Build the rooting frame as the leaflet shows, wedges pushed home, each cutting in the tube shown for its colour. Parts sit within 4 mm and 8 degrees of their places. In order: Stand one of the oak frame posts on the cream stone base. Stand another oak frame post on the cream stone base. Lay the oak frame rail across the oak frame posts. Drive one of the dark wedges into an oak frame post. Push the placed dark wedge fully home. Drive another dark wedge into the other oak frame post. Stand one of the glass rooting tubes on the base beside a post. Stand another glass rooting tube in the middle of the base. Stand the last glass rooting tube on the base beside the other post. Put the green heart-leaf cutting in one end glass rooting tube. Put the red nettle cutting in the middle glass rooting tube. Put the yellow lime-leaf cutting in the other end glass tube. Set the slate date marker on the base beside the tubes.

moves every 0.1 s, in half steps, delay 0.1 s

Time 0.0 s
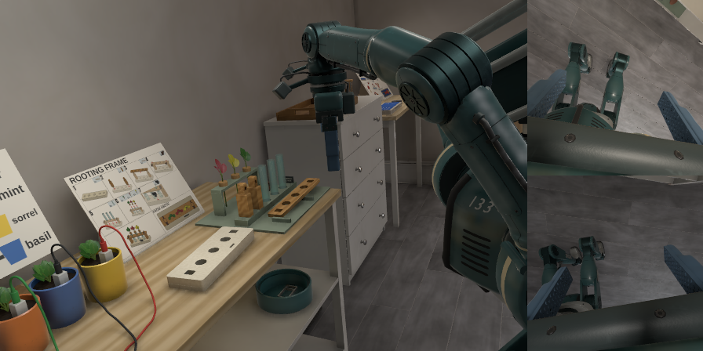C517 R529558531500600500514500599110e598532538 L523558451500600501514499599110e547518381

hold
R500496500 L500496500
R500488500e500488500 L500488500e500488500
R500474500e500474500 L500474500e500472500
R500462500e500462500 L500462500e500460500
R500454500e498456499 L500452500e500458500
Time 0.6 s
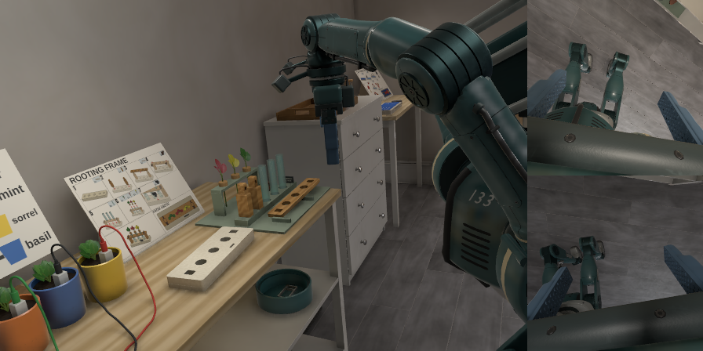C517 R529554531500600500514500599110e598529538 L523554451500600501514499599110e547515381

R500448500e498452496 L500446500e500458503
R500452500e500456497 L500452500e502458501
R500458500e500458500 L500460500e500458500
R500460500e500458500 L500460500e500458500
R500458500e500458500 L500458500e500458500
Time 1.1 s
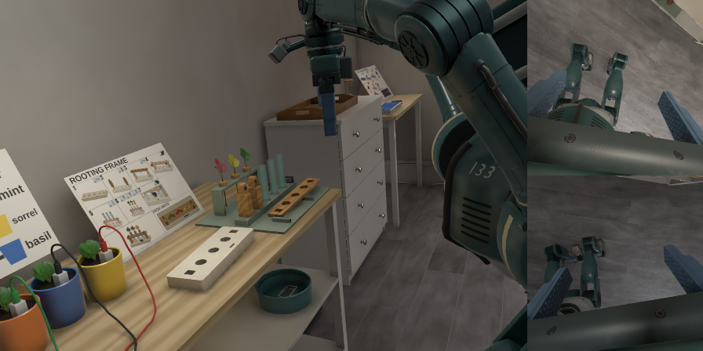C517 R529541531500600500514500599110e597517537 L523541451500600501514499599110e547504381

R500458500e500458500 L500458500e500458500
R500458500e500458500 L500460500e500458500
R500460500e500460500 L500460500e500458500
R500458500e500460500 L500458500e500460500
R500460500e500460500 L500460500e498460499
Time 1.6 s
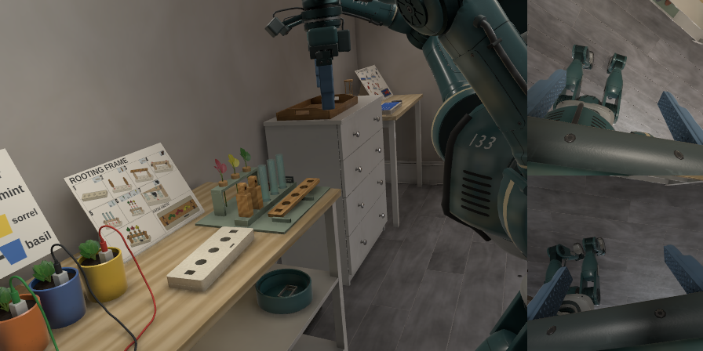C517 R529530531500600500514500599110e597506537 L523530451500600501514499599110e547492381

R500460500e500460500 L500462500e498460499
R500460500e500460500 L500460500e500458500
R500464500e502460501 L500462500e501458498
R500472500e503464505 L500470500e500458497
R500484500e502478504 L500484500e498472496
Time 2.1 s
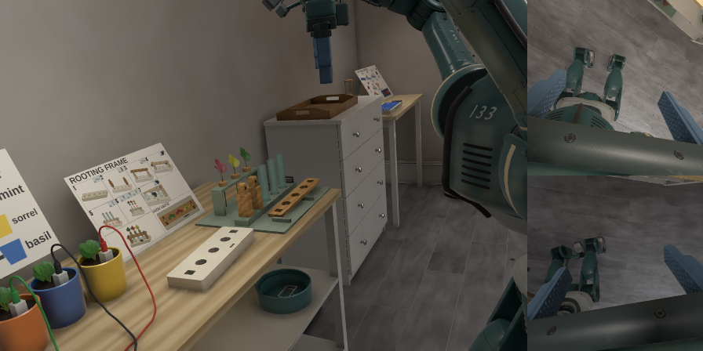C517 R529519531500600500514500599110e597495537 L523520451500600501514499599110e547481381

R500494500
hold
hold
hold
hold
hold
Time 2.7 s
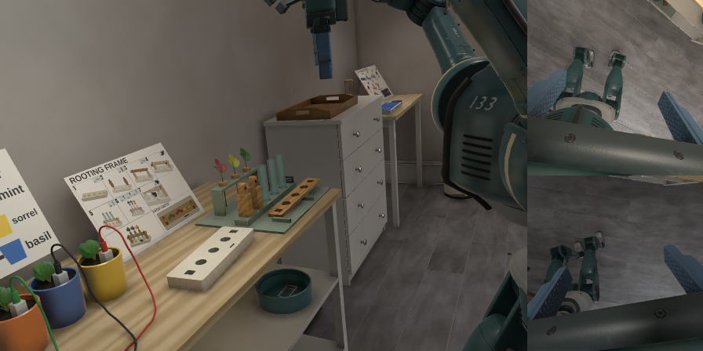C517 R529518531500600500514500599110e598492538 L523518451500600501514499599110e547478381

B502497500
B505493501
B507488502
B509484502
B512481503
B514478503
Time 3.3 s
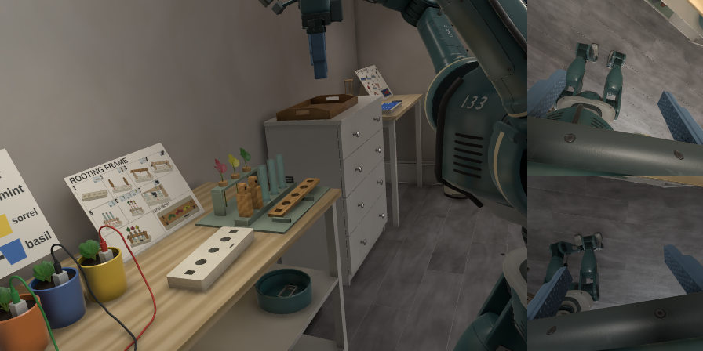C517 R527518535500600500514500599110e595492543 L521518455500600501514499599110e545478385

B516475503
B518471504
B520469505
B521467505
B522465504
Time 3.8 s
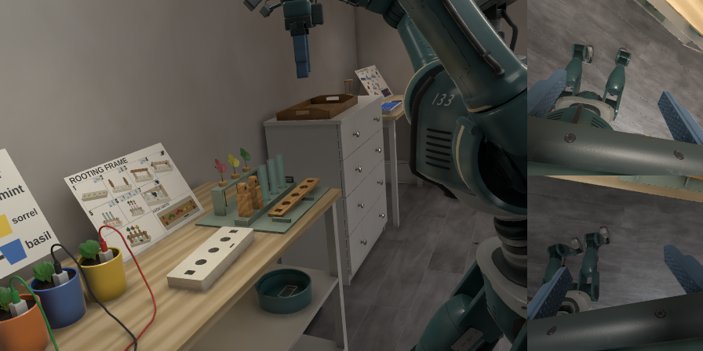C517 R518518550500600500512500599110e587492558 L513518470500600501512499599110e539478400

B523463505
B523462505
B524462505
B524462505
B524462506
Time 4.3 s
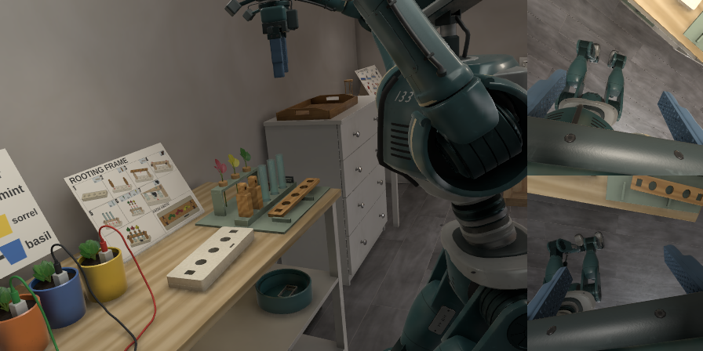C517 R506518570500600500511500599110e575492579 L503518490500600501511499599110e529478420

B523462506
B523463505
B522465505
B521467504
B520469504
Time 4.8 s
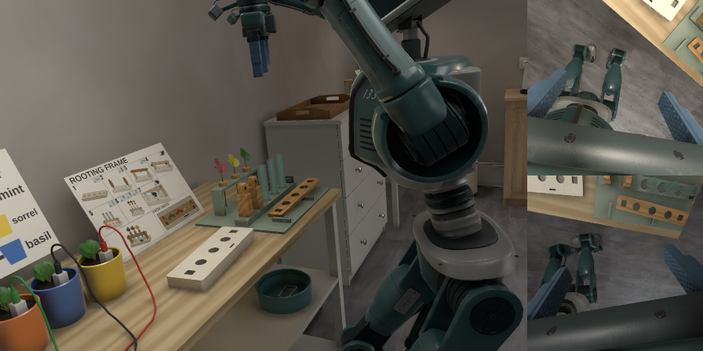C517 R494518589500600500509500600110e562492600 L492518509500600501509499600110e520478440

B518471504
B516474504
B514477503
B512481503
B510485502
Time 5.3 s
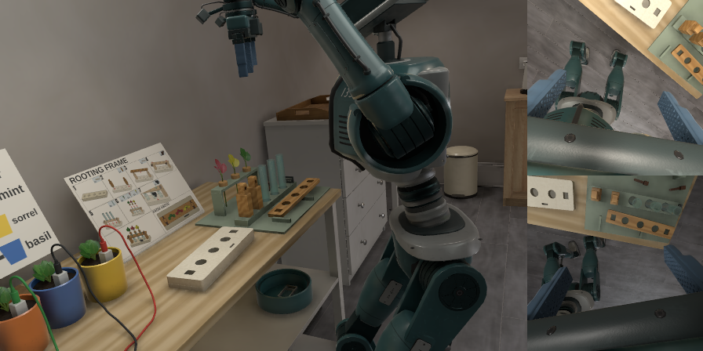C517 R484518604500600500507500600110e552492615 L483518524500600501507499600110e512478455

B507488501
B505492501
hold
hold
hold
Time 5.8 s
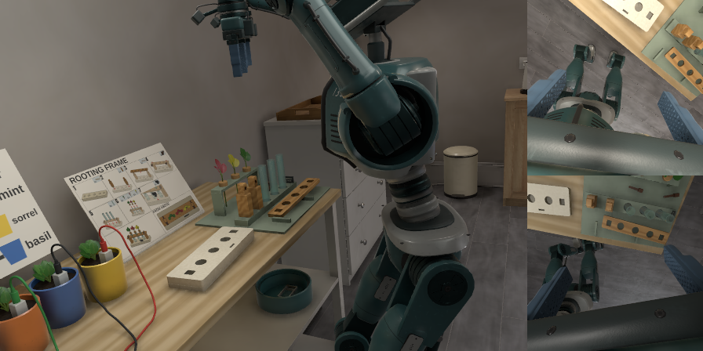C517 R480518609500600500507500600110e548492621 L480518529500600501507499600110e510478461

hold
hold
hold
hold
hold
hold
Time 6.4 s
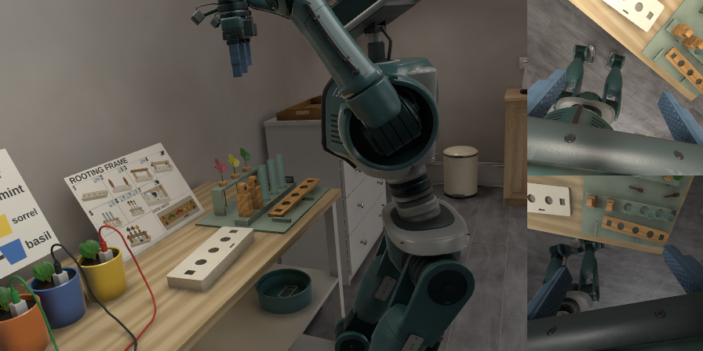C517 R481518609500600500507500600110e548492621 L480518529500600501507499600110e510478461

R503500502499502502500
R506498505499504502500
R510494510498506503500
R514492514496508505500
R520494516493510505500e527510511
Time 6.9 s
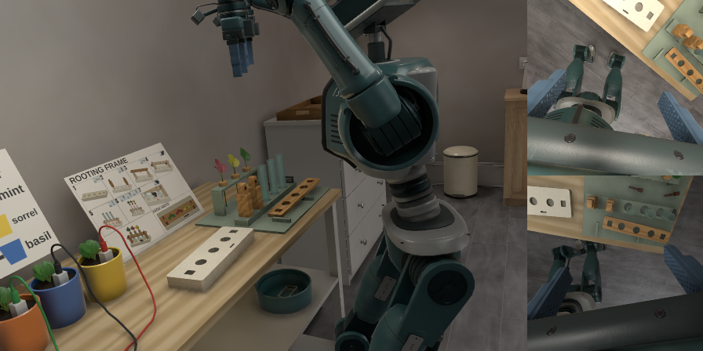C517 R482517610498600499510501599110e550493622 L480518529500600501507499600110e510478461

R524494519492512507500e531512512
R525492520491514508500e533516513
R527492521490516510500e536522516
R530496521487518510500e538526517
R531498522485518509500e538532520
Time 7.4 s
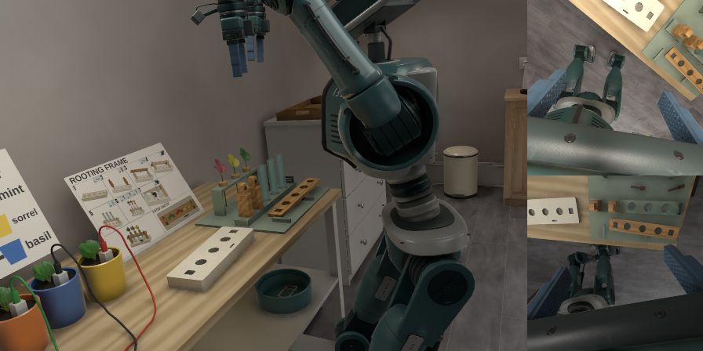C517 R489515616490599491522511597110e558497626 L480518529500600501507499600110e510478461

R532498520484516510500e537536521
R532500520483516509500e537540521
R530504516480516510500e534546522
R527506514480516510500e530550521
R524508509479514511500e524556521
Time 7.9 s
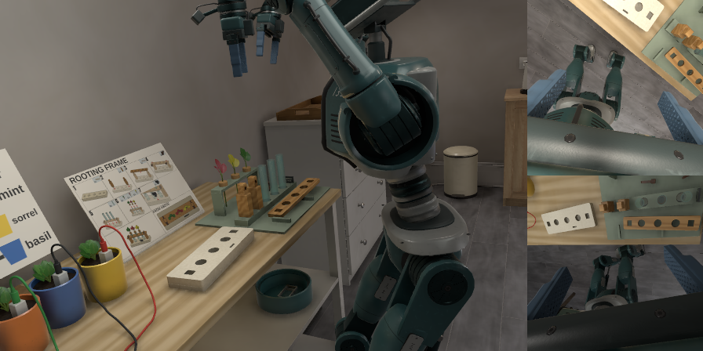C517 R497516621478595477535530589110e568508632 L480518529500600501507499600110e510478461

R520510503477512510500e517558521
R517510498475508509500e510558520
R511510493477506507500
R504510488477504507500
R499508482478502505500
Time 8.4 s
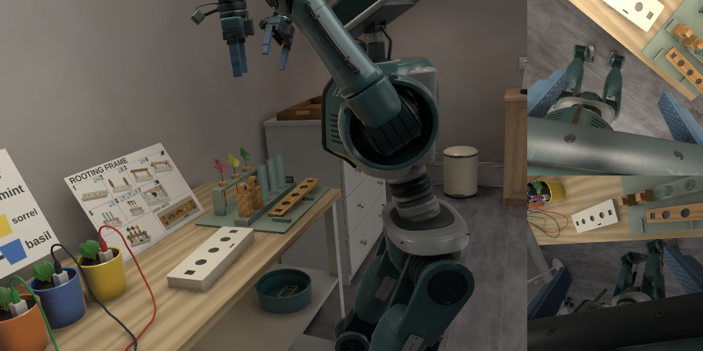C517 R502518621467585459539552576110e572524637 L480518529500600501507499600110e510478461

R493508477479500504500
R483514474482498501500e464548513
R469524471485496496500e450548514
R452540467492498491500e443540508
R439556465498500486500e442532505
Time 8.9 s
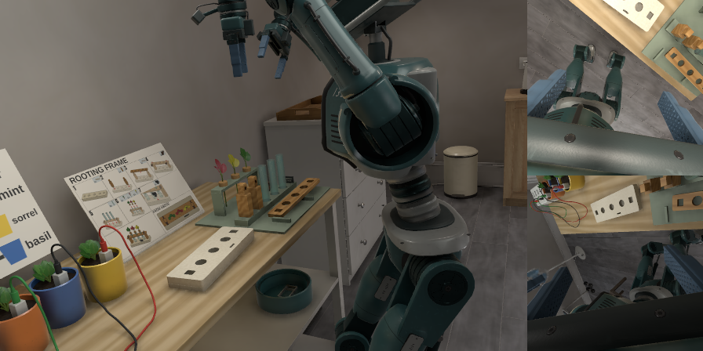C517 R497523614467577445538564567110e563538641 L480518529500600501507499600110e510478461

R435570466505500481500e445522502 Le498498499
R436574468510500480500e448514498
R439578467515500481500e450508496 Le498500499
R445580467516500482500e452504496 Le500504500
R452574467520498485500e457502494 Le500506500
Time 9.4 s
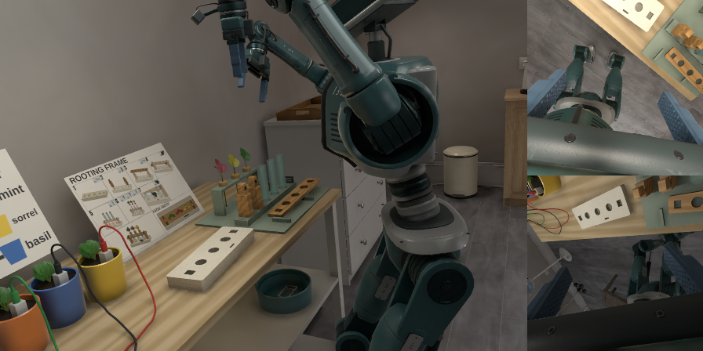C517 R480542605481585452548551571110e548543641 L480518529500600501507499600110e509477460

R459570468521498486500e455500493
R465566470520498488500e461496492 Le498498499
R471564472521496489500e463492492 Le498502499
R474558475522496492500e465492490
R479554478521496493500e467492490
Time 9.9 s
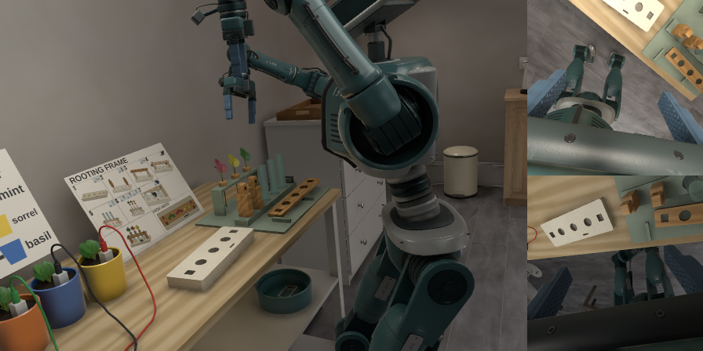C517 R470560596493595469551530581110e537543639 L480518529500600501507499600110e509478460

R484548482521496493500e470488489
R486542486521496496500e475486490
R487538487520494498500e475490490
R490532490518494496500e481488492
R492528494515496497500e479490491
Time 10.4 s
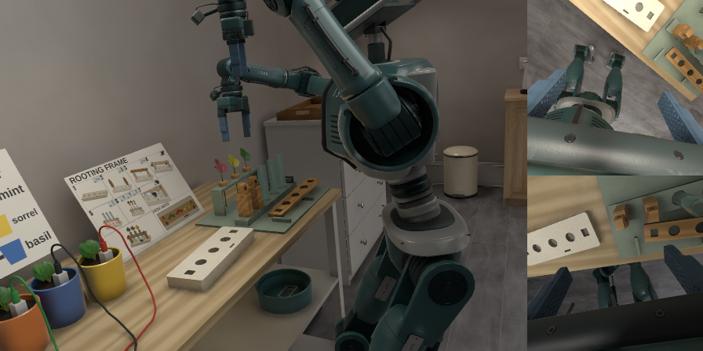C517 R466572592498599488548512587110e529540636 L480518529500600501507499600110e509479461

R495524496514498498500e485492493
R497520498511498499500e491488495
R497514498508498499500
R496510499506498499500
R498508499503498500500
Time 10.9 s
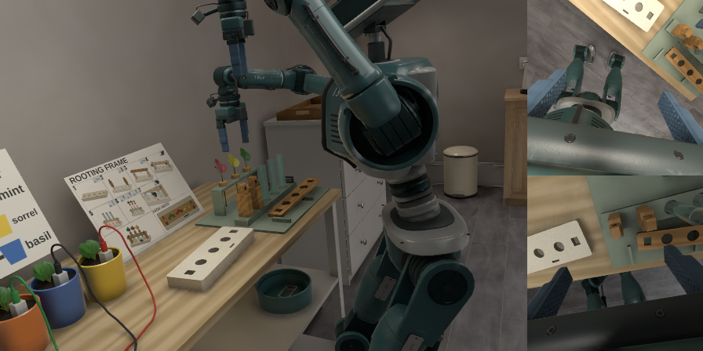C517 R464577591500600499546501589110e525537635 L480518529500600501507499600110e509478460

hold
R500500500502500501500
hold
hold
R500530500500500500460 L504512475
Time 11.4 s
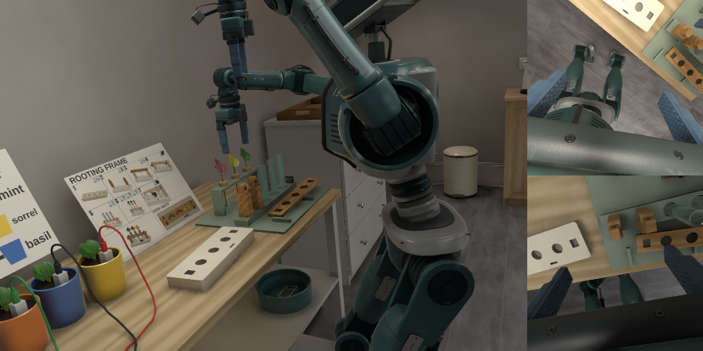C517 R464578591500600500546500589110e524537634 L480518529500600501507499600110e509478460

R500562500500500500460 L508524448e507490442
R501588498500500500460 L512534423e512490417
R502598501500498500460 L515542410e512496405
R502590501500498500460 L516546403
R500568500500500500463 L516546403e496520395
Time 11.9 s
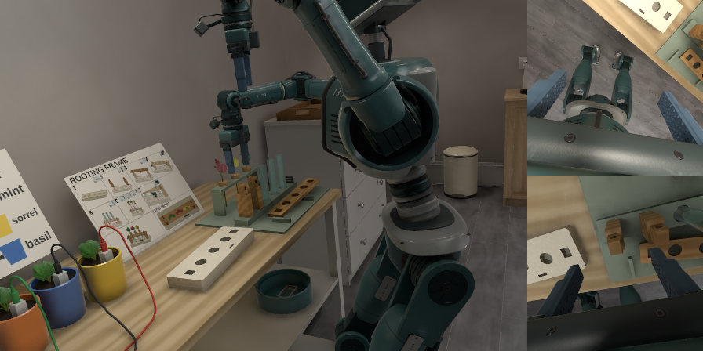C517 R464598591500600500545500589077e525542635 L483527511499600501507499600110e511477444

R500536500 L516544403
L516546403
L517546401498500499500e502548400
L516544403
L516544403
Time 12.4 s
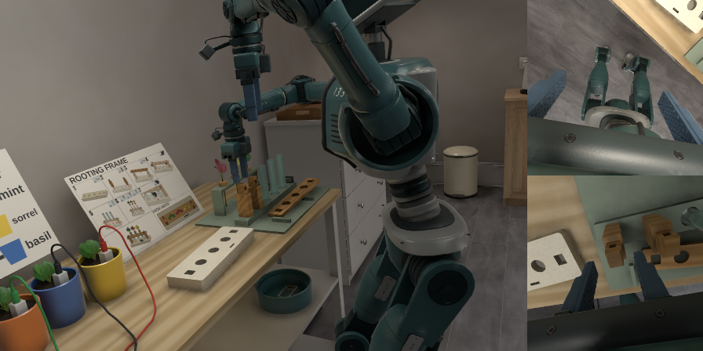C517 R464604591500600500545500589044e525545635 L488539485499600501507499600110e512485416

L517544404
L517546404
L516546403e528584413
L516546403e536592419
L516546403e547596428
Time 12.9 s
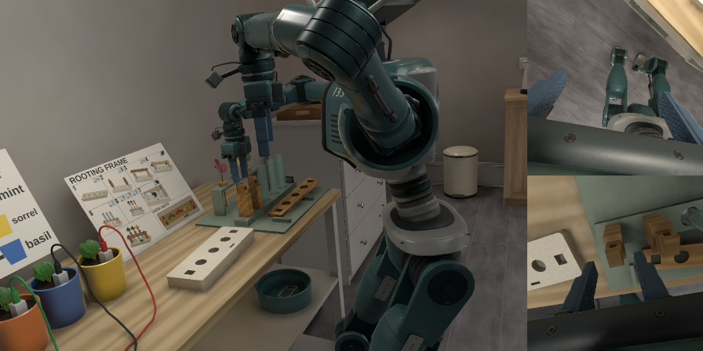C517 R464604591500600500545500589044e525545635 L492552459499600501506499600110e519504391

L516544403498500499500e554602435
L516544403e559608445
L516546403e562616457
L515544407
L512534423498500499500
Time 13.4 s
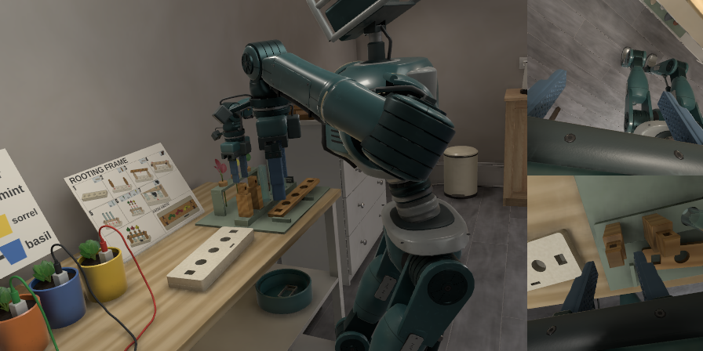C517 R464604591500600500545500589044e525545635 L496564433499600501506499600110e534533374

R500500500 L507524442
L503512467
hold
hold
hold
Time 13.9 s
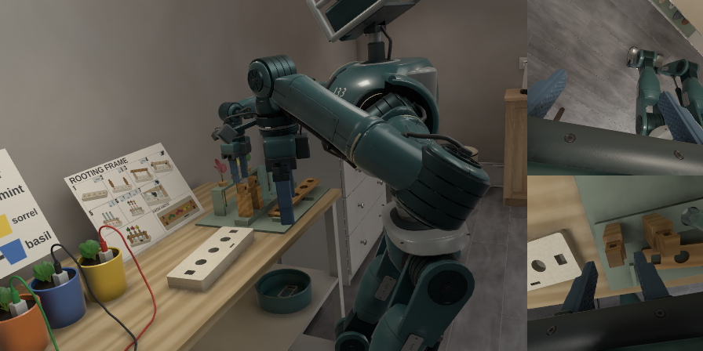C517 R464604591500600500545500589044e525545635 L498569422500600501506499600110e543548372

R500518500 L500500500
R501538498500502500500
R501552498
R500554500
R502552501e492506497
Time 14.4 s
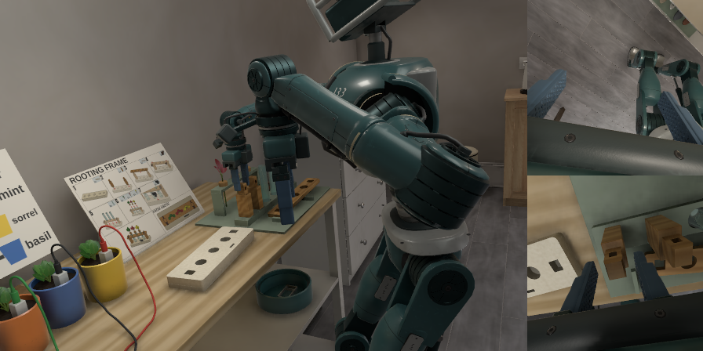C517 R464613591500600500546500589044e524547635 L498569422500600501506499600110e543548372

R500546500502500501500e494506498 Le503494500
R500534500
R500526500
R500514500
hold
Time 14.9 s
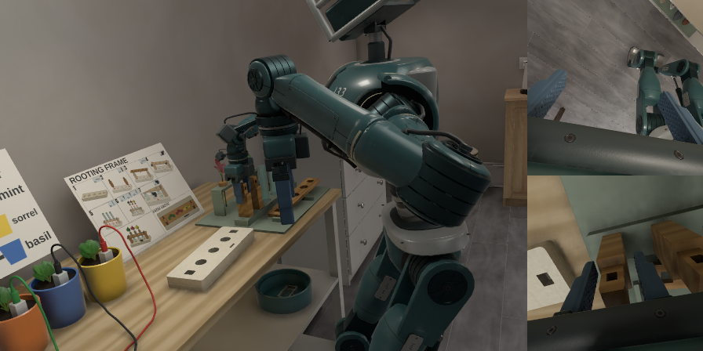C517 R464623591500600501546500589044e523550634 L498569422500600501506499600110e543547372

R500500500
hold
R500500500500500500460
R500500500500500500460
R500500500500500500460
hold
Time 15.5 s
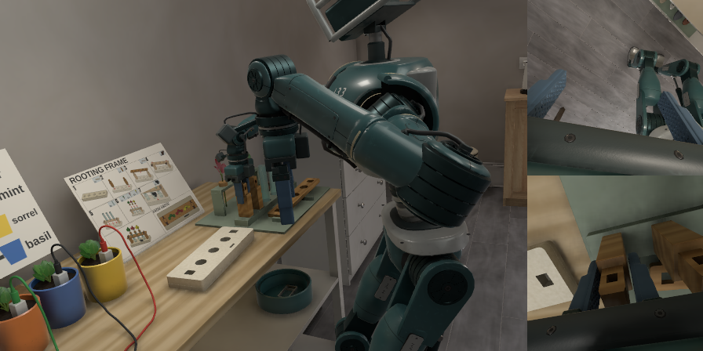C517 R464623591500600501546500589028e523550634 L498569422500600501506499600110e543547372

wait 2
R500496500
R500480500
R498462499
R498462493
R492470481
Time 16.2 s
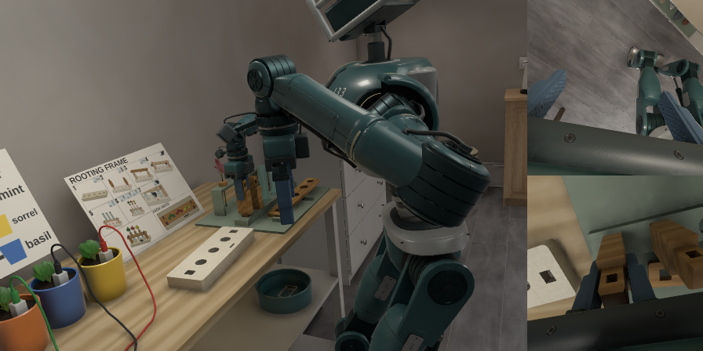C517 R464619591500600501546500589028e524549634 L498569422500600501506499600110e543547372

R482480455500498500500
R472484429
R465488412500498500500
R463490405498496499500
R463490405e425496441
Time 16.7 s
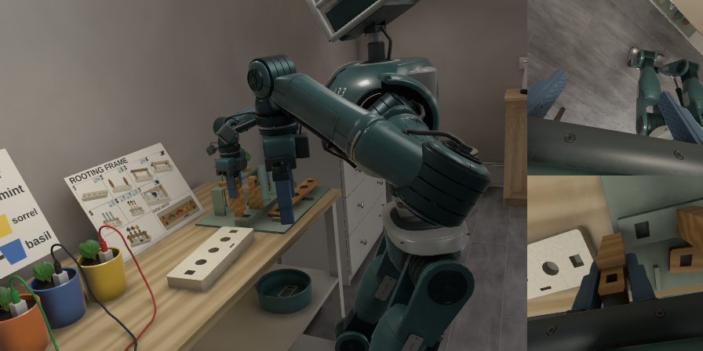C517 R459613577500600501545499589028e513548628 L498569422500600501506499600110e543547372

R463490405499498502500e430494437
R462492403499498502500
R464494403
R464496403500496500500
R464498403
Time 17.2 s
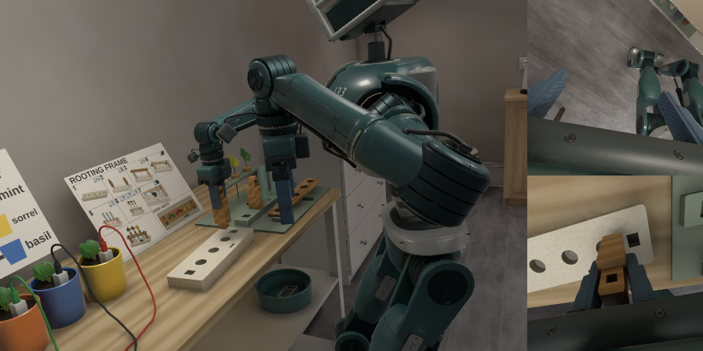C517 R449611551500600500543500590028e494548610 L498569422500600501506499600110e543547372

R464502403
R464504403499498502500
R467504403499496502500
R467504403
R466504404499498502500
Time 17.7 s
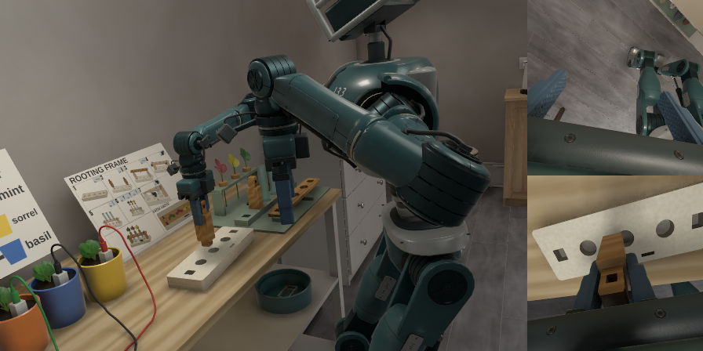C517 R440611525501600500541499591028e482550586 L498569422500600501506499600110e543547372

R468506408499496502500
R475504425
R482502445
R488500473
R496500492
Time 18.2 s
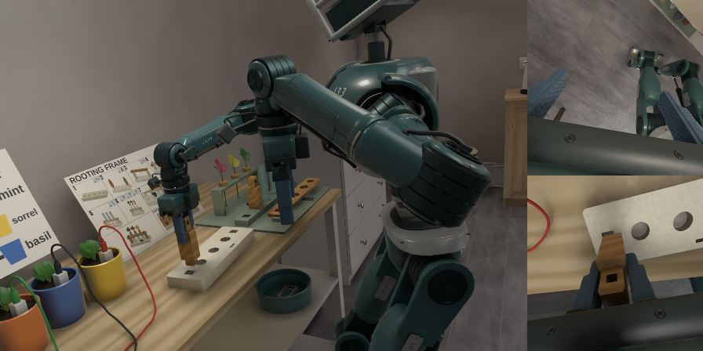C517 R433613503500600500539500592028e479551561 L498569422500600501506499600110e543547372

R499500502500500500500
hold
R500500500
R500502500
R497510500
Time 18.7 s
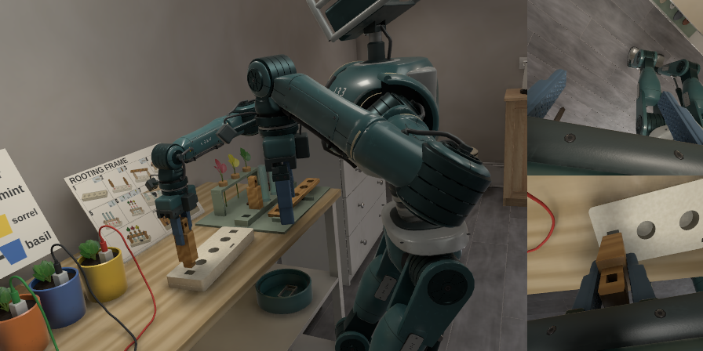C517 R432613502500600500539500592027e479551560 L498569422500600501506499600110e543547372

R494520501
R497522500
R499518502500500503500
R499518502
R500520500500500500500
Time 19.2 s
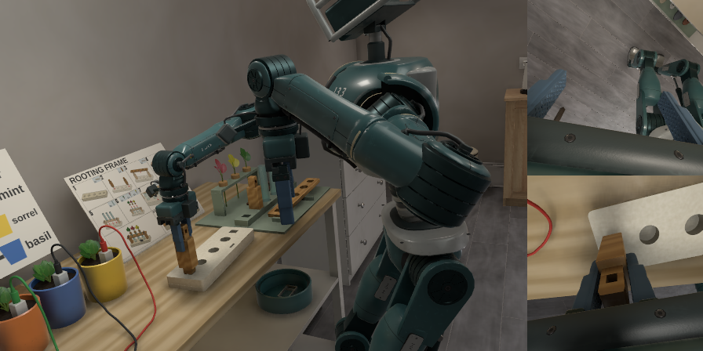C517 R431617502499600500539500592027e479553559 L498569422500600501506499600110e543547372

R500522500
R500520500
R500512500
hold
hold
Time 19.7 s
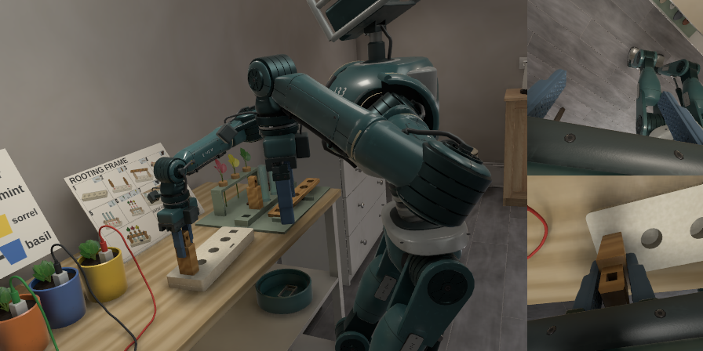C517 R431621502499600500539500592027e480556558 L498568422500600501506499600110e543547372

R500508500500500500517
hold
hold
hold
R500494500
R500474500
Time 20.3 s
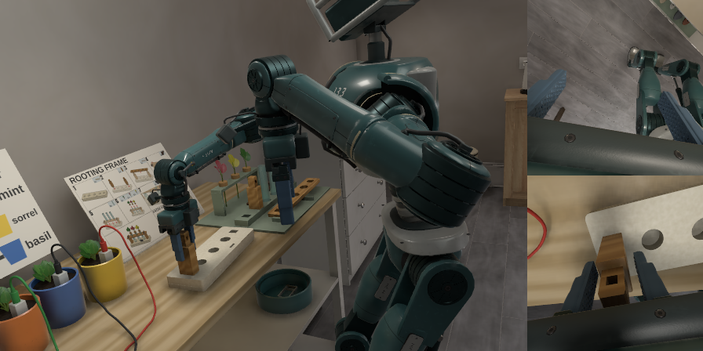C517 R431622502499600500539500592044e480556558 L498569422500600501506499600110e543547372

R500452500
R500436500
R500434500
R502444501
R504456508
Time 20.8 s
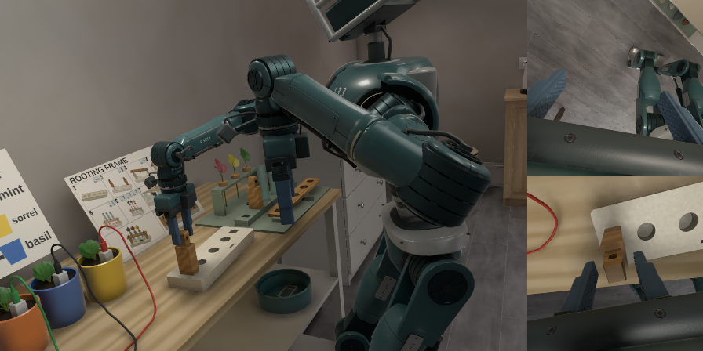C517 R431610502499600500539500592044e479550560 L498569422500600501506499600110e543547372

R514470534
R524478563
R534484586500502500500
R540484598
R544486603500504497500
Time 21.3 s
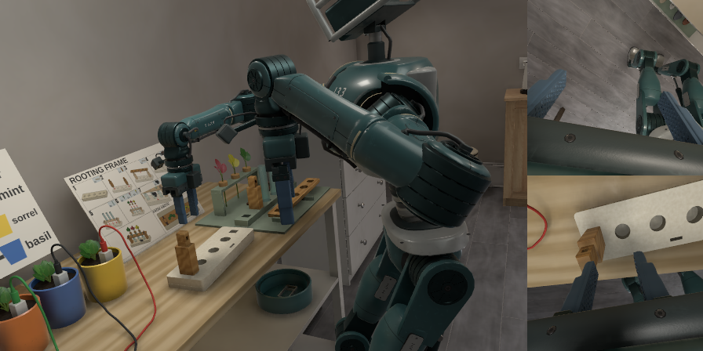C517 R436602514499600500539500592044e480545576 L498569422500600501506499600110e543547372

R544488603
R544490603501502498500
R545492604500502500500
R545496604
R544502606501502498500e566496588
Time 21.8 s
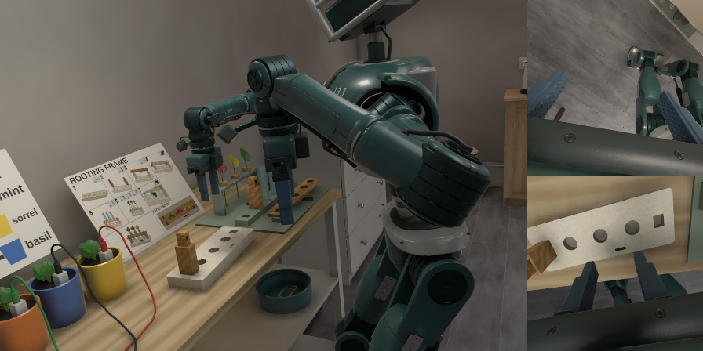C517 R448598542499600500541501591044e490544604 L498569422500600501506499600110e543548372

R541508606e571496581
R539510605500502497500
R539512605500504497500
R541514606
R539514605
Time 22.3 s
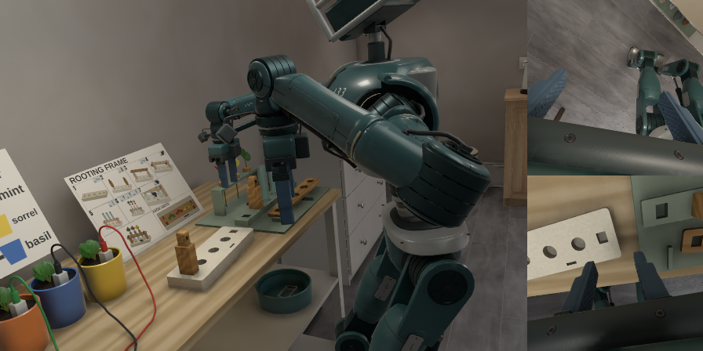C517 R459600570500600500543501590044e509544626 L498569422500600501506499600110e543548372

R539514605500502500500
R539514605
R536514603503504500500
R530512585
R523508561
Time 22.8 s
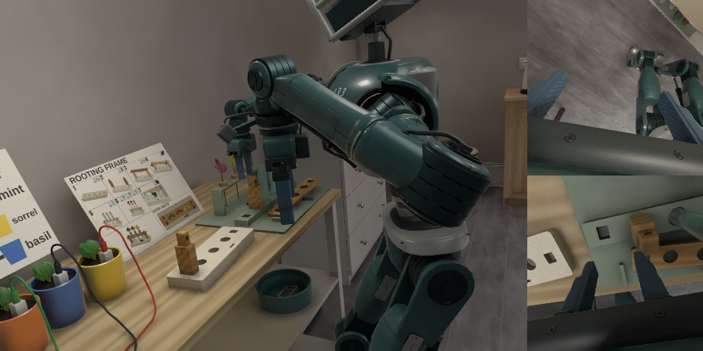C517 R469604598499600500545501589044e533546638 L498569422500600501506499600110e543548372

R511504531
R503502510
hold
R500500500
R500502500
R500518500
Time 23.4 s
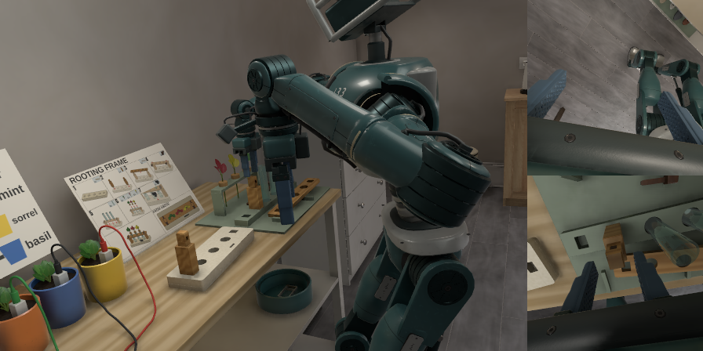C517 R472605607500600500546500589044e539546640 L498569422500600501506499600110e543548372

R501536498500502500500
R503548500
R503550500
R500548500
R500544500
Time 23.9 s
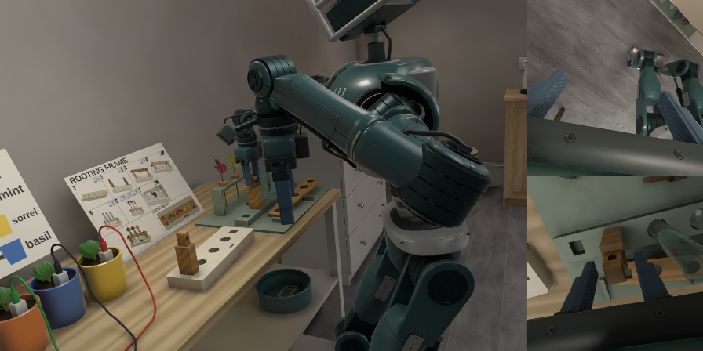C517 R472615607500600500547500589044e539548640 L498569422500600501506499600110e543547372

R500536500e491500498
R500526500
hold
hold
R500500500
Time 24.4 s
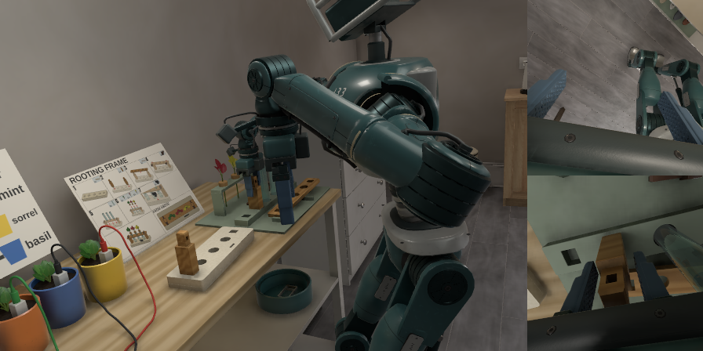C517 R472623607500600500546500589044e537548639 L498569422500600501506499600110e543547372

hold
R500500500500500500460
R500500500500500500460
R500500500500500500460
hold
hold
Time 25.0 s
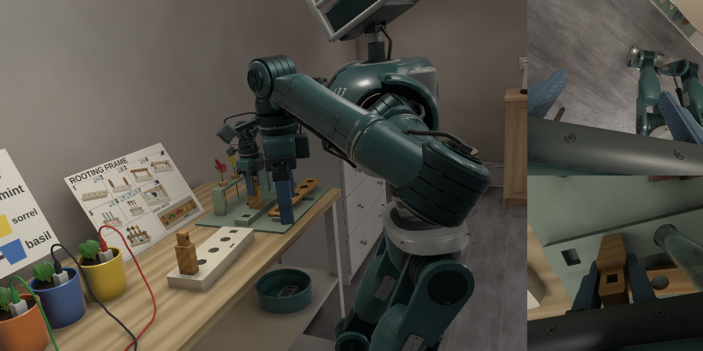C517 R472623607500600500546500589028e537548639 L498569422500600501506499600110e543547372

hold
R500496500
R500478500
R500460497
R497462490
R493474479500498500500
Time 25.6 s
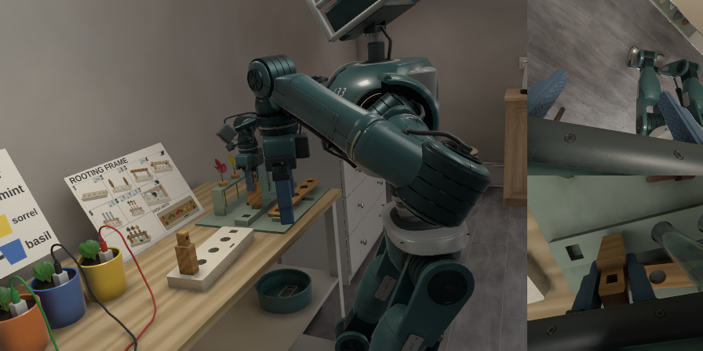C517 R472617606500600500547500589028e538548639 L498569422500600501506499600110e543547372

R482482452
R471486426500496500500
R467490410500496500500
R464494403500496500500
R466494402500496500500
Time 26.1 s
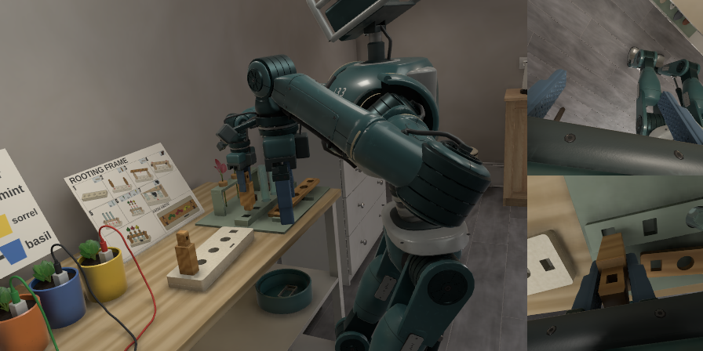C517 R466613589500600501544500590028e527548636 L498569422500600501506499600110e543547372

R466494402500494500500e418498453
R468498408
R470500418499496502500
R474502433497496500500
R478502450
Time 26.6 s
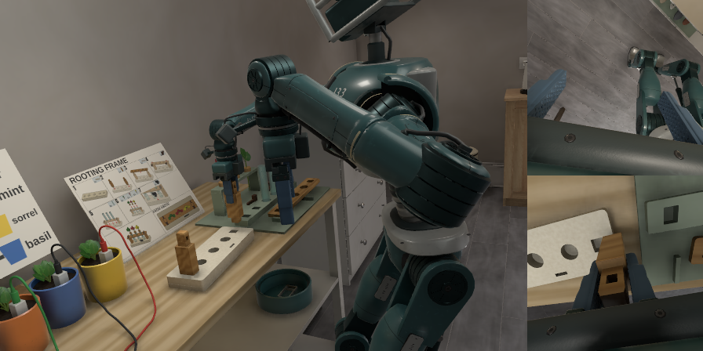C517 R458613565500600501540500592028e507549623 L498569422500600501506499600110e543548372

R488502470500498500500
hold
hold
hold
R502510501
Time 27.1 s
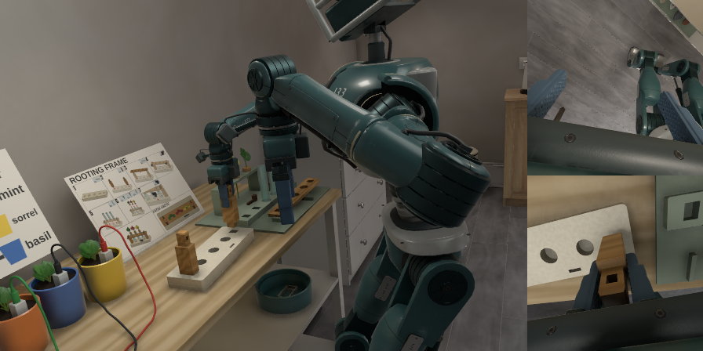C517 R456613560500600501539500592028e501550618 L498569422500600501506499600110e543548372

R502518501
R502520501
R502518501
R502518501
R500520500
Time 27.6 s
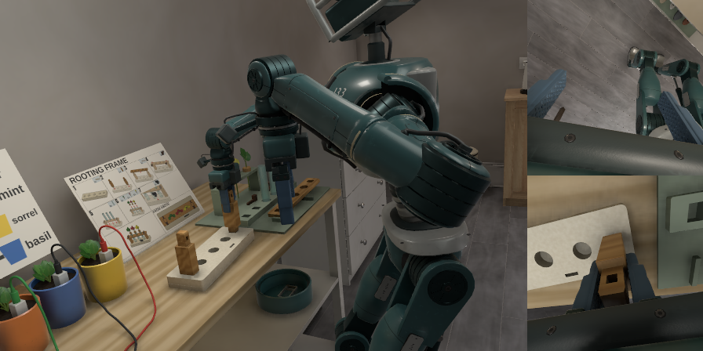C517 R456618560500600500539500592028e501551618 L498569422500600501506499600110e543548372

R502522501
R502522501
hold
R500504503
R500502503500500500500
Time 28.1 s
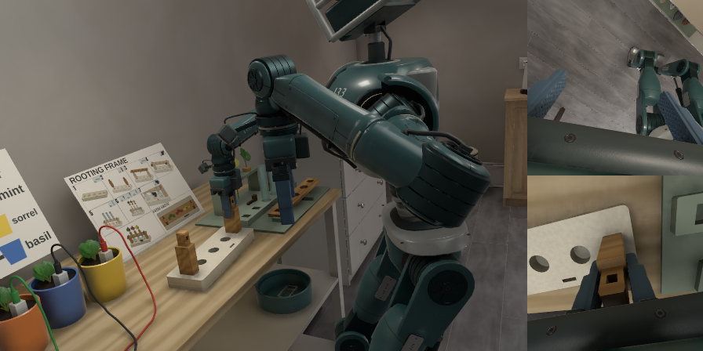C517 R456622560499600500539500592028e501553618 L498569422500600501506499600110e543548372

hold
R500502503500500500531
hold
hold
hold
hold
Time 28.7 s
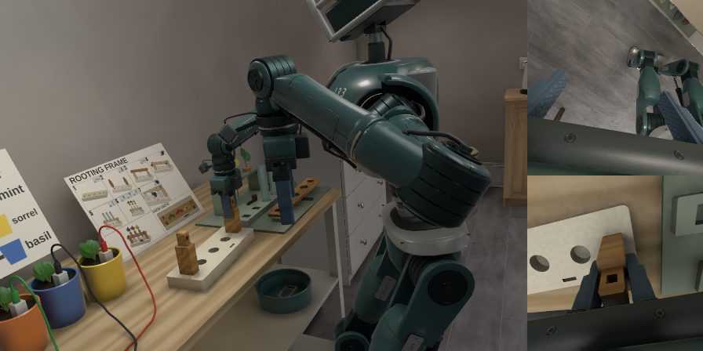C517 R456622560499600499539501592028e502553618 L498569422500600501506499600110e543548372

R500502500
hold
hold
R500496500
R500476500
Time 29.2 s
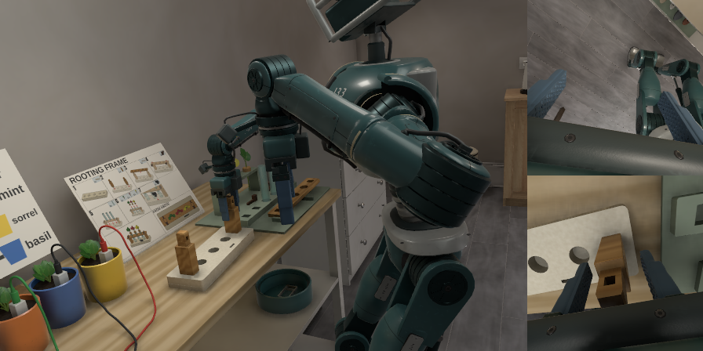C517 R456622560499600500539501592059e502554618 L498569422500600501506499600110e543548372

R498454499
R498440499
R500436500
R502442501
R505454507501502498500
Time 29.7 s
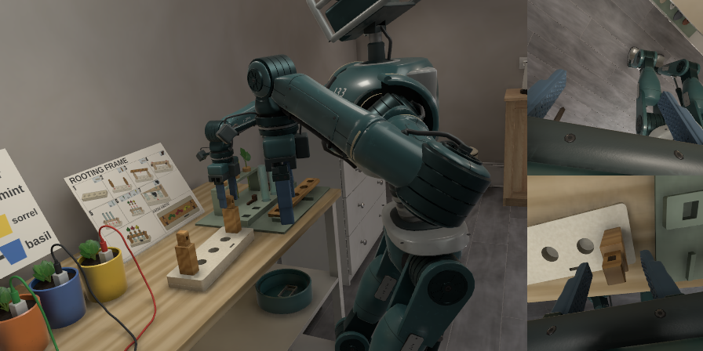C517 R456610560499600500539501592059e502549619 L498569422500600501506499600110e543548372

R519472525e518482516
R535484546501502498500e540482537
R552492566501504498500e564492551
R562496580503504500500e581498556
R567498586504504498500
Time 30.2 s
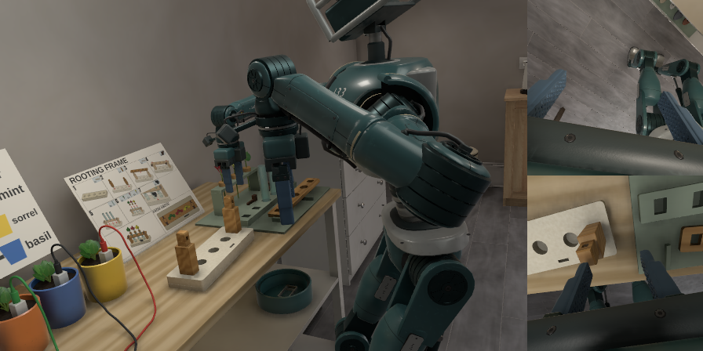C517 R463603569500600501541499591059e510545627 L498569422500600501506499600110e543548372

R569500587502504497500
R569506587502506497500
R568512584502506497500
R567522583
R564532584503504500500
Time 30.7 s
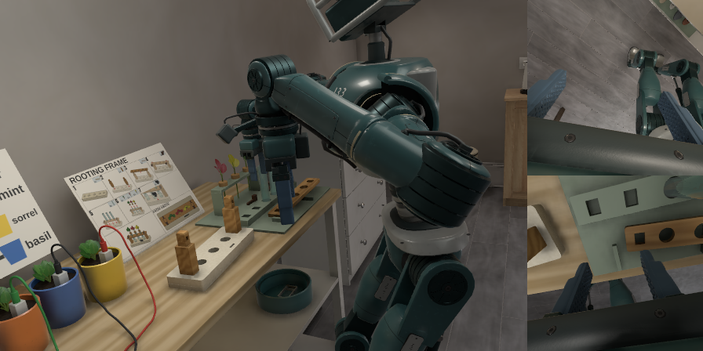C517 R481604592502600503545497589059e537545639 L498569422500600501506499600110e543548372

R564540581504506498500
R562544580504506498500
R559548580502504497500
R558550579502504497500
R559550577503504500500e566494491
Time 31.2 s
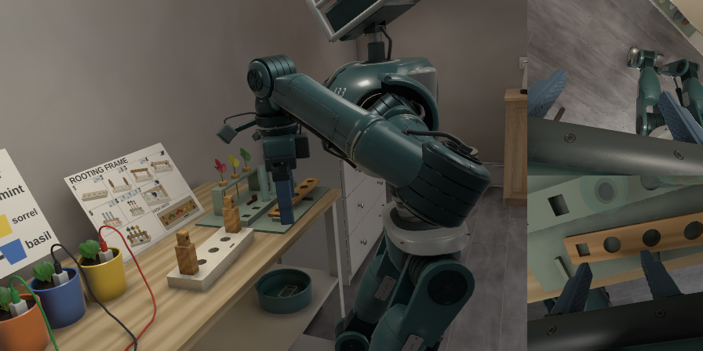C517 R498615614503600505549495587059e563545641 L498569422500600501506499600110e543548372

R557550573503504500500e560496489
R547540560503504500500e543498491
R534530544
R517516524
R507506508501502498500
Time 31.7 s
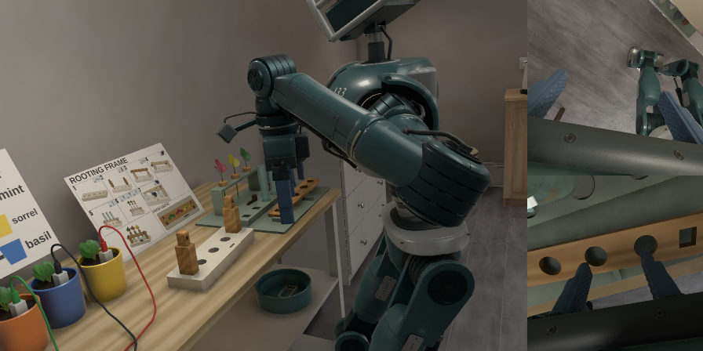C517 R511626631504600506551493585059e577543639 L498568422500600501506499600110e543547372

hold
hold
R498518499
R498536499502498501500
R499546502
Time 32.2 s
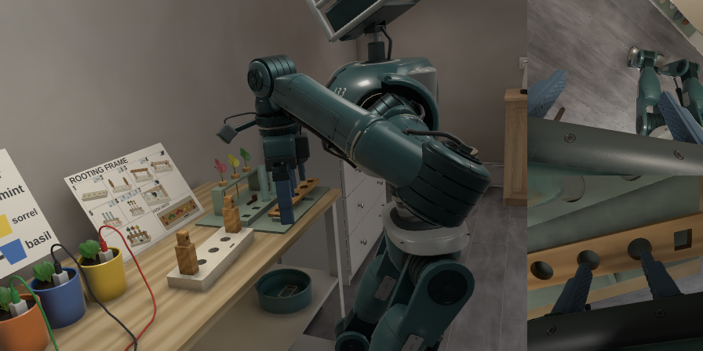C517 R511629632504600507552492585059e577543639 L498569422500600501506499600110e543548372

R500544503
R502536501
R502524501
R502512501
R500504500
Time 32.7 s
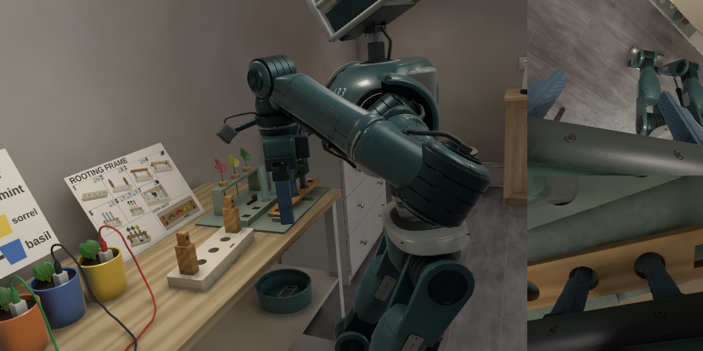C517 R511639633504600507552492585059e572544640 L498569422500600501506499600110e543548372

hold
hold
R500500500500500500460
R500500500500500500460
R500500500500500500460
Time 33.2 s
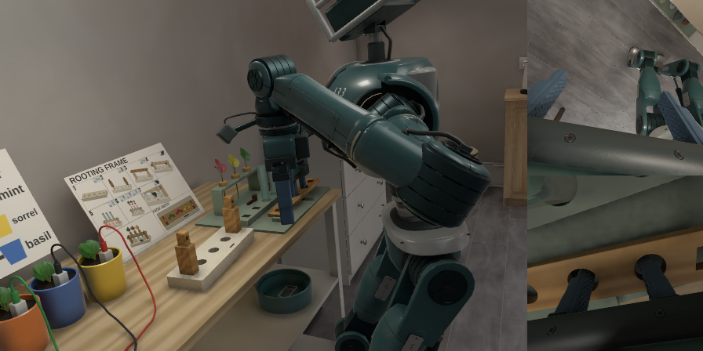C517 R511639633504600507552492585048e571544640 L498569422500600501506499600110e543548372

R500500500500500500460
R502500504500502500490
R502500504502502501490
R503488505503500500490
R503466505501500498500
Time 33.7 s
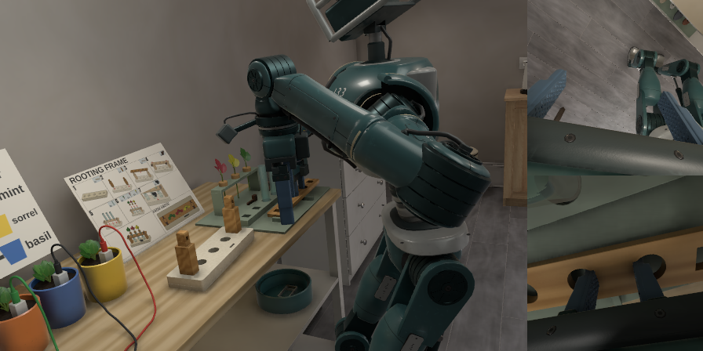C517 R511639632503600507552493585038e571544640 L498569422500600501506499600110e543548372

R498454499
R491458485
R478460460499498502500
R465456434499496502500
R455452418497496500500
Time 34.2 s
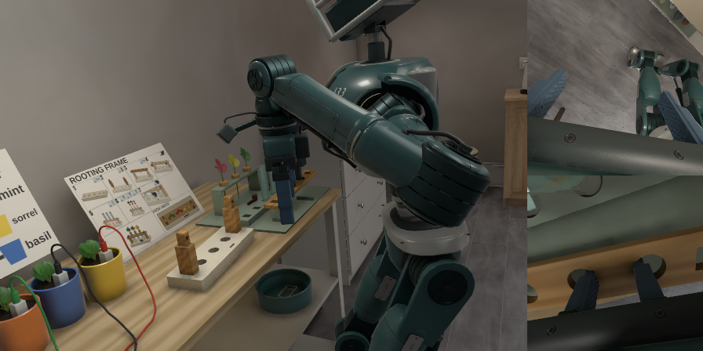C517 R508628627503600507551492586038e574543640 L498569422500600501506499600110e543548372

R451452410497496500500
R449454409496496502500
R451454408496496502500
R448456408497496500500
R445458408497496500500e398502496
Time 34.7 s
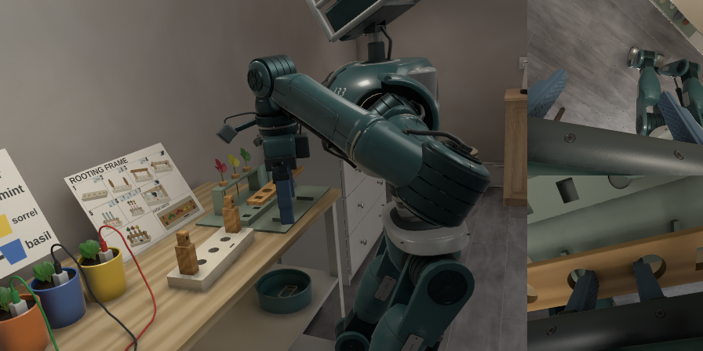C517 R496616603502600505548495588038e558546642 L498569422500600501506499600110e543547372

R442462409497496500500e390494487
R438466410498496503500
R435472411498496503500
R434474412497494500500
R431478413497496500500
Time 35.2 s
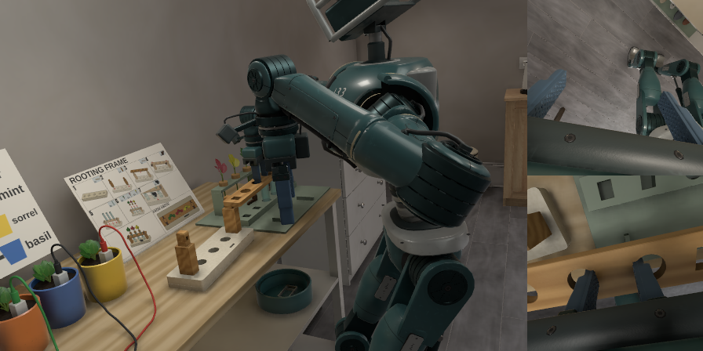C517 R480607579501600504544496589038e528545636 L498569422500600501506499600110e543547372

R427482415496496502500
R424488415
R424492415498496503500e415496430
R426498413498496503500e423494424
R427504415498496503500
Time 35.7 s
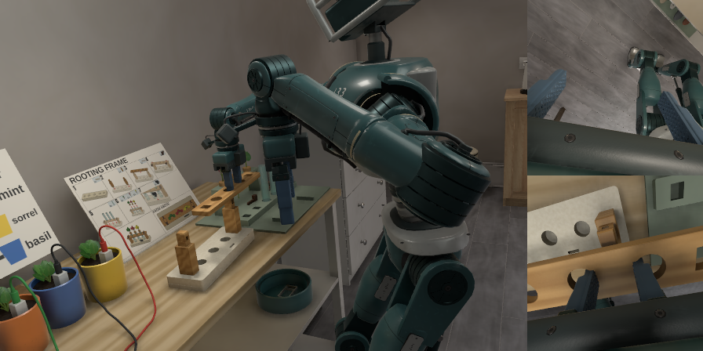C517 R460603555500600502541498591038e502545619 L498569422500600501506499600110e543547372

R434508425
R449508442499496502500
R467506464
R487504484
R497500498
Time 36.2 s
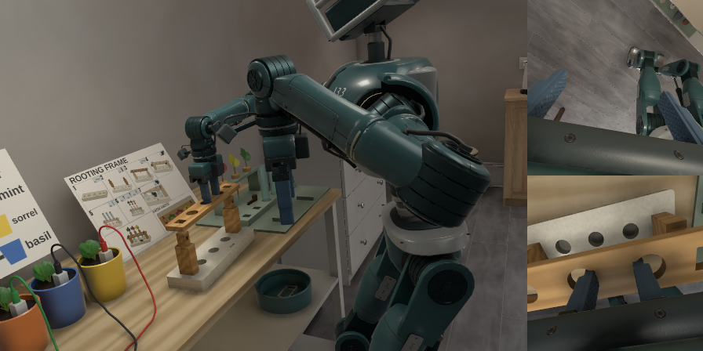C517 R447605539500600502539499592038e488545601 L497569422500600501506499600110e543547372

R499500502497500500500
hold
hold
R501510498
R504522498498500499500
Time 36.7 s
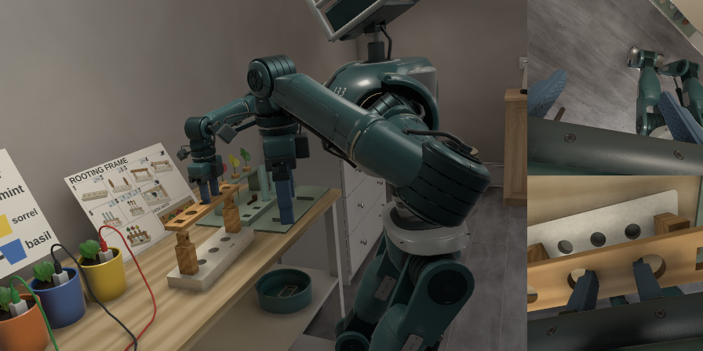C517 R447605539500600500539500592038e488546601 L498569422500600501506499600110e543547372

R503526500
R500524500498500499500
R500526500
R500532500
R500534500
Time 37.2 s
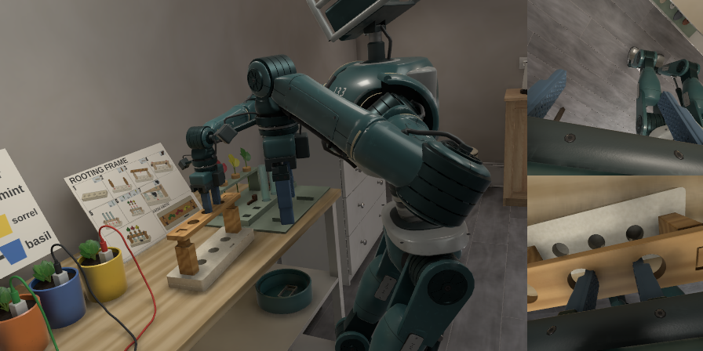C517 R447612539501600500539500592038e488549601 L498569422500600501506499600110e543547372

R500530500
R500518500
R500506500
hold
hold
R500502500500500500516
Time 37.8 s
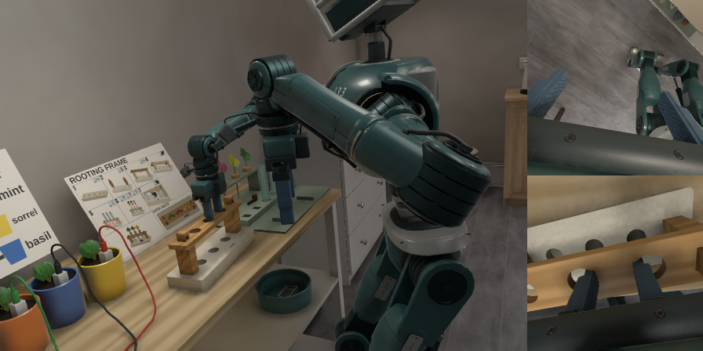C517 R447617539500600500539500592038e488552601 L498569422500600501506499600110e543547372

hold
hold
hold
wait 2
R500492500
R500476500
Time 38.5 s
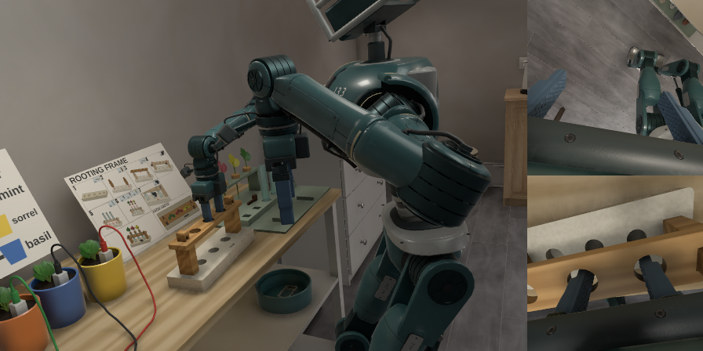C517 R447618539500600500539500592054e488552600 L498569422500600501506499600110e543547372

R500466500
R500462500
R500470500
hold
hold
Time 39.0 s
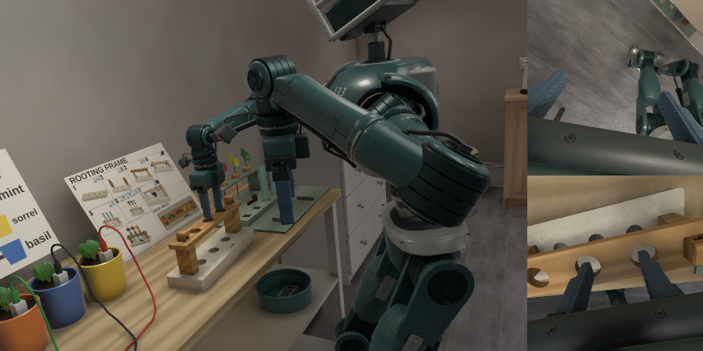C517 R447610539500600500539500592054e488548601 L498569422500600501506499600110e543547372

hold
R508488522500500500490
R518474545
R528464568500502500500
R534462583498504499500
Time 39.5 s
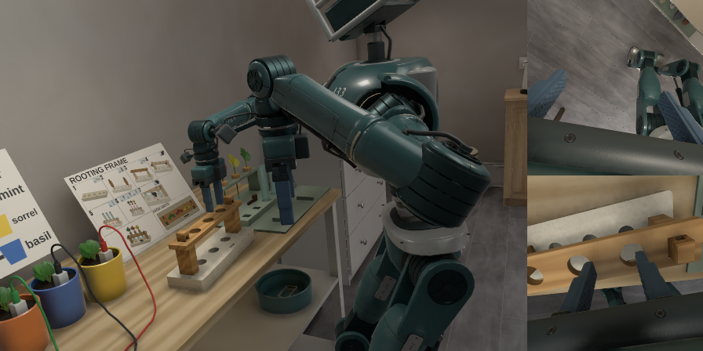C517 R449607544500600500539500592044e491547606 L497569422500600501506499600110e543547372

R538468591
R540478595500502500500
R541486596e574488564
R542490599501504498500e578488559
R542494599
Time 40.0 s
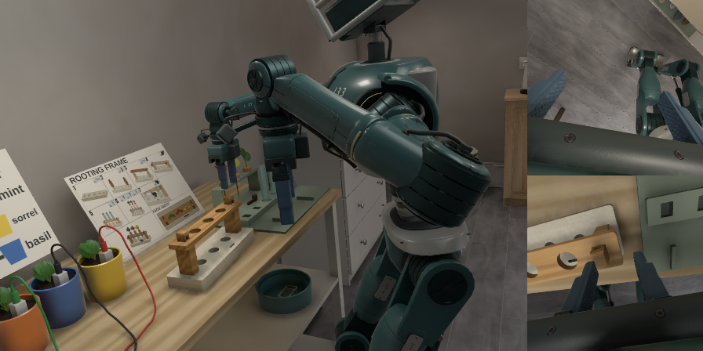C517 R459600568500600499541501591044e508544625 L498569422500600501506499600110e543548372

R540498598
R540500598500502500500
R539502599500504500500
R539502599
R539502599503502500500
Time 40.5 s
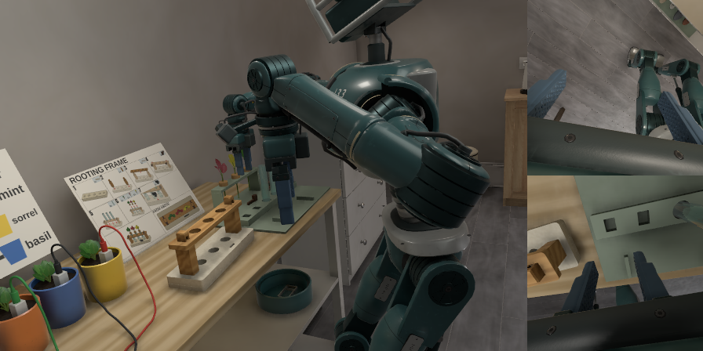C517 R469599595500600499544501590044e531544638 L498568422500600501506499600110e543548372

R540502598503504500500
R538500594
R531500578500502500500
R521502557
R512502530
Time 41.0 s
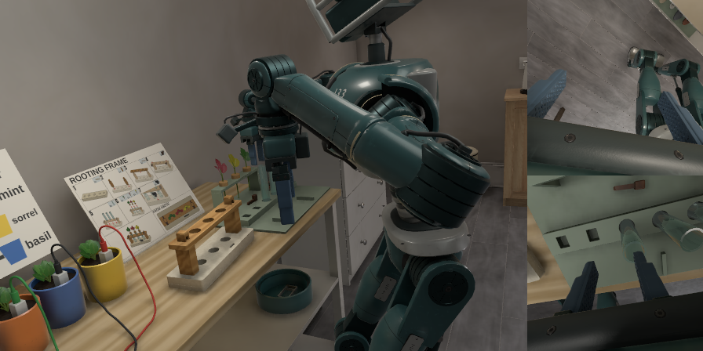C517 R479599619500600499546501589044e551545642 L498569422500600501506499600110e543548372

hold
hold
R500500500
R500502500
R502518501
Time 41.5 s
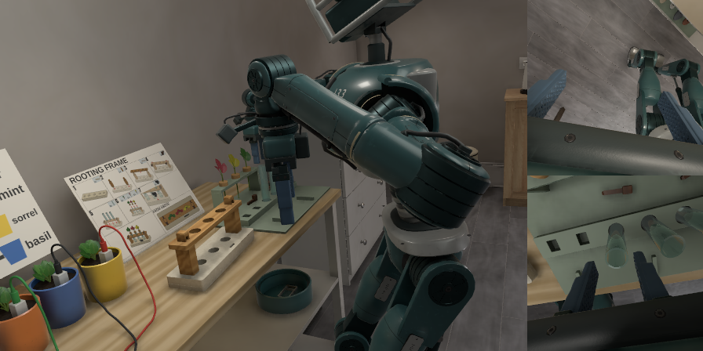C517 R481600623500600499546501589044e554545642 L498569422500600501506499600110e543548372

R502534501501500498500
R502542501
R500542500
R502536501
R500526500
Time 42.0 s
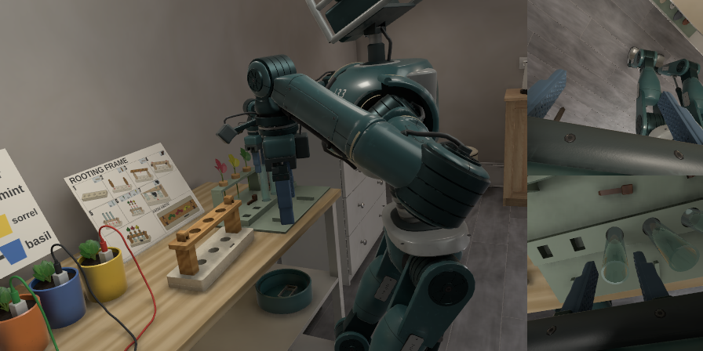C517 R481609623501600500546500589044e553546642 L498569422500600501506499600110e543548372

R500512500
hold
hold
R500500500500500500460
R500500500500500500460
R500500500500500500460
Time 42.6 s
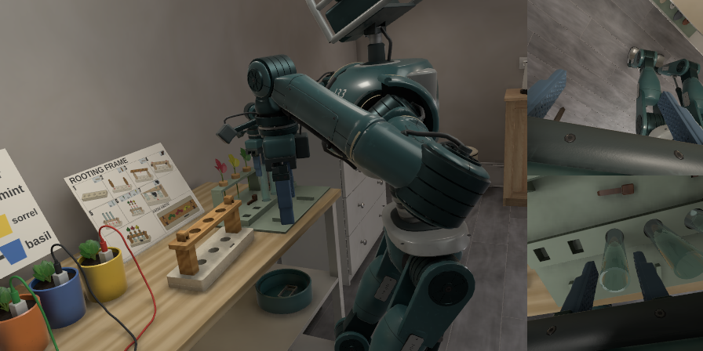C517 R481611624500600500546500589042e553546642 L498569422500600501506499600110e543548372

R500500500500500500467
hold
hold
R500488500
R500466500
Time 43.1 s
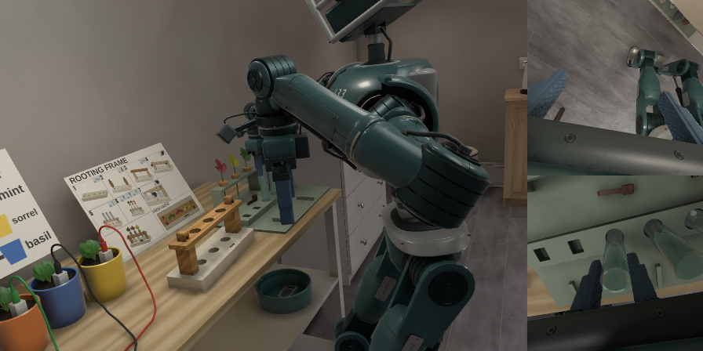C517 R481611624501600500546500589030e553546642 L498569422500600501506499600110e543548372

R502454497
R510462490
R525476474
R547486453
R561494441502500501500
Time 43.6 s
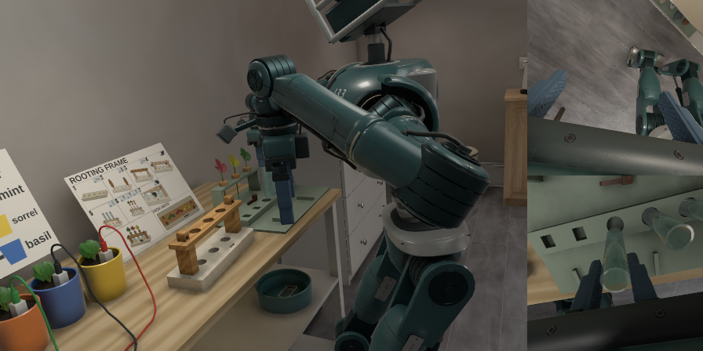C517 R485602620500600500546500589030e556545642 L497569422500600501506499600110e543548372

R563498440
R554502448
R545508456
R529510469
R513506487
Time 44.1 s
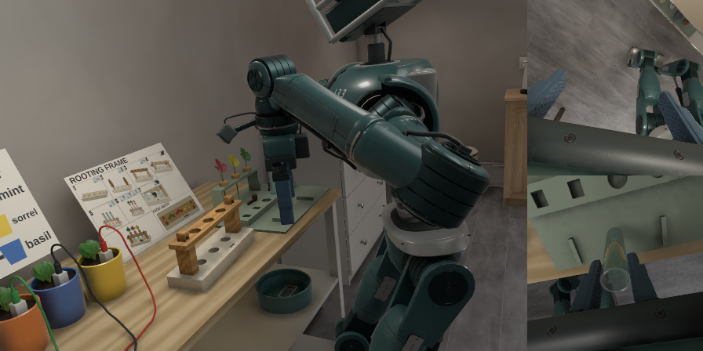C517 R500603606500600501546499589030e565545641 L498569422500600501506499600110e543548372

hold
R500500500
hold
R500504500
R500514500498500499500
R498520499
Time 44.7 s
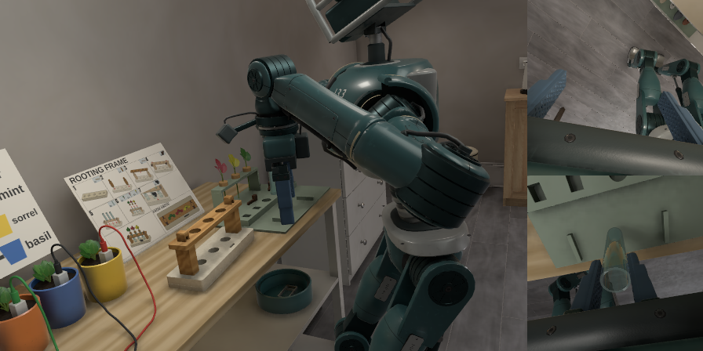C517 R500604605500600500546500589030e566545641 L498569422500600501506499600110e543548372

R498520499
R500518500
R502516501
R502516501
R500516500
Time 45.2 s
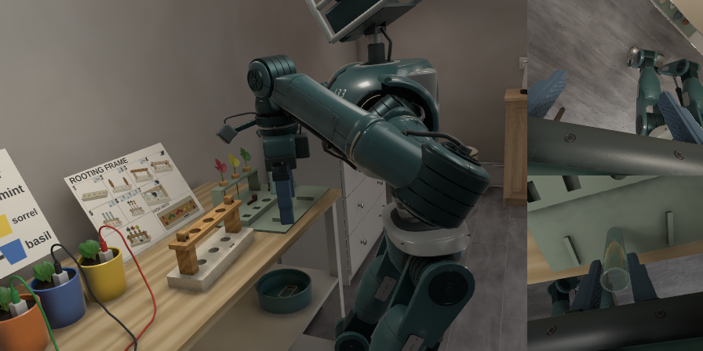C517 R500609605501600500546500589030e565545641 L498569422500600501506499600110e543548372

R500512500
R500506500
hold
hold
R500502500500500500515
hold
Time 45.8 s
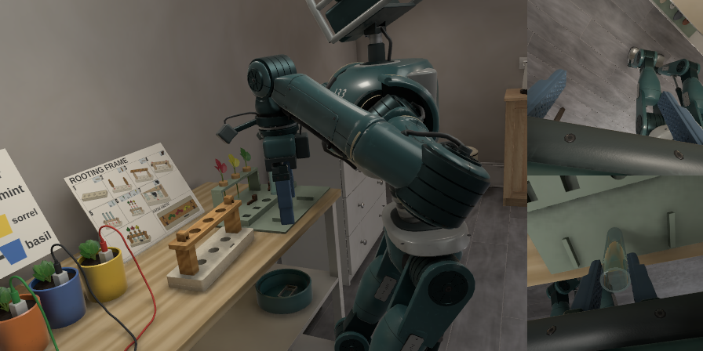C517 R500611605501600500546500589030e565545641 L498569422500600501506499600110e543548372

hold
hold
R500488500
R500466500
R500452500
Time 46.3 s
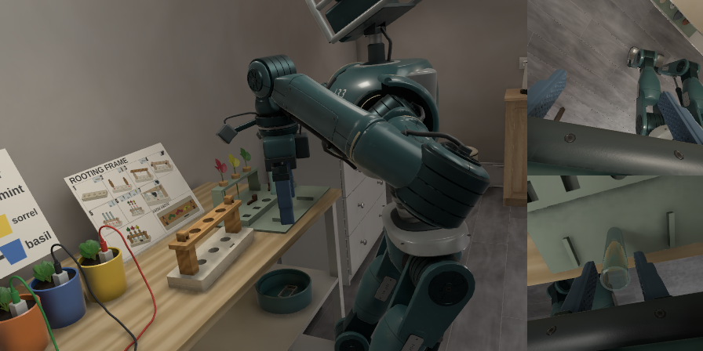C517 R500610605501600500546500589045e565545641 L498569422500600501506499600110e543548372

R498452499
R489466507502500501500
R475486521502500504500
R459508539502502504500
R441522555503502505500
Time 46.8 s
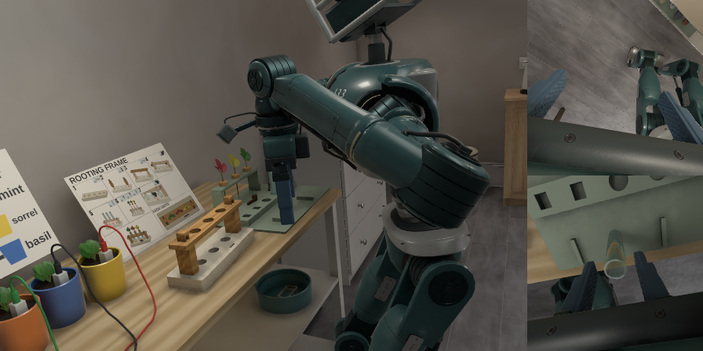C517 R497601608498600501546500589045e565544641 L498569422500600501506499600110e543548372

R431528565504502508500
R428530568505502509500
R437528560505500509500
R452524548504500508500
R464528546503500505500e482500501
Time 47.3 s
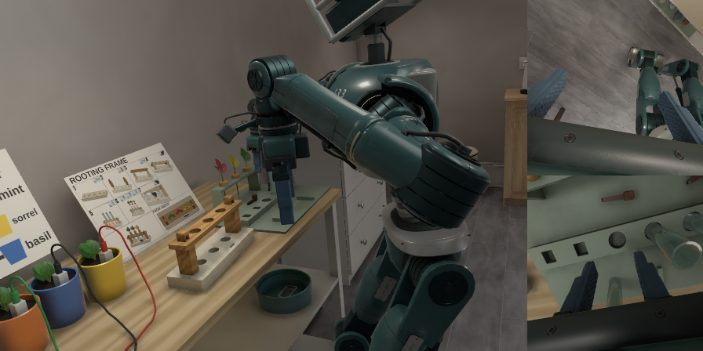C517 R479609624492600504547500588045e556546642 L498569422500600501506499600110e543548372

R472536552505502507500e489498501
R479542555504502508500e494500501
R487538549502500507500e499504502
R492526532502500504500e499502502
R496510515
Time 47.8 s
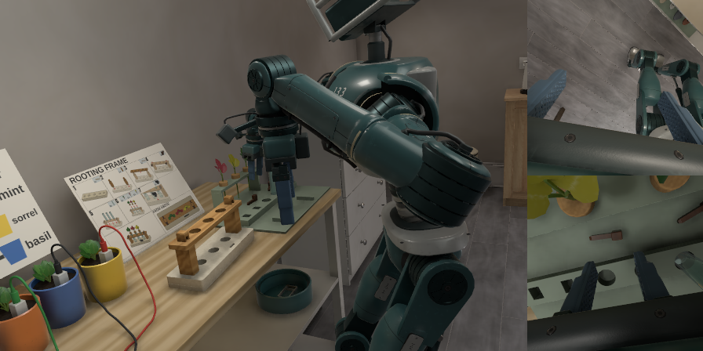C517 R473618637487599506548501588045e553546642 L498569422500600501506499600110e543548372

hold
hold
R496514502500500500488
R493532502
R492548504
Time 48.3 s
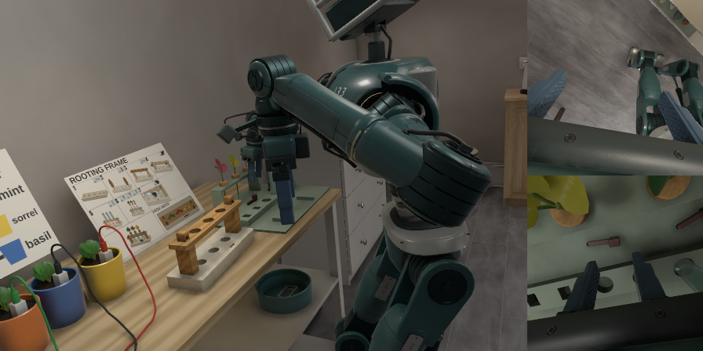C517 R472621638486599507548500588036e552546642 L498569422500600501506499600110e543547372

R492556504
R492558504
R492556504e476506499
R495544503e481500498
R495528503500500503500
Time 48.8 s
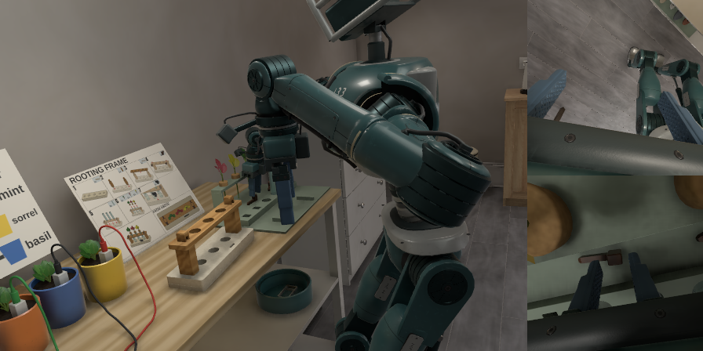C517 R470635639487599507548500588033e546549641 L498569422500600501506499600110e543548372

R498516499
R500506500
hold
hold
R500500500500500500468
hold
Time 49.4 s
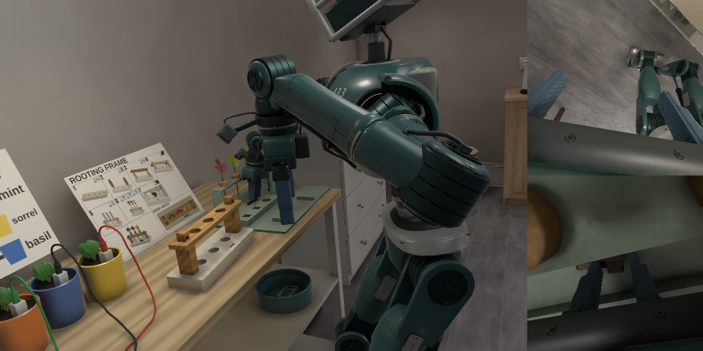C517 R470638639486599507548501588033e544549641 L498569422500600501506499600110e543548372

hold
hold
hold
hold
R500486500
R500464500
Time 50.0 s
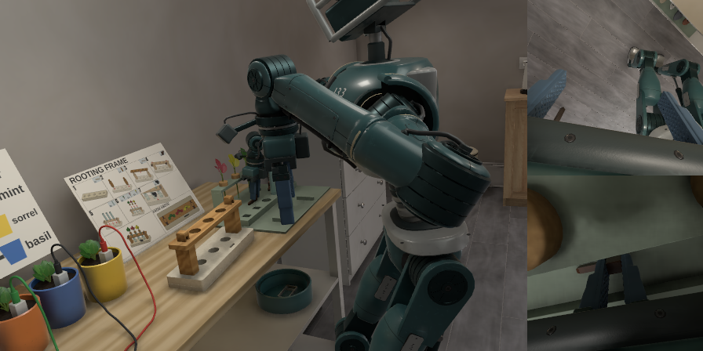C517 R470638639486599507548501588017e544549641 L498569422500600501506499600110e543548372

R500446500
R500438500
R500438500
R500442500
R497452490498504499500
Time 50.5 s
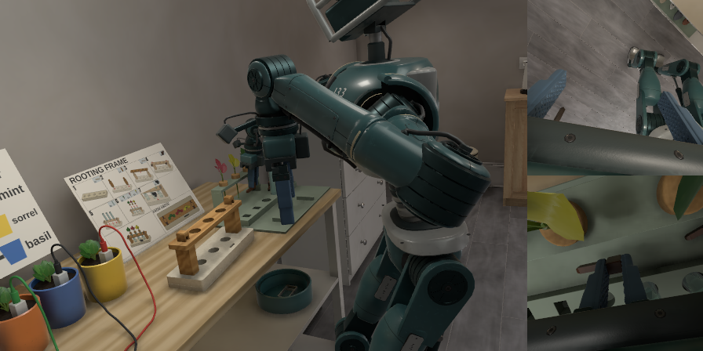C517 R470625639485599507548501588017e549547641 L498569422500600501506499600110e543548372

R497464472498510499500
R494470447500516497500
R491466421500522497500
R489464404498526499500
R490464400498526499500
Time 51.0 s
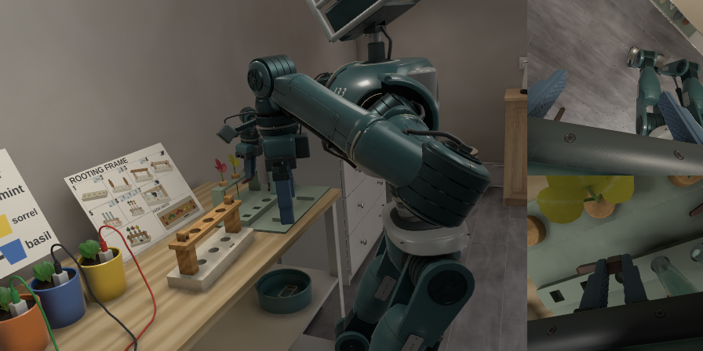C517 R469614629488599508558501582017e547546641 L498569422500600501506499600110e543548372

R491466399498526499500
R491468399498528499500e442492490
R489470397498528499500e434490484
R489472395498528499500e428492479
R489478395498528499500e424492471
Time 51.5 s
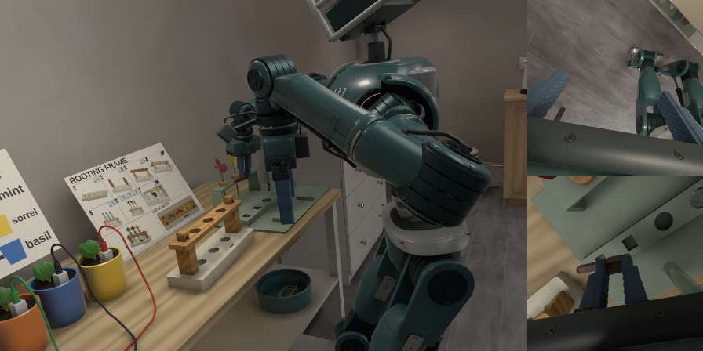C517 R466605602491599510576501565017e533545638 L498568422500600501506499600110e543547372

R489482395498528499500e420492465
R487488393498528499500e418492458
R487492393498528499500
R487496393498528499500
R487498393498528499500
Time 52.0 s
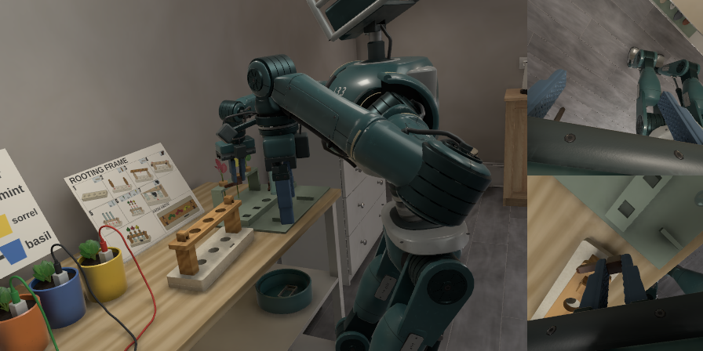C517 R464600573495599511590500543017e511543627 L498568422500600501506499600110e543547372

R487500393500528500500
R486502392500528500500
R486504392500528500500e436498414
R485506394500530500500
R483508395502530501500
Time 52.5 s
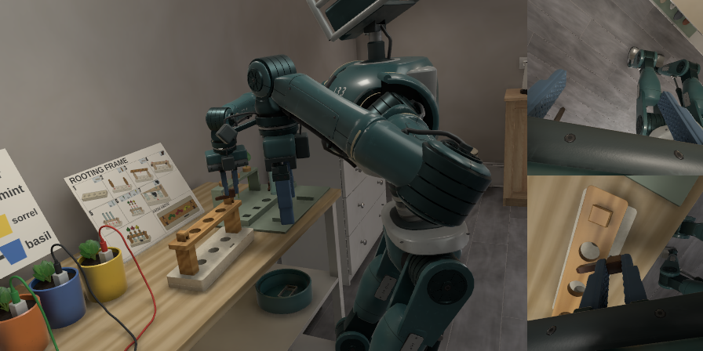C517 R460600544499599513598499518017e491543606 L498569422500600501506499600110e543547372

R483508395502528501500
R481510395500528500500
R478512396500530500500
R474514398502530501500
R470514400503528502500
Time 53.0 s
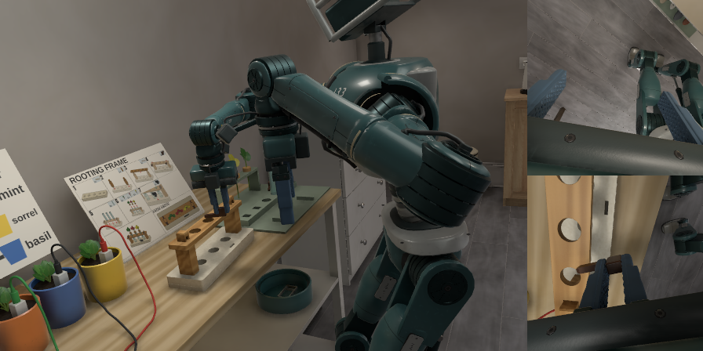C517 R455603516503599514599499490017e480545578 L498569422500600501506499600110e543547372

R470512412502526501500
R475510432500520503500
R482508458500512503500
R492504484
hold
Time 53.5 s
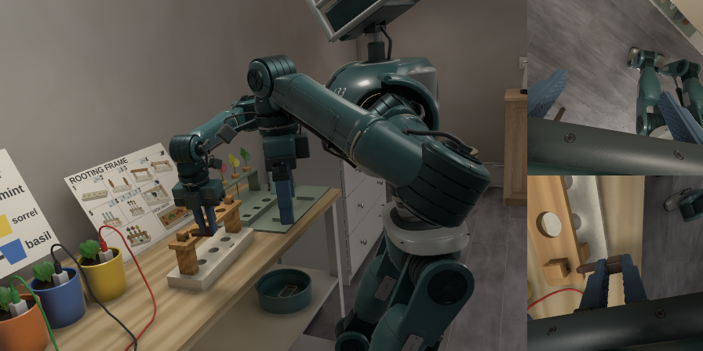C517 R449606495505599515595500470017e479547553 L498569422500600501506499600110e543547372

hold
hold
hold
R493506502499508502500
R488514506500512503500
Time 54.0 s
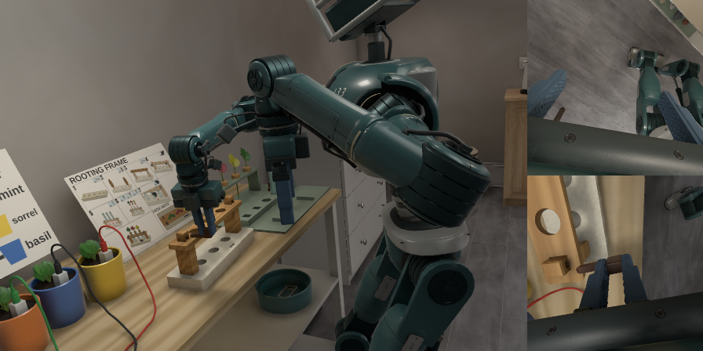C517 R449606494504599515595500469017e480547553 L498569422500600501506499600110e543547372

R485514509500512503500
R485510506500508503500
R485506506
R485502506
R483500509
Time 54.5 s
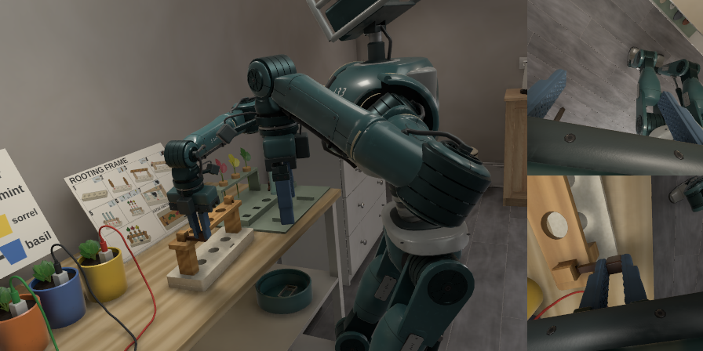C517 R445609496504599515592502462017e480549553 L498569422500600501506499600110e543548372

R480500510
R477502510
R480502510
R488500506
hold
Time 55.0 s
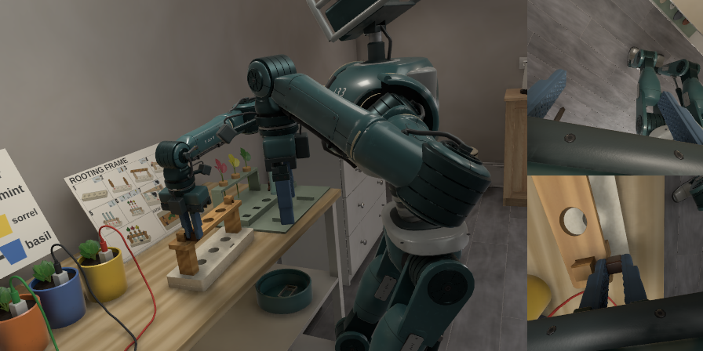C517 R439609499504599515592502462017e480549552 L498569422500600501506499600110e543548372

hold
hold
R500500500500502500510
R500500500500502500506
hold
hold
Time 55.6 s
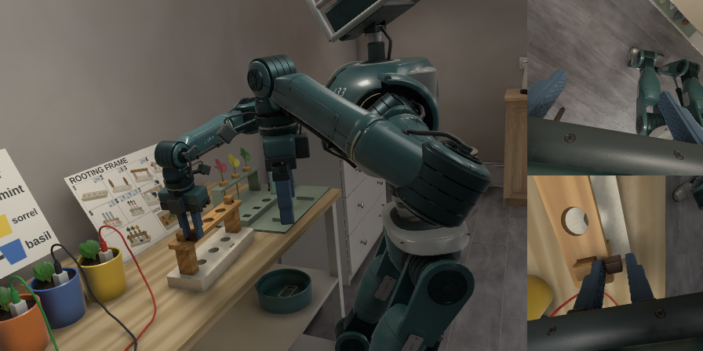C517 R439609499504599515592502461023e480549552 L498569422500600501506499600110e543547372

R500492500
R500476500
R500466500
R503466500
R518476494
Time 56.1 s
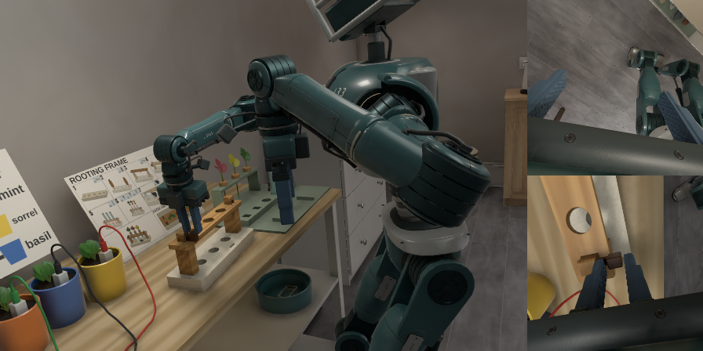C517 R439604499503599515592503461023e480546552 L498569422500600501506499600110e543547372

R538488484
R547504479
R543518481
R527532488
R508540496
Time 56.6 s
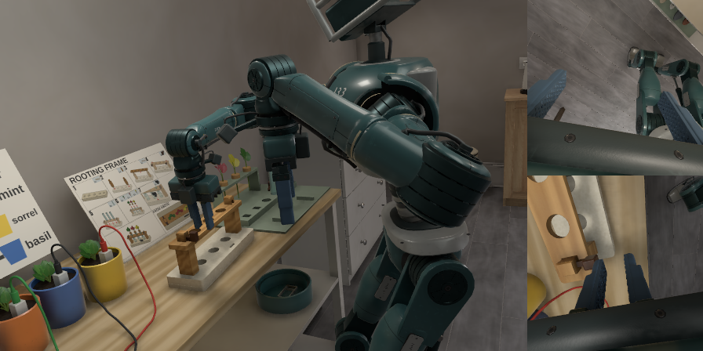C517 R448603495503599515592503461023e479546554 L498569422500600501506499600110e543547372

R495538503
R484524508
R480510510
R481502508
R483500509
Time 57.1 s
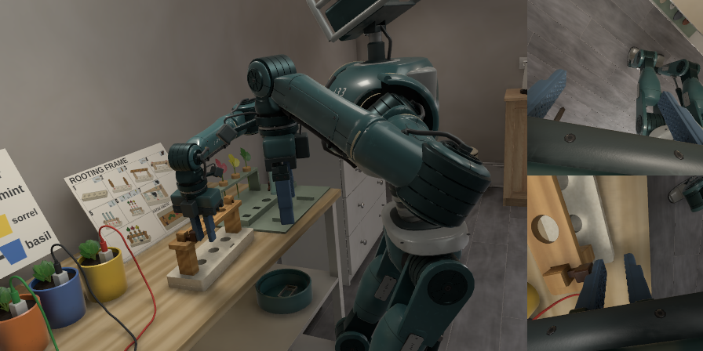C517 R447610496504599515592502461023e480549554 L498569422500600501506499600110e543547372

R484500508
R485500506
hold
hold
hold
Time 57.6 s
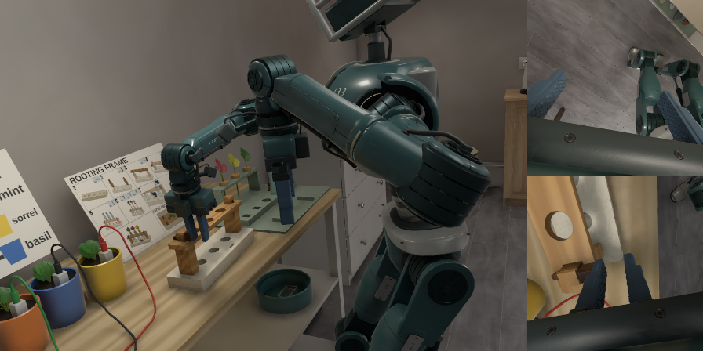C517 R443610497504599515592502461023e480549553 L498569422500600501506499600110e543547372

R511494496
R521490493500504500500
R526486505499510502500
R529486525499518502500
R532484546498528503500
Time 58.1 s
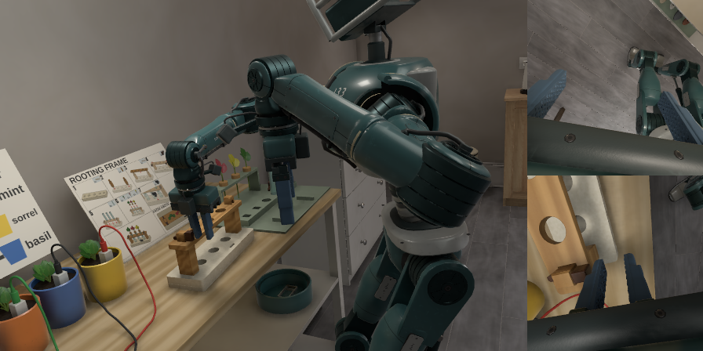C517 R447609497504599514591503458023e479549556 L498569422500600501506499600110e543548372

R536482561498534503500
R538482571499538504500
R537482573499540504500
R537482573498538503500
R536482574498538503500
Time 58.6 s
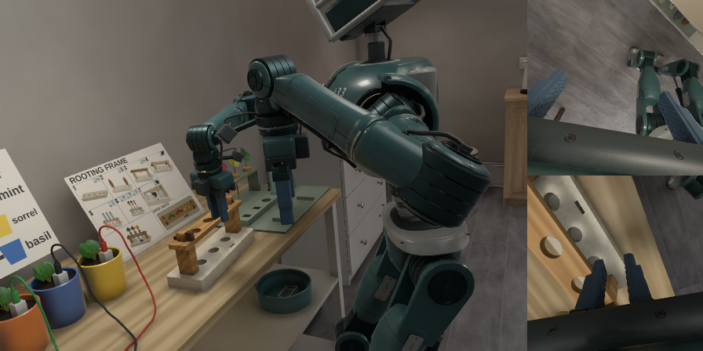C517 R456604513503599511573505432023e480546578 L498569422500600501506499600110e543548372

R533484577498538503500
R532484579498538503500
R531484580498538503500
R530486582498540503500
R528488584498540503500
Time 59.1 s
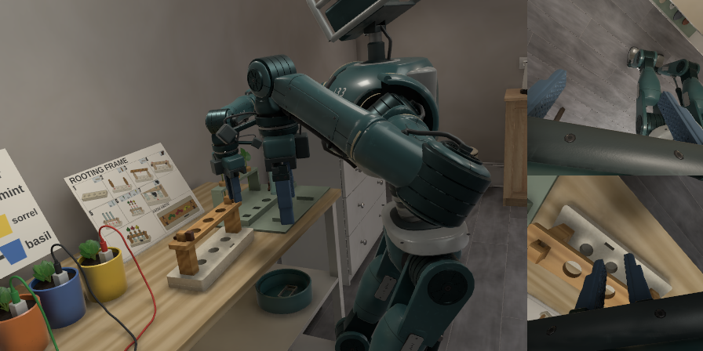C517 R465600534502600507545505411023e488545601 L498569422500600501506499600110e543548372

R527488585499538502500
R525488588497538500500
R522488589497538500500
R522490591497538500500
R522492591499538502500
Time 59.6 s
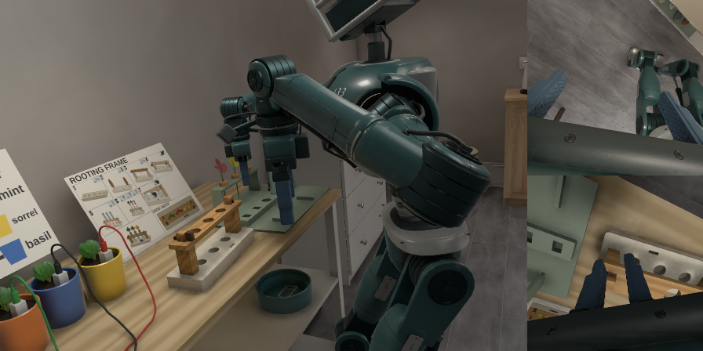C517 R472596557502600503510502400023e505544623 L498569422500600501506499600110e543548372

R522492591497538500500
R521492593497538500500
R520492595497538500500
R520492595497538500500
R520494595497538500500
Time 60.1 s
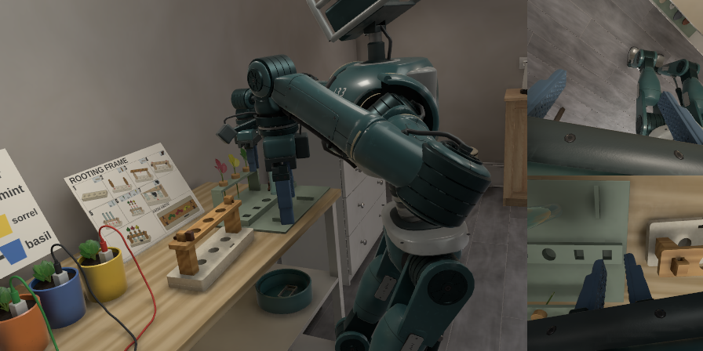C517 R478594582501600499474499404023e529544637 L498569422500600501506499600110e543548372

R518496596497538500500
R517496598496538499500
R519496599497538498500
R519496599498538499500
R519498599498538499500
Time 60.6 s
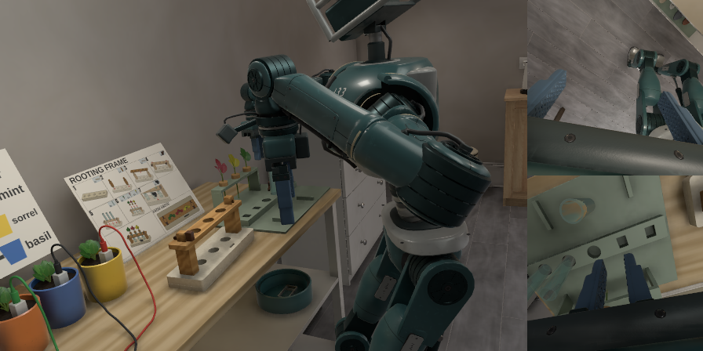C517 R482593608500600494441496419023e551544641 L498569422500600501506499600110e543548372

R518502600496538499500
R518506603497538498500
R518510603497538498500
R516514602497538498500
R516520599497538498500
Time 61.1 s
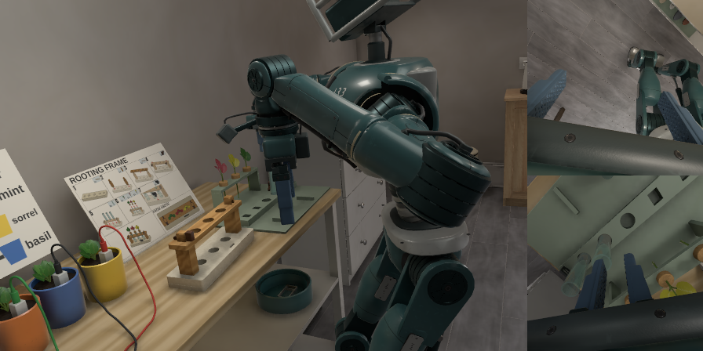C517 R487594636499600491417494445023e562544641 L498569422500600501506499600110e543548372

R513528597497538498500
R509540589495538496500
R501554580495536496500
R495568570498536496500
R490582561498538496500
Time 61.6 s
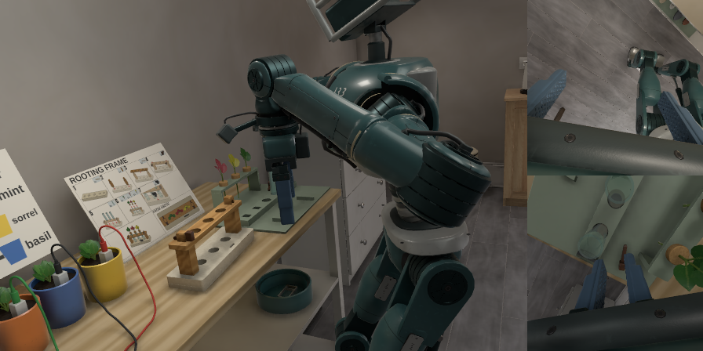C517 R490603661498599486403495478023e560544642 L498569422500600501506499600110e543548372

R486592553497538495500
R484594546497536495500e431520497
R484580536497528498500e437518493
R487558526498522499500
R492532514
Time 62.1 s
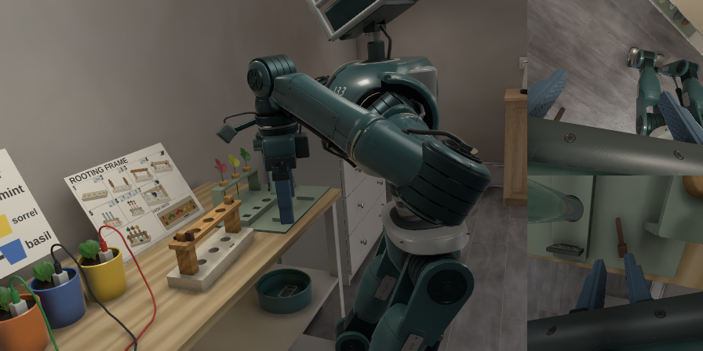C517 R486625675498598483401499510023e545549641 L497569422500600501506499600110e543547372

R498512503
hold
hold
R500500500500500500505
hold
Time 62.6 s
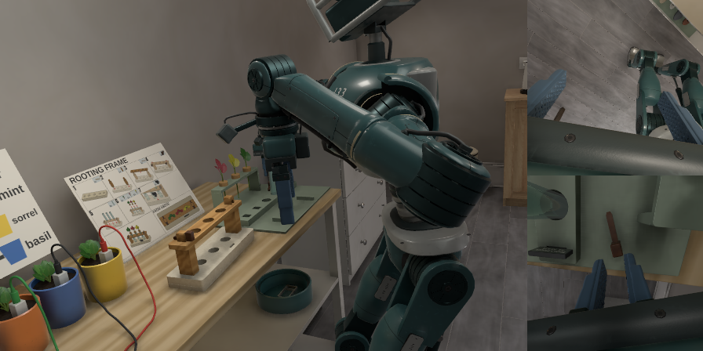C517 R486629676497598483401500515023e541551640 L498569422500600501506499600110e543548372

hold
hold
R498502499
R495516496
R494532495502500501500
R495540493
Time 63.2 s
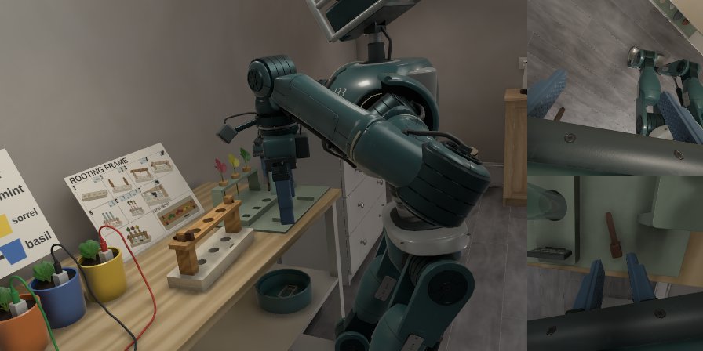C517 R485631676497598483401500516028e540551640 L498569422500600501506499600110e543548372

R498538493
R498532493
R498524496
hold
R500502500
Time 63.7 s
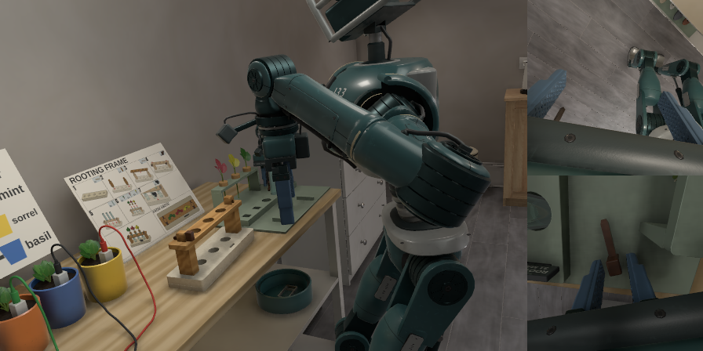C517 R484640674497599483401499516028e538555639 L498569422500600501506499600110e543548372

hold
hold
R500500500500498500472
hold
R500500500500500500500
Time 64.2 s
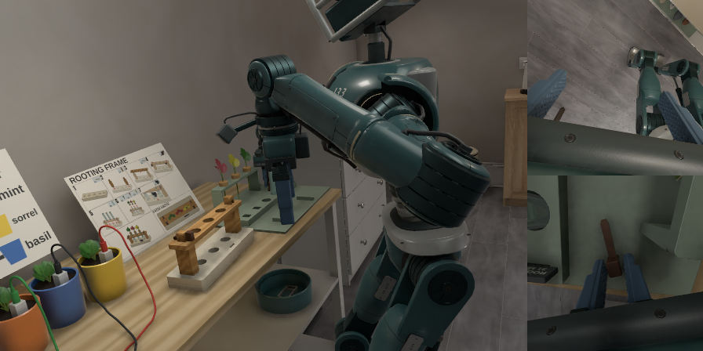C517 R484640675497599483401499515017e537555639 L498569422500600501506499600110e543548372

hold
hold
hold
R500486500500498500500
R500460500500494500500
R497432500500488503500
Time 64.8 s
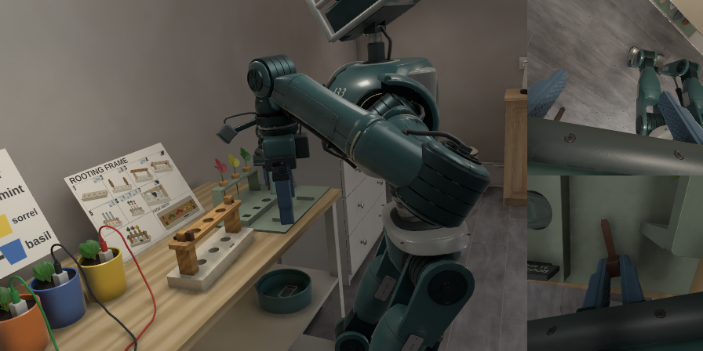C517 R484638674497599483401499514013e538554639 L498569422500600501506499600110e543548372

R498408499502480504500
R499396492503470505500
R499396479504456508500
R495408461504442508500
R494422447505432509500
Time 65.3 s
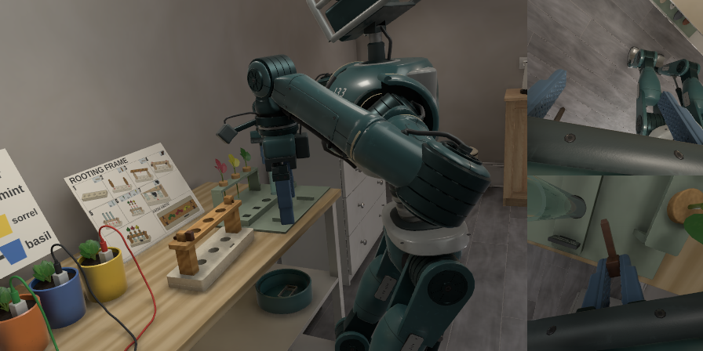C517 R484613671495599486401493485013e549547641 L498569422500600501506499600110e543548372

R492438435506426512500
R493450428506426512500
R494462421507426511500
R493472413507426511500
R495482407507426508500
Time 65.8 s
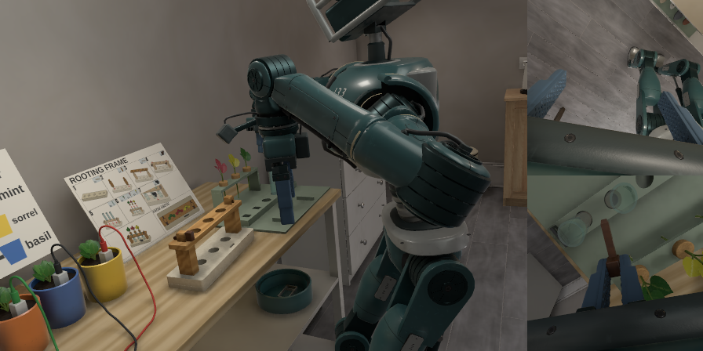C517 R482598652494599490435488425013e558544642 L498569422500600501506499600110e543548372

R494490404507426508500
R494498404507426508500
R496504405507426508500
R495506409508426509500
R495508412509424507500
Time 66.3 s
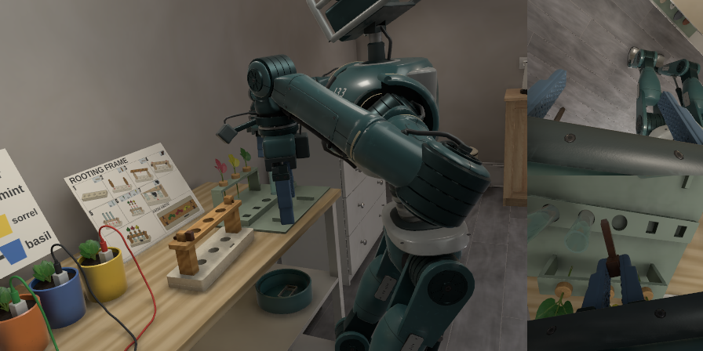C517 R481597627492599493499493400013e560544642 L498569422500600501506499600110e543548372

R496512415509424505500
R494512417509426505500
R495512419509426505500
R496512421509426505500
R497512423511426506500e454496497 Le498500499
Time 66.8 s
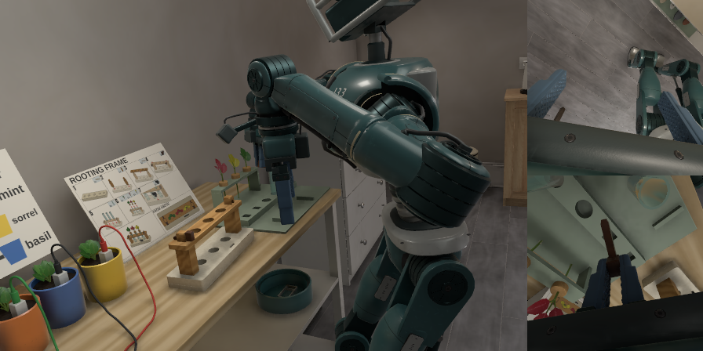C517 R481600604491600497564504424013e553545642 L498569422500600501506499600110e543548372

R495512425512426504500
R494510427510426503500
R495512429510426500500
R493510431512426501500
R493510431512426501500e432498482
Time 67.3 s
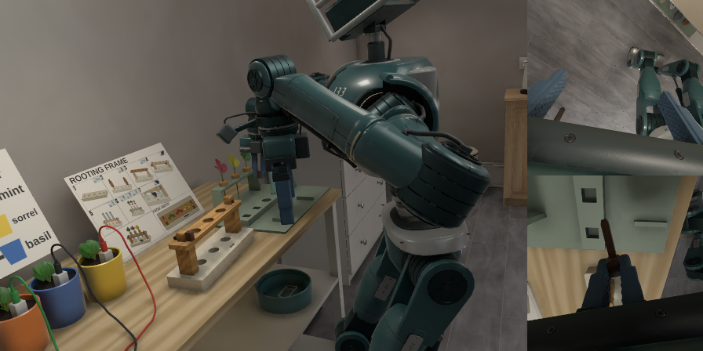C517 R479603585489599500598511484013e539545640 L498569422500600501506499600110e543548372

R492510433512426501500e430494475
R491510434513426500500
R490510436513426500500
R490510436513426500500
R487510439514428498500
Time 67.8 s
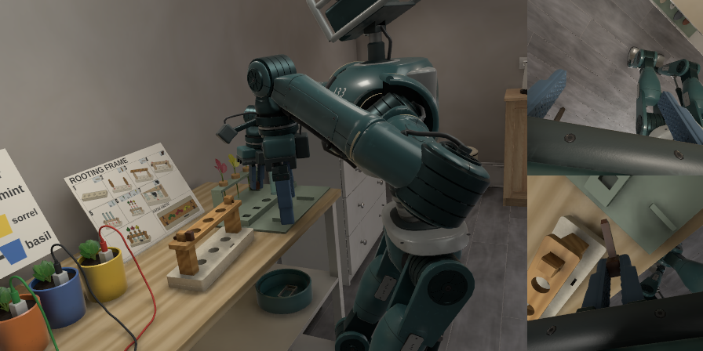C517 R477606567487599504585509552013e520545632 L498569422500600501506499600110e543548372

R487508439514428498500
R487508446511434499500
R489506459508448499500
R495504473506468499500
R499500489503486500500
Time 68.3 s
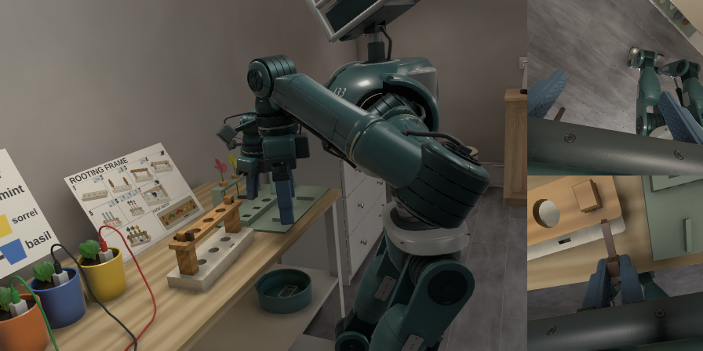C517 R474608553485599507542500591013e504546621 L498569422500600501506499600110e543548372

hold
hold
hold
R493510502e498496499
R488518506
R485514506
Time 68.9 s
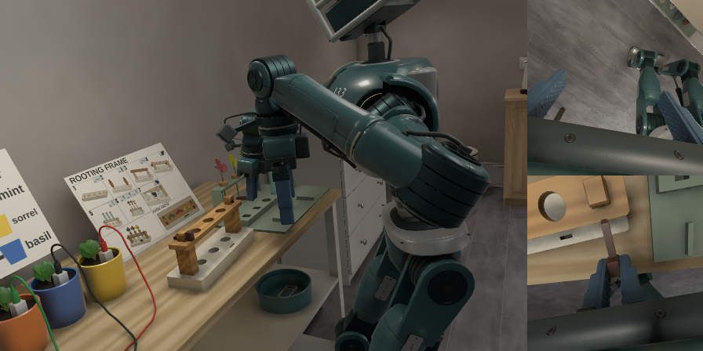C517 R474609553485599507539499592013e503545620 L498569422500600501506499600110e543548372

R484508508
R481504508
R481502508
R478500508
R476500511
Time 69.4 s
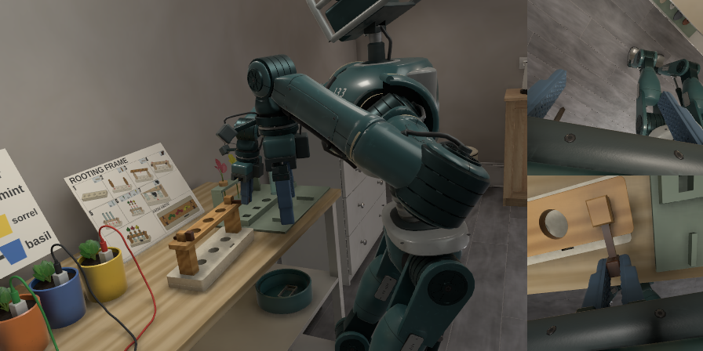C517 R469611554485599507539500592013e503546620 L498569422500600501506499600110e543548372

R476500511
R476500511
R477500510
R484500508
R492500504
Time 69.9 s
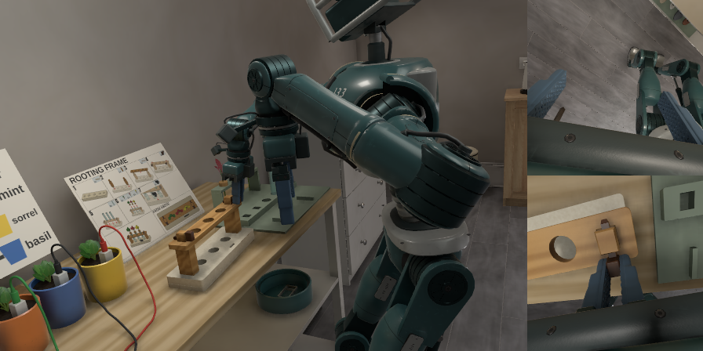C517 R462611557485599507539500592013e503546620 L498569422500600501506499600110e543548372

hold
hold
R500500500500500500531
hold
hold
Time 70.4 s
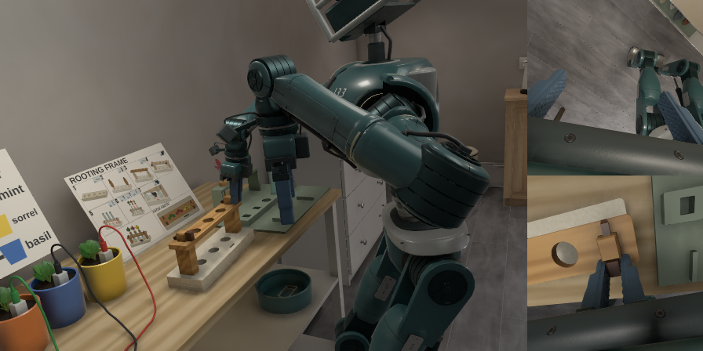C517 R461611558485599507539500592019e503546620 L498569422500600501506499600110e543548372

hold
hold
hold
R500496500
R504478498
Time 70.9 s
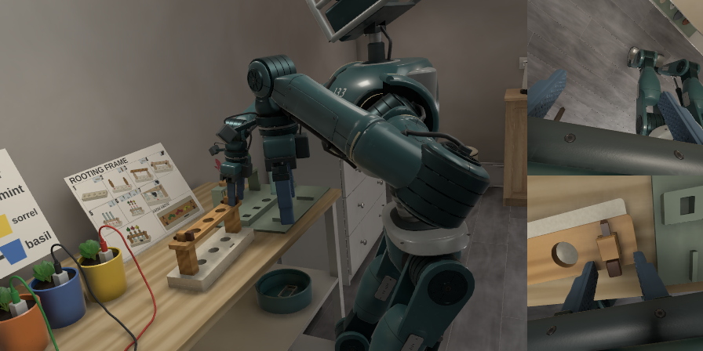C517 R461611558485599507540500592044e503546620 L498569422500600501506499600110e543548372

R507458498
R507450498
R512456501
R524470521498500499500
R538482545498502496500
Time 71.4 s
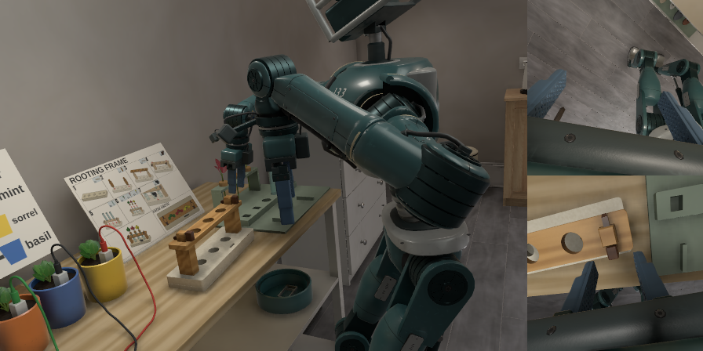C517 R464601558484599507539500592044e504542621 L498569422500600501506499600110e543548372

R554490568498504493500
R562490580496504492500
R566492585496504492500
R567494586496504492500
R567496586496504492500
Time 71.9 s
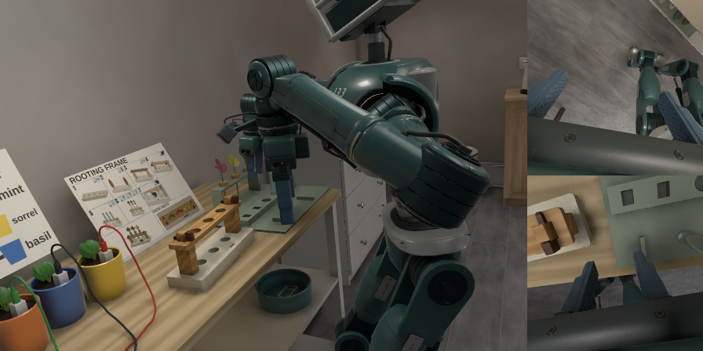C517 R479598578490599504542501591044e525542635 L498569422500600501506499600110e543548372

R567500586496504492500
R567506586497504490500
R565508582497502490500
R555508566498502493500
R541508548
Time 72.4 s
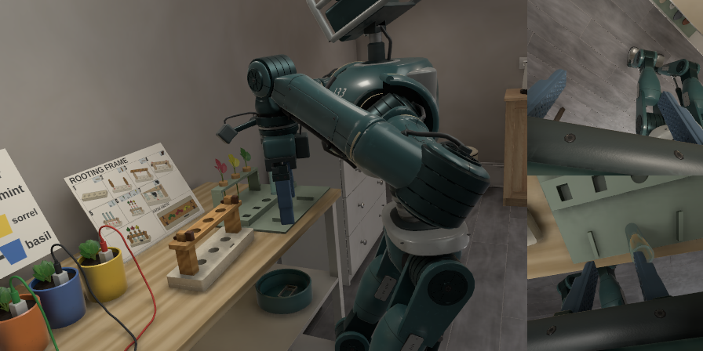C517 R497599600498600500545501589044e557544642 L498569422500600501506499600110e543548372

R523504526500502497500
hold
R499500502501500498500
hold
R500504500
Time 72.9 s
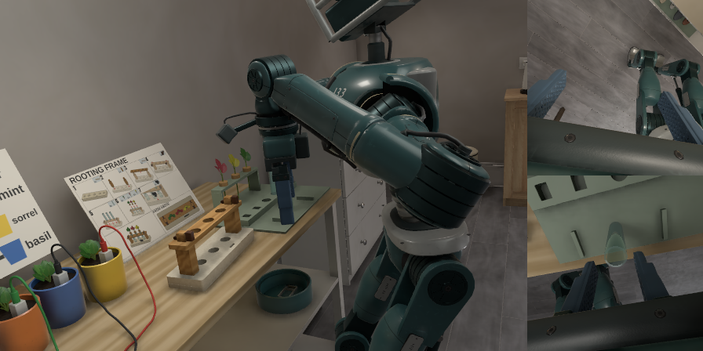C517 R501599605499600500546500589044e567545641 L498569422500600501506499600110e543548372

R499520502
R499536502501500498500
R499542502
R499542502
R499536502
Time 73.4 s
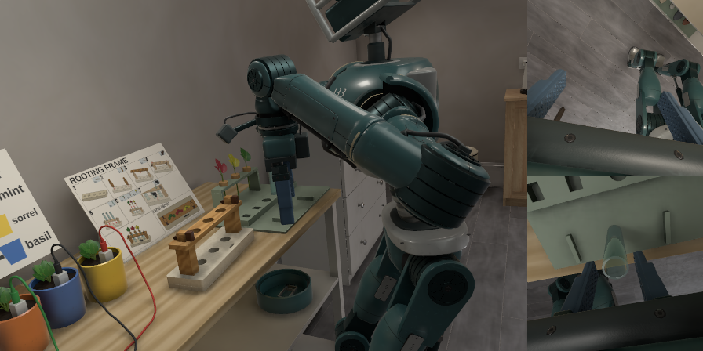C517 R500607605500600500546499589044e566545641 L498569422500600501506499600110e543548372

R500526500
R500514500
hold
hold
hold
R500500500500500500460
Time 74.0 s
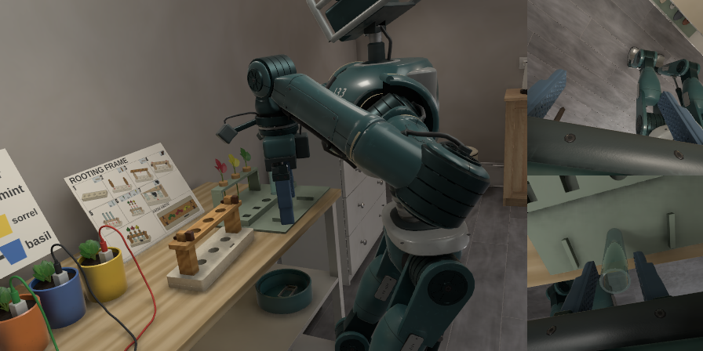C517 R500612605500600500546500589044e565545641 L498569422500600501506499600110e543548372

R500500500500500500460
R500500500500500500460
R500500500500500500467
hold
hold
R500486500
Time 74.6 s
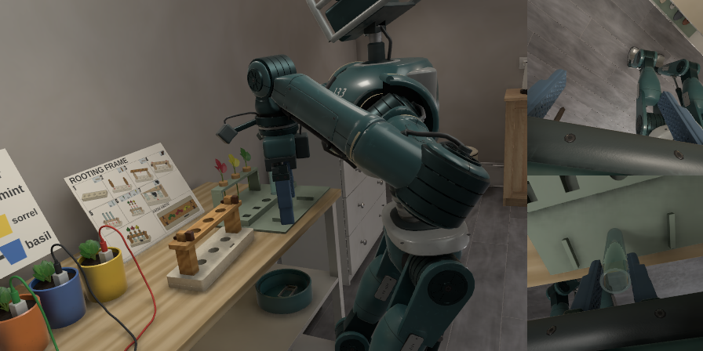C517 R500612605500600500546500589030e565545641 L498569422500600501506499600110e543548372

R500464500
R497454495
R493460489
R479464471
R461462446500498500500
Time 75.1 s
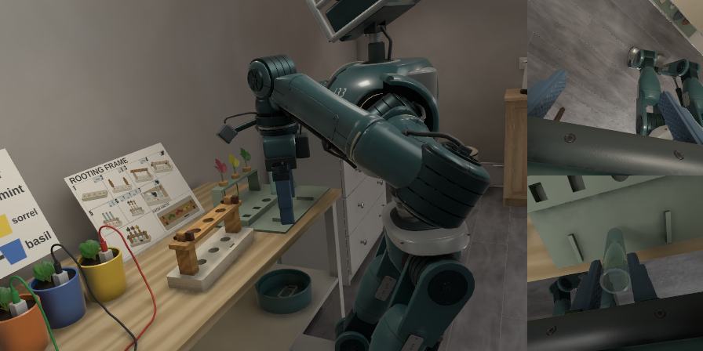C517 R500604604500600501546499589030e564545641 L498569422500600501506499600110e543548372

R449460426
R442458419500498500500e387480492 Le498500499
R442458416
R442458416499498502500
R445464411499496502500
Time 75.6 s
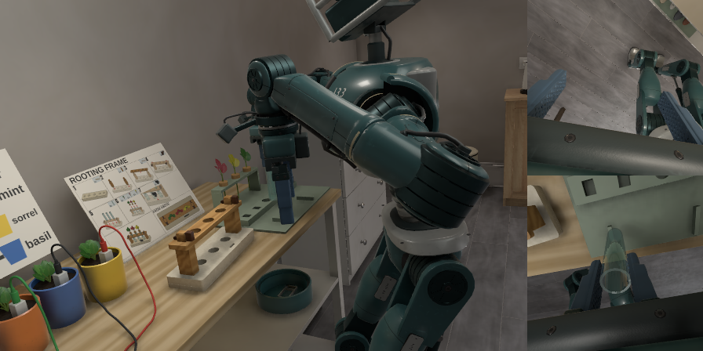C517 R487593586500600501545499590030e538541639 L498568422500600501506500600110e543548372

R447464409
R448468408500498500500
R447472405e404472434
R450476402499498502500e413472429
R452478403499498502500e419476421
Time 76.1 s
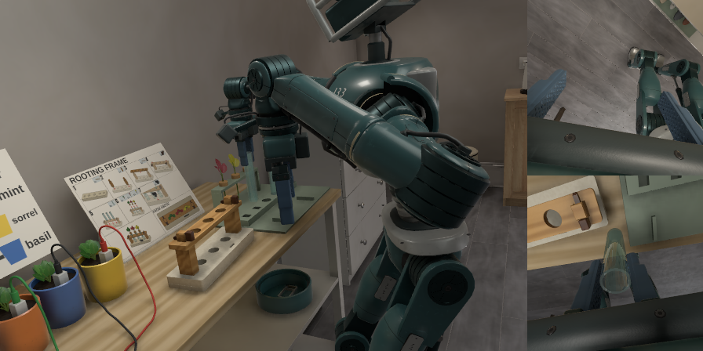C517 R472584561500600501543499590030e509535625 L498569422500600501506499600110e543548372

R447482405499496502500e426482416
R442484409
R437488412
R432490416499498502500
R425496421
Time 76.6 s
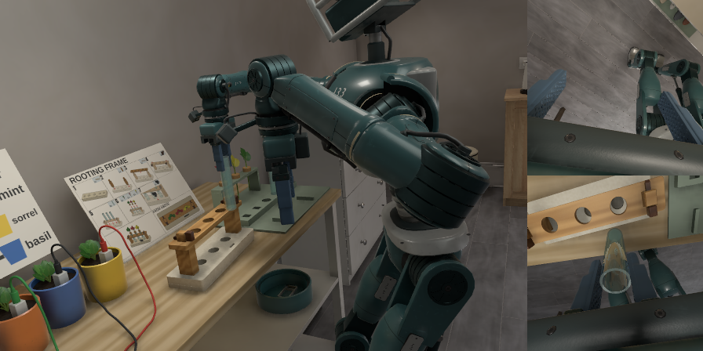C517 R458579536500600501541499591030e490530602 L498569422500600501506499600110e543548372

R420500424500498500500
R427504435500498500500
R443504450
R462504470
R482502491
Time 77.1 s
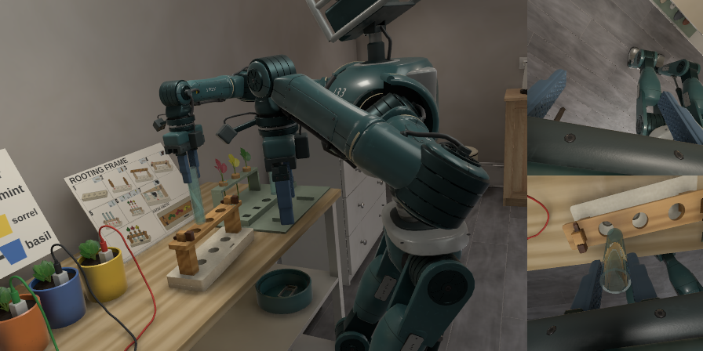C517 R439578516501600501539499592030e481530577 L497569422500600501506499600110e543548372

hold
hold
hold
R499510502
R496522502
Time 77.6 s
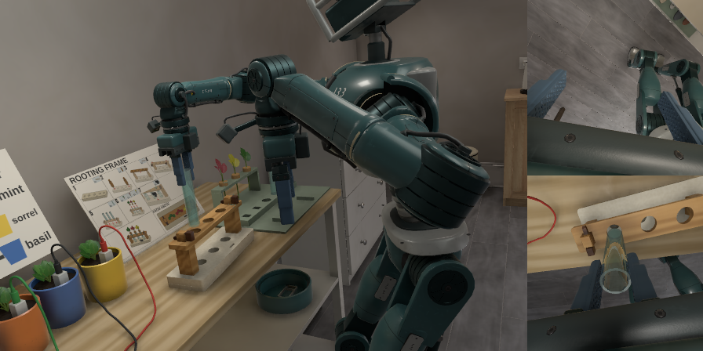C517 R437579515500600501539499592030e481531575 L498569422500600501506499600110e543548372

R497526500
R500528500
R500542500
R499558502
R500570500
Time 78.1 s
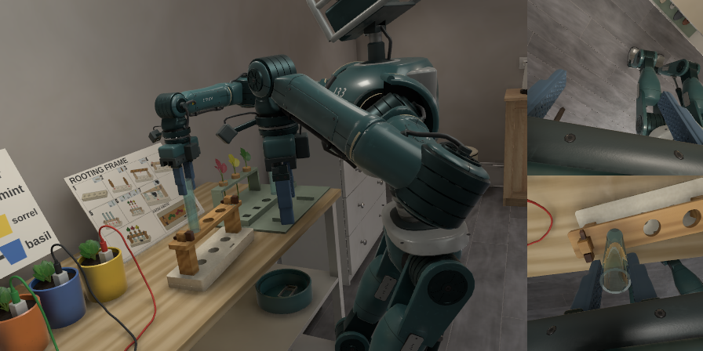C517 R437587515500600501539499592030e480535575 L498569422500600501506499600110e543548372

R500570500
R502560501
R500546500
R500534500
R500528500
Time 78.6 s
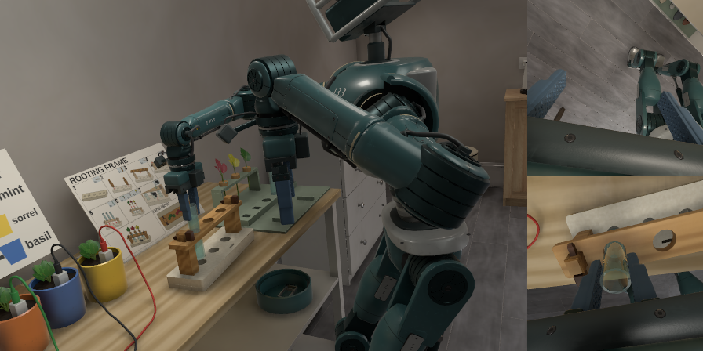C517 R436603515500600501539499592030e480543576 L498569422500600501506499600110e543548372

R500528500
R500526500
R500516500
hold
hold
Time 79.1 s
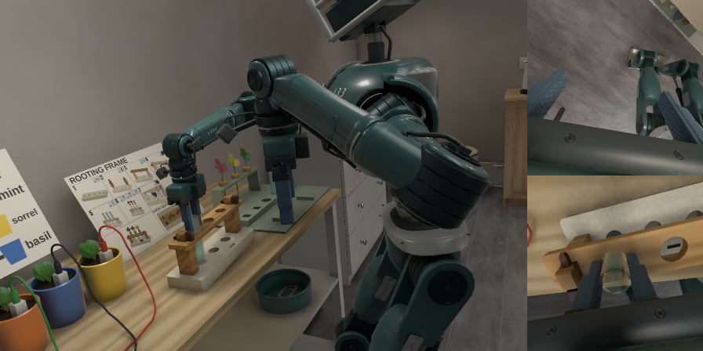C517 R436610515500600501539499592030e480547575 L498569422500600501506499600110e543548372

R500500500500498500515
hold
hold
hold
R500496500
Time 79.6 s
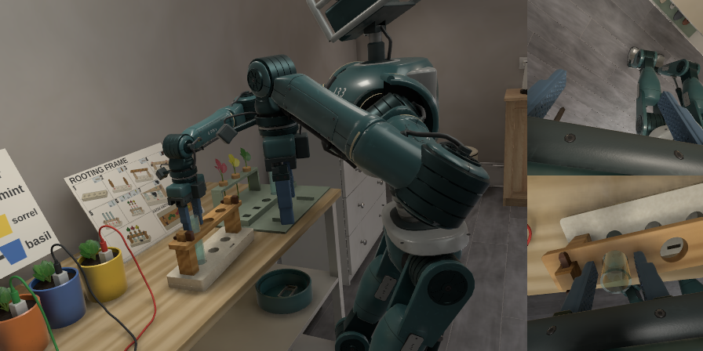C517 R436610515500600501538499592045e480547575 L498569422500600501506499600110e543548372

R500476500
R500454500
R502448501
R504456508
R512470530500502500500
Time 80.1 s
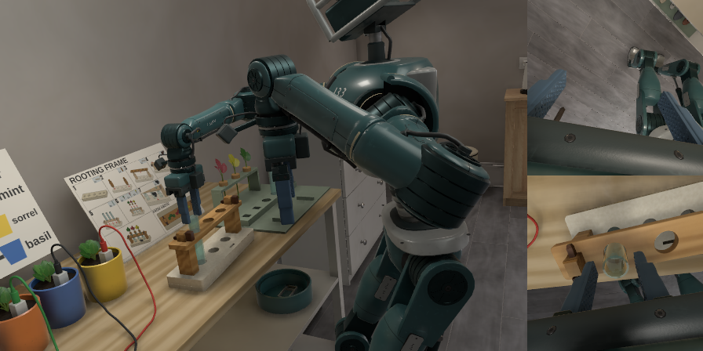C517 R437602515500600501538499592045e480543576 L498569422500600501506499600110e543548372

R523482554e514482560
R534486580e527480588
R541488596498502499500e536490600
R545490602e546492603
R545492602500502500500e551492594
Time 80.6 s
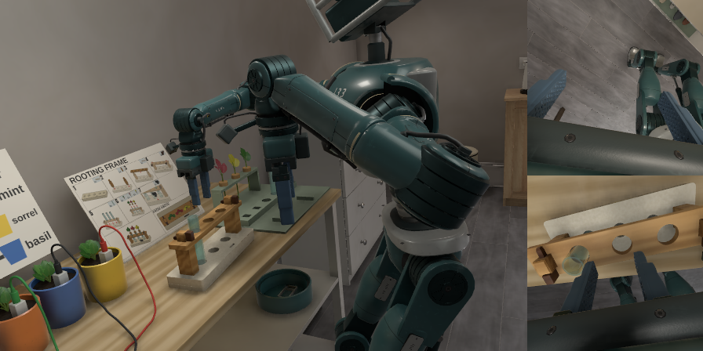C517 R443597532499600500540500592045e485538594 L498568422500600501506499600110e543548372

R544492603e557496589
R545492604501502498500
R545494604
R544496603501502498500
R544502603
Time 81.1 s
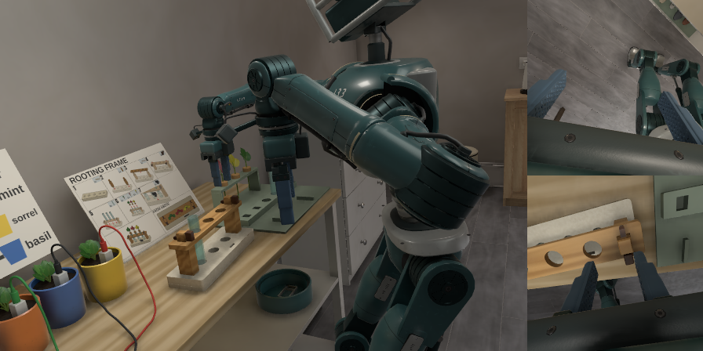C517 R455595559499600500541500591045e501538619 L498569422500600501506499600110e543548372

R544504603
R545506604501502498500
R544508603
R544508603500502500500
R544508603
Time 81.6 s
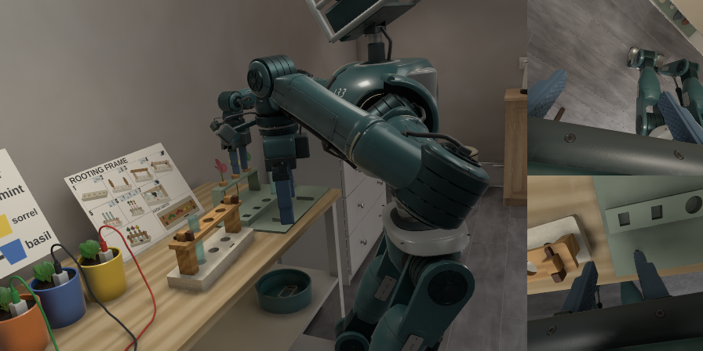C517 R467596587500600500542500591045e525541635 L498569422500600501506499600110e543548372

R544508603501502498500
R544508603501502498500
R542508602
R542508602500502500500
R542508602
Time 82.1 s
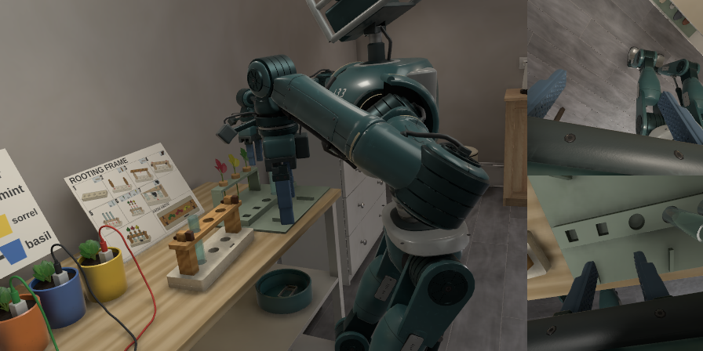C517 R478598615500600500544500590045e549544641 L498569422500600501506499600110e543548372

R542508599503502500500
R534506583503502500500
R524504560
R514502531
hold
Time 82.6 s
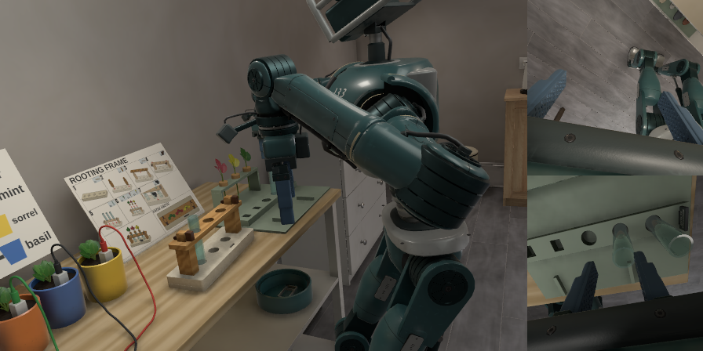C517 R488600638499600500545500589045e563545641 L498569422500600501506499600110e543548372

R500500500
hold
R500502500
R501518498498502499500
R504534498
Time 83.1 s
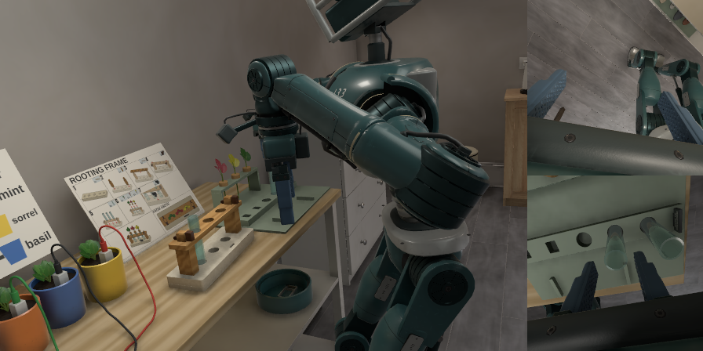C517 R488600639499600500545500589045e564545641 L498569422500600501506499600110e543548372

R501542498
R501540498
R500534500
R500524500
R500514500
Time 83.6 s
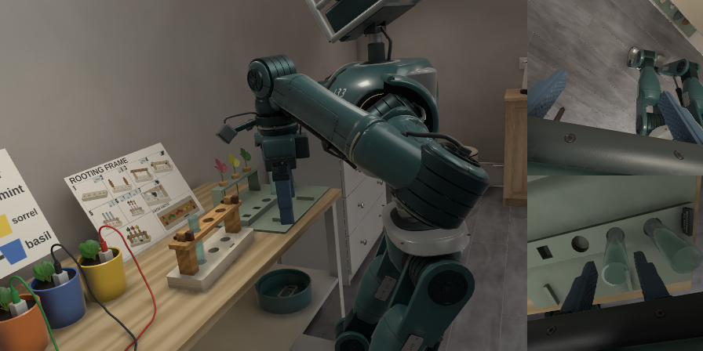C517 R489610639500600500546500589045e563545641 L498569422500600501506499600110e543548372

hold
hold
hold
R500500500500500500460
R500500500500500500460
R500500500500500500460
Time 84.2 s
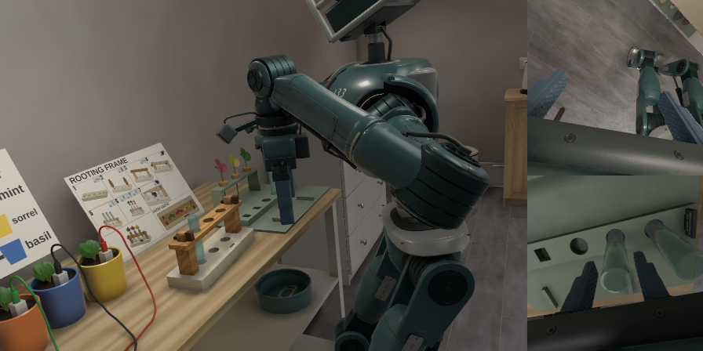C517 R489611639500600500546500589040e563545641 L498569422500600501506499600110e543548372

hold
hold
hold
R500486500
R500464500
R498454496
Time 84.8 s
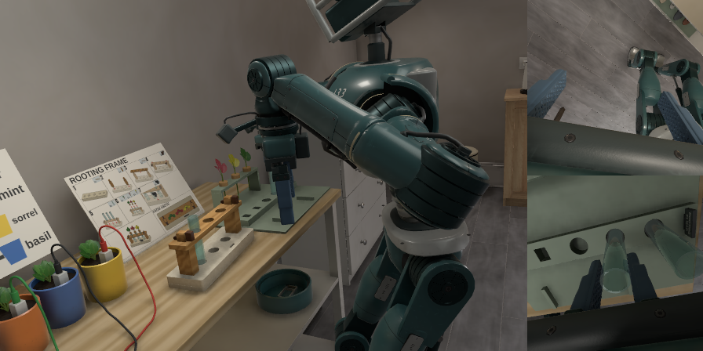C517 R489610639500600500546500589030e563545641 L498569422500600501506499600110e543548372

R493460489
R479464471
R462460447
R450456428500498500500
R446454419e432488500
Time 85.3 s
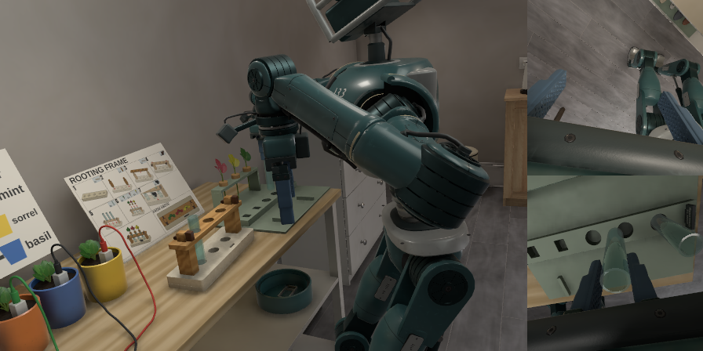C517 R484599633500600500546500589030e559545642 L498568422500600501506499600110e543548372

R444454415500498500500e425480495 Le501496498
R443456414e422478489
R443456414499498502500e418478484
R443456417
R445460418500498500500
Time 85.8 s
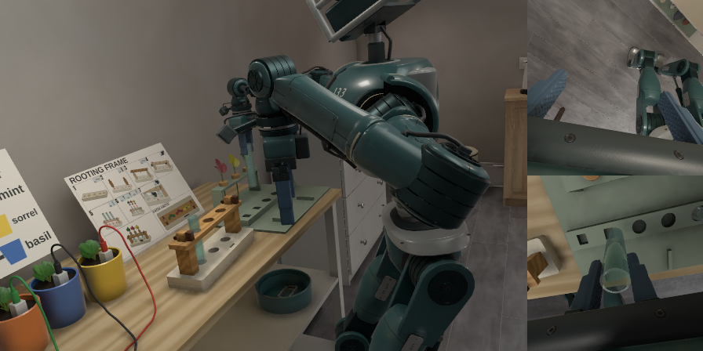C517 R470587610500600500544500590030e538540639 L498569422500600501506499600110e543548372

R451470420500498500500
R453478417
R451480410499498502500
R447482405
R450484402500498500500e423476442
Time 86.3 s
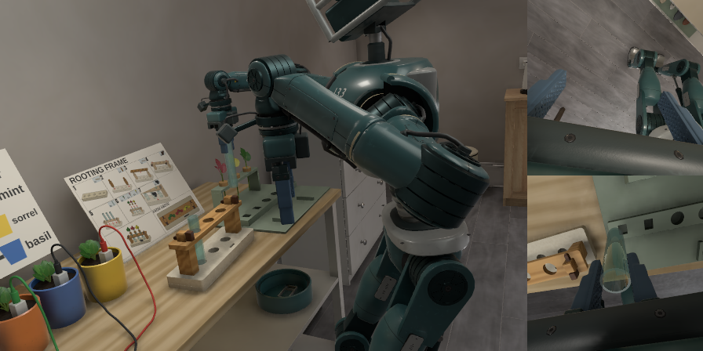C517 R456579588500600500543500590030e517535630 L498568422500600501506499600110e543548372

R455486398
R462490396500498500500
R472496394499496502500
R480502393
R487506390
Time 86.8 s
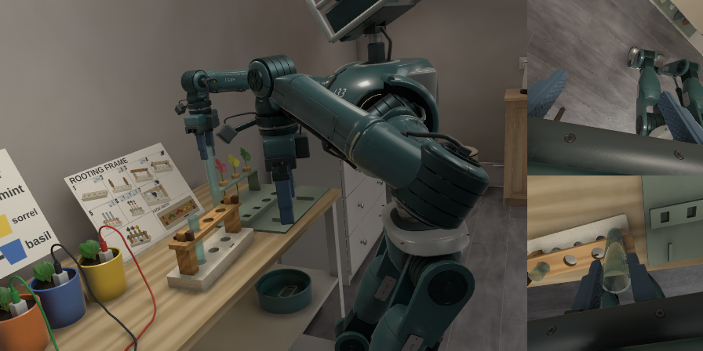C517 R445576560500600500541500591030e497530613 L498569422500600501506499600110e543548372

R493508390500498500500
R496508402
R498508425e474494446
R500504452
hold
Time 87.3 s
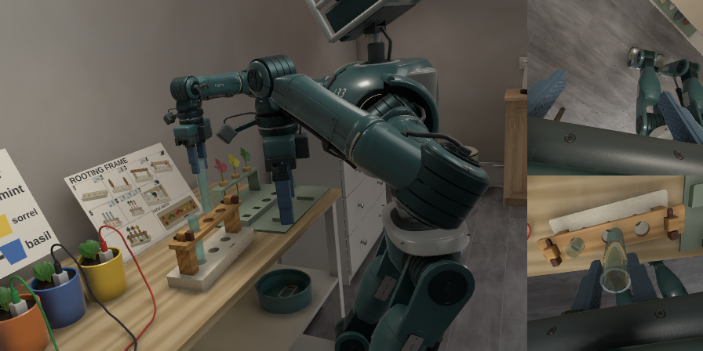C517 R443578533500600501540499592030e486530594 L497569422500600501506499600110e543548372

R500500497
hold
R500500500
R500506500498498499500
R500518503
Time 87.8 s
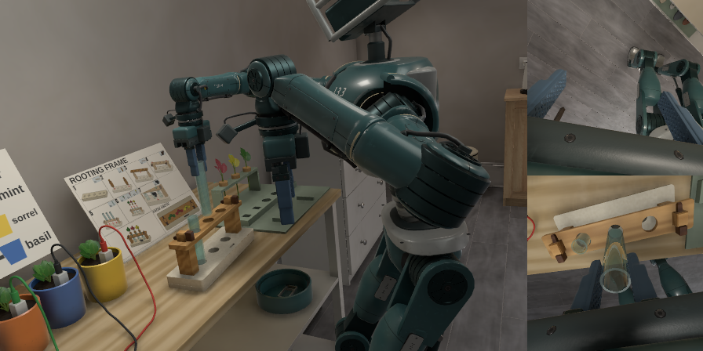C517 R443578531500600500540500592030e486529592 L498569422500600501506499600110e543548372

R501524506497500500500
R500526503
R500532500
R500548500
R500564500
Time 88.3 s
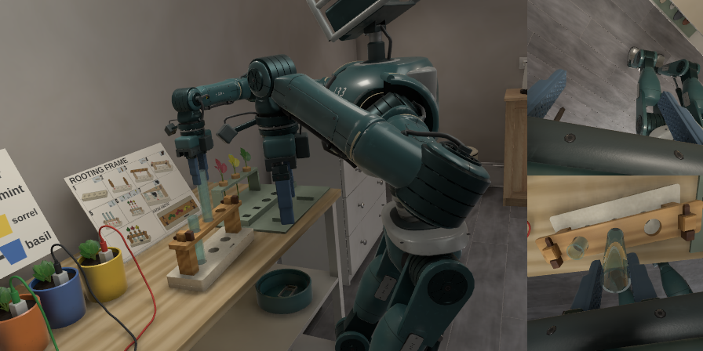C517 R443586531500600499539501592030e486533594 L498569422500600501506499600110e543548372

R500572500
R500568500
R501556498
R500542500
R500534500
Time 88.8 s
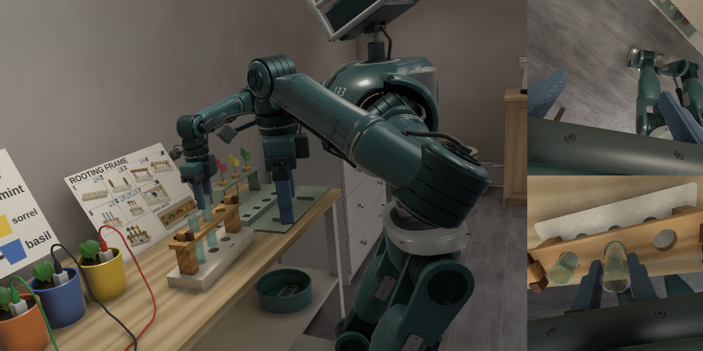C517 R443603531500600499539501592030e485541594 L498569422500600501506499600110e543548372

R500528500
R501528498
R500522500
hold
R500502500
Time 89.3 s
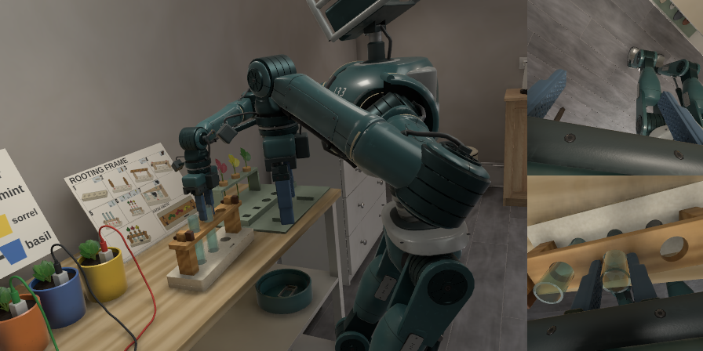C517 R443610531500600499539501592030e485545594 L498569422500600501506499600110e543548372

hold
hold
R500502500500500500515
hold
hold
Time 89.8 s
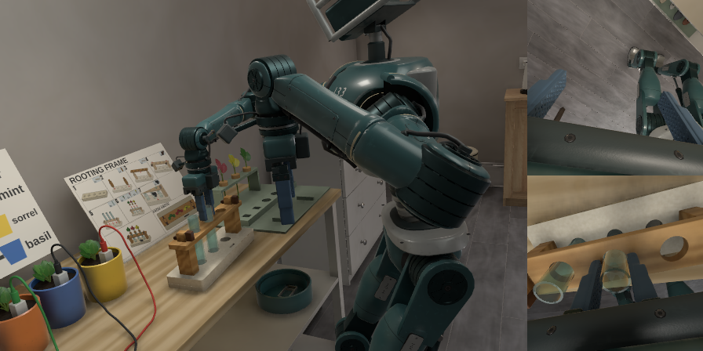C517 R444610531500600499539501592035e485545594 L498569422500600501506499600110e543548372

hold
R499488502
R499464502
R499450502
R502450501
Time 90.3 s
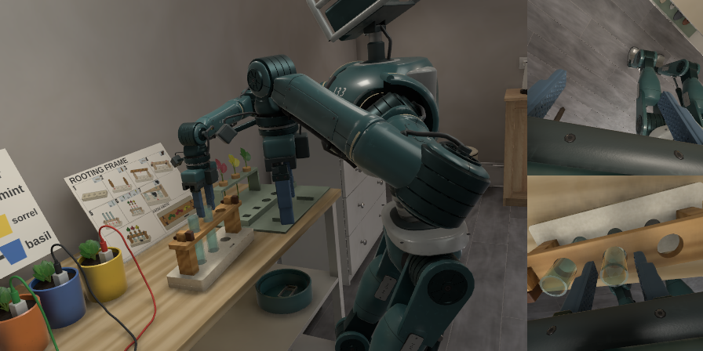C517 R443605531500600499539501592045e485544594 L498569422500600501506499600110e543548372

R508462516
R519476543
R530484569500502500500e534484563
R539486589
R544488599
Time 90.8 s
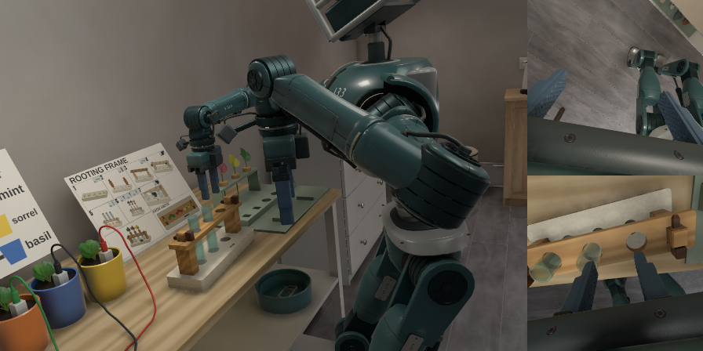C517 R448597542500600499540501592045e489539602 L498569422500600501506499600110e543548372

R546490600501502498500
R545492602
R545492602
R546494603500502500500
R546496603e589498558
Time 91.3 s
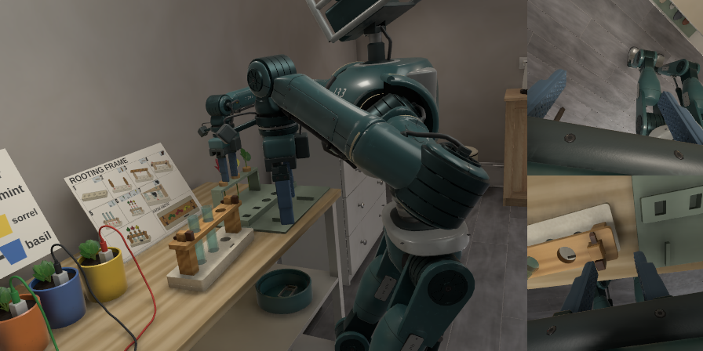C517 R460595569500600499541501591045e508539624 L498569422500600501506499600110e543548372

R545498602501502498500 Le500496500
R545500602
R544506603
R546510603501502498500
R545506602
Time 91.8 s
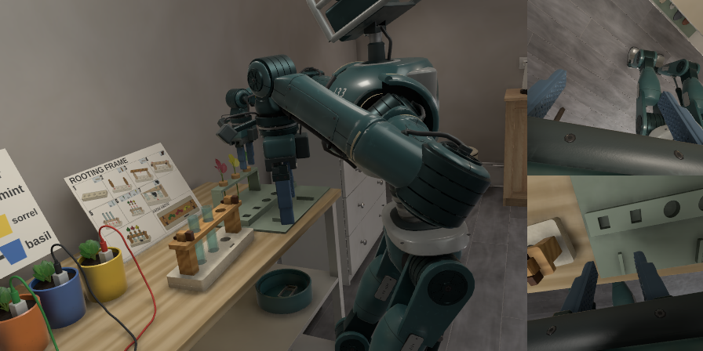C517 R472595597500600499542501591045e533540638 L498569422500600501506499600110e543548372

R545506602502502501500
R544508603
R544508603501502498500
R545508602501502498500
R545508602
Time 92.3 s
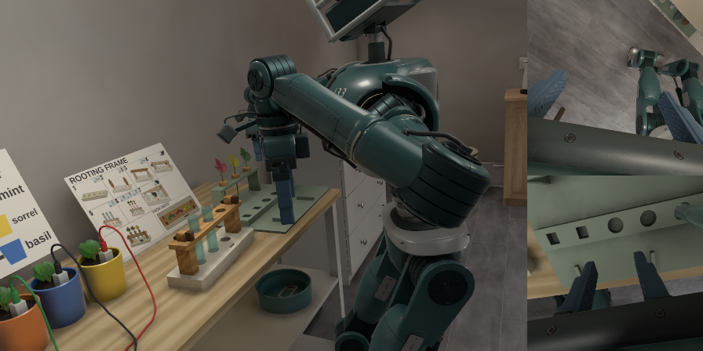C517 R484597625500600499544501590045e555544642 L498569422500600501506499600110e543548372

R545508602503502500500
R543508600
R538508591
R530506572500502500500
R518504545
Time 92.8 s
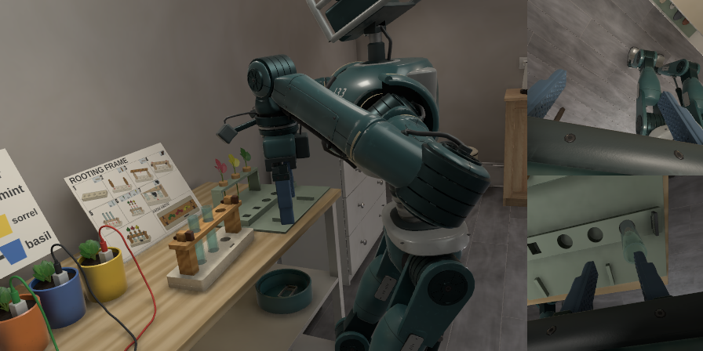C517 R495600651500600499545501589045e569546641 L498569422500600501506499600110e543548372

R508500519
hold
R500500500
hold
R500510500
R501526498
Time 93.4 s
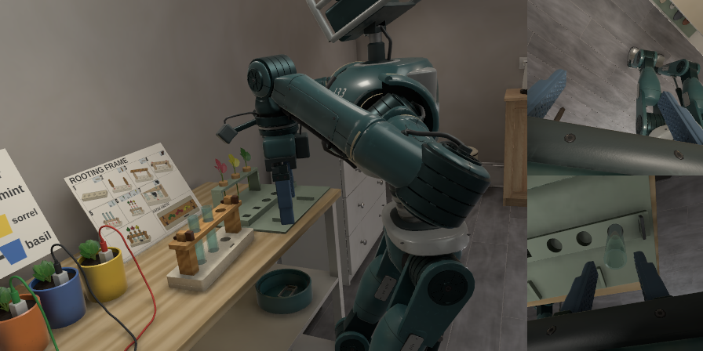C517 R497600655500600500545501589045e570546640 L498569422500600501506499600110e543548372

R501538498
R501542498e500506497
R500538500
R500530500502500501500
R502520501
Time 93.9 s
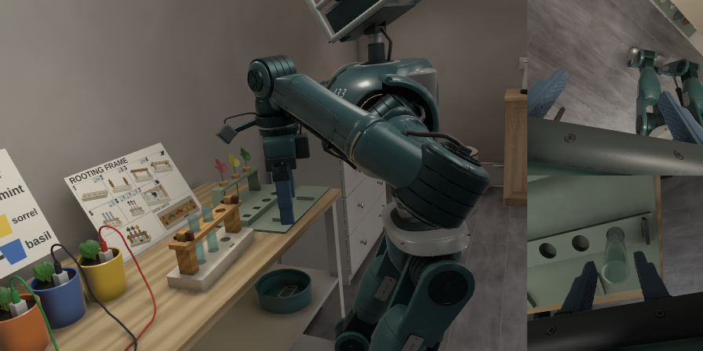C517 R497609654500600500545501589045e570546640 L498569422500600501506499600110e543548372

hold
hold
hold
R498500499500500500460
R498500499500500500460
R500500500500500500460
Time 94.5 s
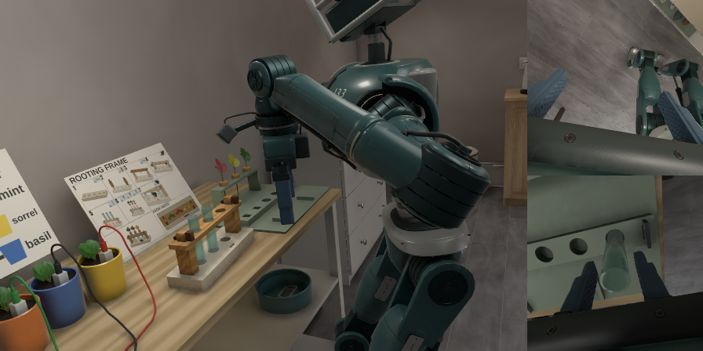C517 R497611654499600500545500589040e570546640 L498569422500600501506499600110e543548372

R500500500500500500465
hold
hold
R500488500
R500464500
R498452496
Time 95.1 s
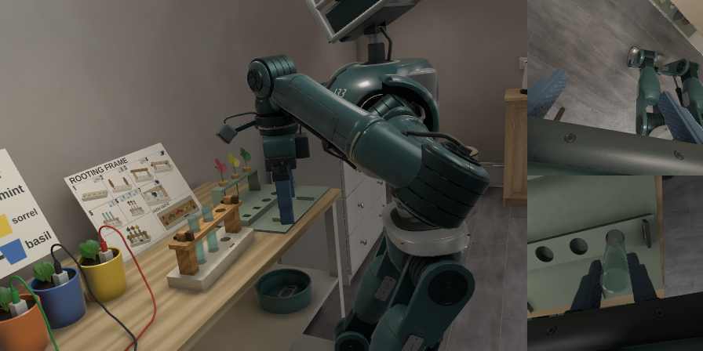C517 R497611654499600500545500589030e570546640 L498569422500600501506499600110e543548372

R496458489
R489462469
R477458441
R468452421500498500500
R464450413
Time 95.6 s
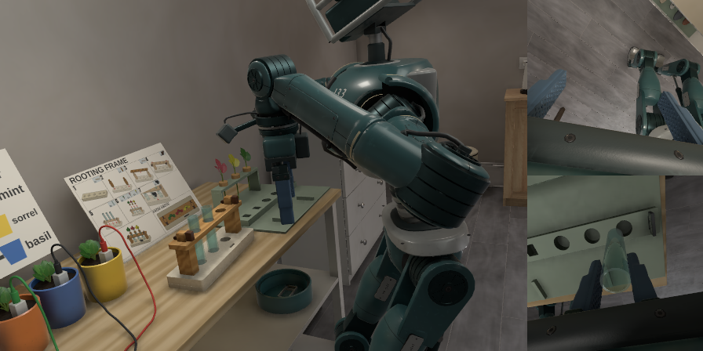C517 R494599648499600500545500589030e569546641 L498568422500600501506499600110e543548372

R462452409498498499500
R462452406
R462454406
R462458406499498502500e434484499
R460462405e430476495 Le501498498
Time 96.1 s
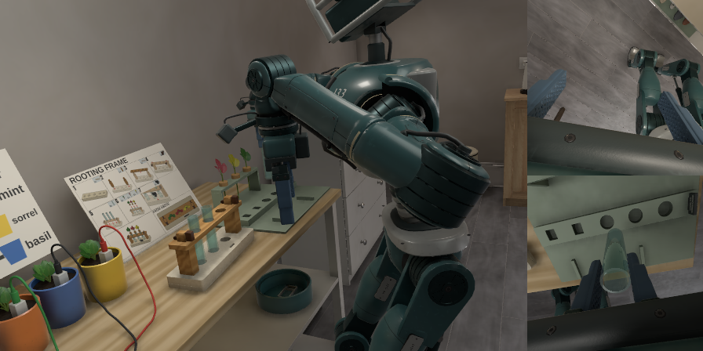C517 R485586623500600501544499590030e556544642 L498569422500600501506499600110e543548372

R457466403500498500500e419472490
R456472401e411474483
R456478401498498499500e415474479
R453482402497496500500
R453482402
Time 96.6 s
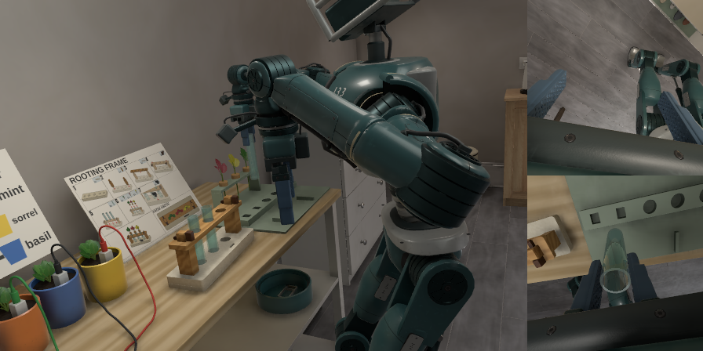C517 R474578597500600501542499591030e534537638 L498569422500600501506499600110e543548372

R453484402
R451484400499498502500
R451488400
R451492400500498500500
R455500406500498500500e428484433
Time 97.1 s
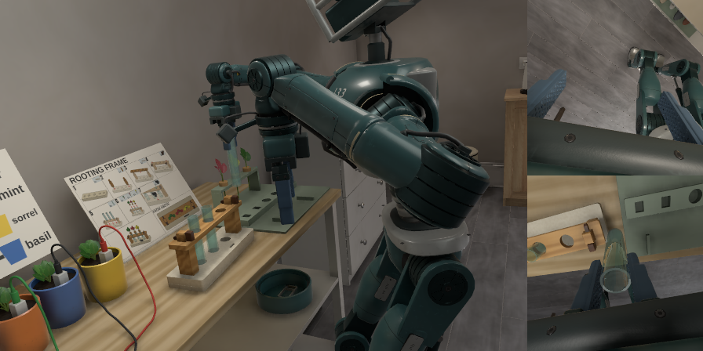C517 R461573570500600500541500591030e510531625 L498569422500600501506499600110e543548372

R458512414e440490437
R465524432499498502500e454500448
R474532449
R484526469
R493512487
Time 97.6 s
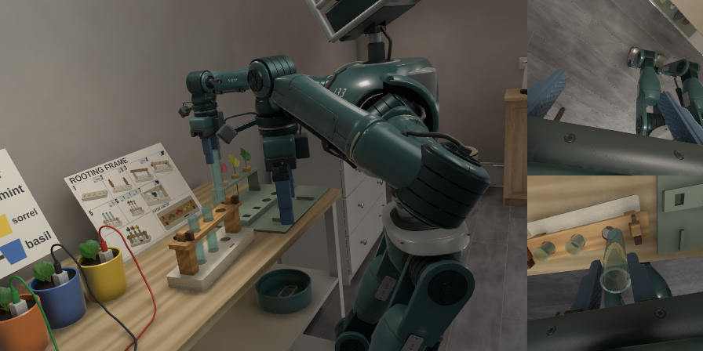C517 R451577549500600500539500592030e495530609 L498569422500600501506499600110e543548372

hold
hold
R503510500
R504522498
R504526498
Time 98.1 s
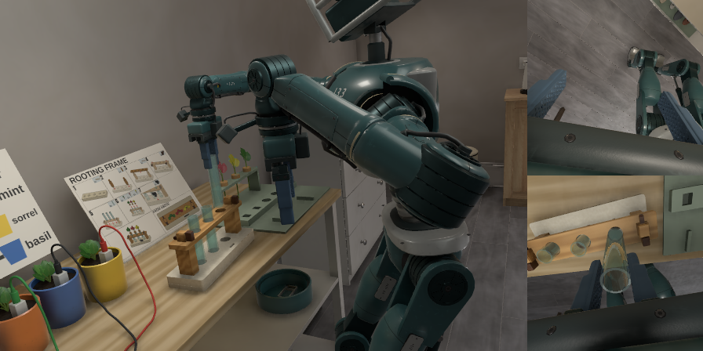C517 R450580547500600500539500592030e494531608 L498569422500600501506499600110e543548372

R502528501
R502542501
R500558500
R500568500502500501500
R500570500
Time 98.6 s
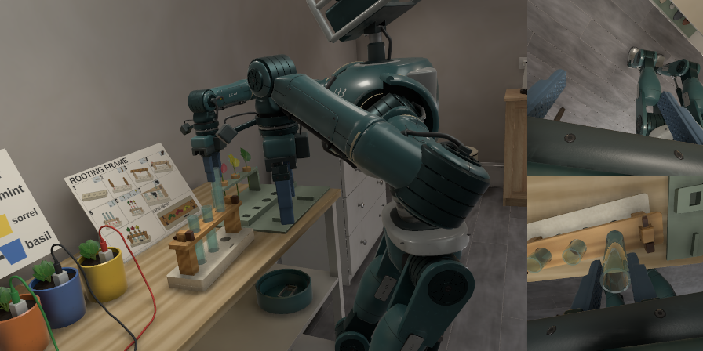C517 R450590547500600500539500592030e493536609 L498569422500600501506499600110e543548372

R500560500
R500546500
R500536500
R500530500
R502528501
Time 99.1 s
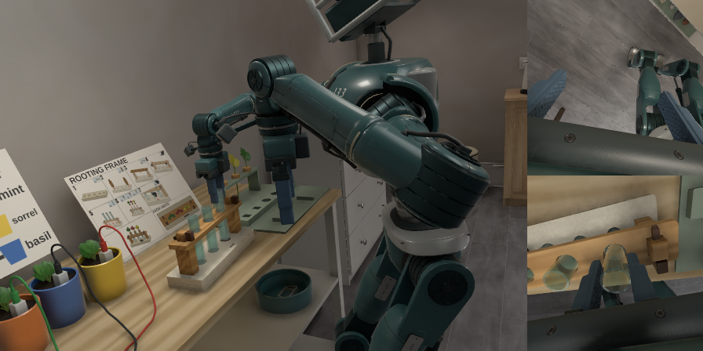C517 R450605547499600501539500592030e493543609 L498569422500600501506499600110e543548372

R502524501
R500514500
R500506500
hold
hold
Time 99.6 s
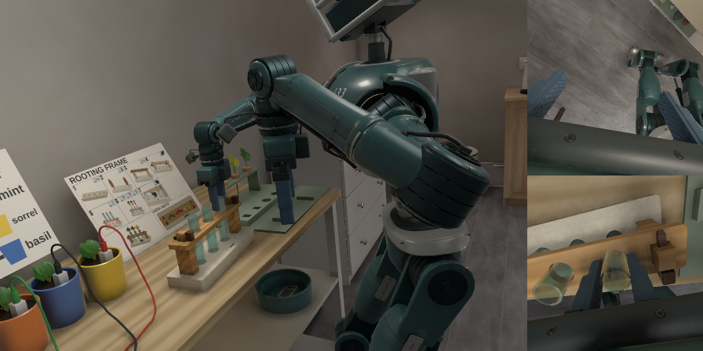C517 R450610547499600501539500592030e493545608 L498569422500600501506499600110e543548372

R499502502500500500519
hold
R500502500
hold
hold
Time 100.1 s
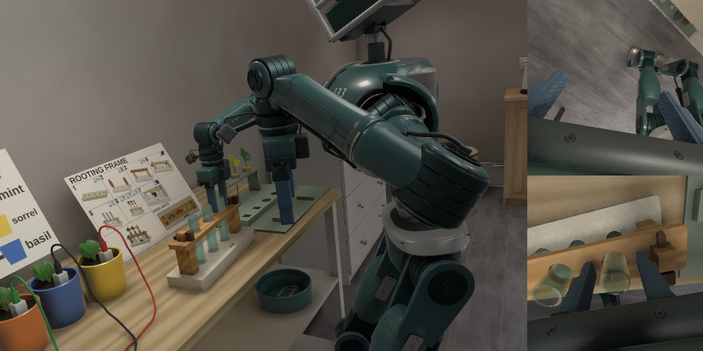C517 R450610547499600501539500592049e493545608 L498569422500600501506499600110e543548372

hold
R500488500
R500464500
R500448503500502500500e502470501
R500450503500508503500
R502460517501522506500
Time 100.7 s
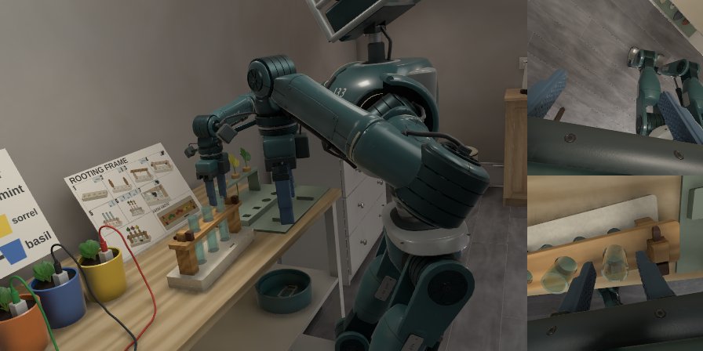C517 R450604548499600500540500592049e493542609 L498568422500600501506499600110e543548372

R504472537500540510500
R508480557500556516500
R511484573501568518500
R512488581501572518500
R513490584500574520500
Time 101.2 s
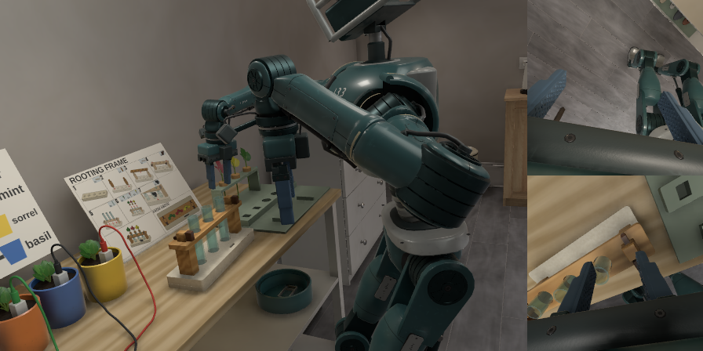C517 R452596559489599503573506568049e501538618 L498569422500600501506499600110e543548372

R513492584497574520500
R514496585495574522500
R516502589493572525500e575508547
R518508590490572525500e581508543
R519512589487572526500
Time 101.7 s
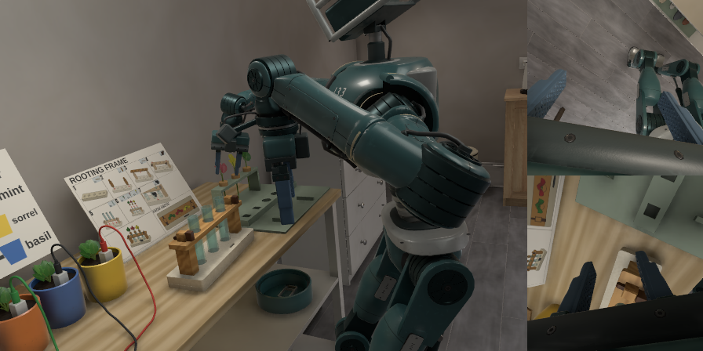C517 R456595582473596512596526507049e519540632 L497568422500600501506499600110e543548372

R519514589485570529500
R521514590484568530500
R522514591481568531500
R522514591478566531500
R523516590477564533500
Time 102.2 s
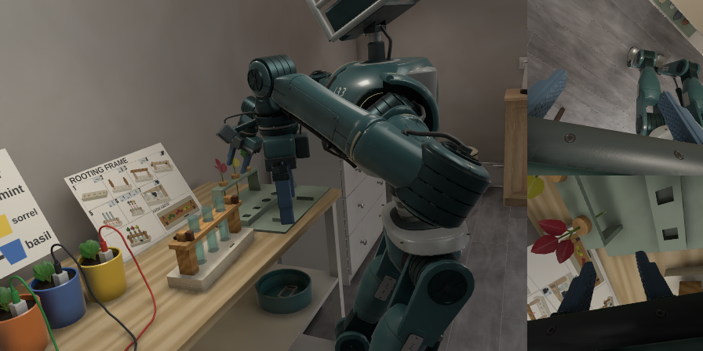C517 R461598606459589520570545444049e543544641 L498568422500600501506499600110e543548372

R523516590474564533500
R524516593473562535500
R523516594472562536500
R521516596469560536500e571506490 Le502500501
R518514596467558538500
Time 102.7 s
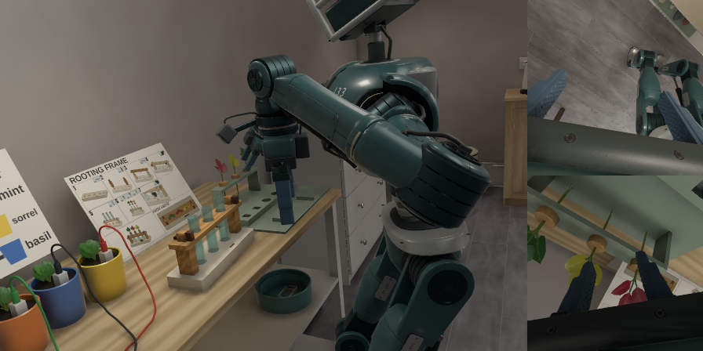C517 R467603631446580527510538408049e566545641 L498569422500600501506499600110e543548372

R516512596466556540500
R513512587469548536500
R510510569475538529500
R505506542484524518500
R502502520494510508500
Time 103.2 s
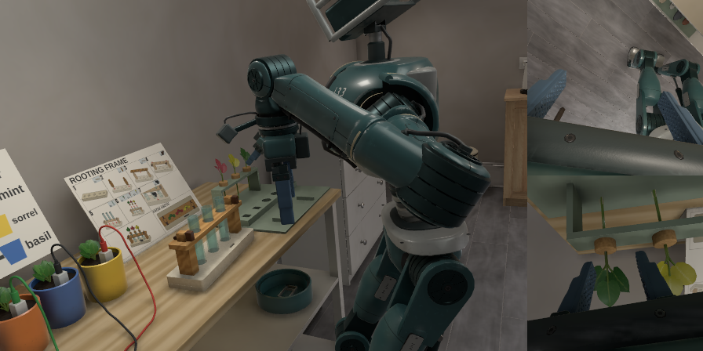C517 R470606654435569532459504409049e577546639 L498569422500600501506499600110e543548372

hold
R500498500500500500500
hold
hold
R488514503
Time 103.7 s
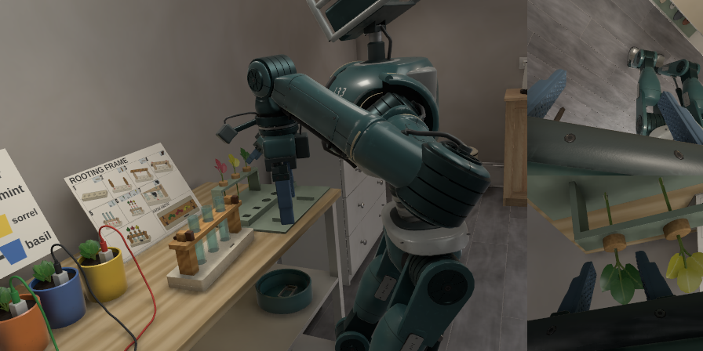C517 R470606657434568533455500411049e578547639 L498569422500600501506499600110e543548372

R475528509
R469534514
R472530513
R477524510
R484518508499500502500
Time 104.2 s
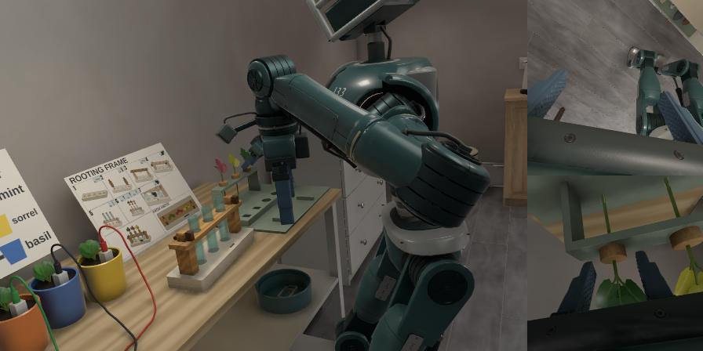C517 R465613659435568533455500411049e570546640 L497569422500600501506499600110e543548372

R491510505
hold
hold
hold
R500500500500500500460
R500500500500500500460
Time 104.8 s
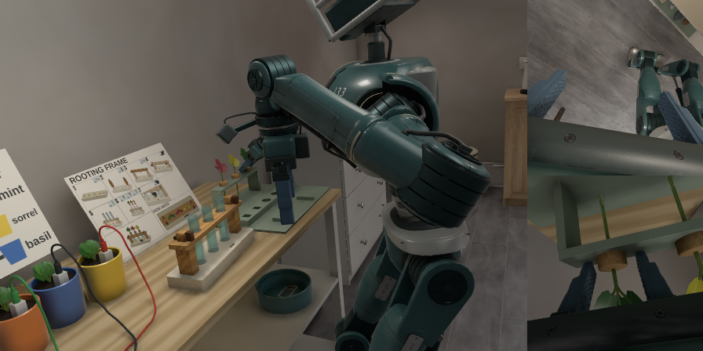C517 R462615660434568533455499411049e567546641 L498569422500600501506499600110e543548372

R500500500500500500460
R500500500500500500463
hold
hold
R500486500
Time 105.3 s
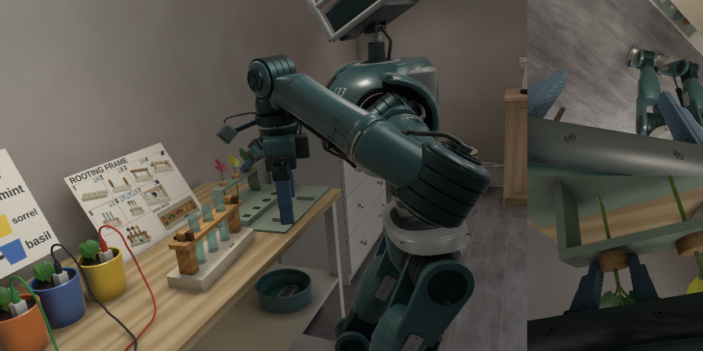C517 R462615661434568533455499411031e567546641 L498569422500600501506499600110e543548372

R500460500
R500434500
R500420500e522506495
R498420499
R497428500
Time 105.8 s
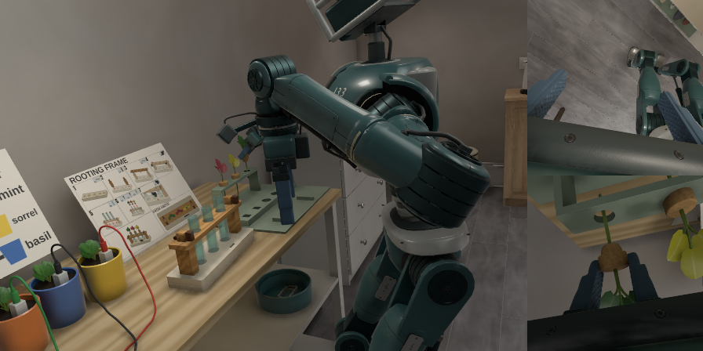C517 R462601660434568533455499411031e571547640 L498569422500600501506499600110e543548372

R500444490
R504456472
R507458449
R510454426
R509454408498498499500
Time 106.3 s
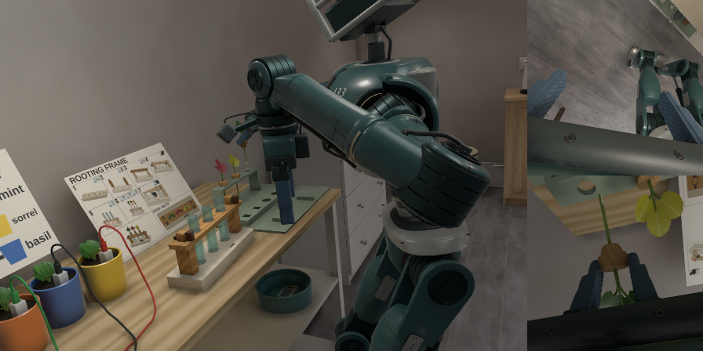C517 R463586652434568533455499411031e574547640 L498569422500600501506499600110e543548372

R506456403
R495462399500498500500
R482468397
R471476395500498500500
R461486398
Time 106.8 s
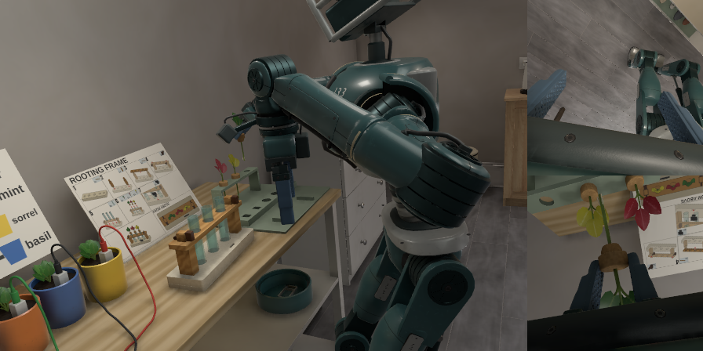C517 R463576626434568532456499410031e568546641 L498569422500600501506499600110e543548372

R457492400
R457494400500498500500e387476492 Le498500499
R459498397
R462498396500498500500
R468502396
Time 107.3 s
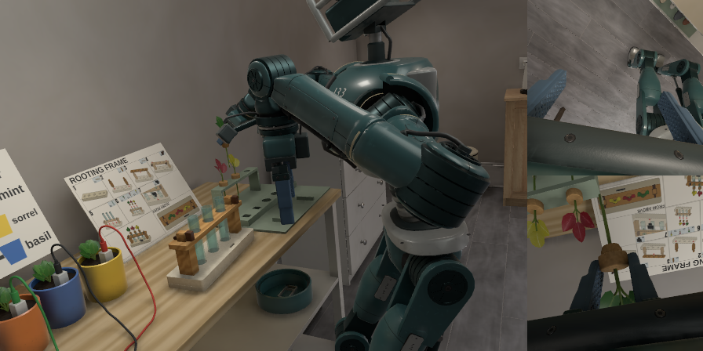C517 R452574598433568531457500410031e539540640 L498569422500600501506499600110e543548372

R471504395500498500500
R473504392500496500500e393478441
R475504393
R477504393
R479506391498498499500
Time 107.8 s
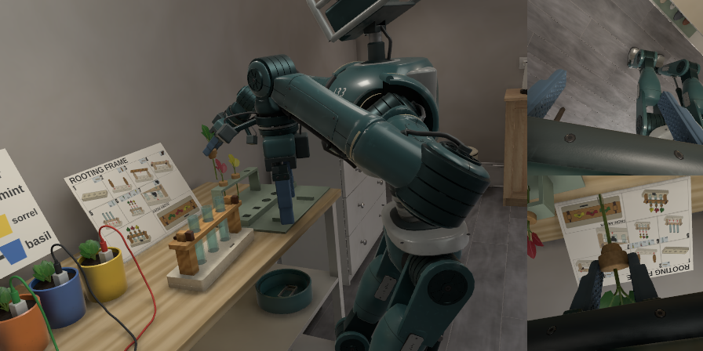C517 R445575570433568530459500409031e510535626 L498569422500600501506499600110e543548372

R479504391
R480504393500498500500e429492409
R480502393
R480500393
R480502393500496500500
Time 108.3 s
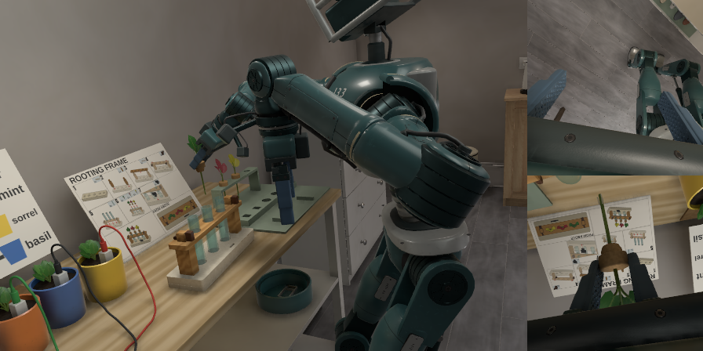C517 R439575541433568530460500408031e489534601 L498569422500600501506499600110e543548372

R479504394
R482502407
R487502426
R492500453
hold
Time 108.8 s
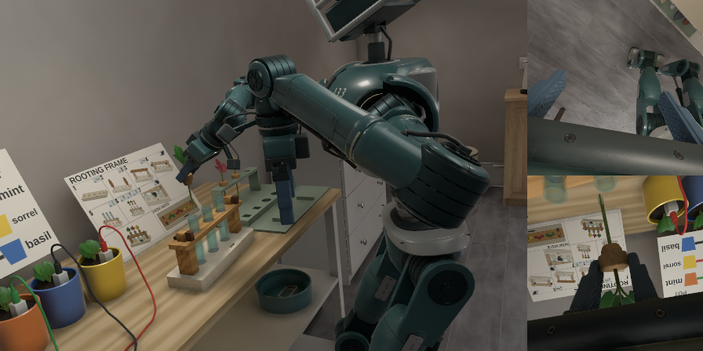C517 R435576516433568529461501408031e480535576 L498569422500600501506499600110e543548372

R500500497
hold
hold
R499512504498500503500
R501524508497500508500
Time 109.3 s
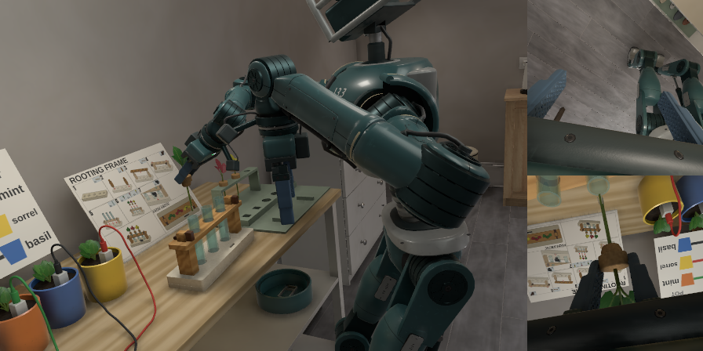C517 R435576515432568528461500408031e480535574 L498569422500600501506499600110e543548372

R501536506
R499544502
R500556500e498520496
R500562500e498524496
R501556498
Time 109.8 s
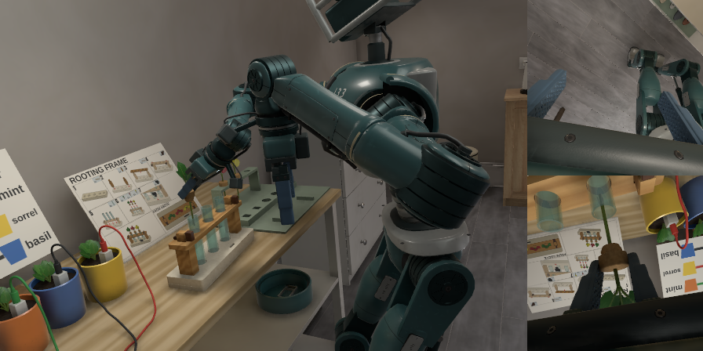C517 R435588516430566528461498408031e480540575 L498569422500600501506499600110e543548372

R501544498
R500532500
R500522500
R500518500
R500516500
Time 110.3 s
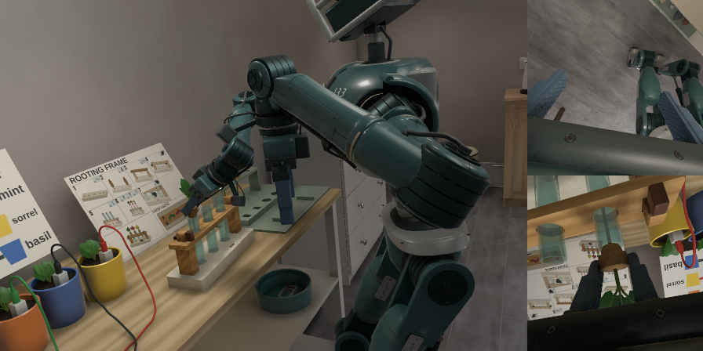C517 R435598516430566528461498408031e479546574 L498569422500600501506499600110e543548372

R500510500
hold
hold
R500500500500500500517
hold
hold
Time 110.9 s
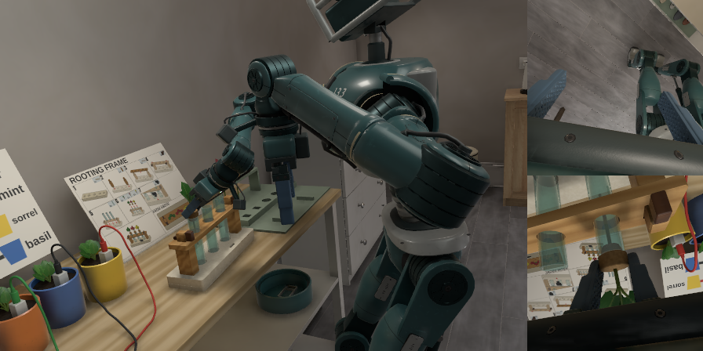C517 R435600516430566528461498408031e479547574 L498569422500600501506499600110e543548372

hold
R504498498
R516484492
R531468486e497470490
R541460484e499454489
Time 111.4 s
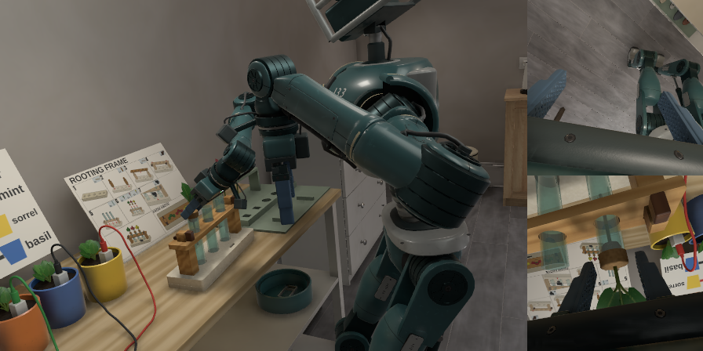C517 R436599515430566527461497408048e479547573 L497569422500600501506499600110e543548372

R541464487e500460484
R537476508e503464502
R534486534e507462523
R539494567498502499500e512472556
R543500590
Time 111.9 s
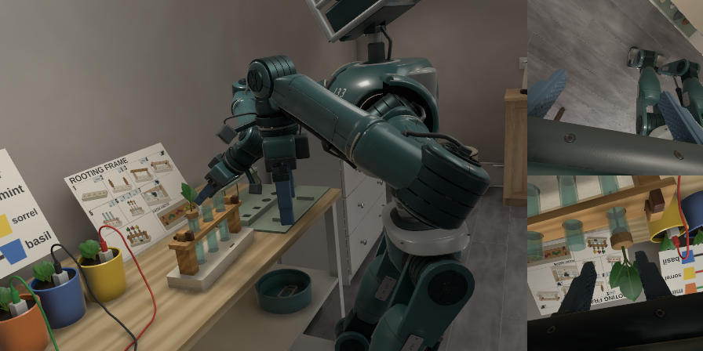C517 R446591516430566528461497408048e480536574 L498569422500600501506499600110e543548372

R537506605501504498500
R529512609
R515518611
R500522612501502498500e556500603
R493524612501504498500e564500599
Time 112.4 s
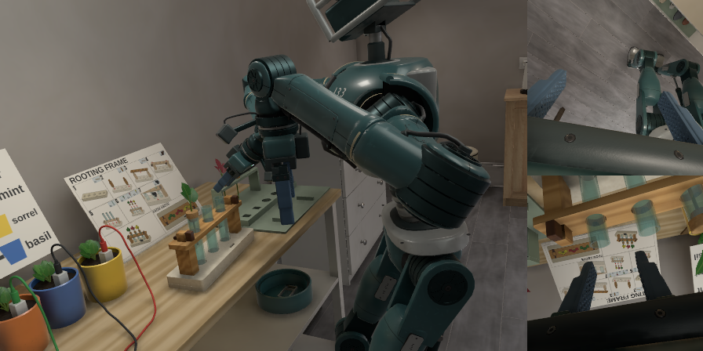C517 R455593544431566529460497409048e488535599 L498569422500600501506499600110e543548372

R489524611
R489524611501502498500
R490522612
R493520612501504498500
R496518614
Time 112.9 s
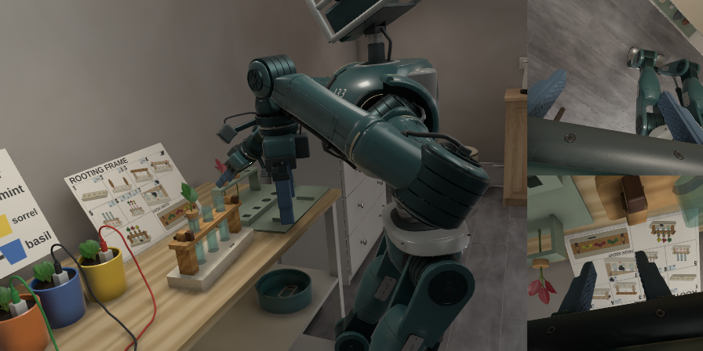C517 R452599574433567530458498409048e509537625 L498569422500600501506499600110e543548372

R498518616
R499516614500502500500e599514542
R500516612e590510531
R500514607500502500500e583520524
R501514590
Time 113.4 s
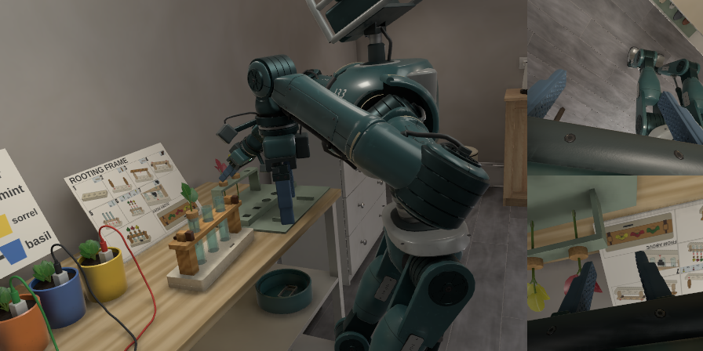C517 R451604604434568532456499410048e535541639 L498568422500600501506499600110e543548372

R501510567501502498500
R500502536
hold
R500500500
hold
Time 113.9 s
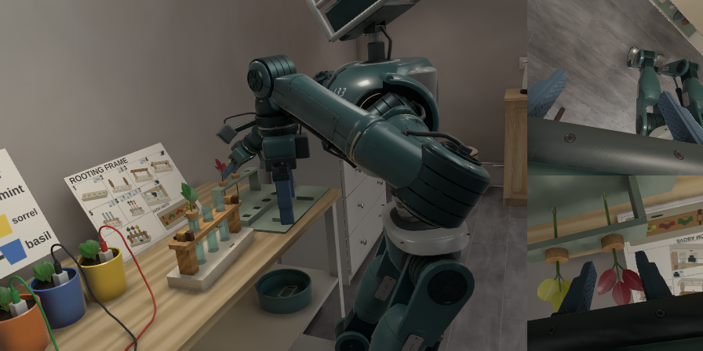C517 R451606619434568533455499411048e546544641 L498569422500600501506499600110e543548372

hold
hold
R489514507
R477528513
R472536516
R472532516
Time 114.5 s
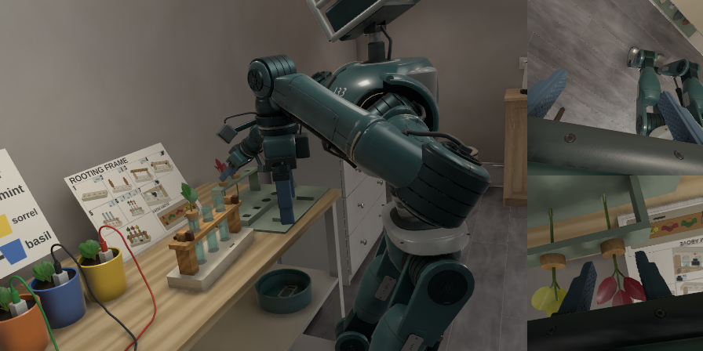C517 R448610621435568533455499411048e543544640 L498569422500600501506499600110e543548372

R477526513
R484518508
R492510504
hold
hold
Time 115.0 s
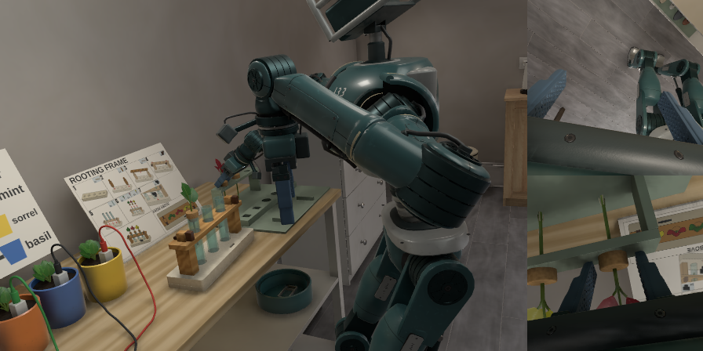C517 R443615623434568533455499411048e537545639 L498569422500600501506499600110e543548372

hold
R500500500500500500460
R500500500500500500460
R500500500500500500460
R500500500500500500461
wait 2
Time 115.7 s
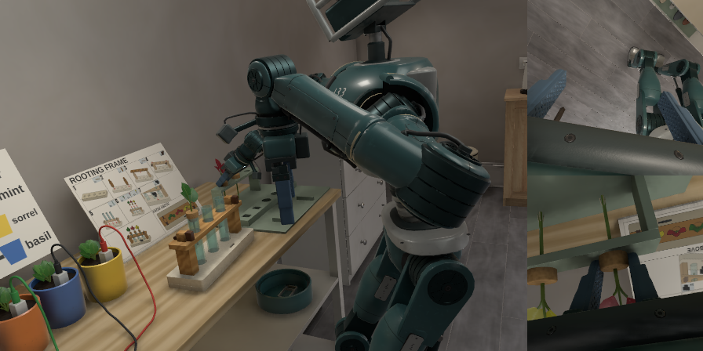C517 R443615623435568533454500411031e537545639 L498569422500600501506499600110e543548372

R499486502
R499462502
R500436500
R500422500
R498420499
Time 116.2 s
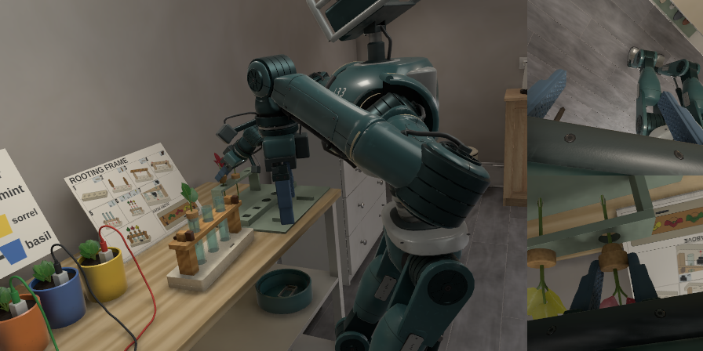C517 R443608623434568533455500411030e540544640 L498569422500600501506499600110e543548372

R499428502
R499444492
R498464473e488484496
R497474446
R495472419500498500500
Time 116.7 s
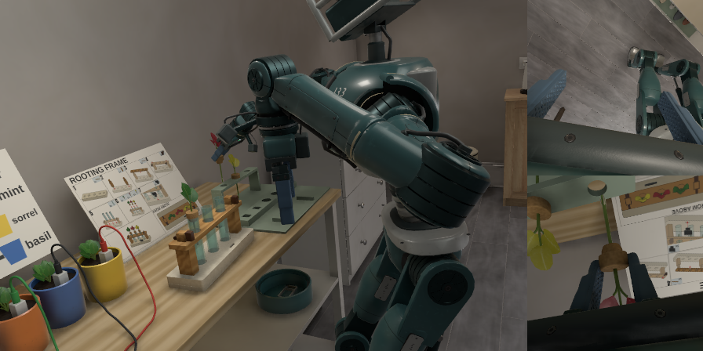C517 R443591620434568533455499411030e543541640 L498569422500600501506499600110e543548372

R494472401
R493474395497498500500
R495476394497498500500e424468468
R495476394500498500500
R495476394500498500500
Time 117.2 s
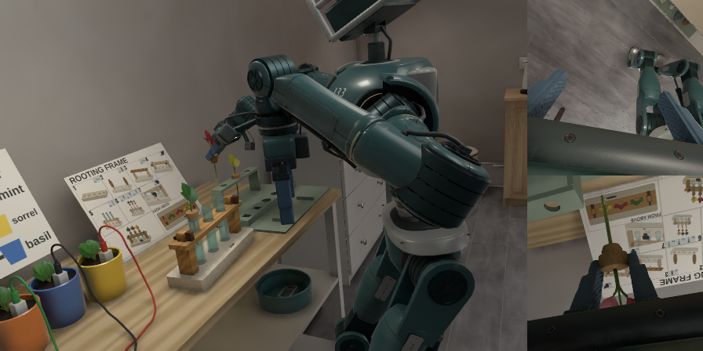C517 R442584595434568531456499410030e526535635 L498568422500600501506499600110e543548372

R495478394500496500500
R496482392e420470437
R497486394498498499500e423470429
R496486392e427478425
R499488392500496500500e432484418
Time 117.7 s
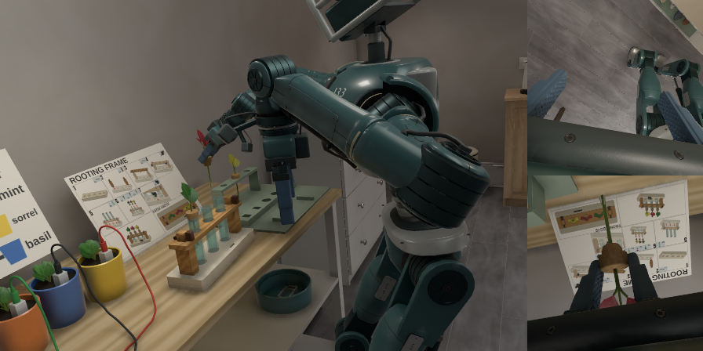C517 R441578567433568530458499409030e504527619 L498569422500600501506499600110e543548372

R499492392499496502500e438486413
R499494392
R500496403500498500500
R500498426500496500500
R500498454
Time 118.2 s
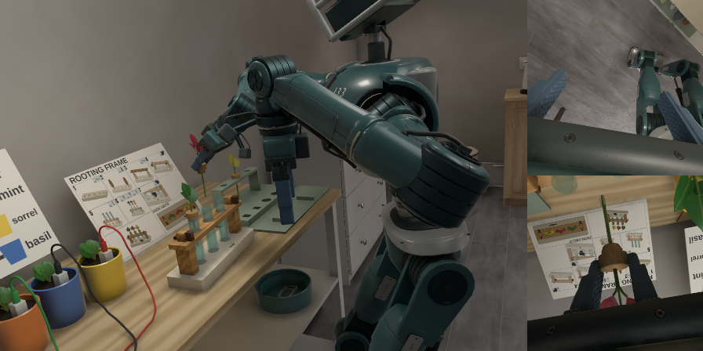C517 R441576538433568529460499408030e488524595 L498569422500600501506499600110e543548372

R502498481
hold
R500500500
hold
R500508500500500497500
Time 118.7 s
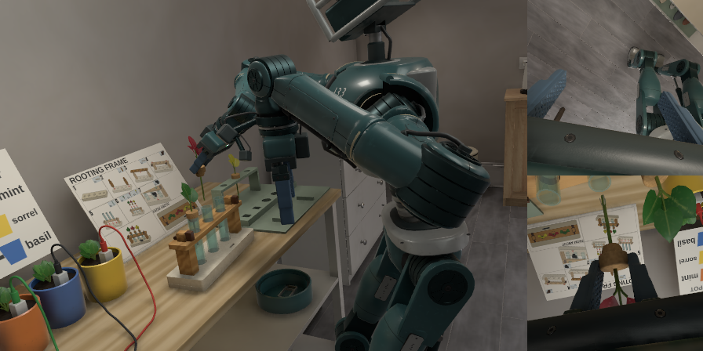C517 R441576532432568528461498408030e486524590 L498569422500600501506499600110e543548372

R501522498501500496500
R501534498502500494500
R501542498
R500552500
R500562500e492524491
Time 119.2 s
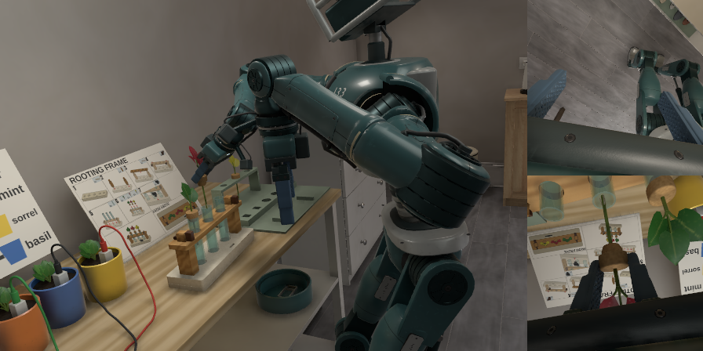C517 R442584532434570528461501408030e485527589 L498569422500600501506499600110e543548372

R501560498e492524491
R500546497
R500534500
R500526500
R500522500
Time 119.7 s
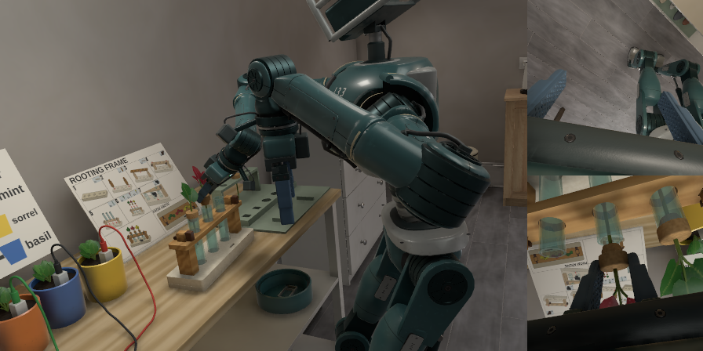C517 R441596532434570528461500408030e483534587 L498569422500600501506499600110e543548372

R500518500
R500512500
R500506500
hold
hold
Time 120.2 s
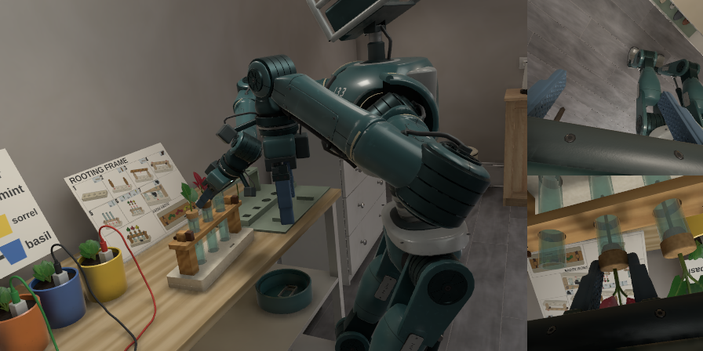C517 R441600532434570528461500408030e483536587 L498569422500600501506499600110e543548372

R500500500500500500518
hold
hold
hold
R504498498
R516484492
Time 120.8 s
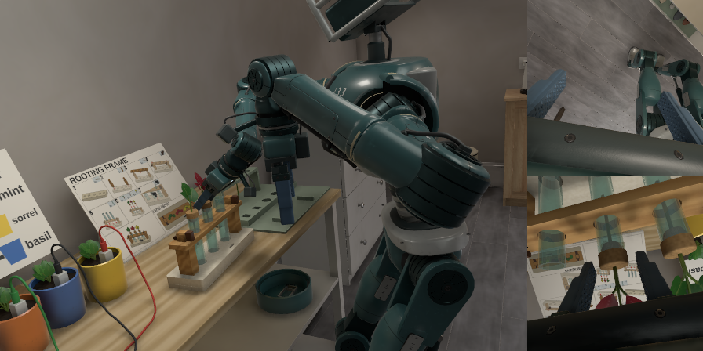C517 R441600532434570528461500408048e483536587 L498569422500600501506499600110e543548372

R531466486
R540454481
R543450481
R542452485500502500500e501470488
R538452497e509448492
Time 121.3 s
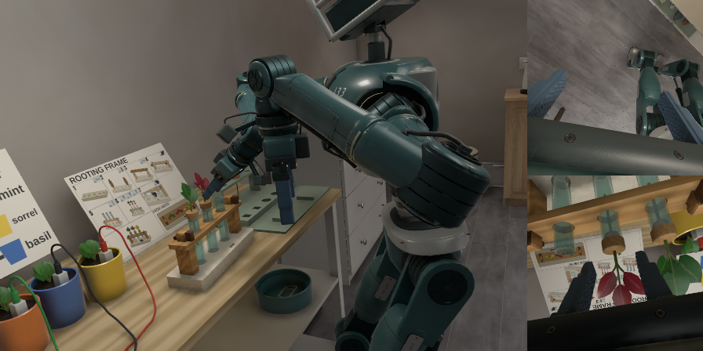C517 R450591528434570528461500408048e483532585 L498569422500600501506499600110e543548372

R527448527e523438523
R517446559500502500500e534450560
R506448586e547468588
R496454599500502500500e559478600
R491462605
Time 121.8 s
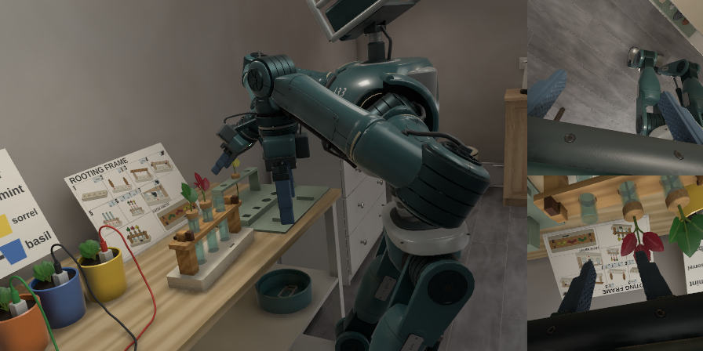C517 R456577539434570529460500408048e490520595 L498569422500600501506499600110e543548372

R490470607502502501500
R486486608502504501500
R483502609
R483518609
R487530607502502501500
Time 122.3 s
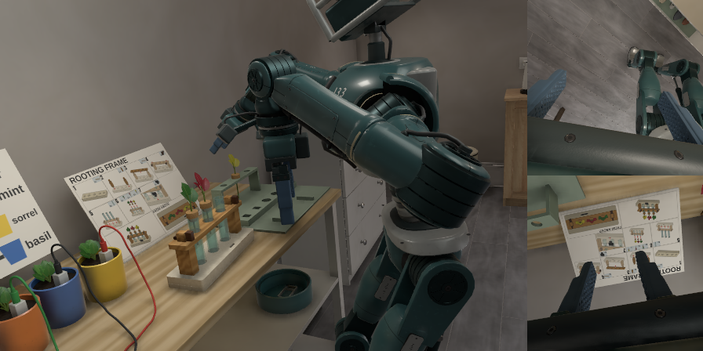C517 R453571567435569530458500409048e509523622 L498569422500600501506499600110e543548372

R495538603
R505544601500502500500
R510548600500502500500
R516552599502502501500
R520554597502502501500
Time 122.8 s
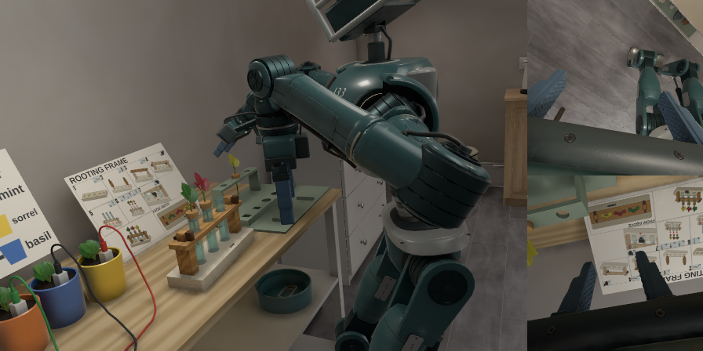C517 R452582595435569531457500410048e532536637 L498569422500600501506499600110e543548372

R523554594
R524554593500502500500
R525554594
R523554594500502500500
R522554591502502501500
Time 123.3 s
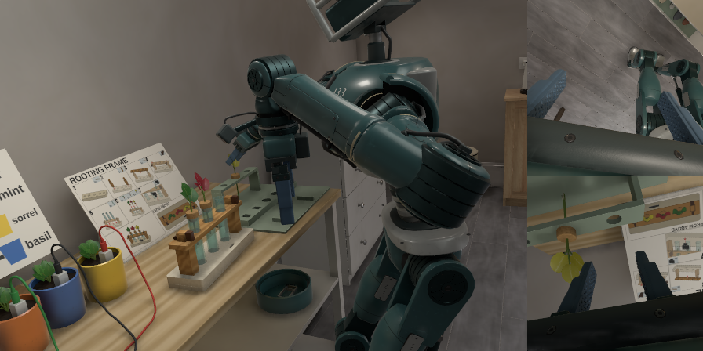C517 R457597621435569532456500410048e556545642 L498569422500600501506499600110e543548372

R519544573
R515532552499502502500e529510495
R508516529e514510496
hold
hold
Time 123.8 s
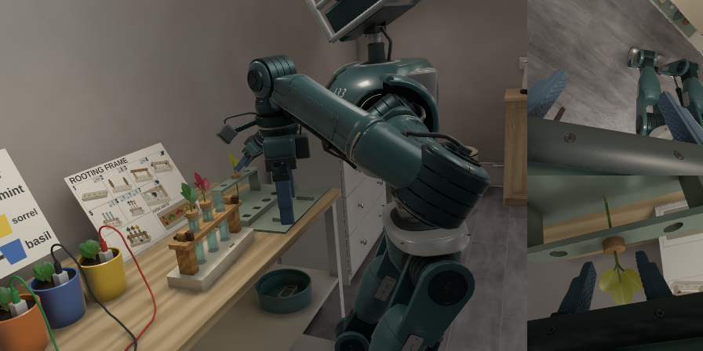C517 R461607638435568533454499411048e566548641 L498569422500600501506499600110e543548372

hold
hold
hold
R486512504
R473524512502498501500
R468530515
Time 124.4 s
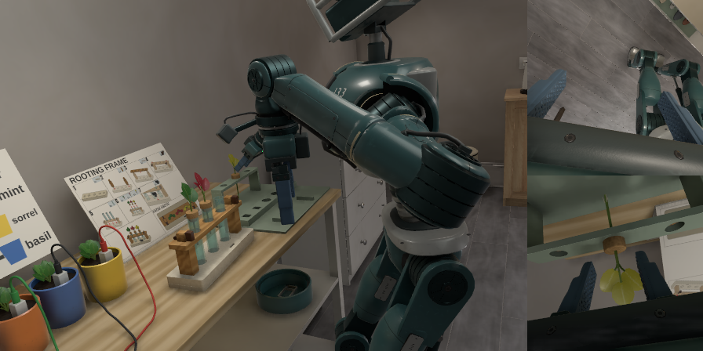C517 R460608638435568533454499411048e564548641 L498569422500600501506499600110e543548372

R470530515
R477524510
R484518508
R491508505
hold
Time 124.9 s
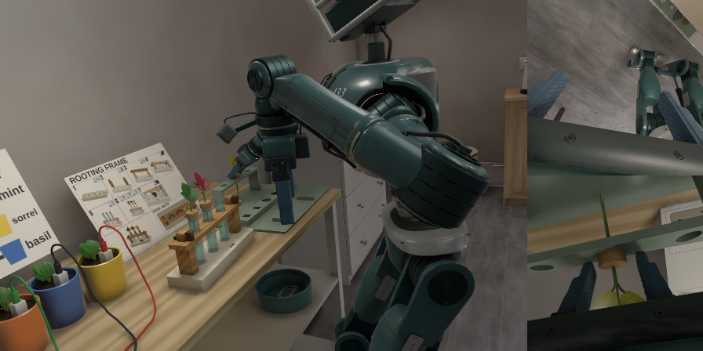C517 R453615641434568533455499411048e555546642 L498569422500600501506499600110e543548372

hold
hold
R500500500500500500460
R500500500500500500460
R500500500500500500460
R500500500500500500461
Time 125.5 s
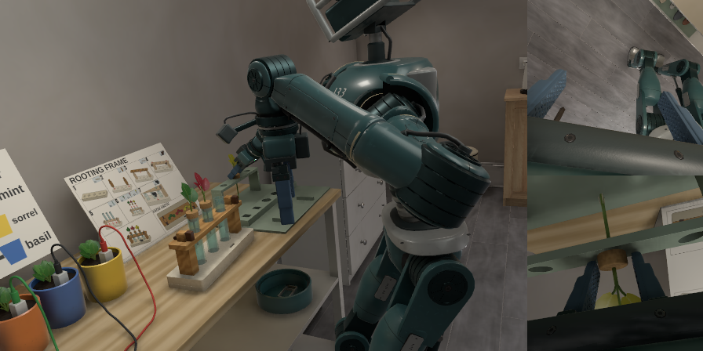C517 R453615642434568533455499411035e555546642 L498569422500600501506499600110e543548372

hold
hold
R500486500
R500460500
R500434500
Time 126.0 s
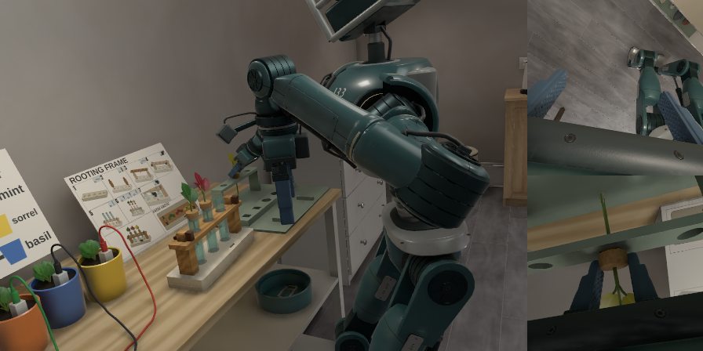C517 R453613642434568533455499411030e555546642 L497569422500600501506499600110e543548372

R500418500
R500420500
R500430500
R499446489
R499464469
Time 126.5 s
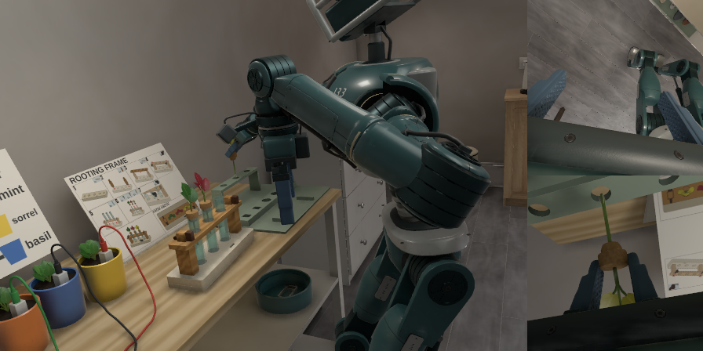C517 R453593641434568533455499411030e561546642 L498569422500600501506499600110e543548372

R496474441
R493474415500498500500
R492474400
R493474393500498500500
R493476393500496500500
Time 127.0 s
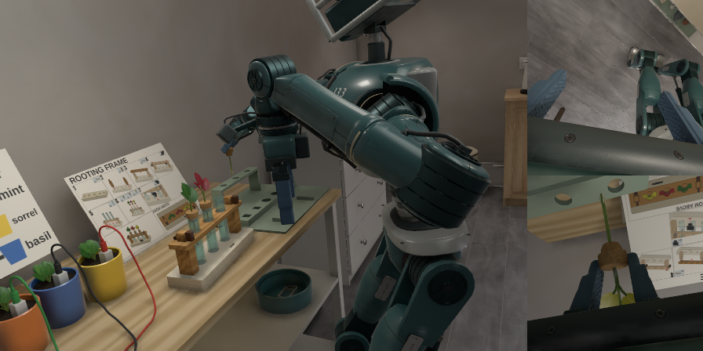C517 R452585621434568532456500410030e554544642 L498569422500600501506499600110e543548372

R491476391e423470491
R491478391498498499500e412464482
R491478391498498499500
R494482391
R495486389500496500500
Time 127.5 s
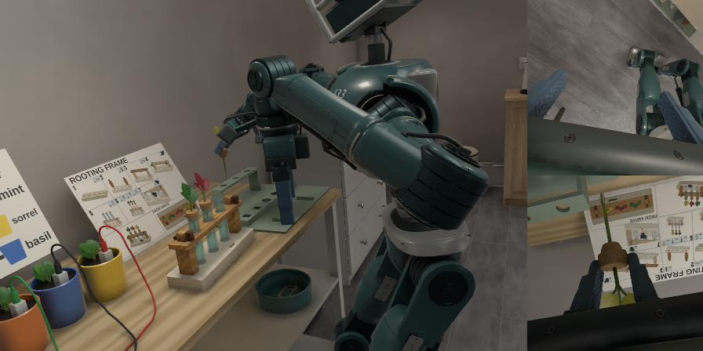C517 R450579592433568530458499409030e533536638 L498569422500600501506499600110e543548372

R493488390
R493488390e400468434
R494490391497498500500e407472424
R495494389497496500500e415478418
R496496402e429484421
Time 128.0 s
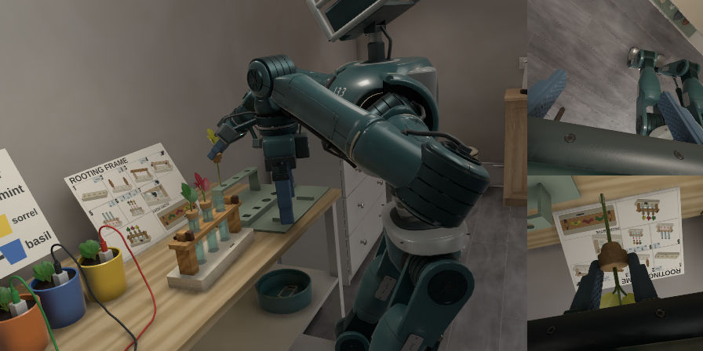C517 R449576563432568529460499408030e506528621 L498569422500600501506499600110e543548372

R497496423500498500500
R499498453500498500500
R499500479
hold
hold
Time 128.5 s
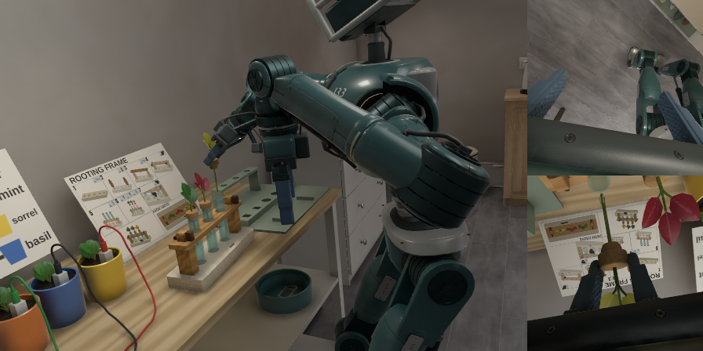C517 R449575548432568528461499408030e494526607 L498569422500600501506499600110e543548372

hold
R499514502501500498500
R499530502502500497500
R499540502
R500546500
R501556498
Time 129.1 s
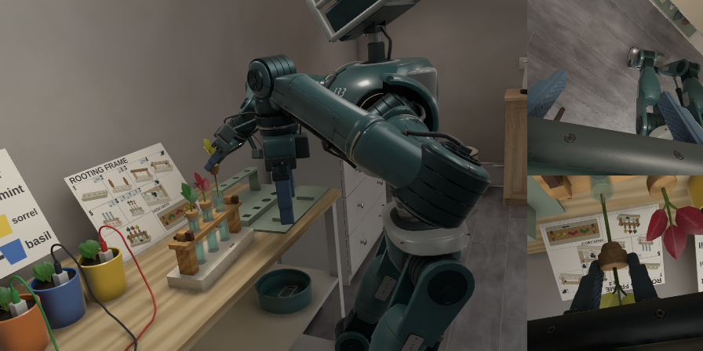C517 R448581549433569528461500408030e493529606 L498569422500600501506499600110e543548372

R501564498e489528491
R500558500
R500544500
R500532500
R500524500
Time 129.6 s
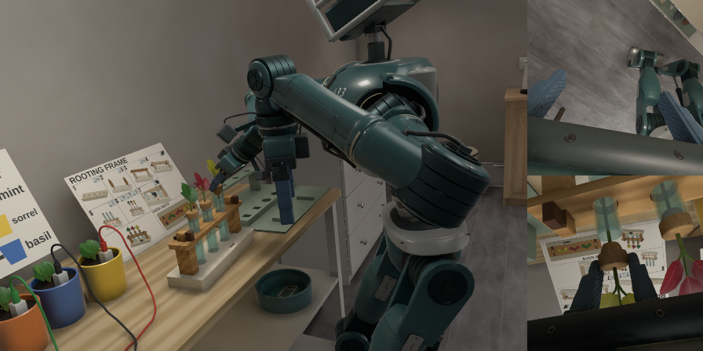C517 R448595548433569528461500408030e490536604 L498569422500600501506499600110e543548372

R500520500
R501516498
R500510500
hold
hold
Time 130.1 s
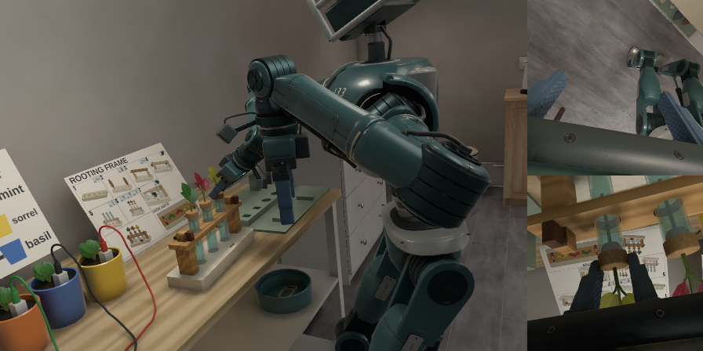C517 R448600548433568528461500408030e490539604 L498569422500600501506499600110e543548372

R502504501500500497518
hold
R500500500
hold
R501496498
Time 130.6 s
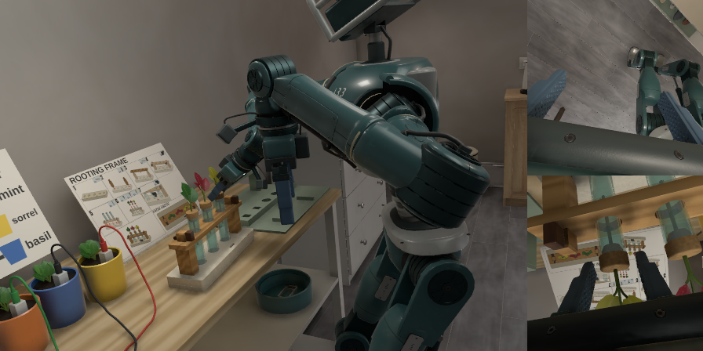C517 R448601548433569528461500408048e490539604 L498569422500600501506499600110e543548372

R515484494
R531468486
R540458481499500502500
R543454481494502501500
R535452484488506499500e503476500
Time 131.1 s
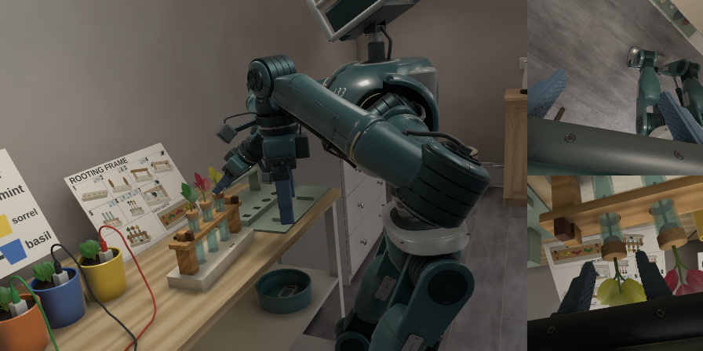C517 R454594546433569528462500408048e489537603 L498569422500600501506499600110e543548372

R523450490483510499500e508476509
R508444496474514500500e518478522
R498440503468516498500
R492444514467518497500
R491456528468518498500
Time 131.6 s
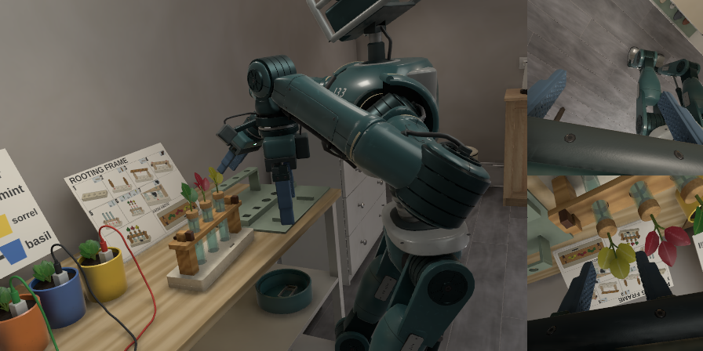C517 R459580544436574520453483414048e493531607 L498569422500600501506499600110e543548372

R490474545468520498500
R491488559468520495500
R493500571468520495500
R495508580468520495500
R499516586469518494500e600524566
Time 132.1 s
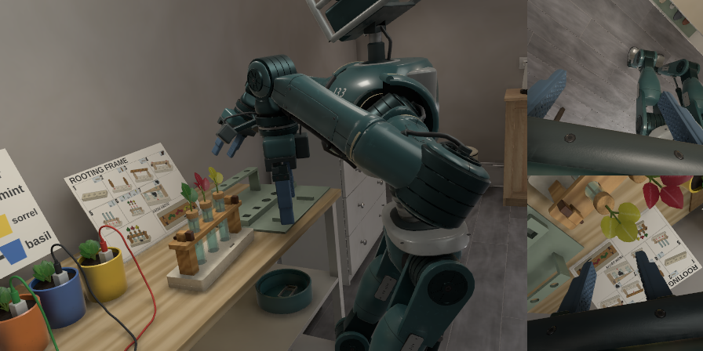C517 R457574557441581508437461432048e508535624 L498569422500600501506499600110e543548372

R505520588471520492500
R512524588471520492500
R519528589472520491500
R525532588472522491500
R530536588472522491500
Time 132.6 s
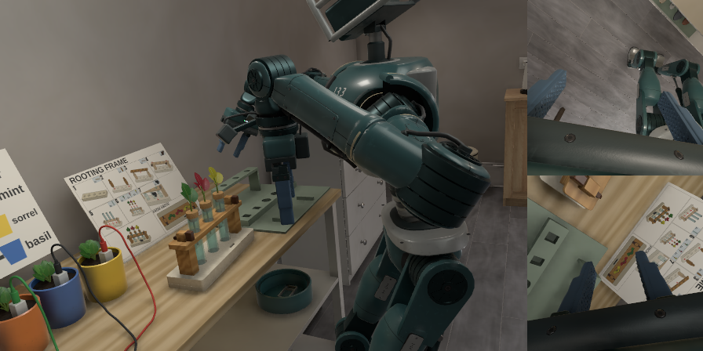C517 R459579580448585495424451458048e536542639 L498569422500600501506499600110e543548372

R537540588473522489500
R542540589474522487500
R545542589473520486500
R546542587476520486500
R546542587476520486500e560504491
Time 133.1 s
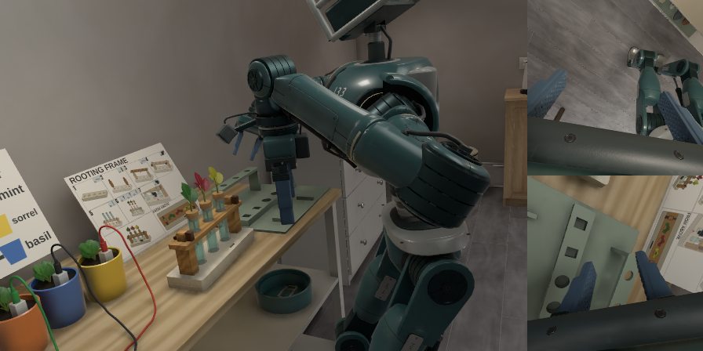C517 R468590604455587482413453487048e563544641 L498569422500600501506499600110e543548372

R547544586477520484500e549506493
R547544586478520485500e539502493
R548542584480520484500e528498494
R550544585481518485500e518500496
R550544585481518485500e508502499
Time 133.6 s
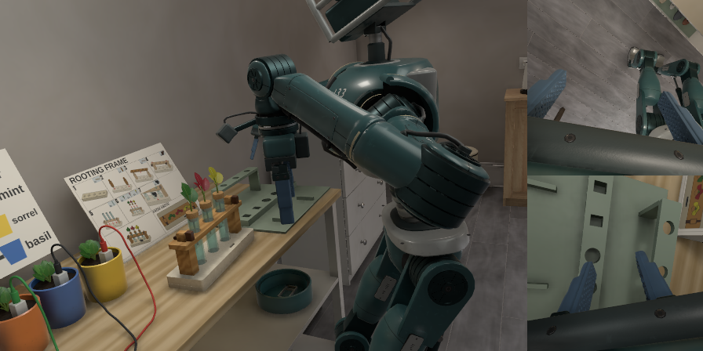C517 R481601627463588470407465514048e576544639 L498568422500600501506499600110e543548372

R548544584482518484500e499502502
R547544586484516485500e489502504
R547544586484516485500e479502507
R548544584485516483500e471502508
R548544584485516483500e458504508
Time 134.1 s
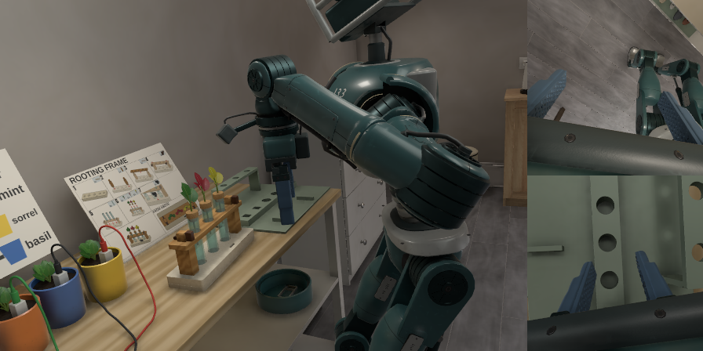C517 R494613650470587461407482533048e575545640 L498569422500600501506499600110e543548372

R546542580487514484500
R538534568490512487500
R529524551492510491500
R515514527
R505506509
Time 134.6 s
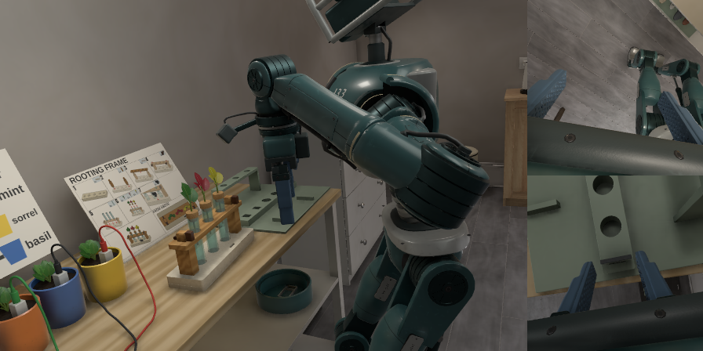C517 R504623669475585453411499545048e562547641 L498569422500600501506499600110e543548372

hold
R500500500501500498500
hold
hold
R500498500500500500510
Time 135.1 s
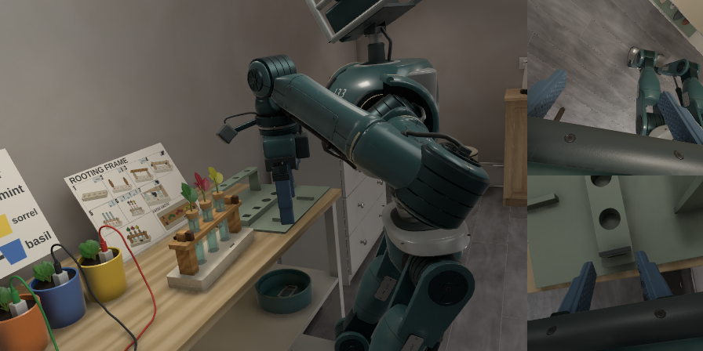C517 R505624670476585454411500545048e560547642 L498569422500600501506499600110e543548372

hold
R500500500
hold
R498504499
R493514489
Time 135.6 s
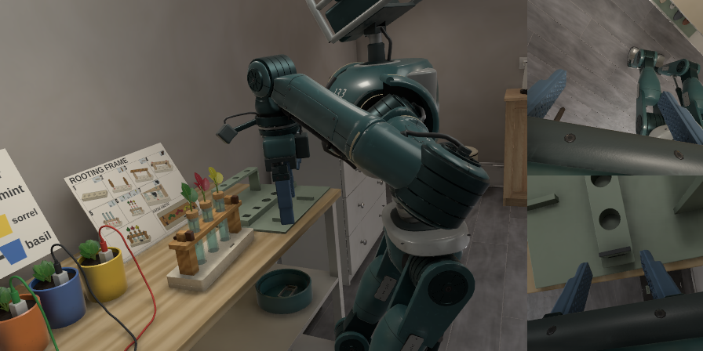C517 R505624670476585454411500545058e560547642 L498569422500600501506499600110e543548372

R489528479
R487538477
R489538479
R491532483
R494522488
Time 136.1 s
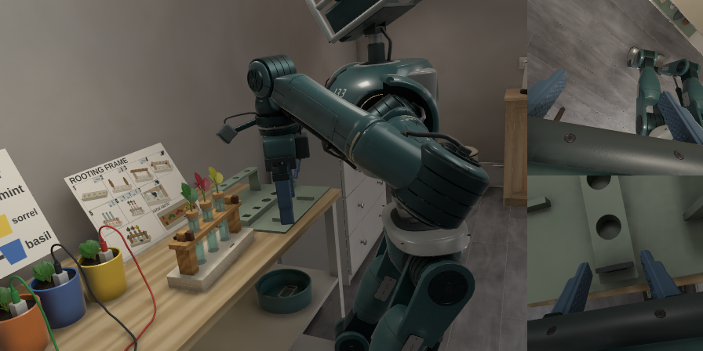C517 R502632665476585453411500545058e558548642 L498569422500600501506499600110e543548372

R498512493
hold
R500500500
hold
R500500500500500500460
R500500500500500500460
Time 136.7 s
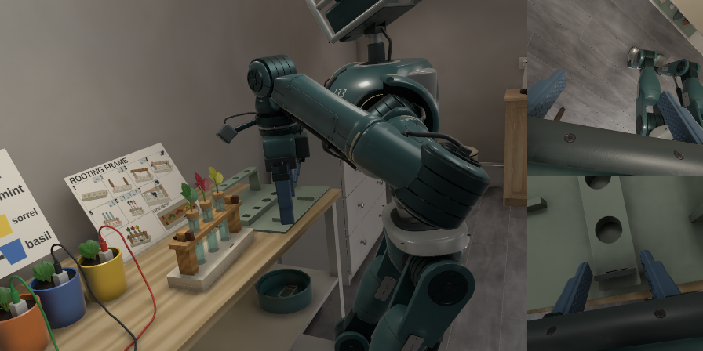C517 R502634664476585453411500545058e557548642 L498569422500600501506499600110e543548372

R500500500500500500460
R500500500500500500460
R500496500502500501490
R499474502502500501490
R499452502502496504490
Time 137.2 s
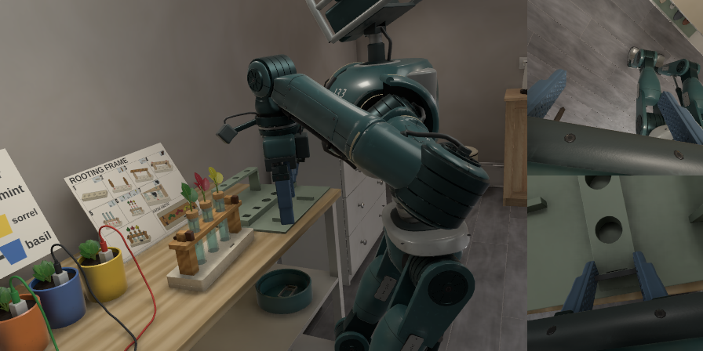C517 R502634664476585454411499545043e558548642 L498569422500600501506499600110e543548372

R498438496507482511500
R494432488515470517500
R487436472521456525500e555496492 Le502500501
R481442457526442528500
R475450447529436531500
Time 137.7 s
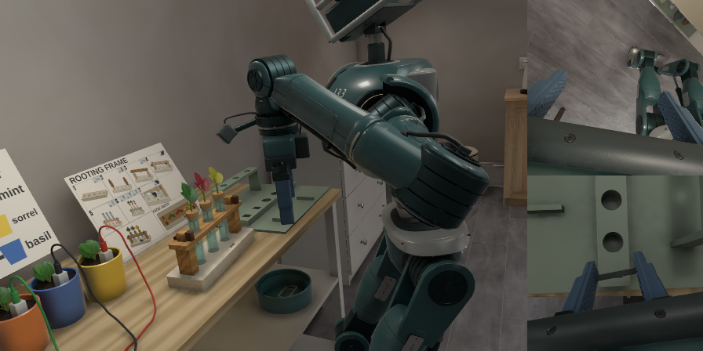C517 R500618661474587458404484525043e570545641 L498569422500600501506499600110e543548372

R474456446529436531500
R472458442528436532500
R471460439529436531500e523506493 Le502500501
R468464437531436529500e517508495
R466466433532436528500e507504498
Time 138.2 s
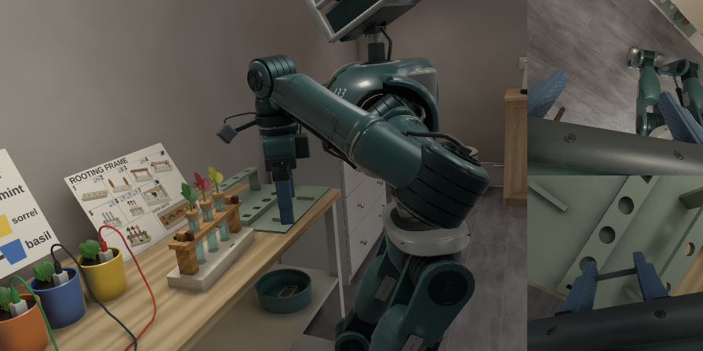C517 R493606646471590467418459460043e579545638 L498569422500600501506499600110e543548372

R466468430531436525500e500502500
R464468426531436525500e490502503
R461472423533434523500
R459474419534434522500
R459478419534434519500
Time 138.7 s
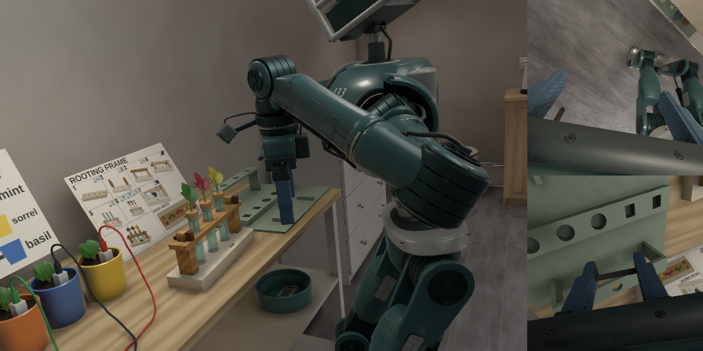C517 R484597627466591476468465412043e578546639 L498569422500600501506499600110e543548372

R460480418535436517500
R460482418536436516500
R462486416536434516500
R460490415537434514500
R463494412537434514500
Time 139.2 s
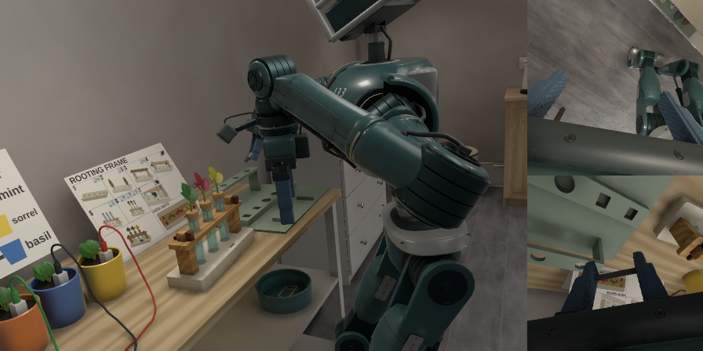C517 R474592605463592486531498405043e563544641 L498569422500600501506499600110e543548372

R465498412537434511500
R470502412538434510500e401490490 Le498500499
R474508411539436508500
R479514410541436507500
R488524412540434504500
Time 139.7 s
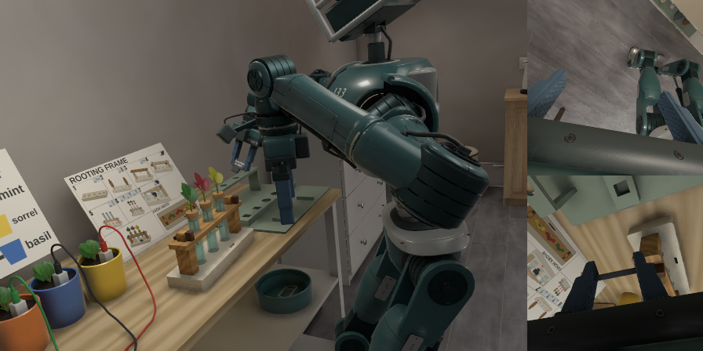C517 R465592581459591495578532446043e537543639 L498569422500600501506499600110e543548372

R496532415539434503500
R503538416540436501500
R510544416541436499500e400496436
R510548419542436498500
R509552423542436498500
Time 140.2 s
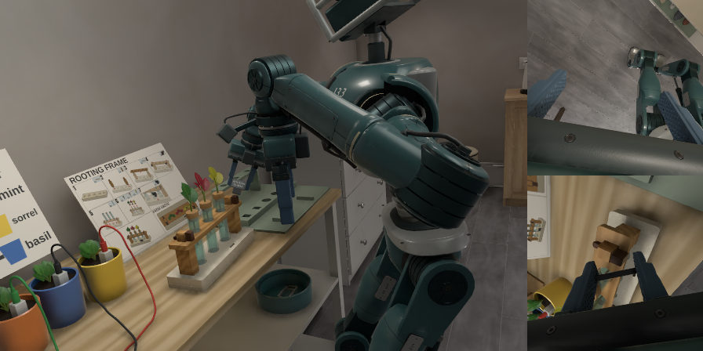C517 R464601558457590505590542515043e510543626 L498568422500600501506499600110e543548372

R500556429541436497500
R488558437541436497500
R471562449542438495500
R457562461542440492500
R455552473535450492500
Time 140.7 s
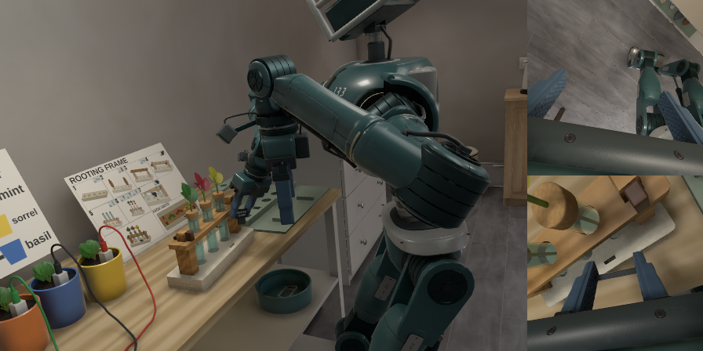C517 R462617540454587515562520575043e489545603 L498569422500600501506499600110e543548372

R464538482525464494500
R481520492514480498500
R493506499
hold
R500500500
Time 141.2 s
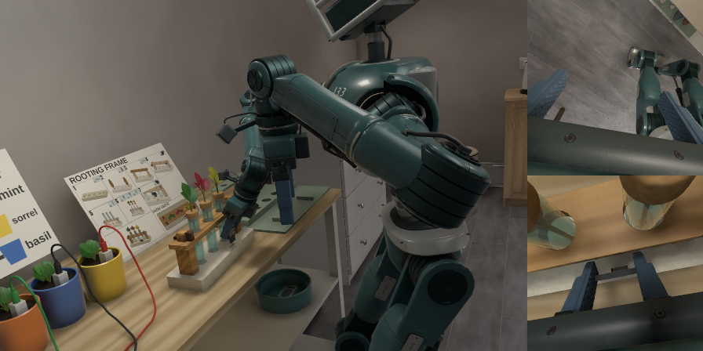C517 R455625536452586520539501592043e484547593 L498569422500600501506499600110e543548372

R500502500
R498510503
R495518503502500501500
R495522503
R499522502
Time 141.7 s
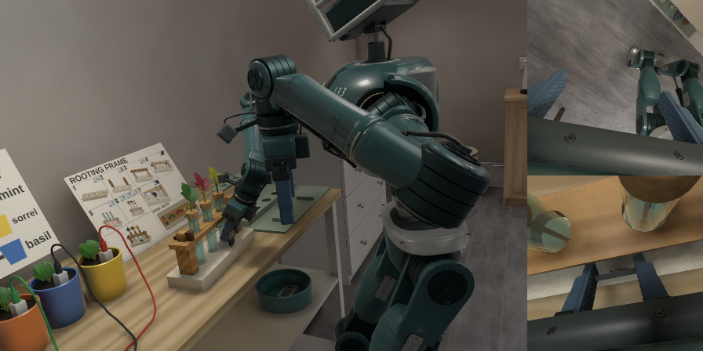C517 R454628536452585520539500592043e484548592 L498569422500600501506499600110e543548372

R500522500
R500522500
R500514500
hold
hold
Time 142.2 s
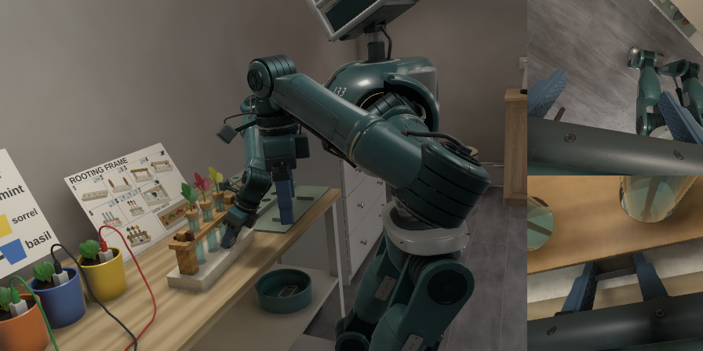C517 R454633536452585520539500592043e484551591 L498569422500600501506499600110e543548372

R501502498500500500540
R501502498500500500540
R500500500500500500540
R499500502500500500540
R500500500500500500537
hold
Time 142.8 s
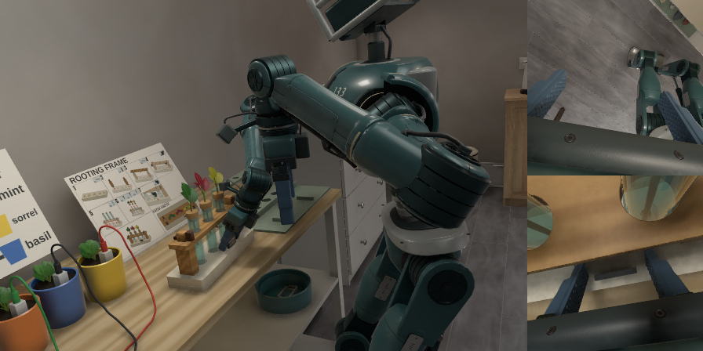C517 R454633536452585520539500592073e484551591 L498569422500600501506499600110e543548372

hold
hold
hold
hold
R503496500
R511480496
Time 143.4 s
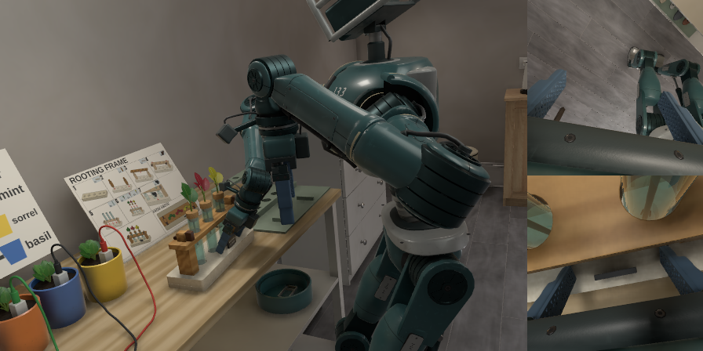C517 R454633536452585520539500592101e484551591 L498569422500600501506499600110e543548372

R519462492
R526450490
R530442485
R535432479
R536418470500500497500e495452481
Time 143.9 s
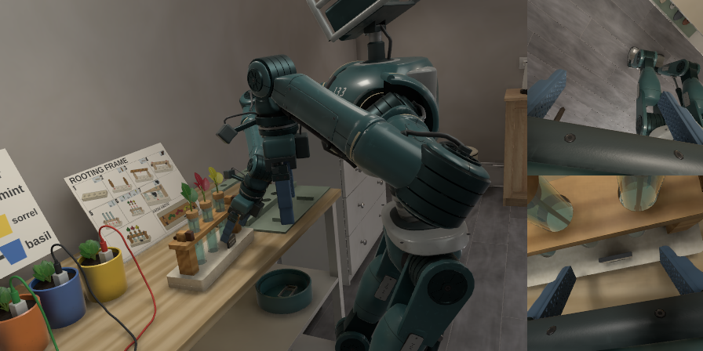C517 R459623534452585520539500592101e484546591 L498569422500600501506499600110e543548372

R536412464
R533410462500502497500
R528410461
R523414462500500497500
R516430467
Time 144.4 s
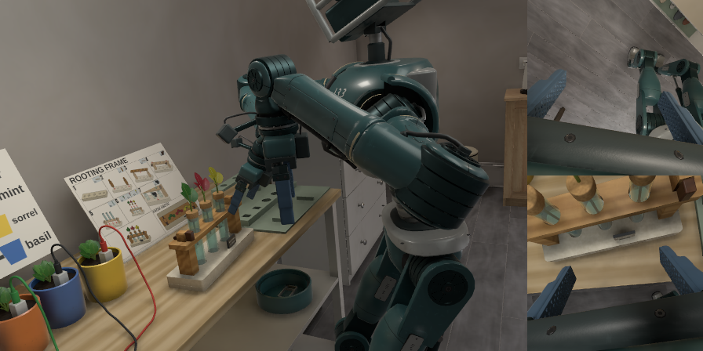C517 R469599525453586520540500592101e483533585 L498569422500600501506499600110e543548372

R510450475
R504474488
R501492496
hold
hold
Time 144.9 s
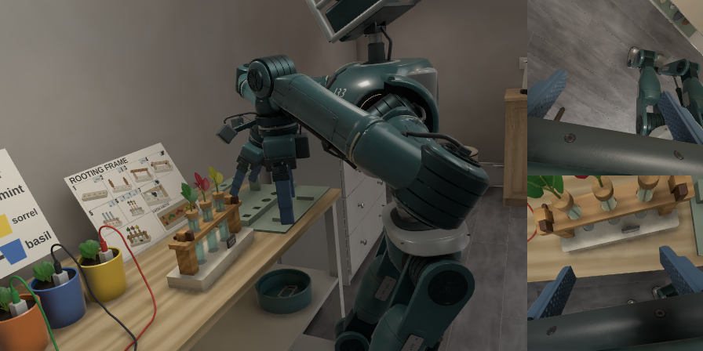C517 R471588520454586520539500592101e483527581 L498569422500600501506499600110e543548372

hold
hold
hold
hold
hold
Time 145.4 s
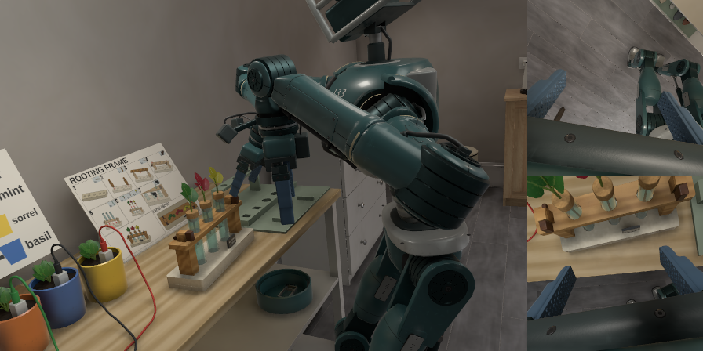C517 R471588519454586520539500592101e483527581 L498569422500600501506499600110e543548372

hold
hold
hold
hold
hold
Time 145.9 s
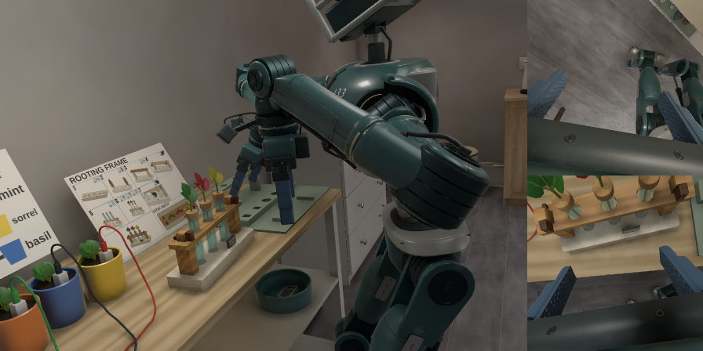C517 R471588519454586520539500592101e483527581 L498569422500600501506499600110e543548372

done
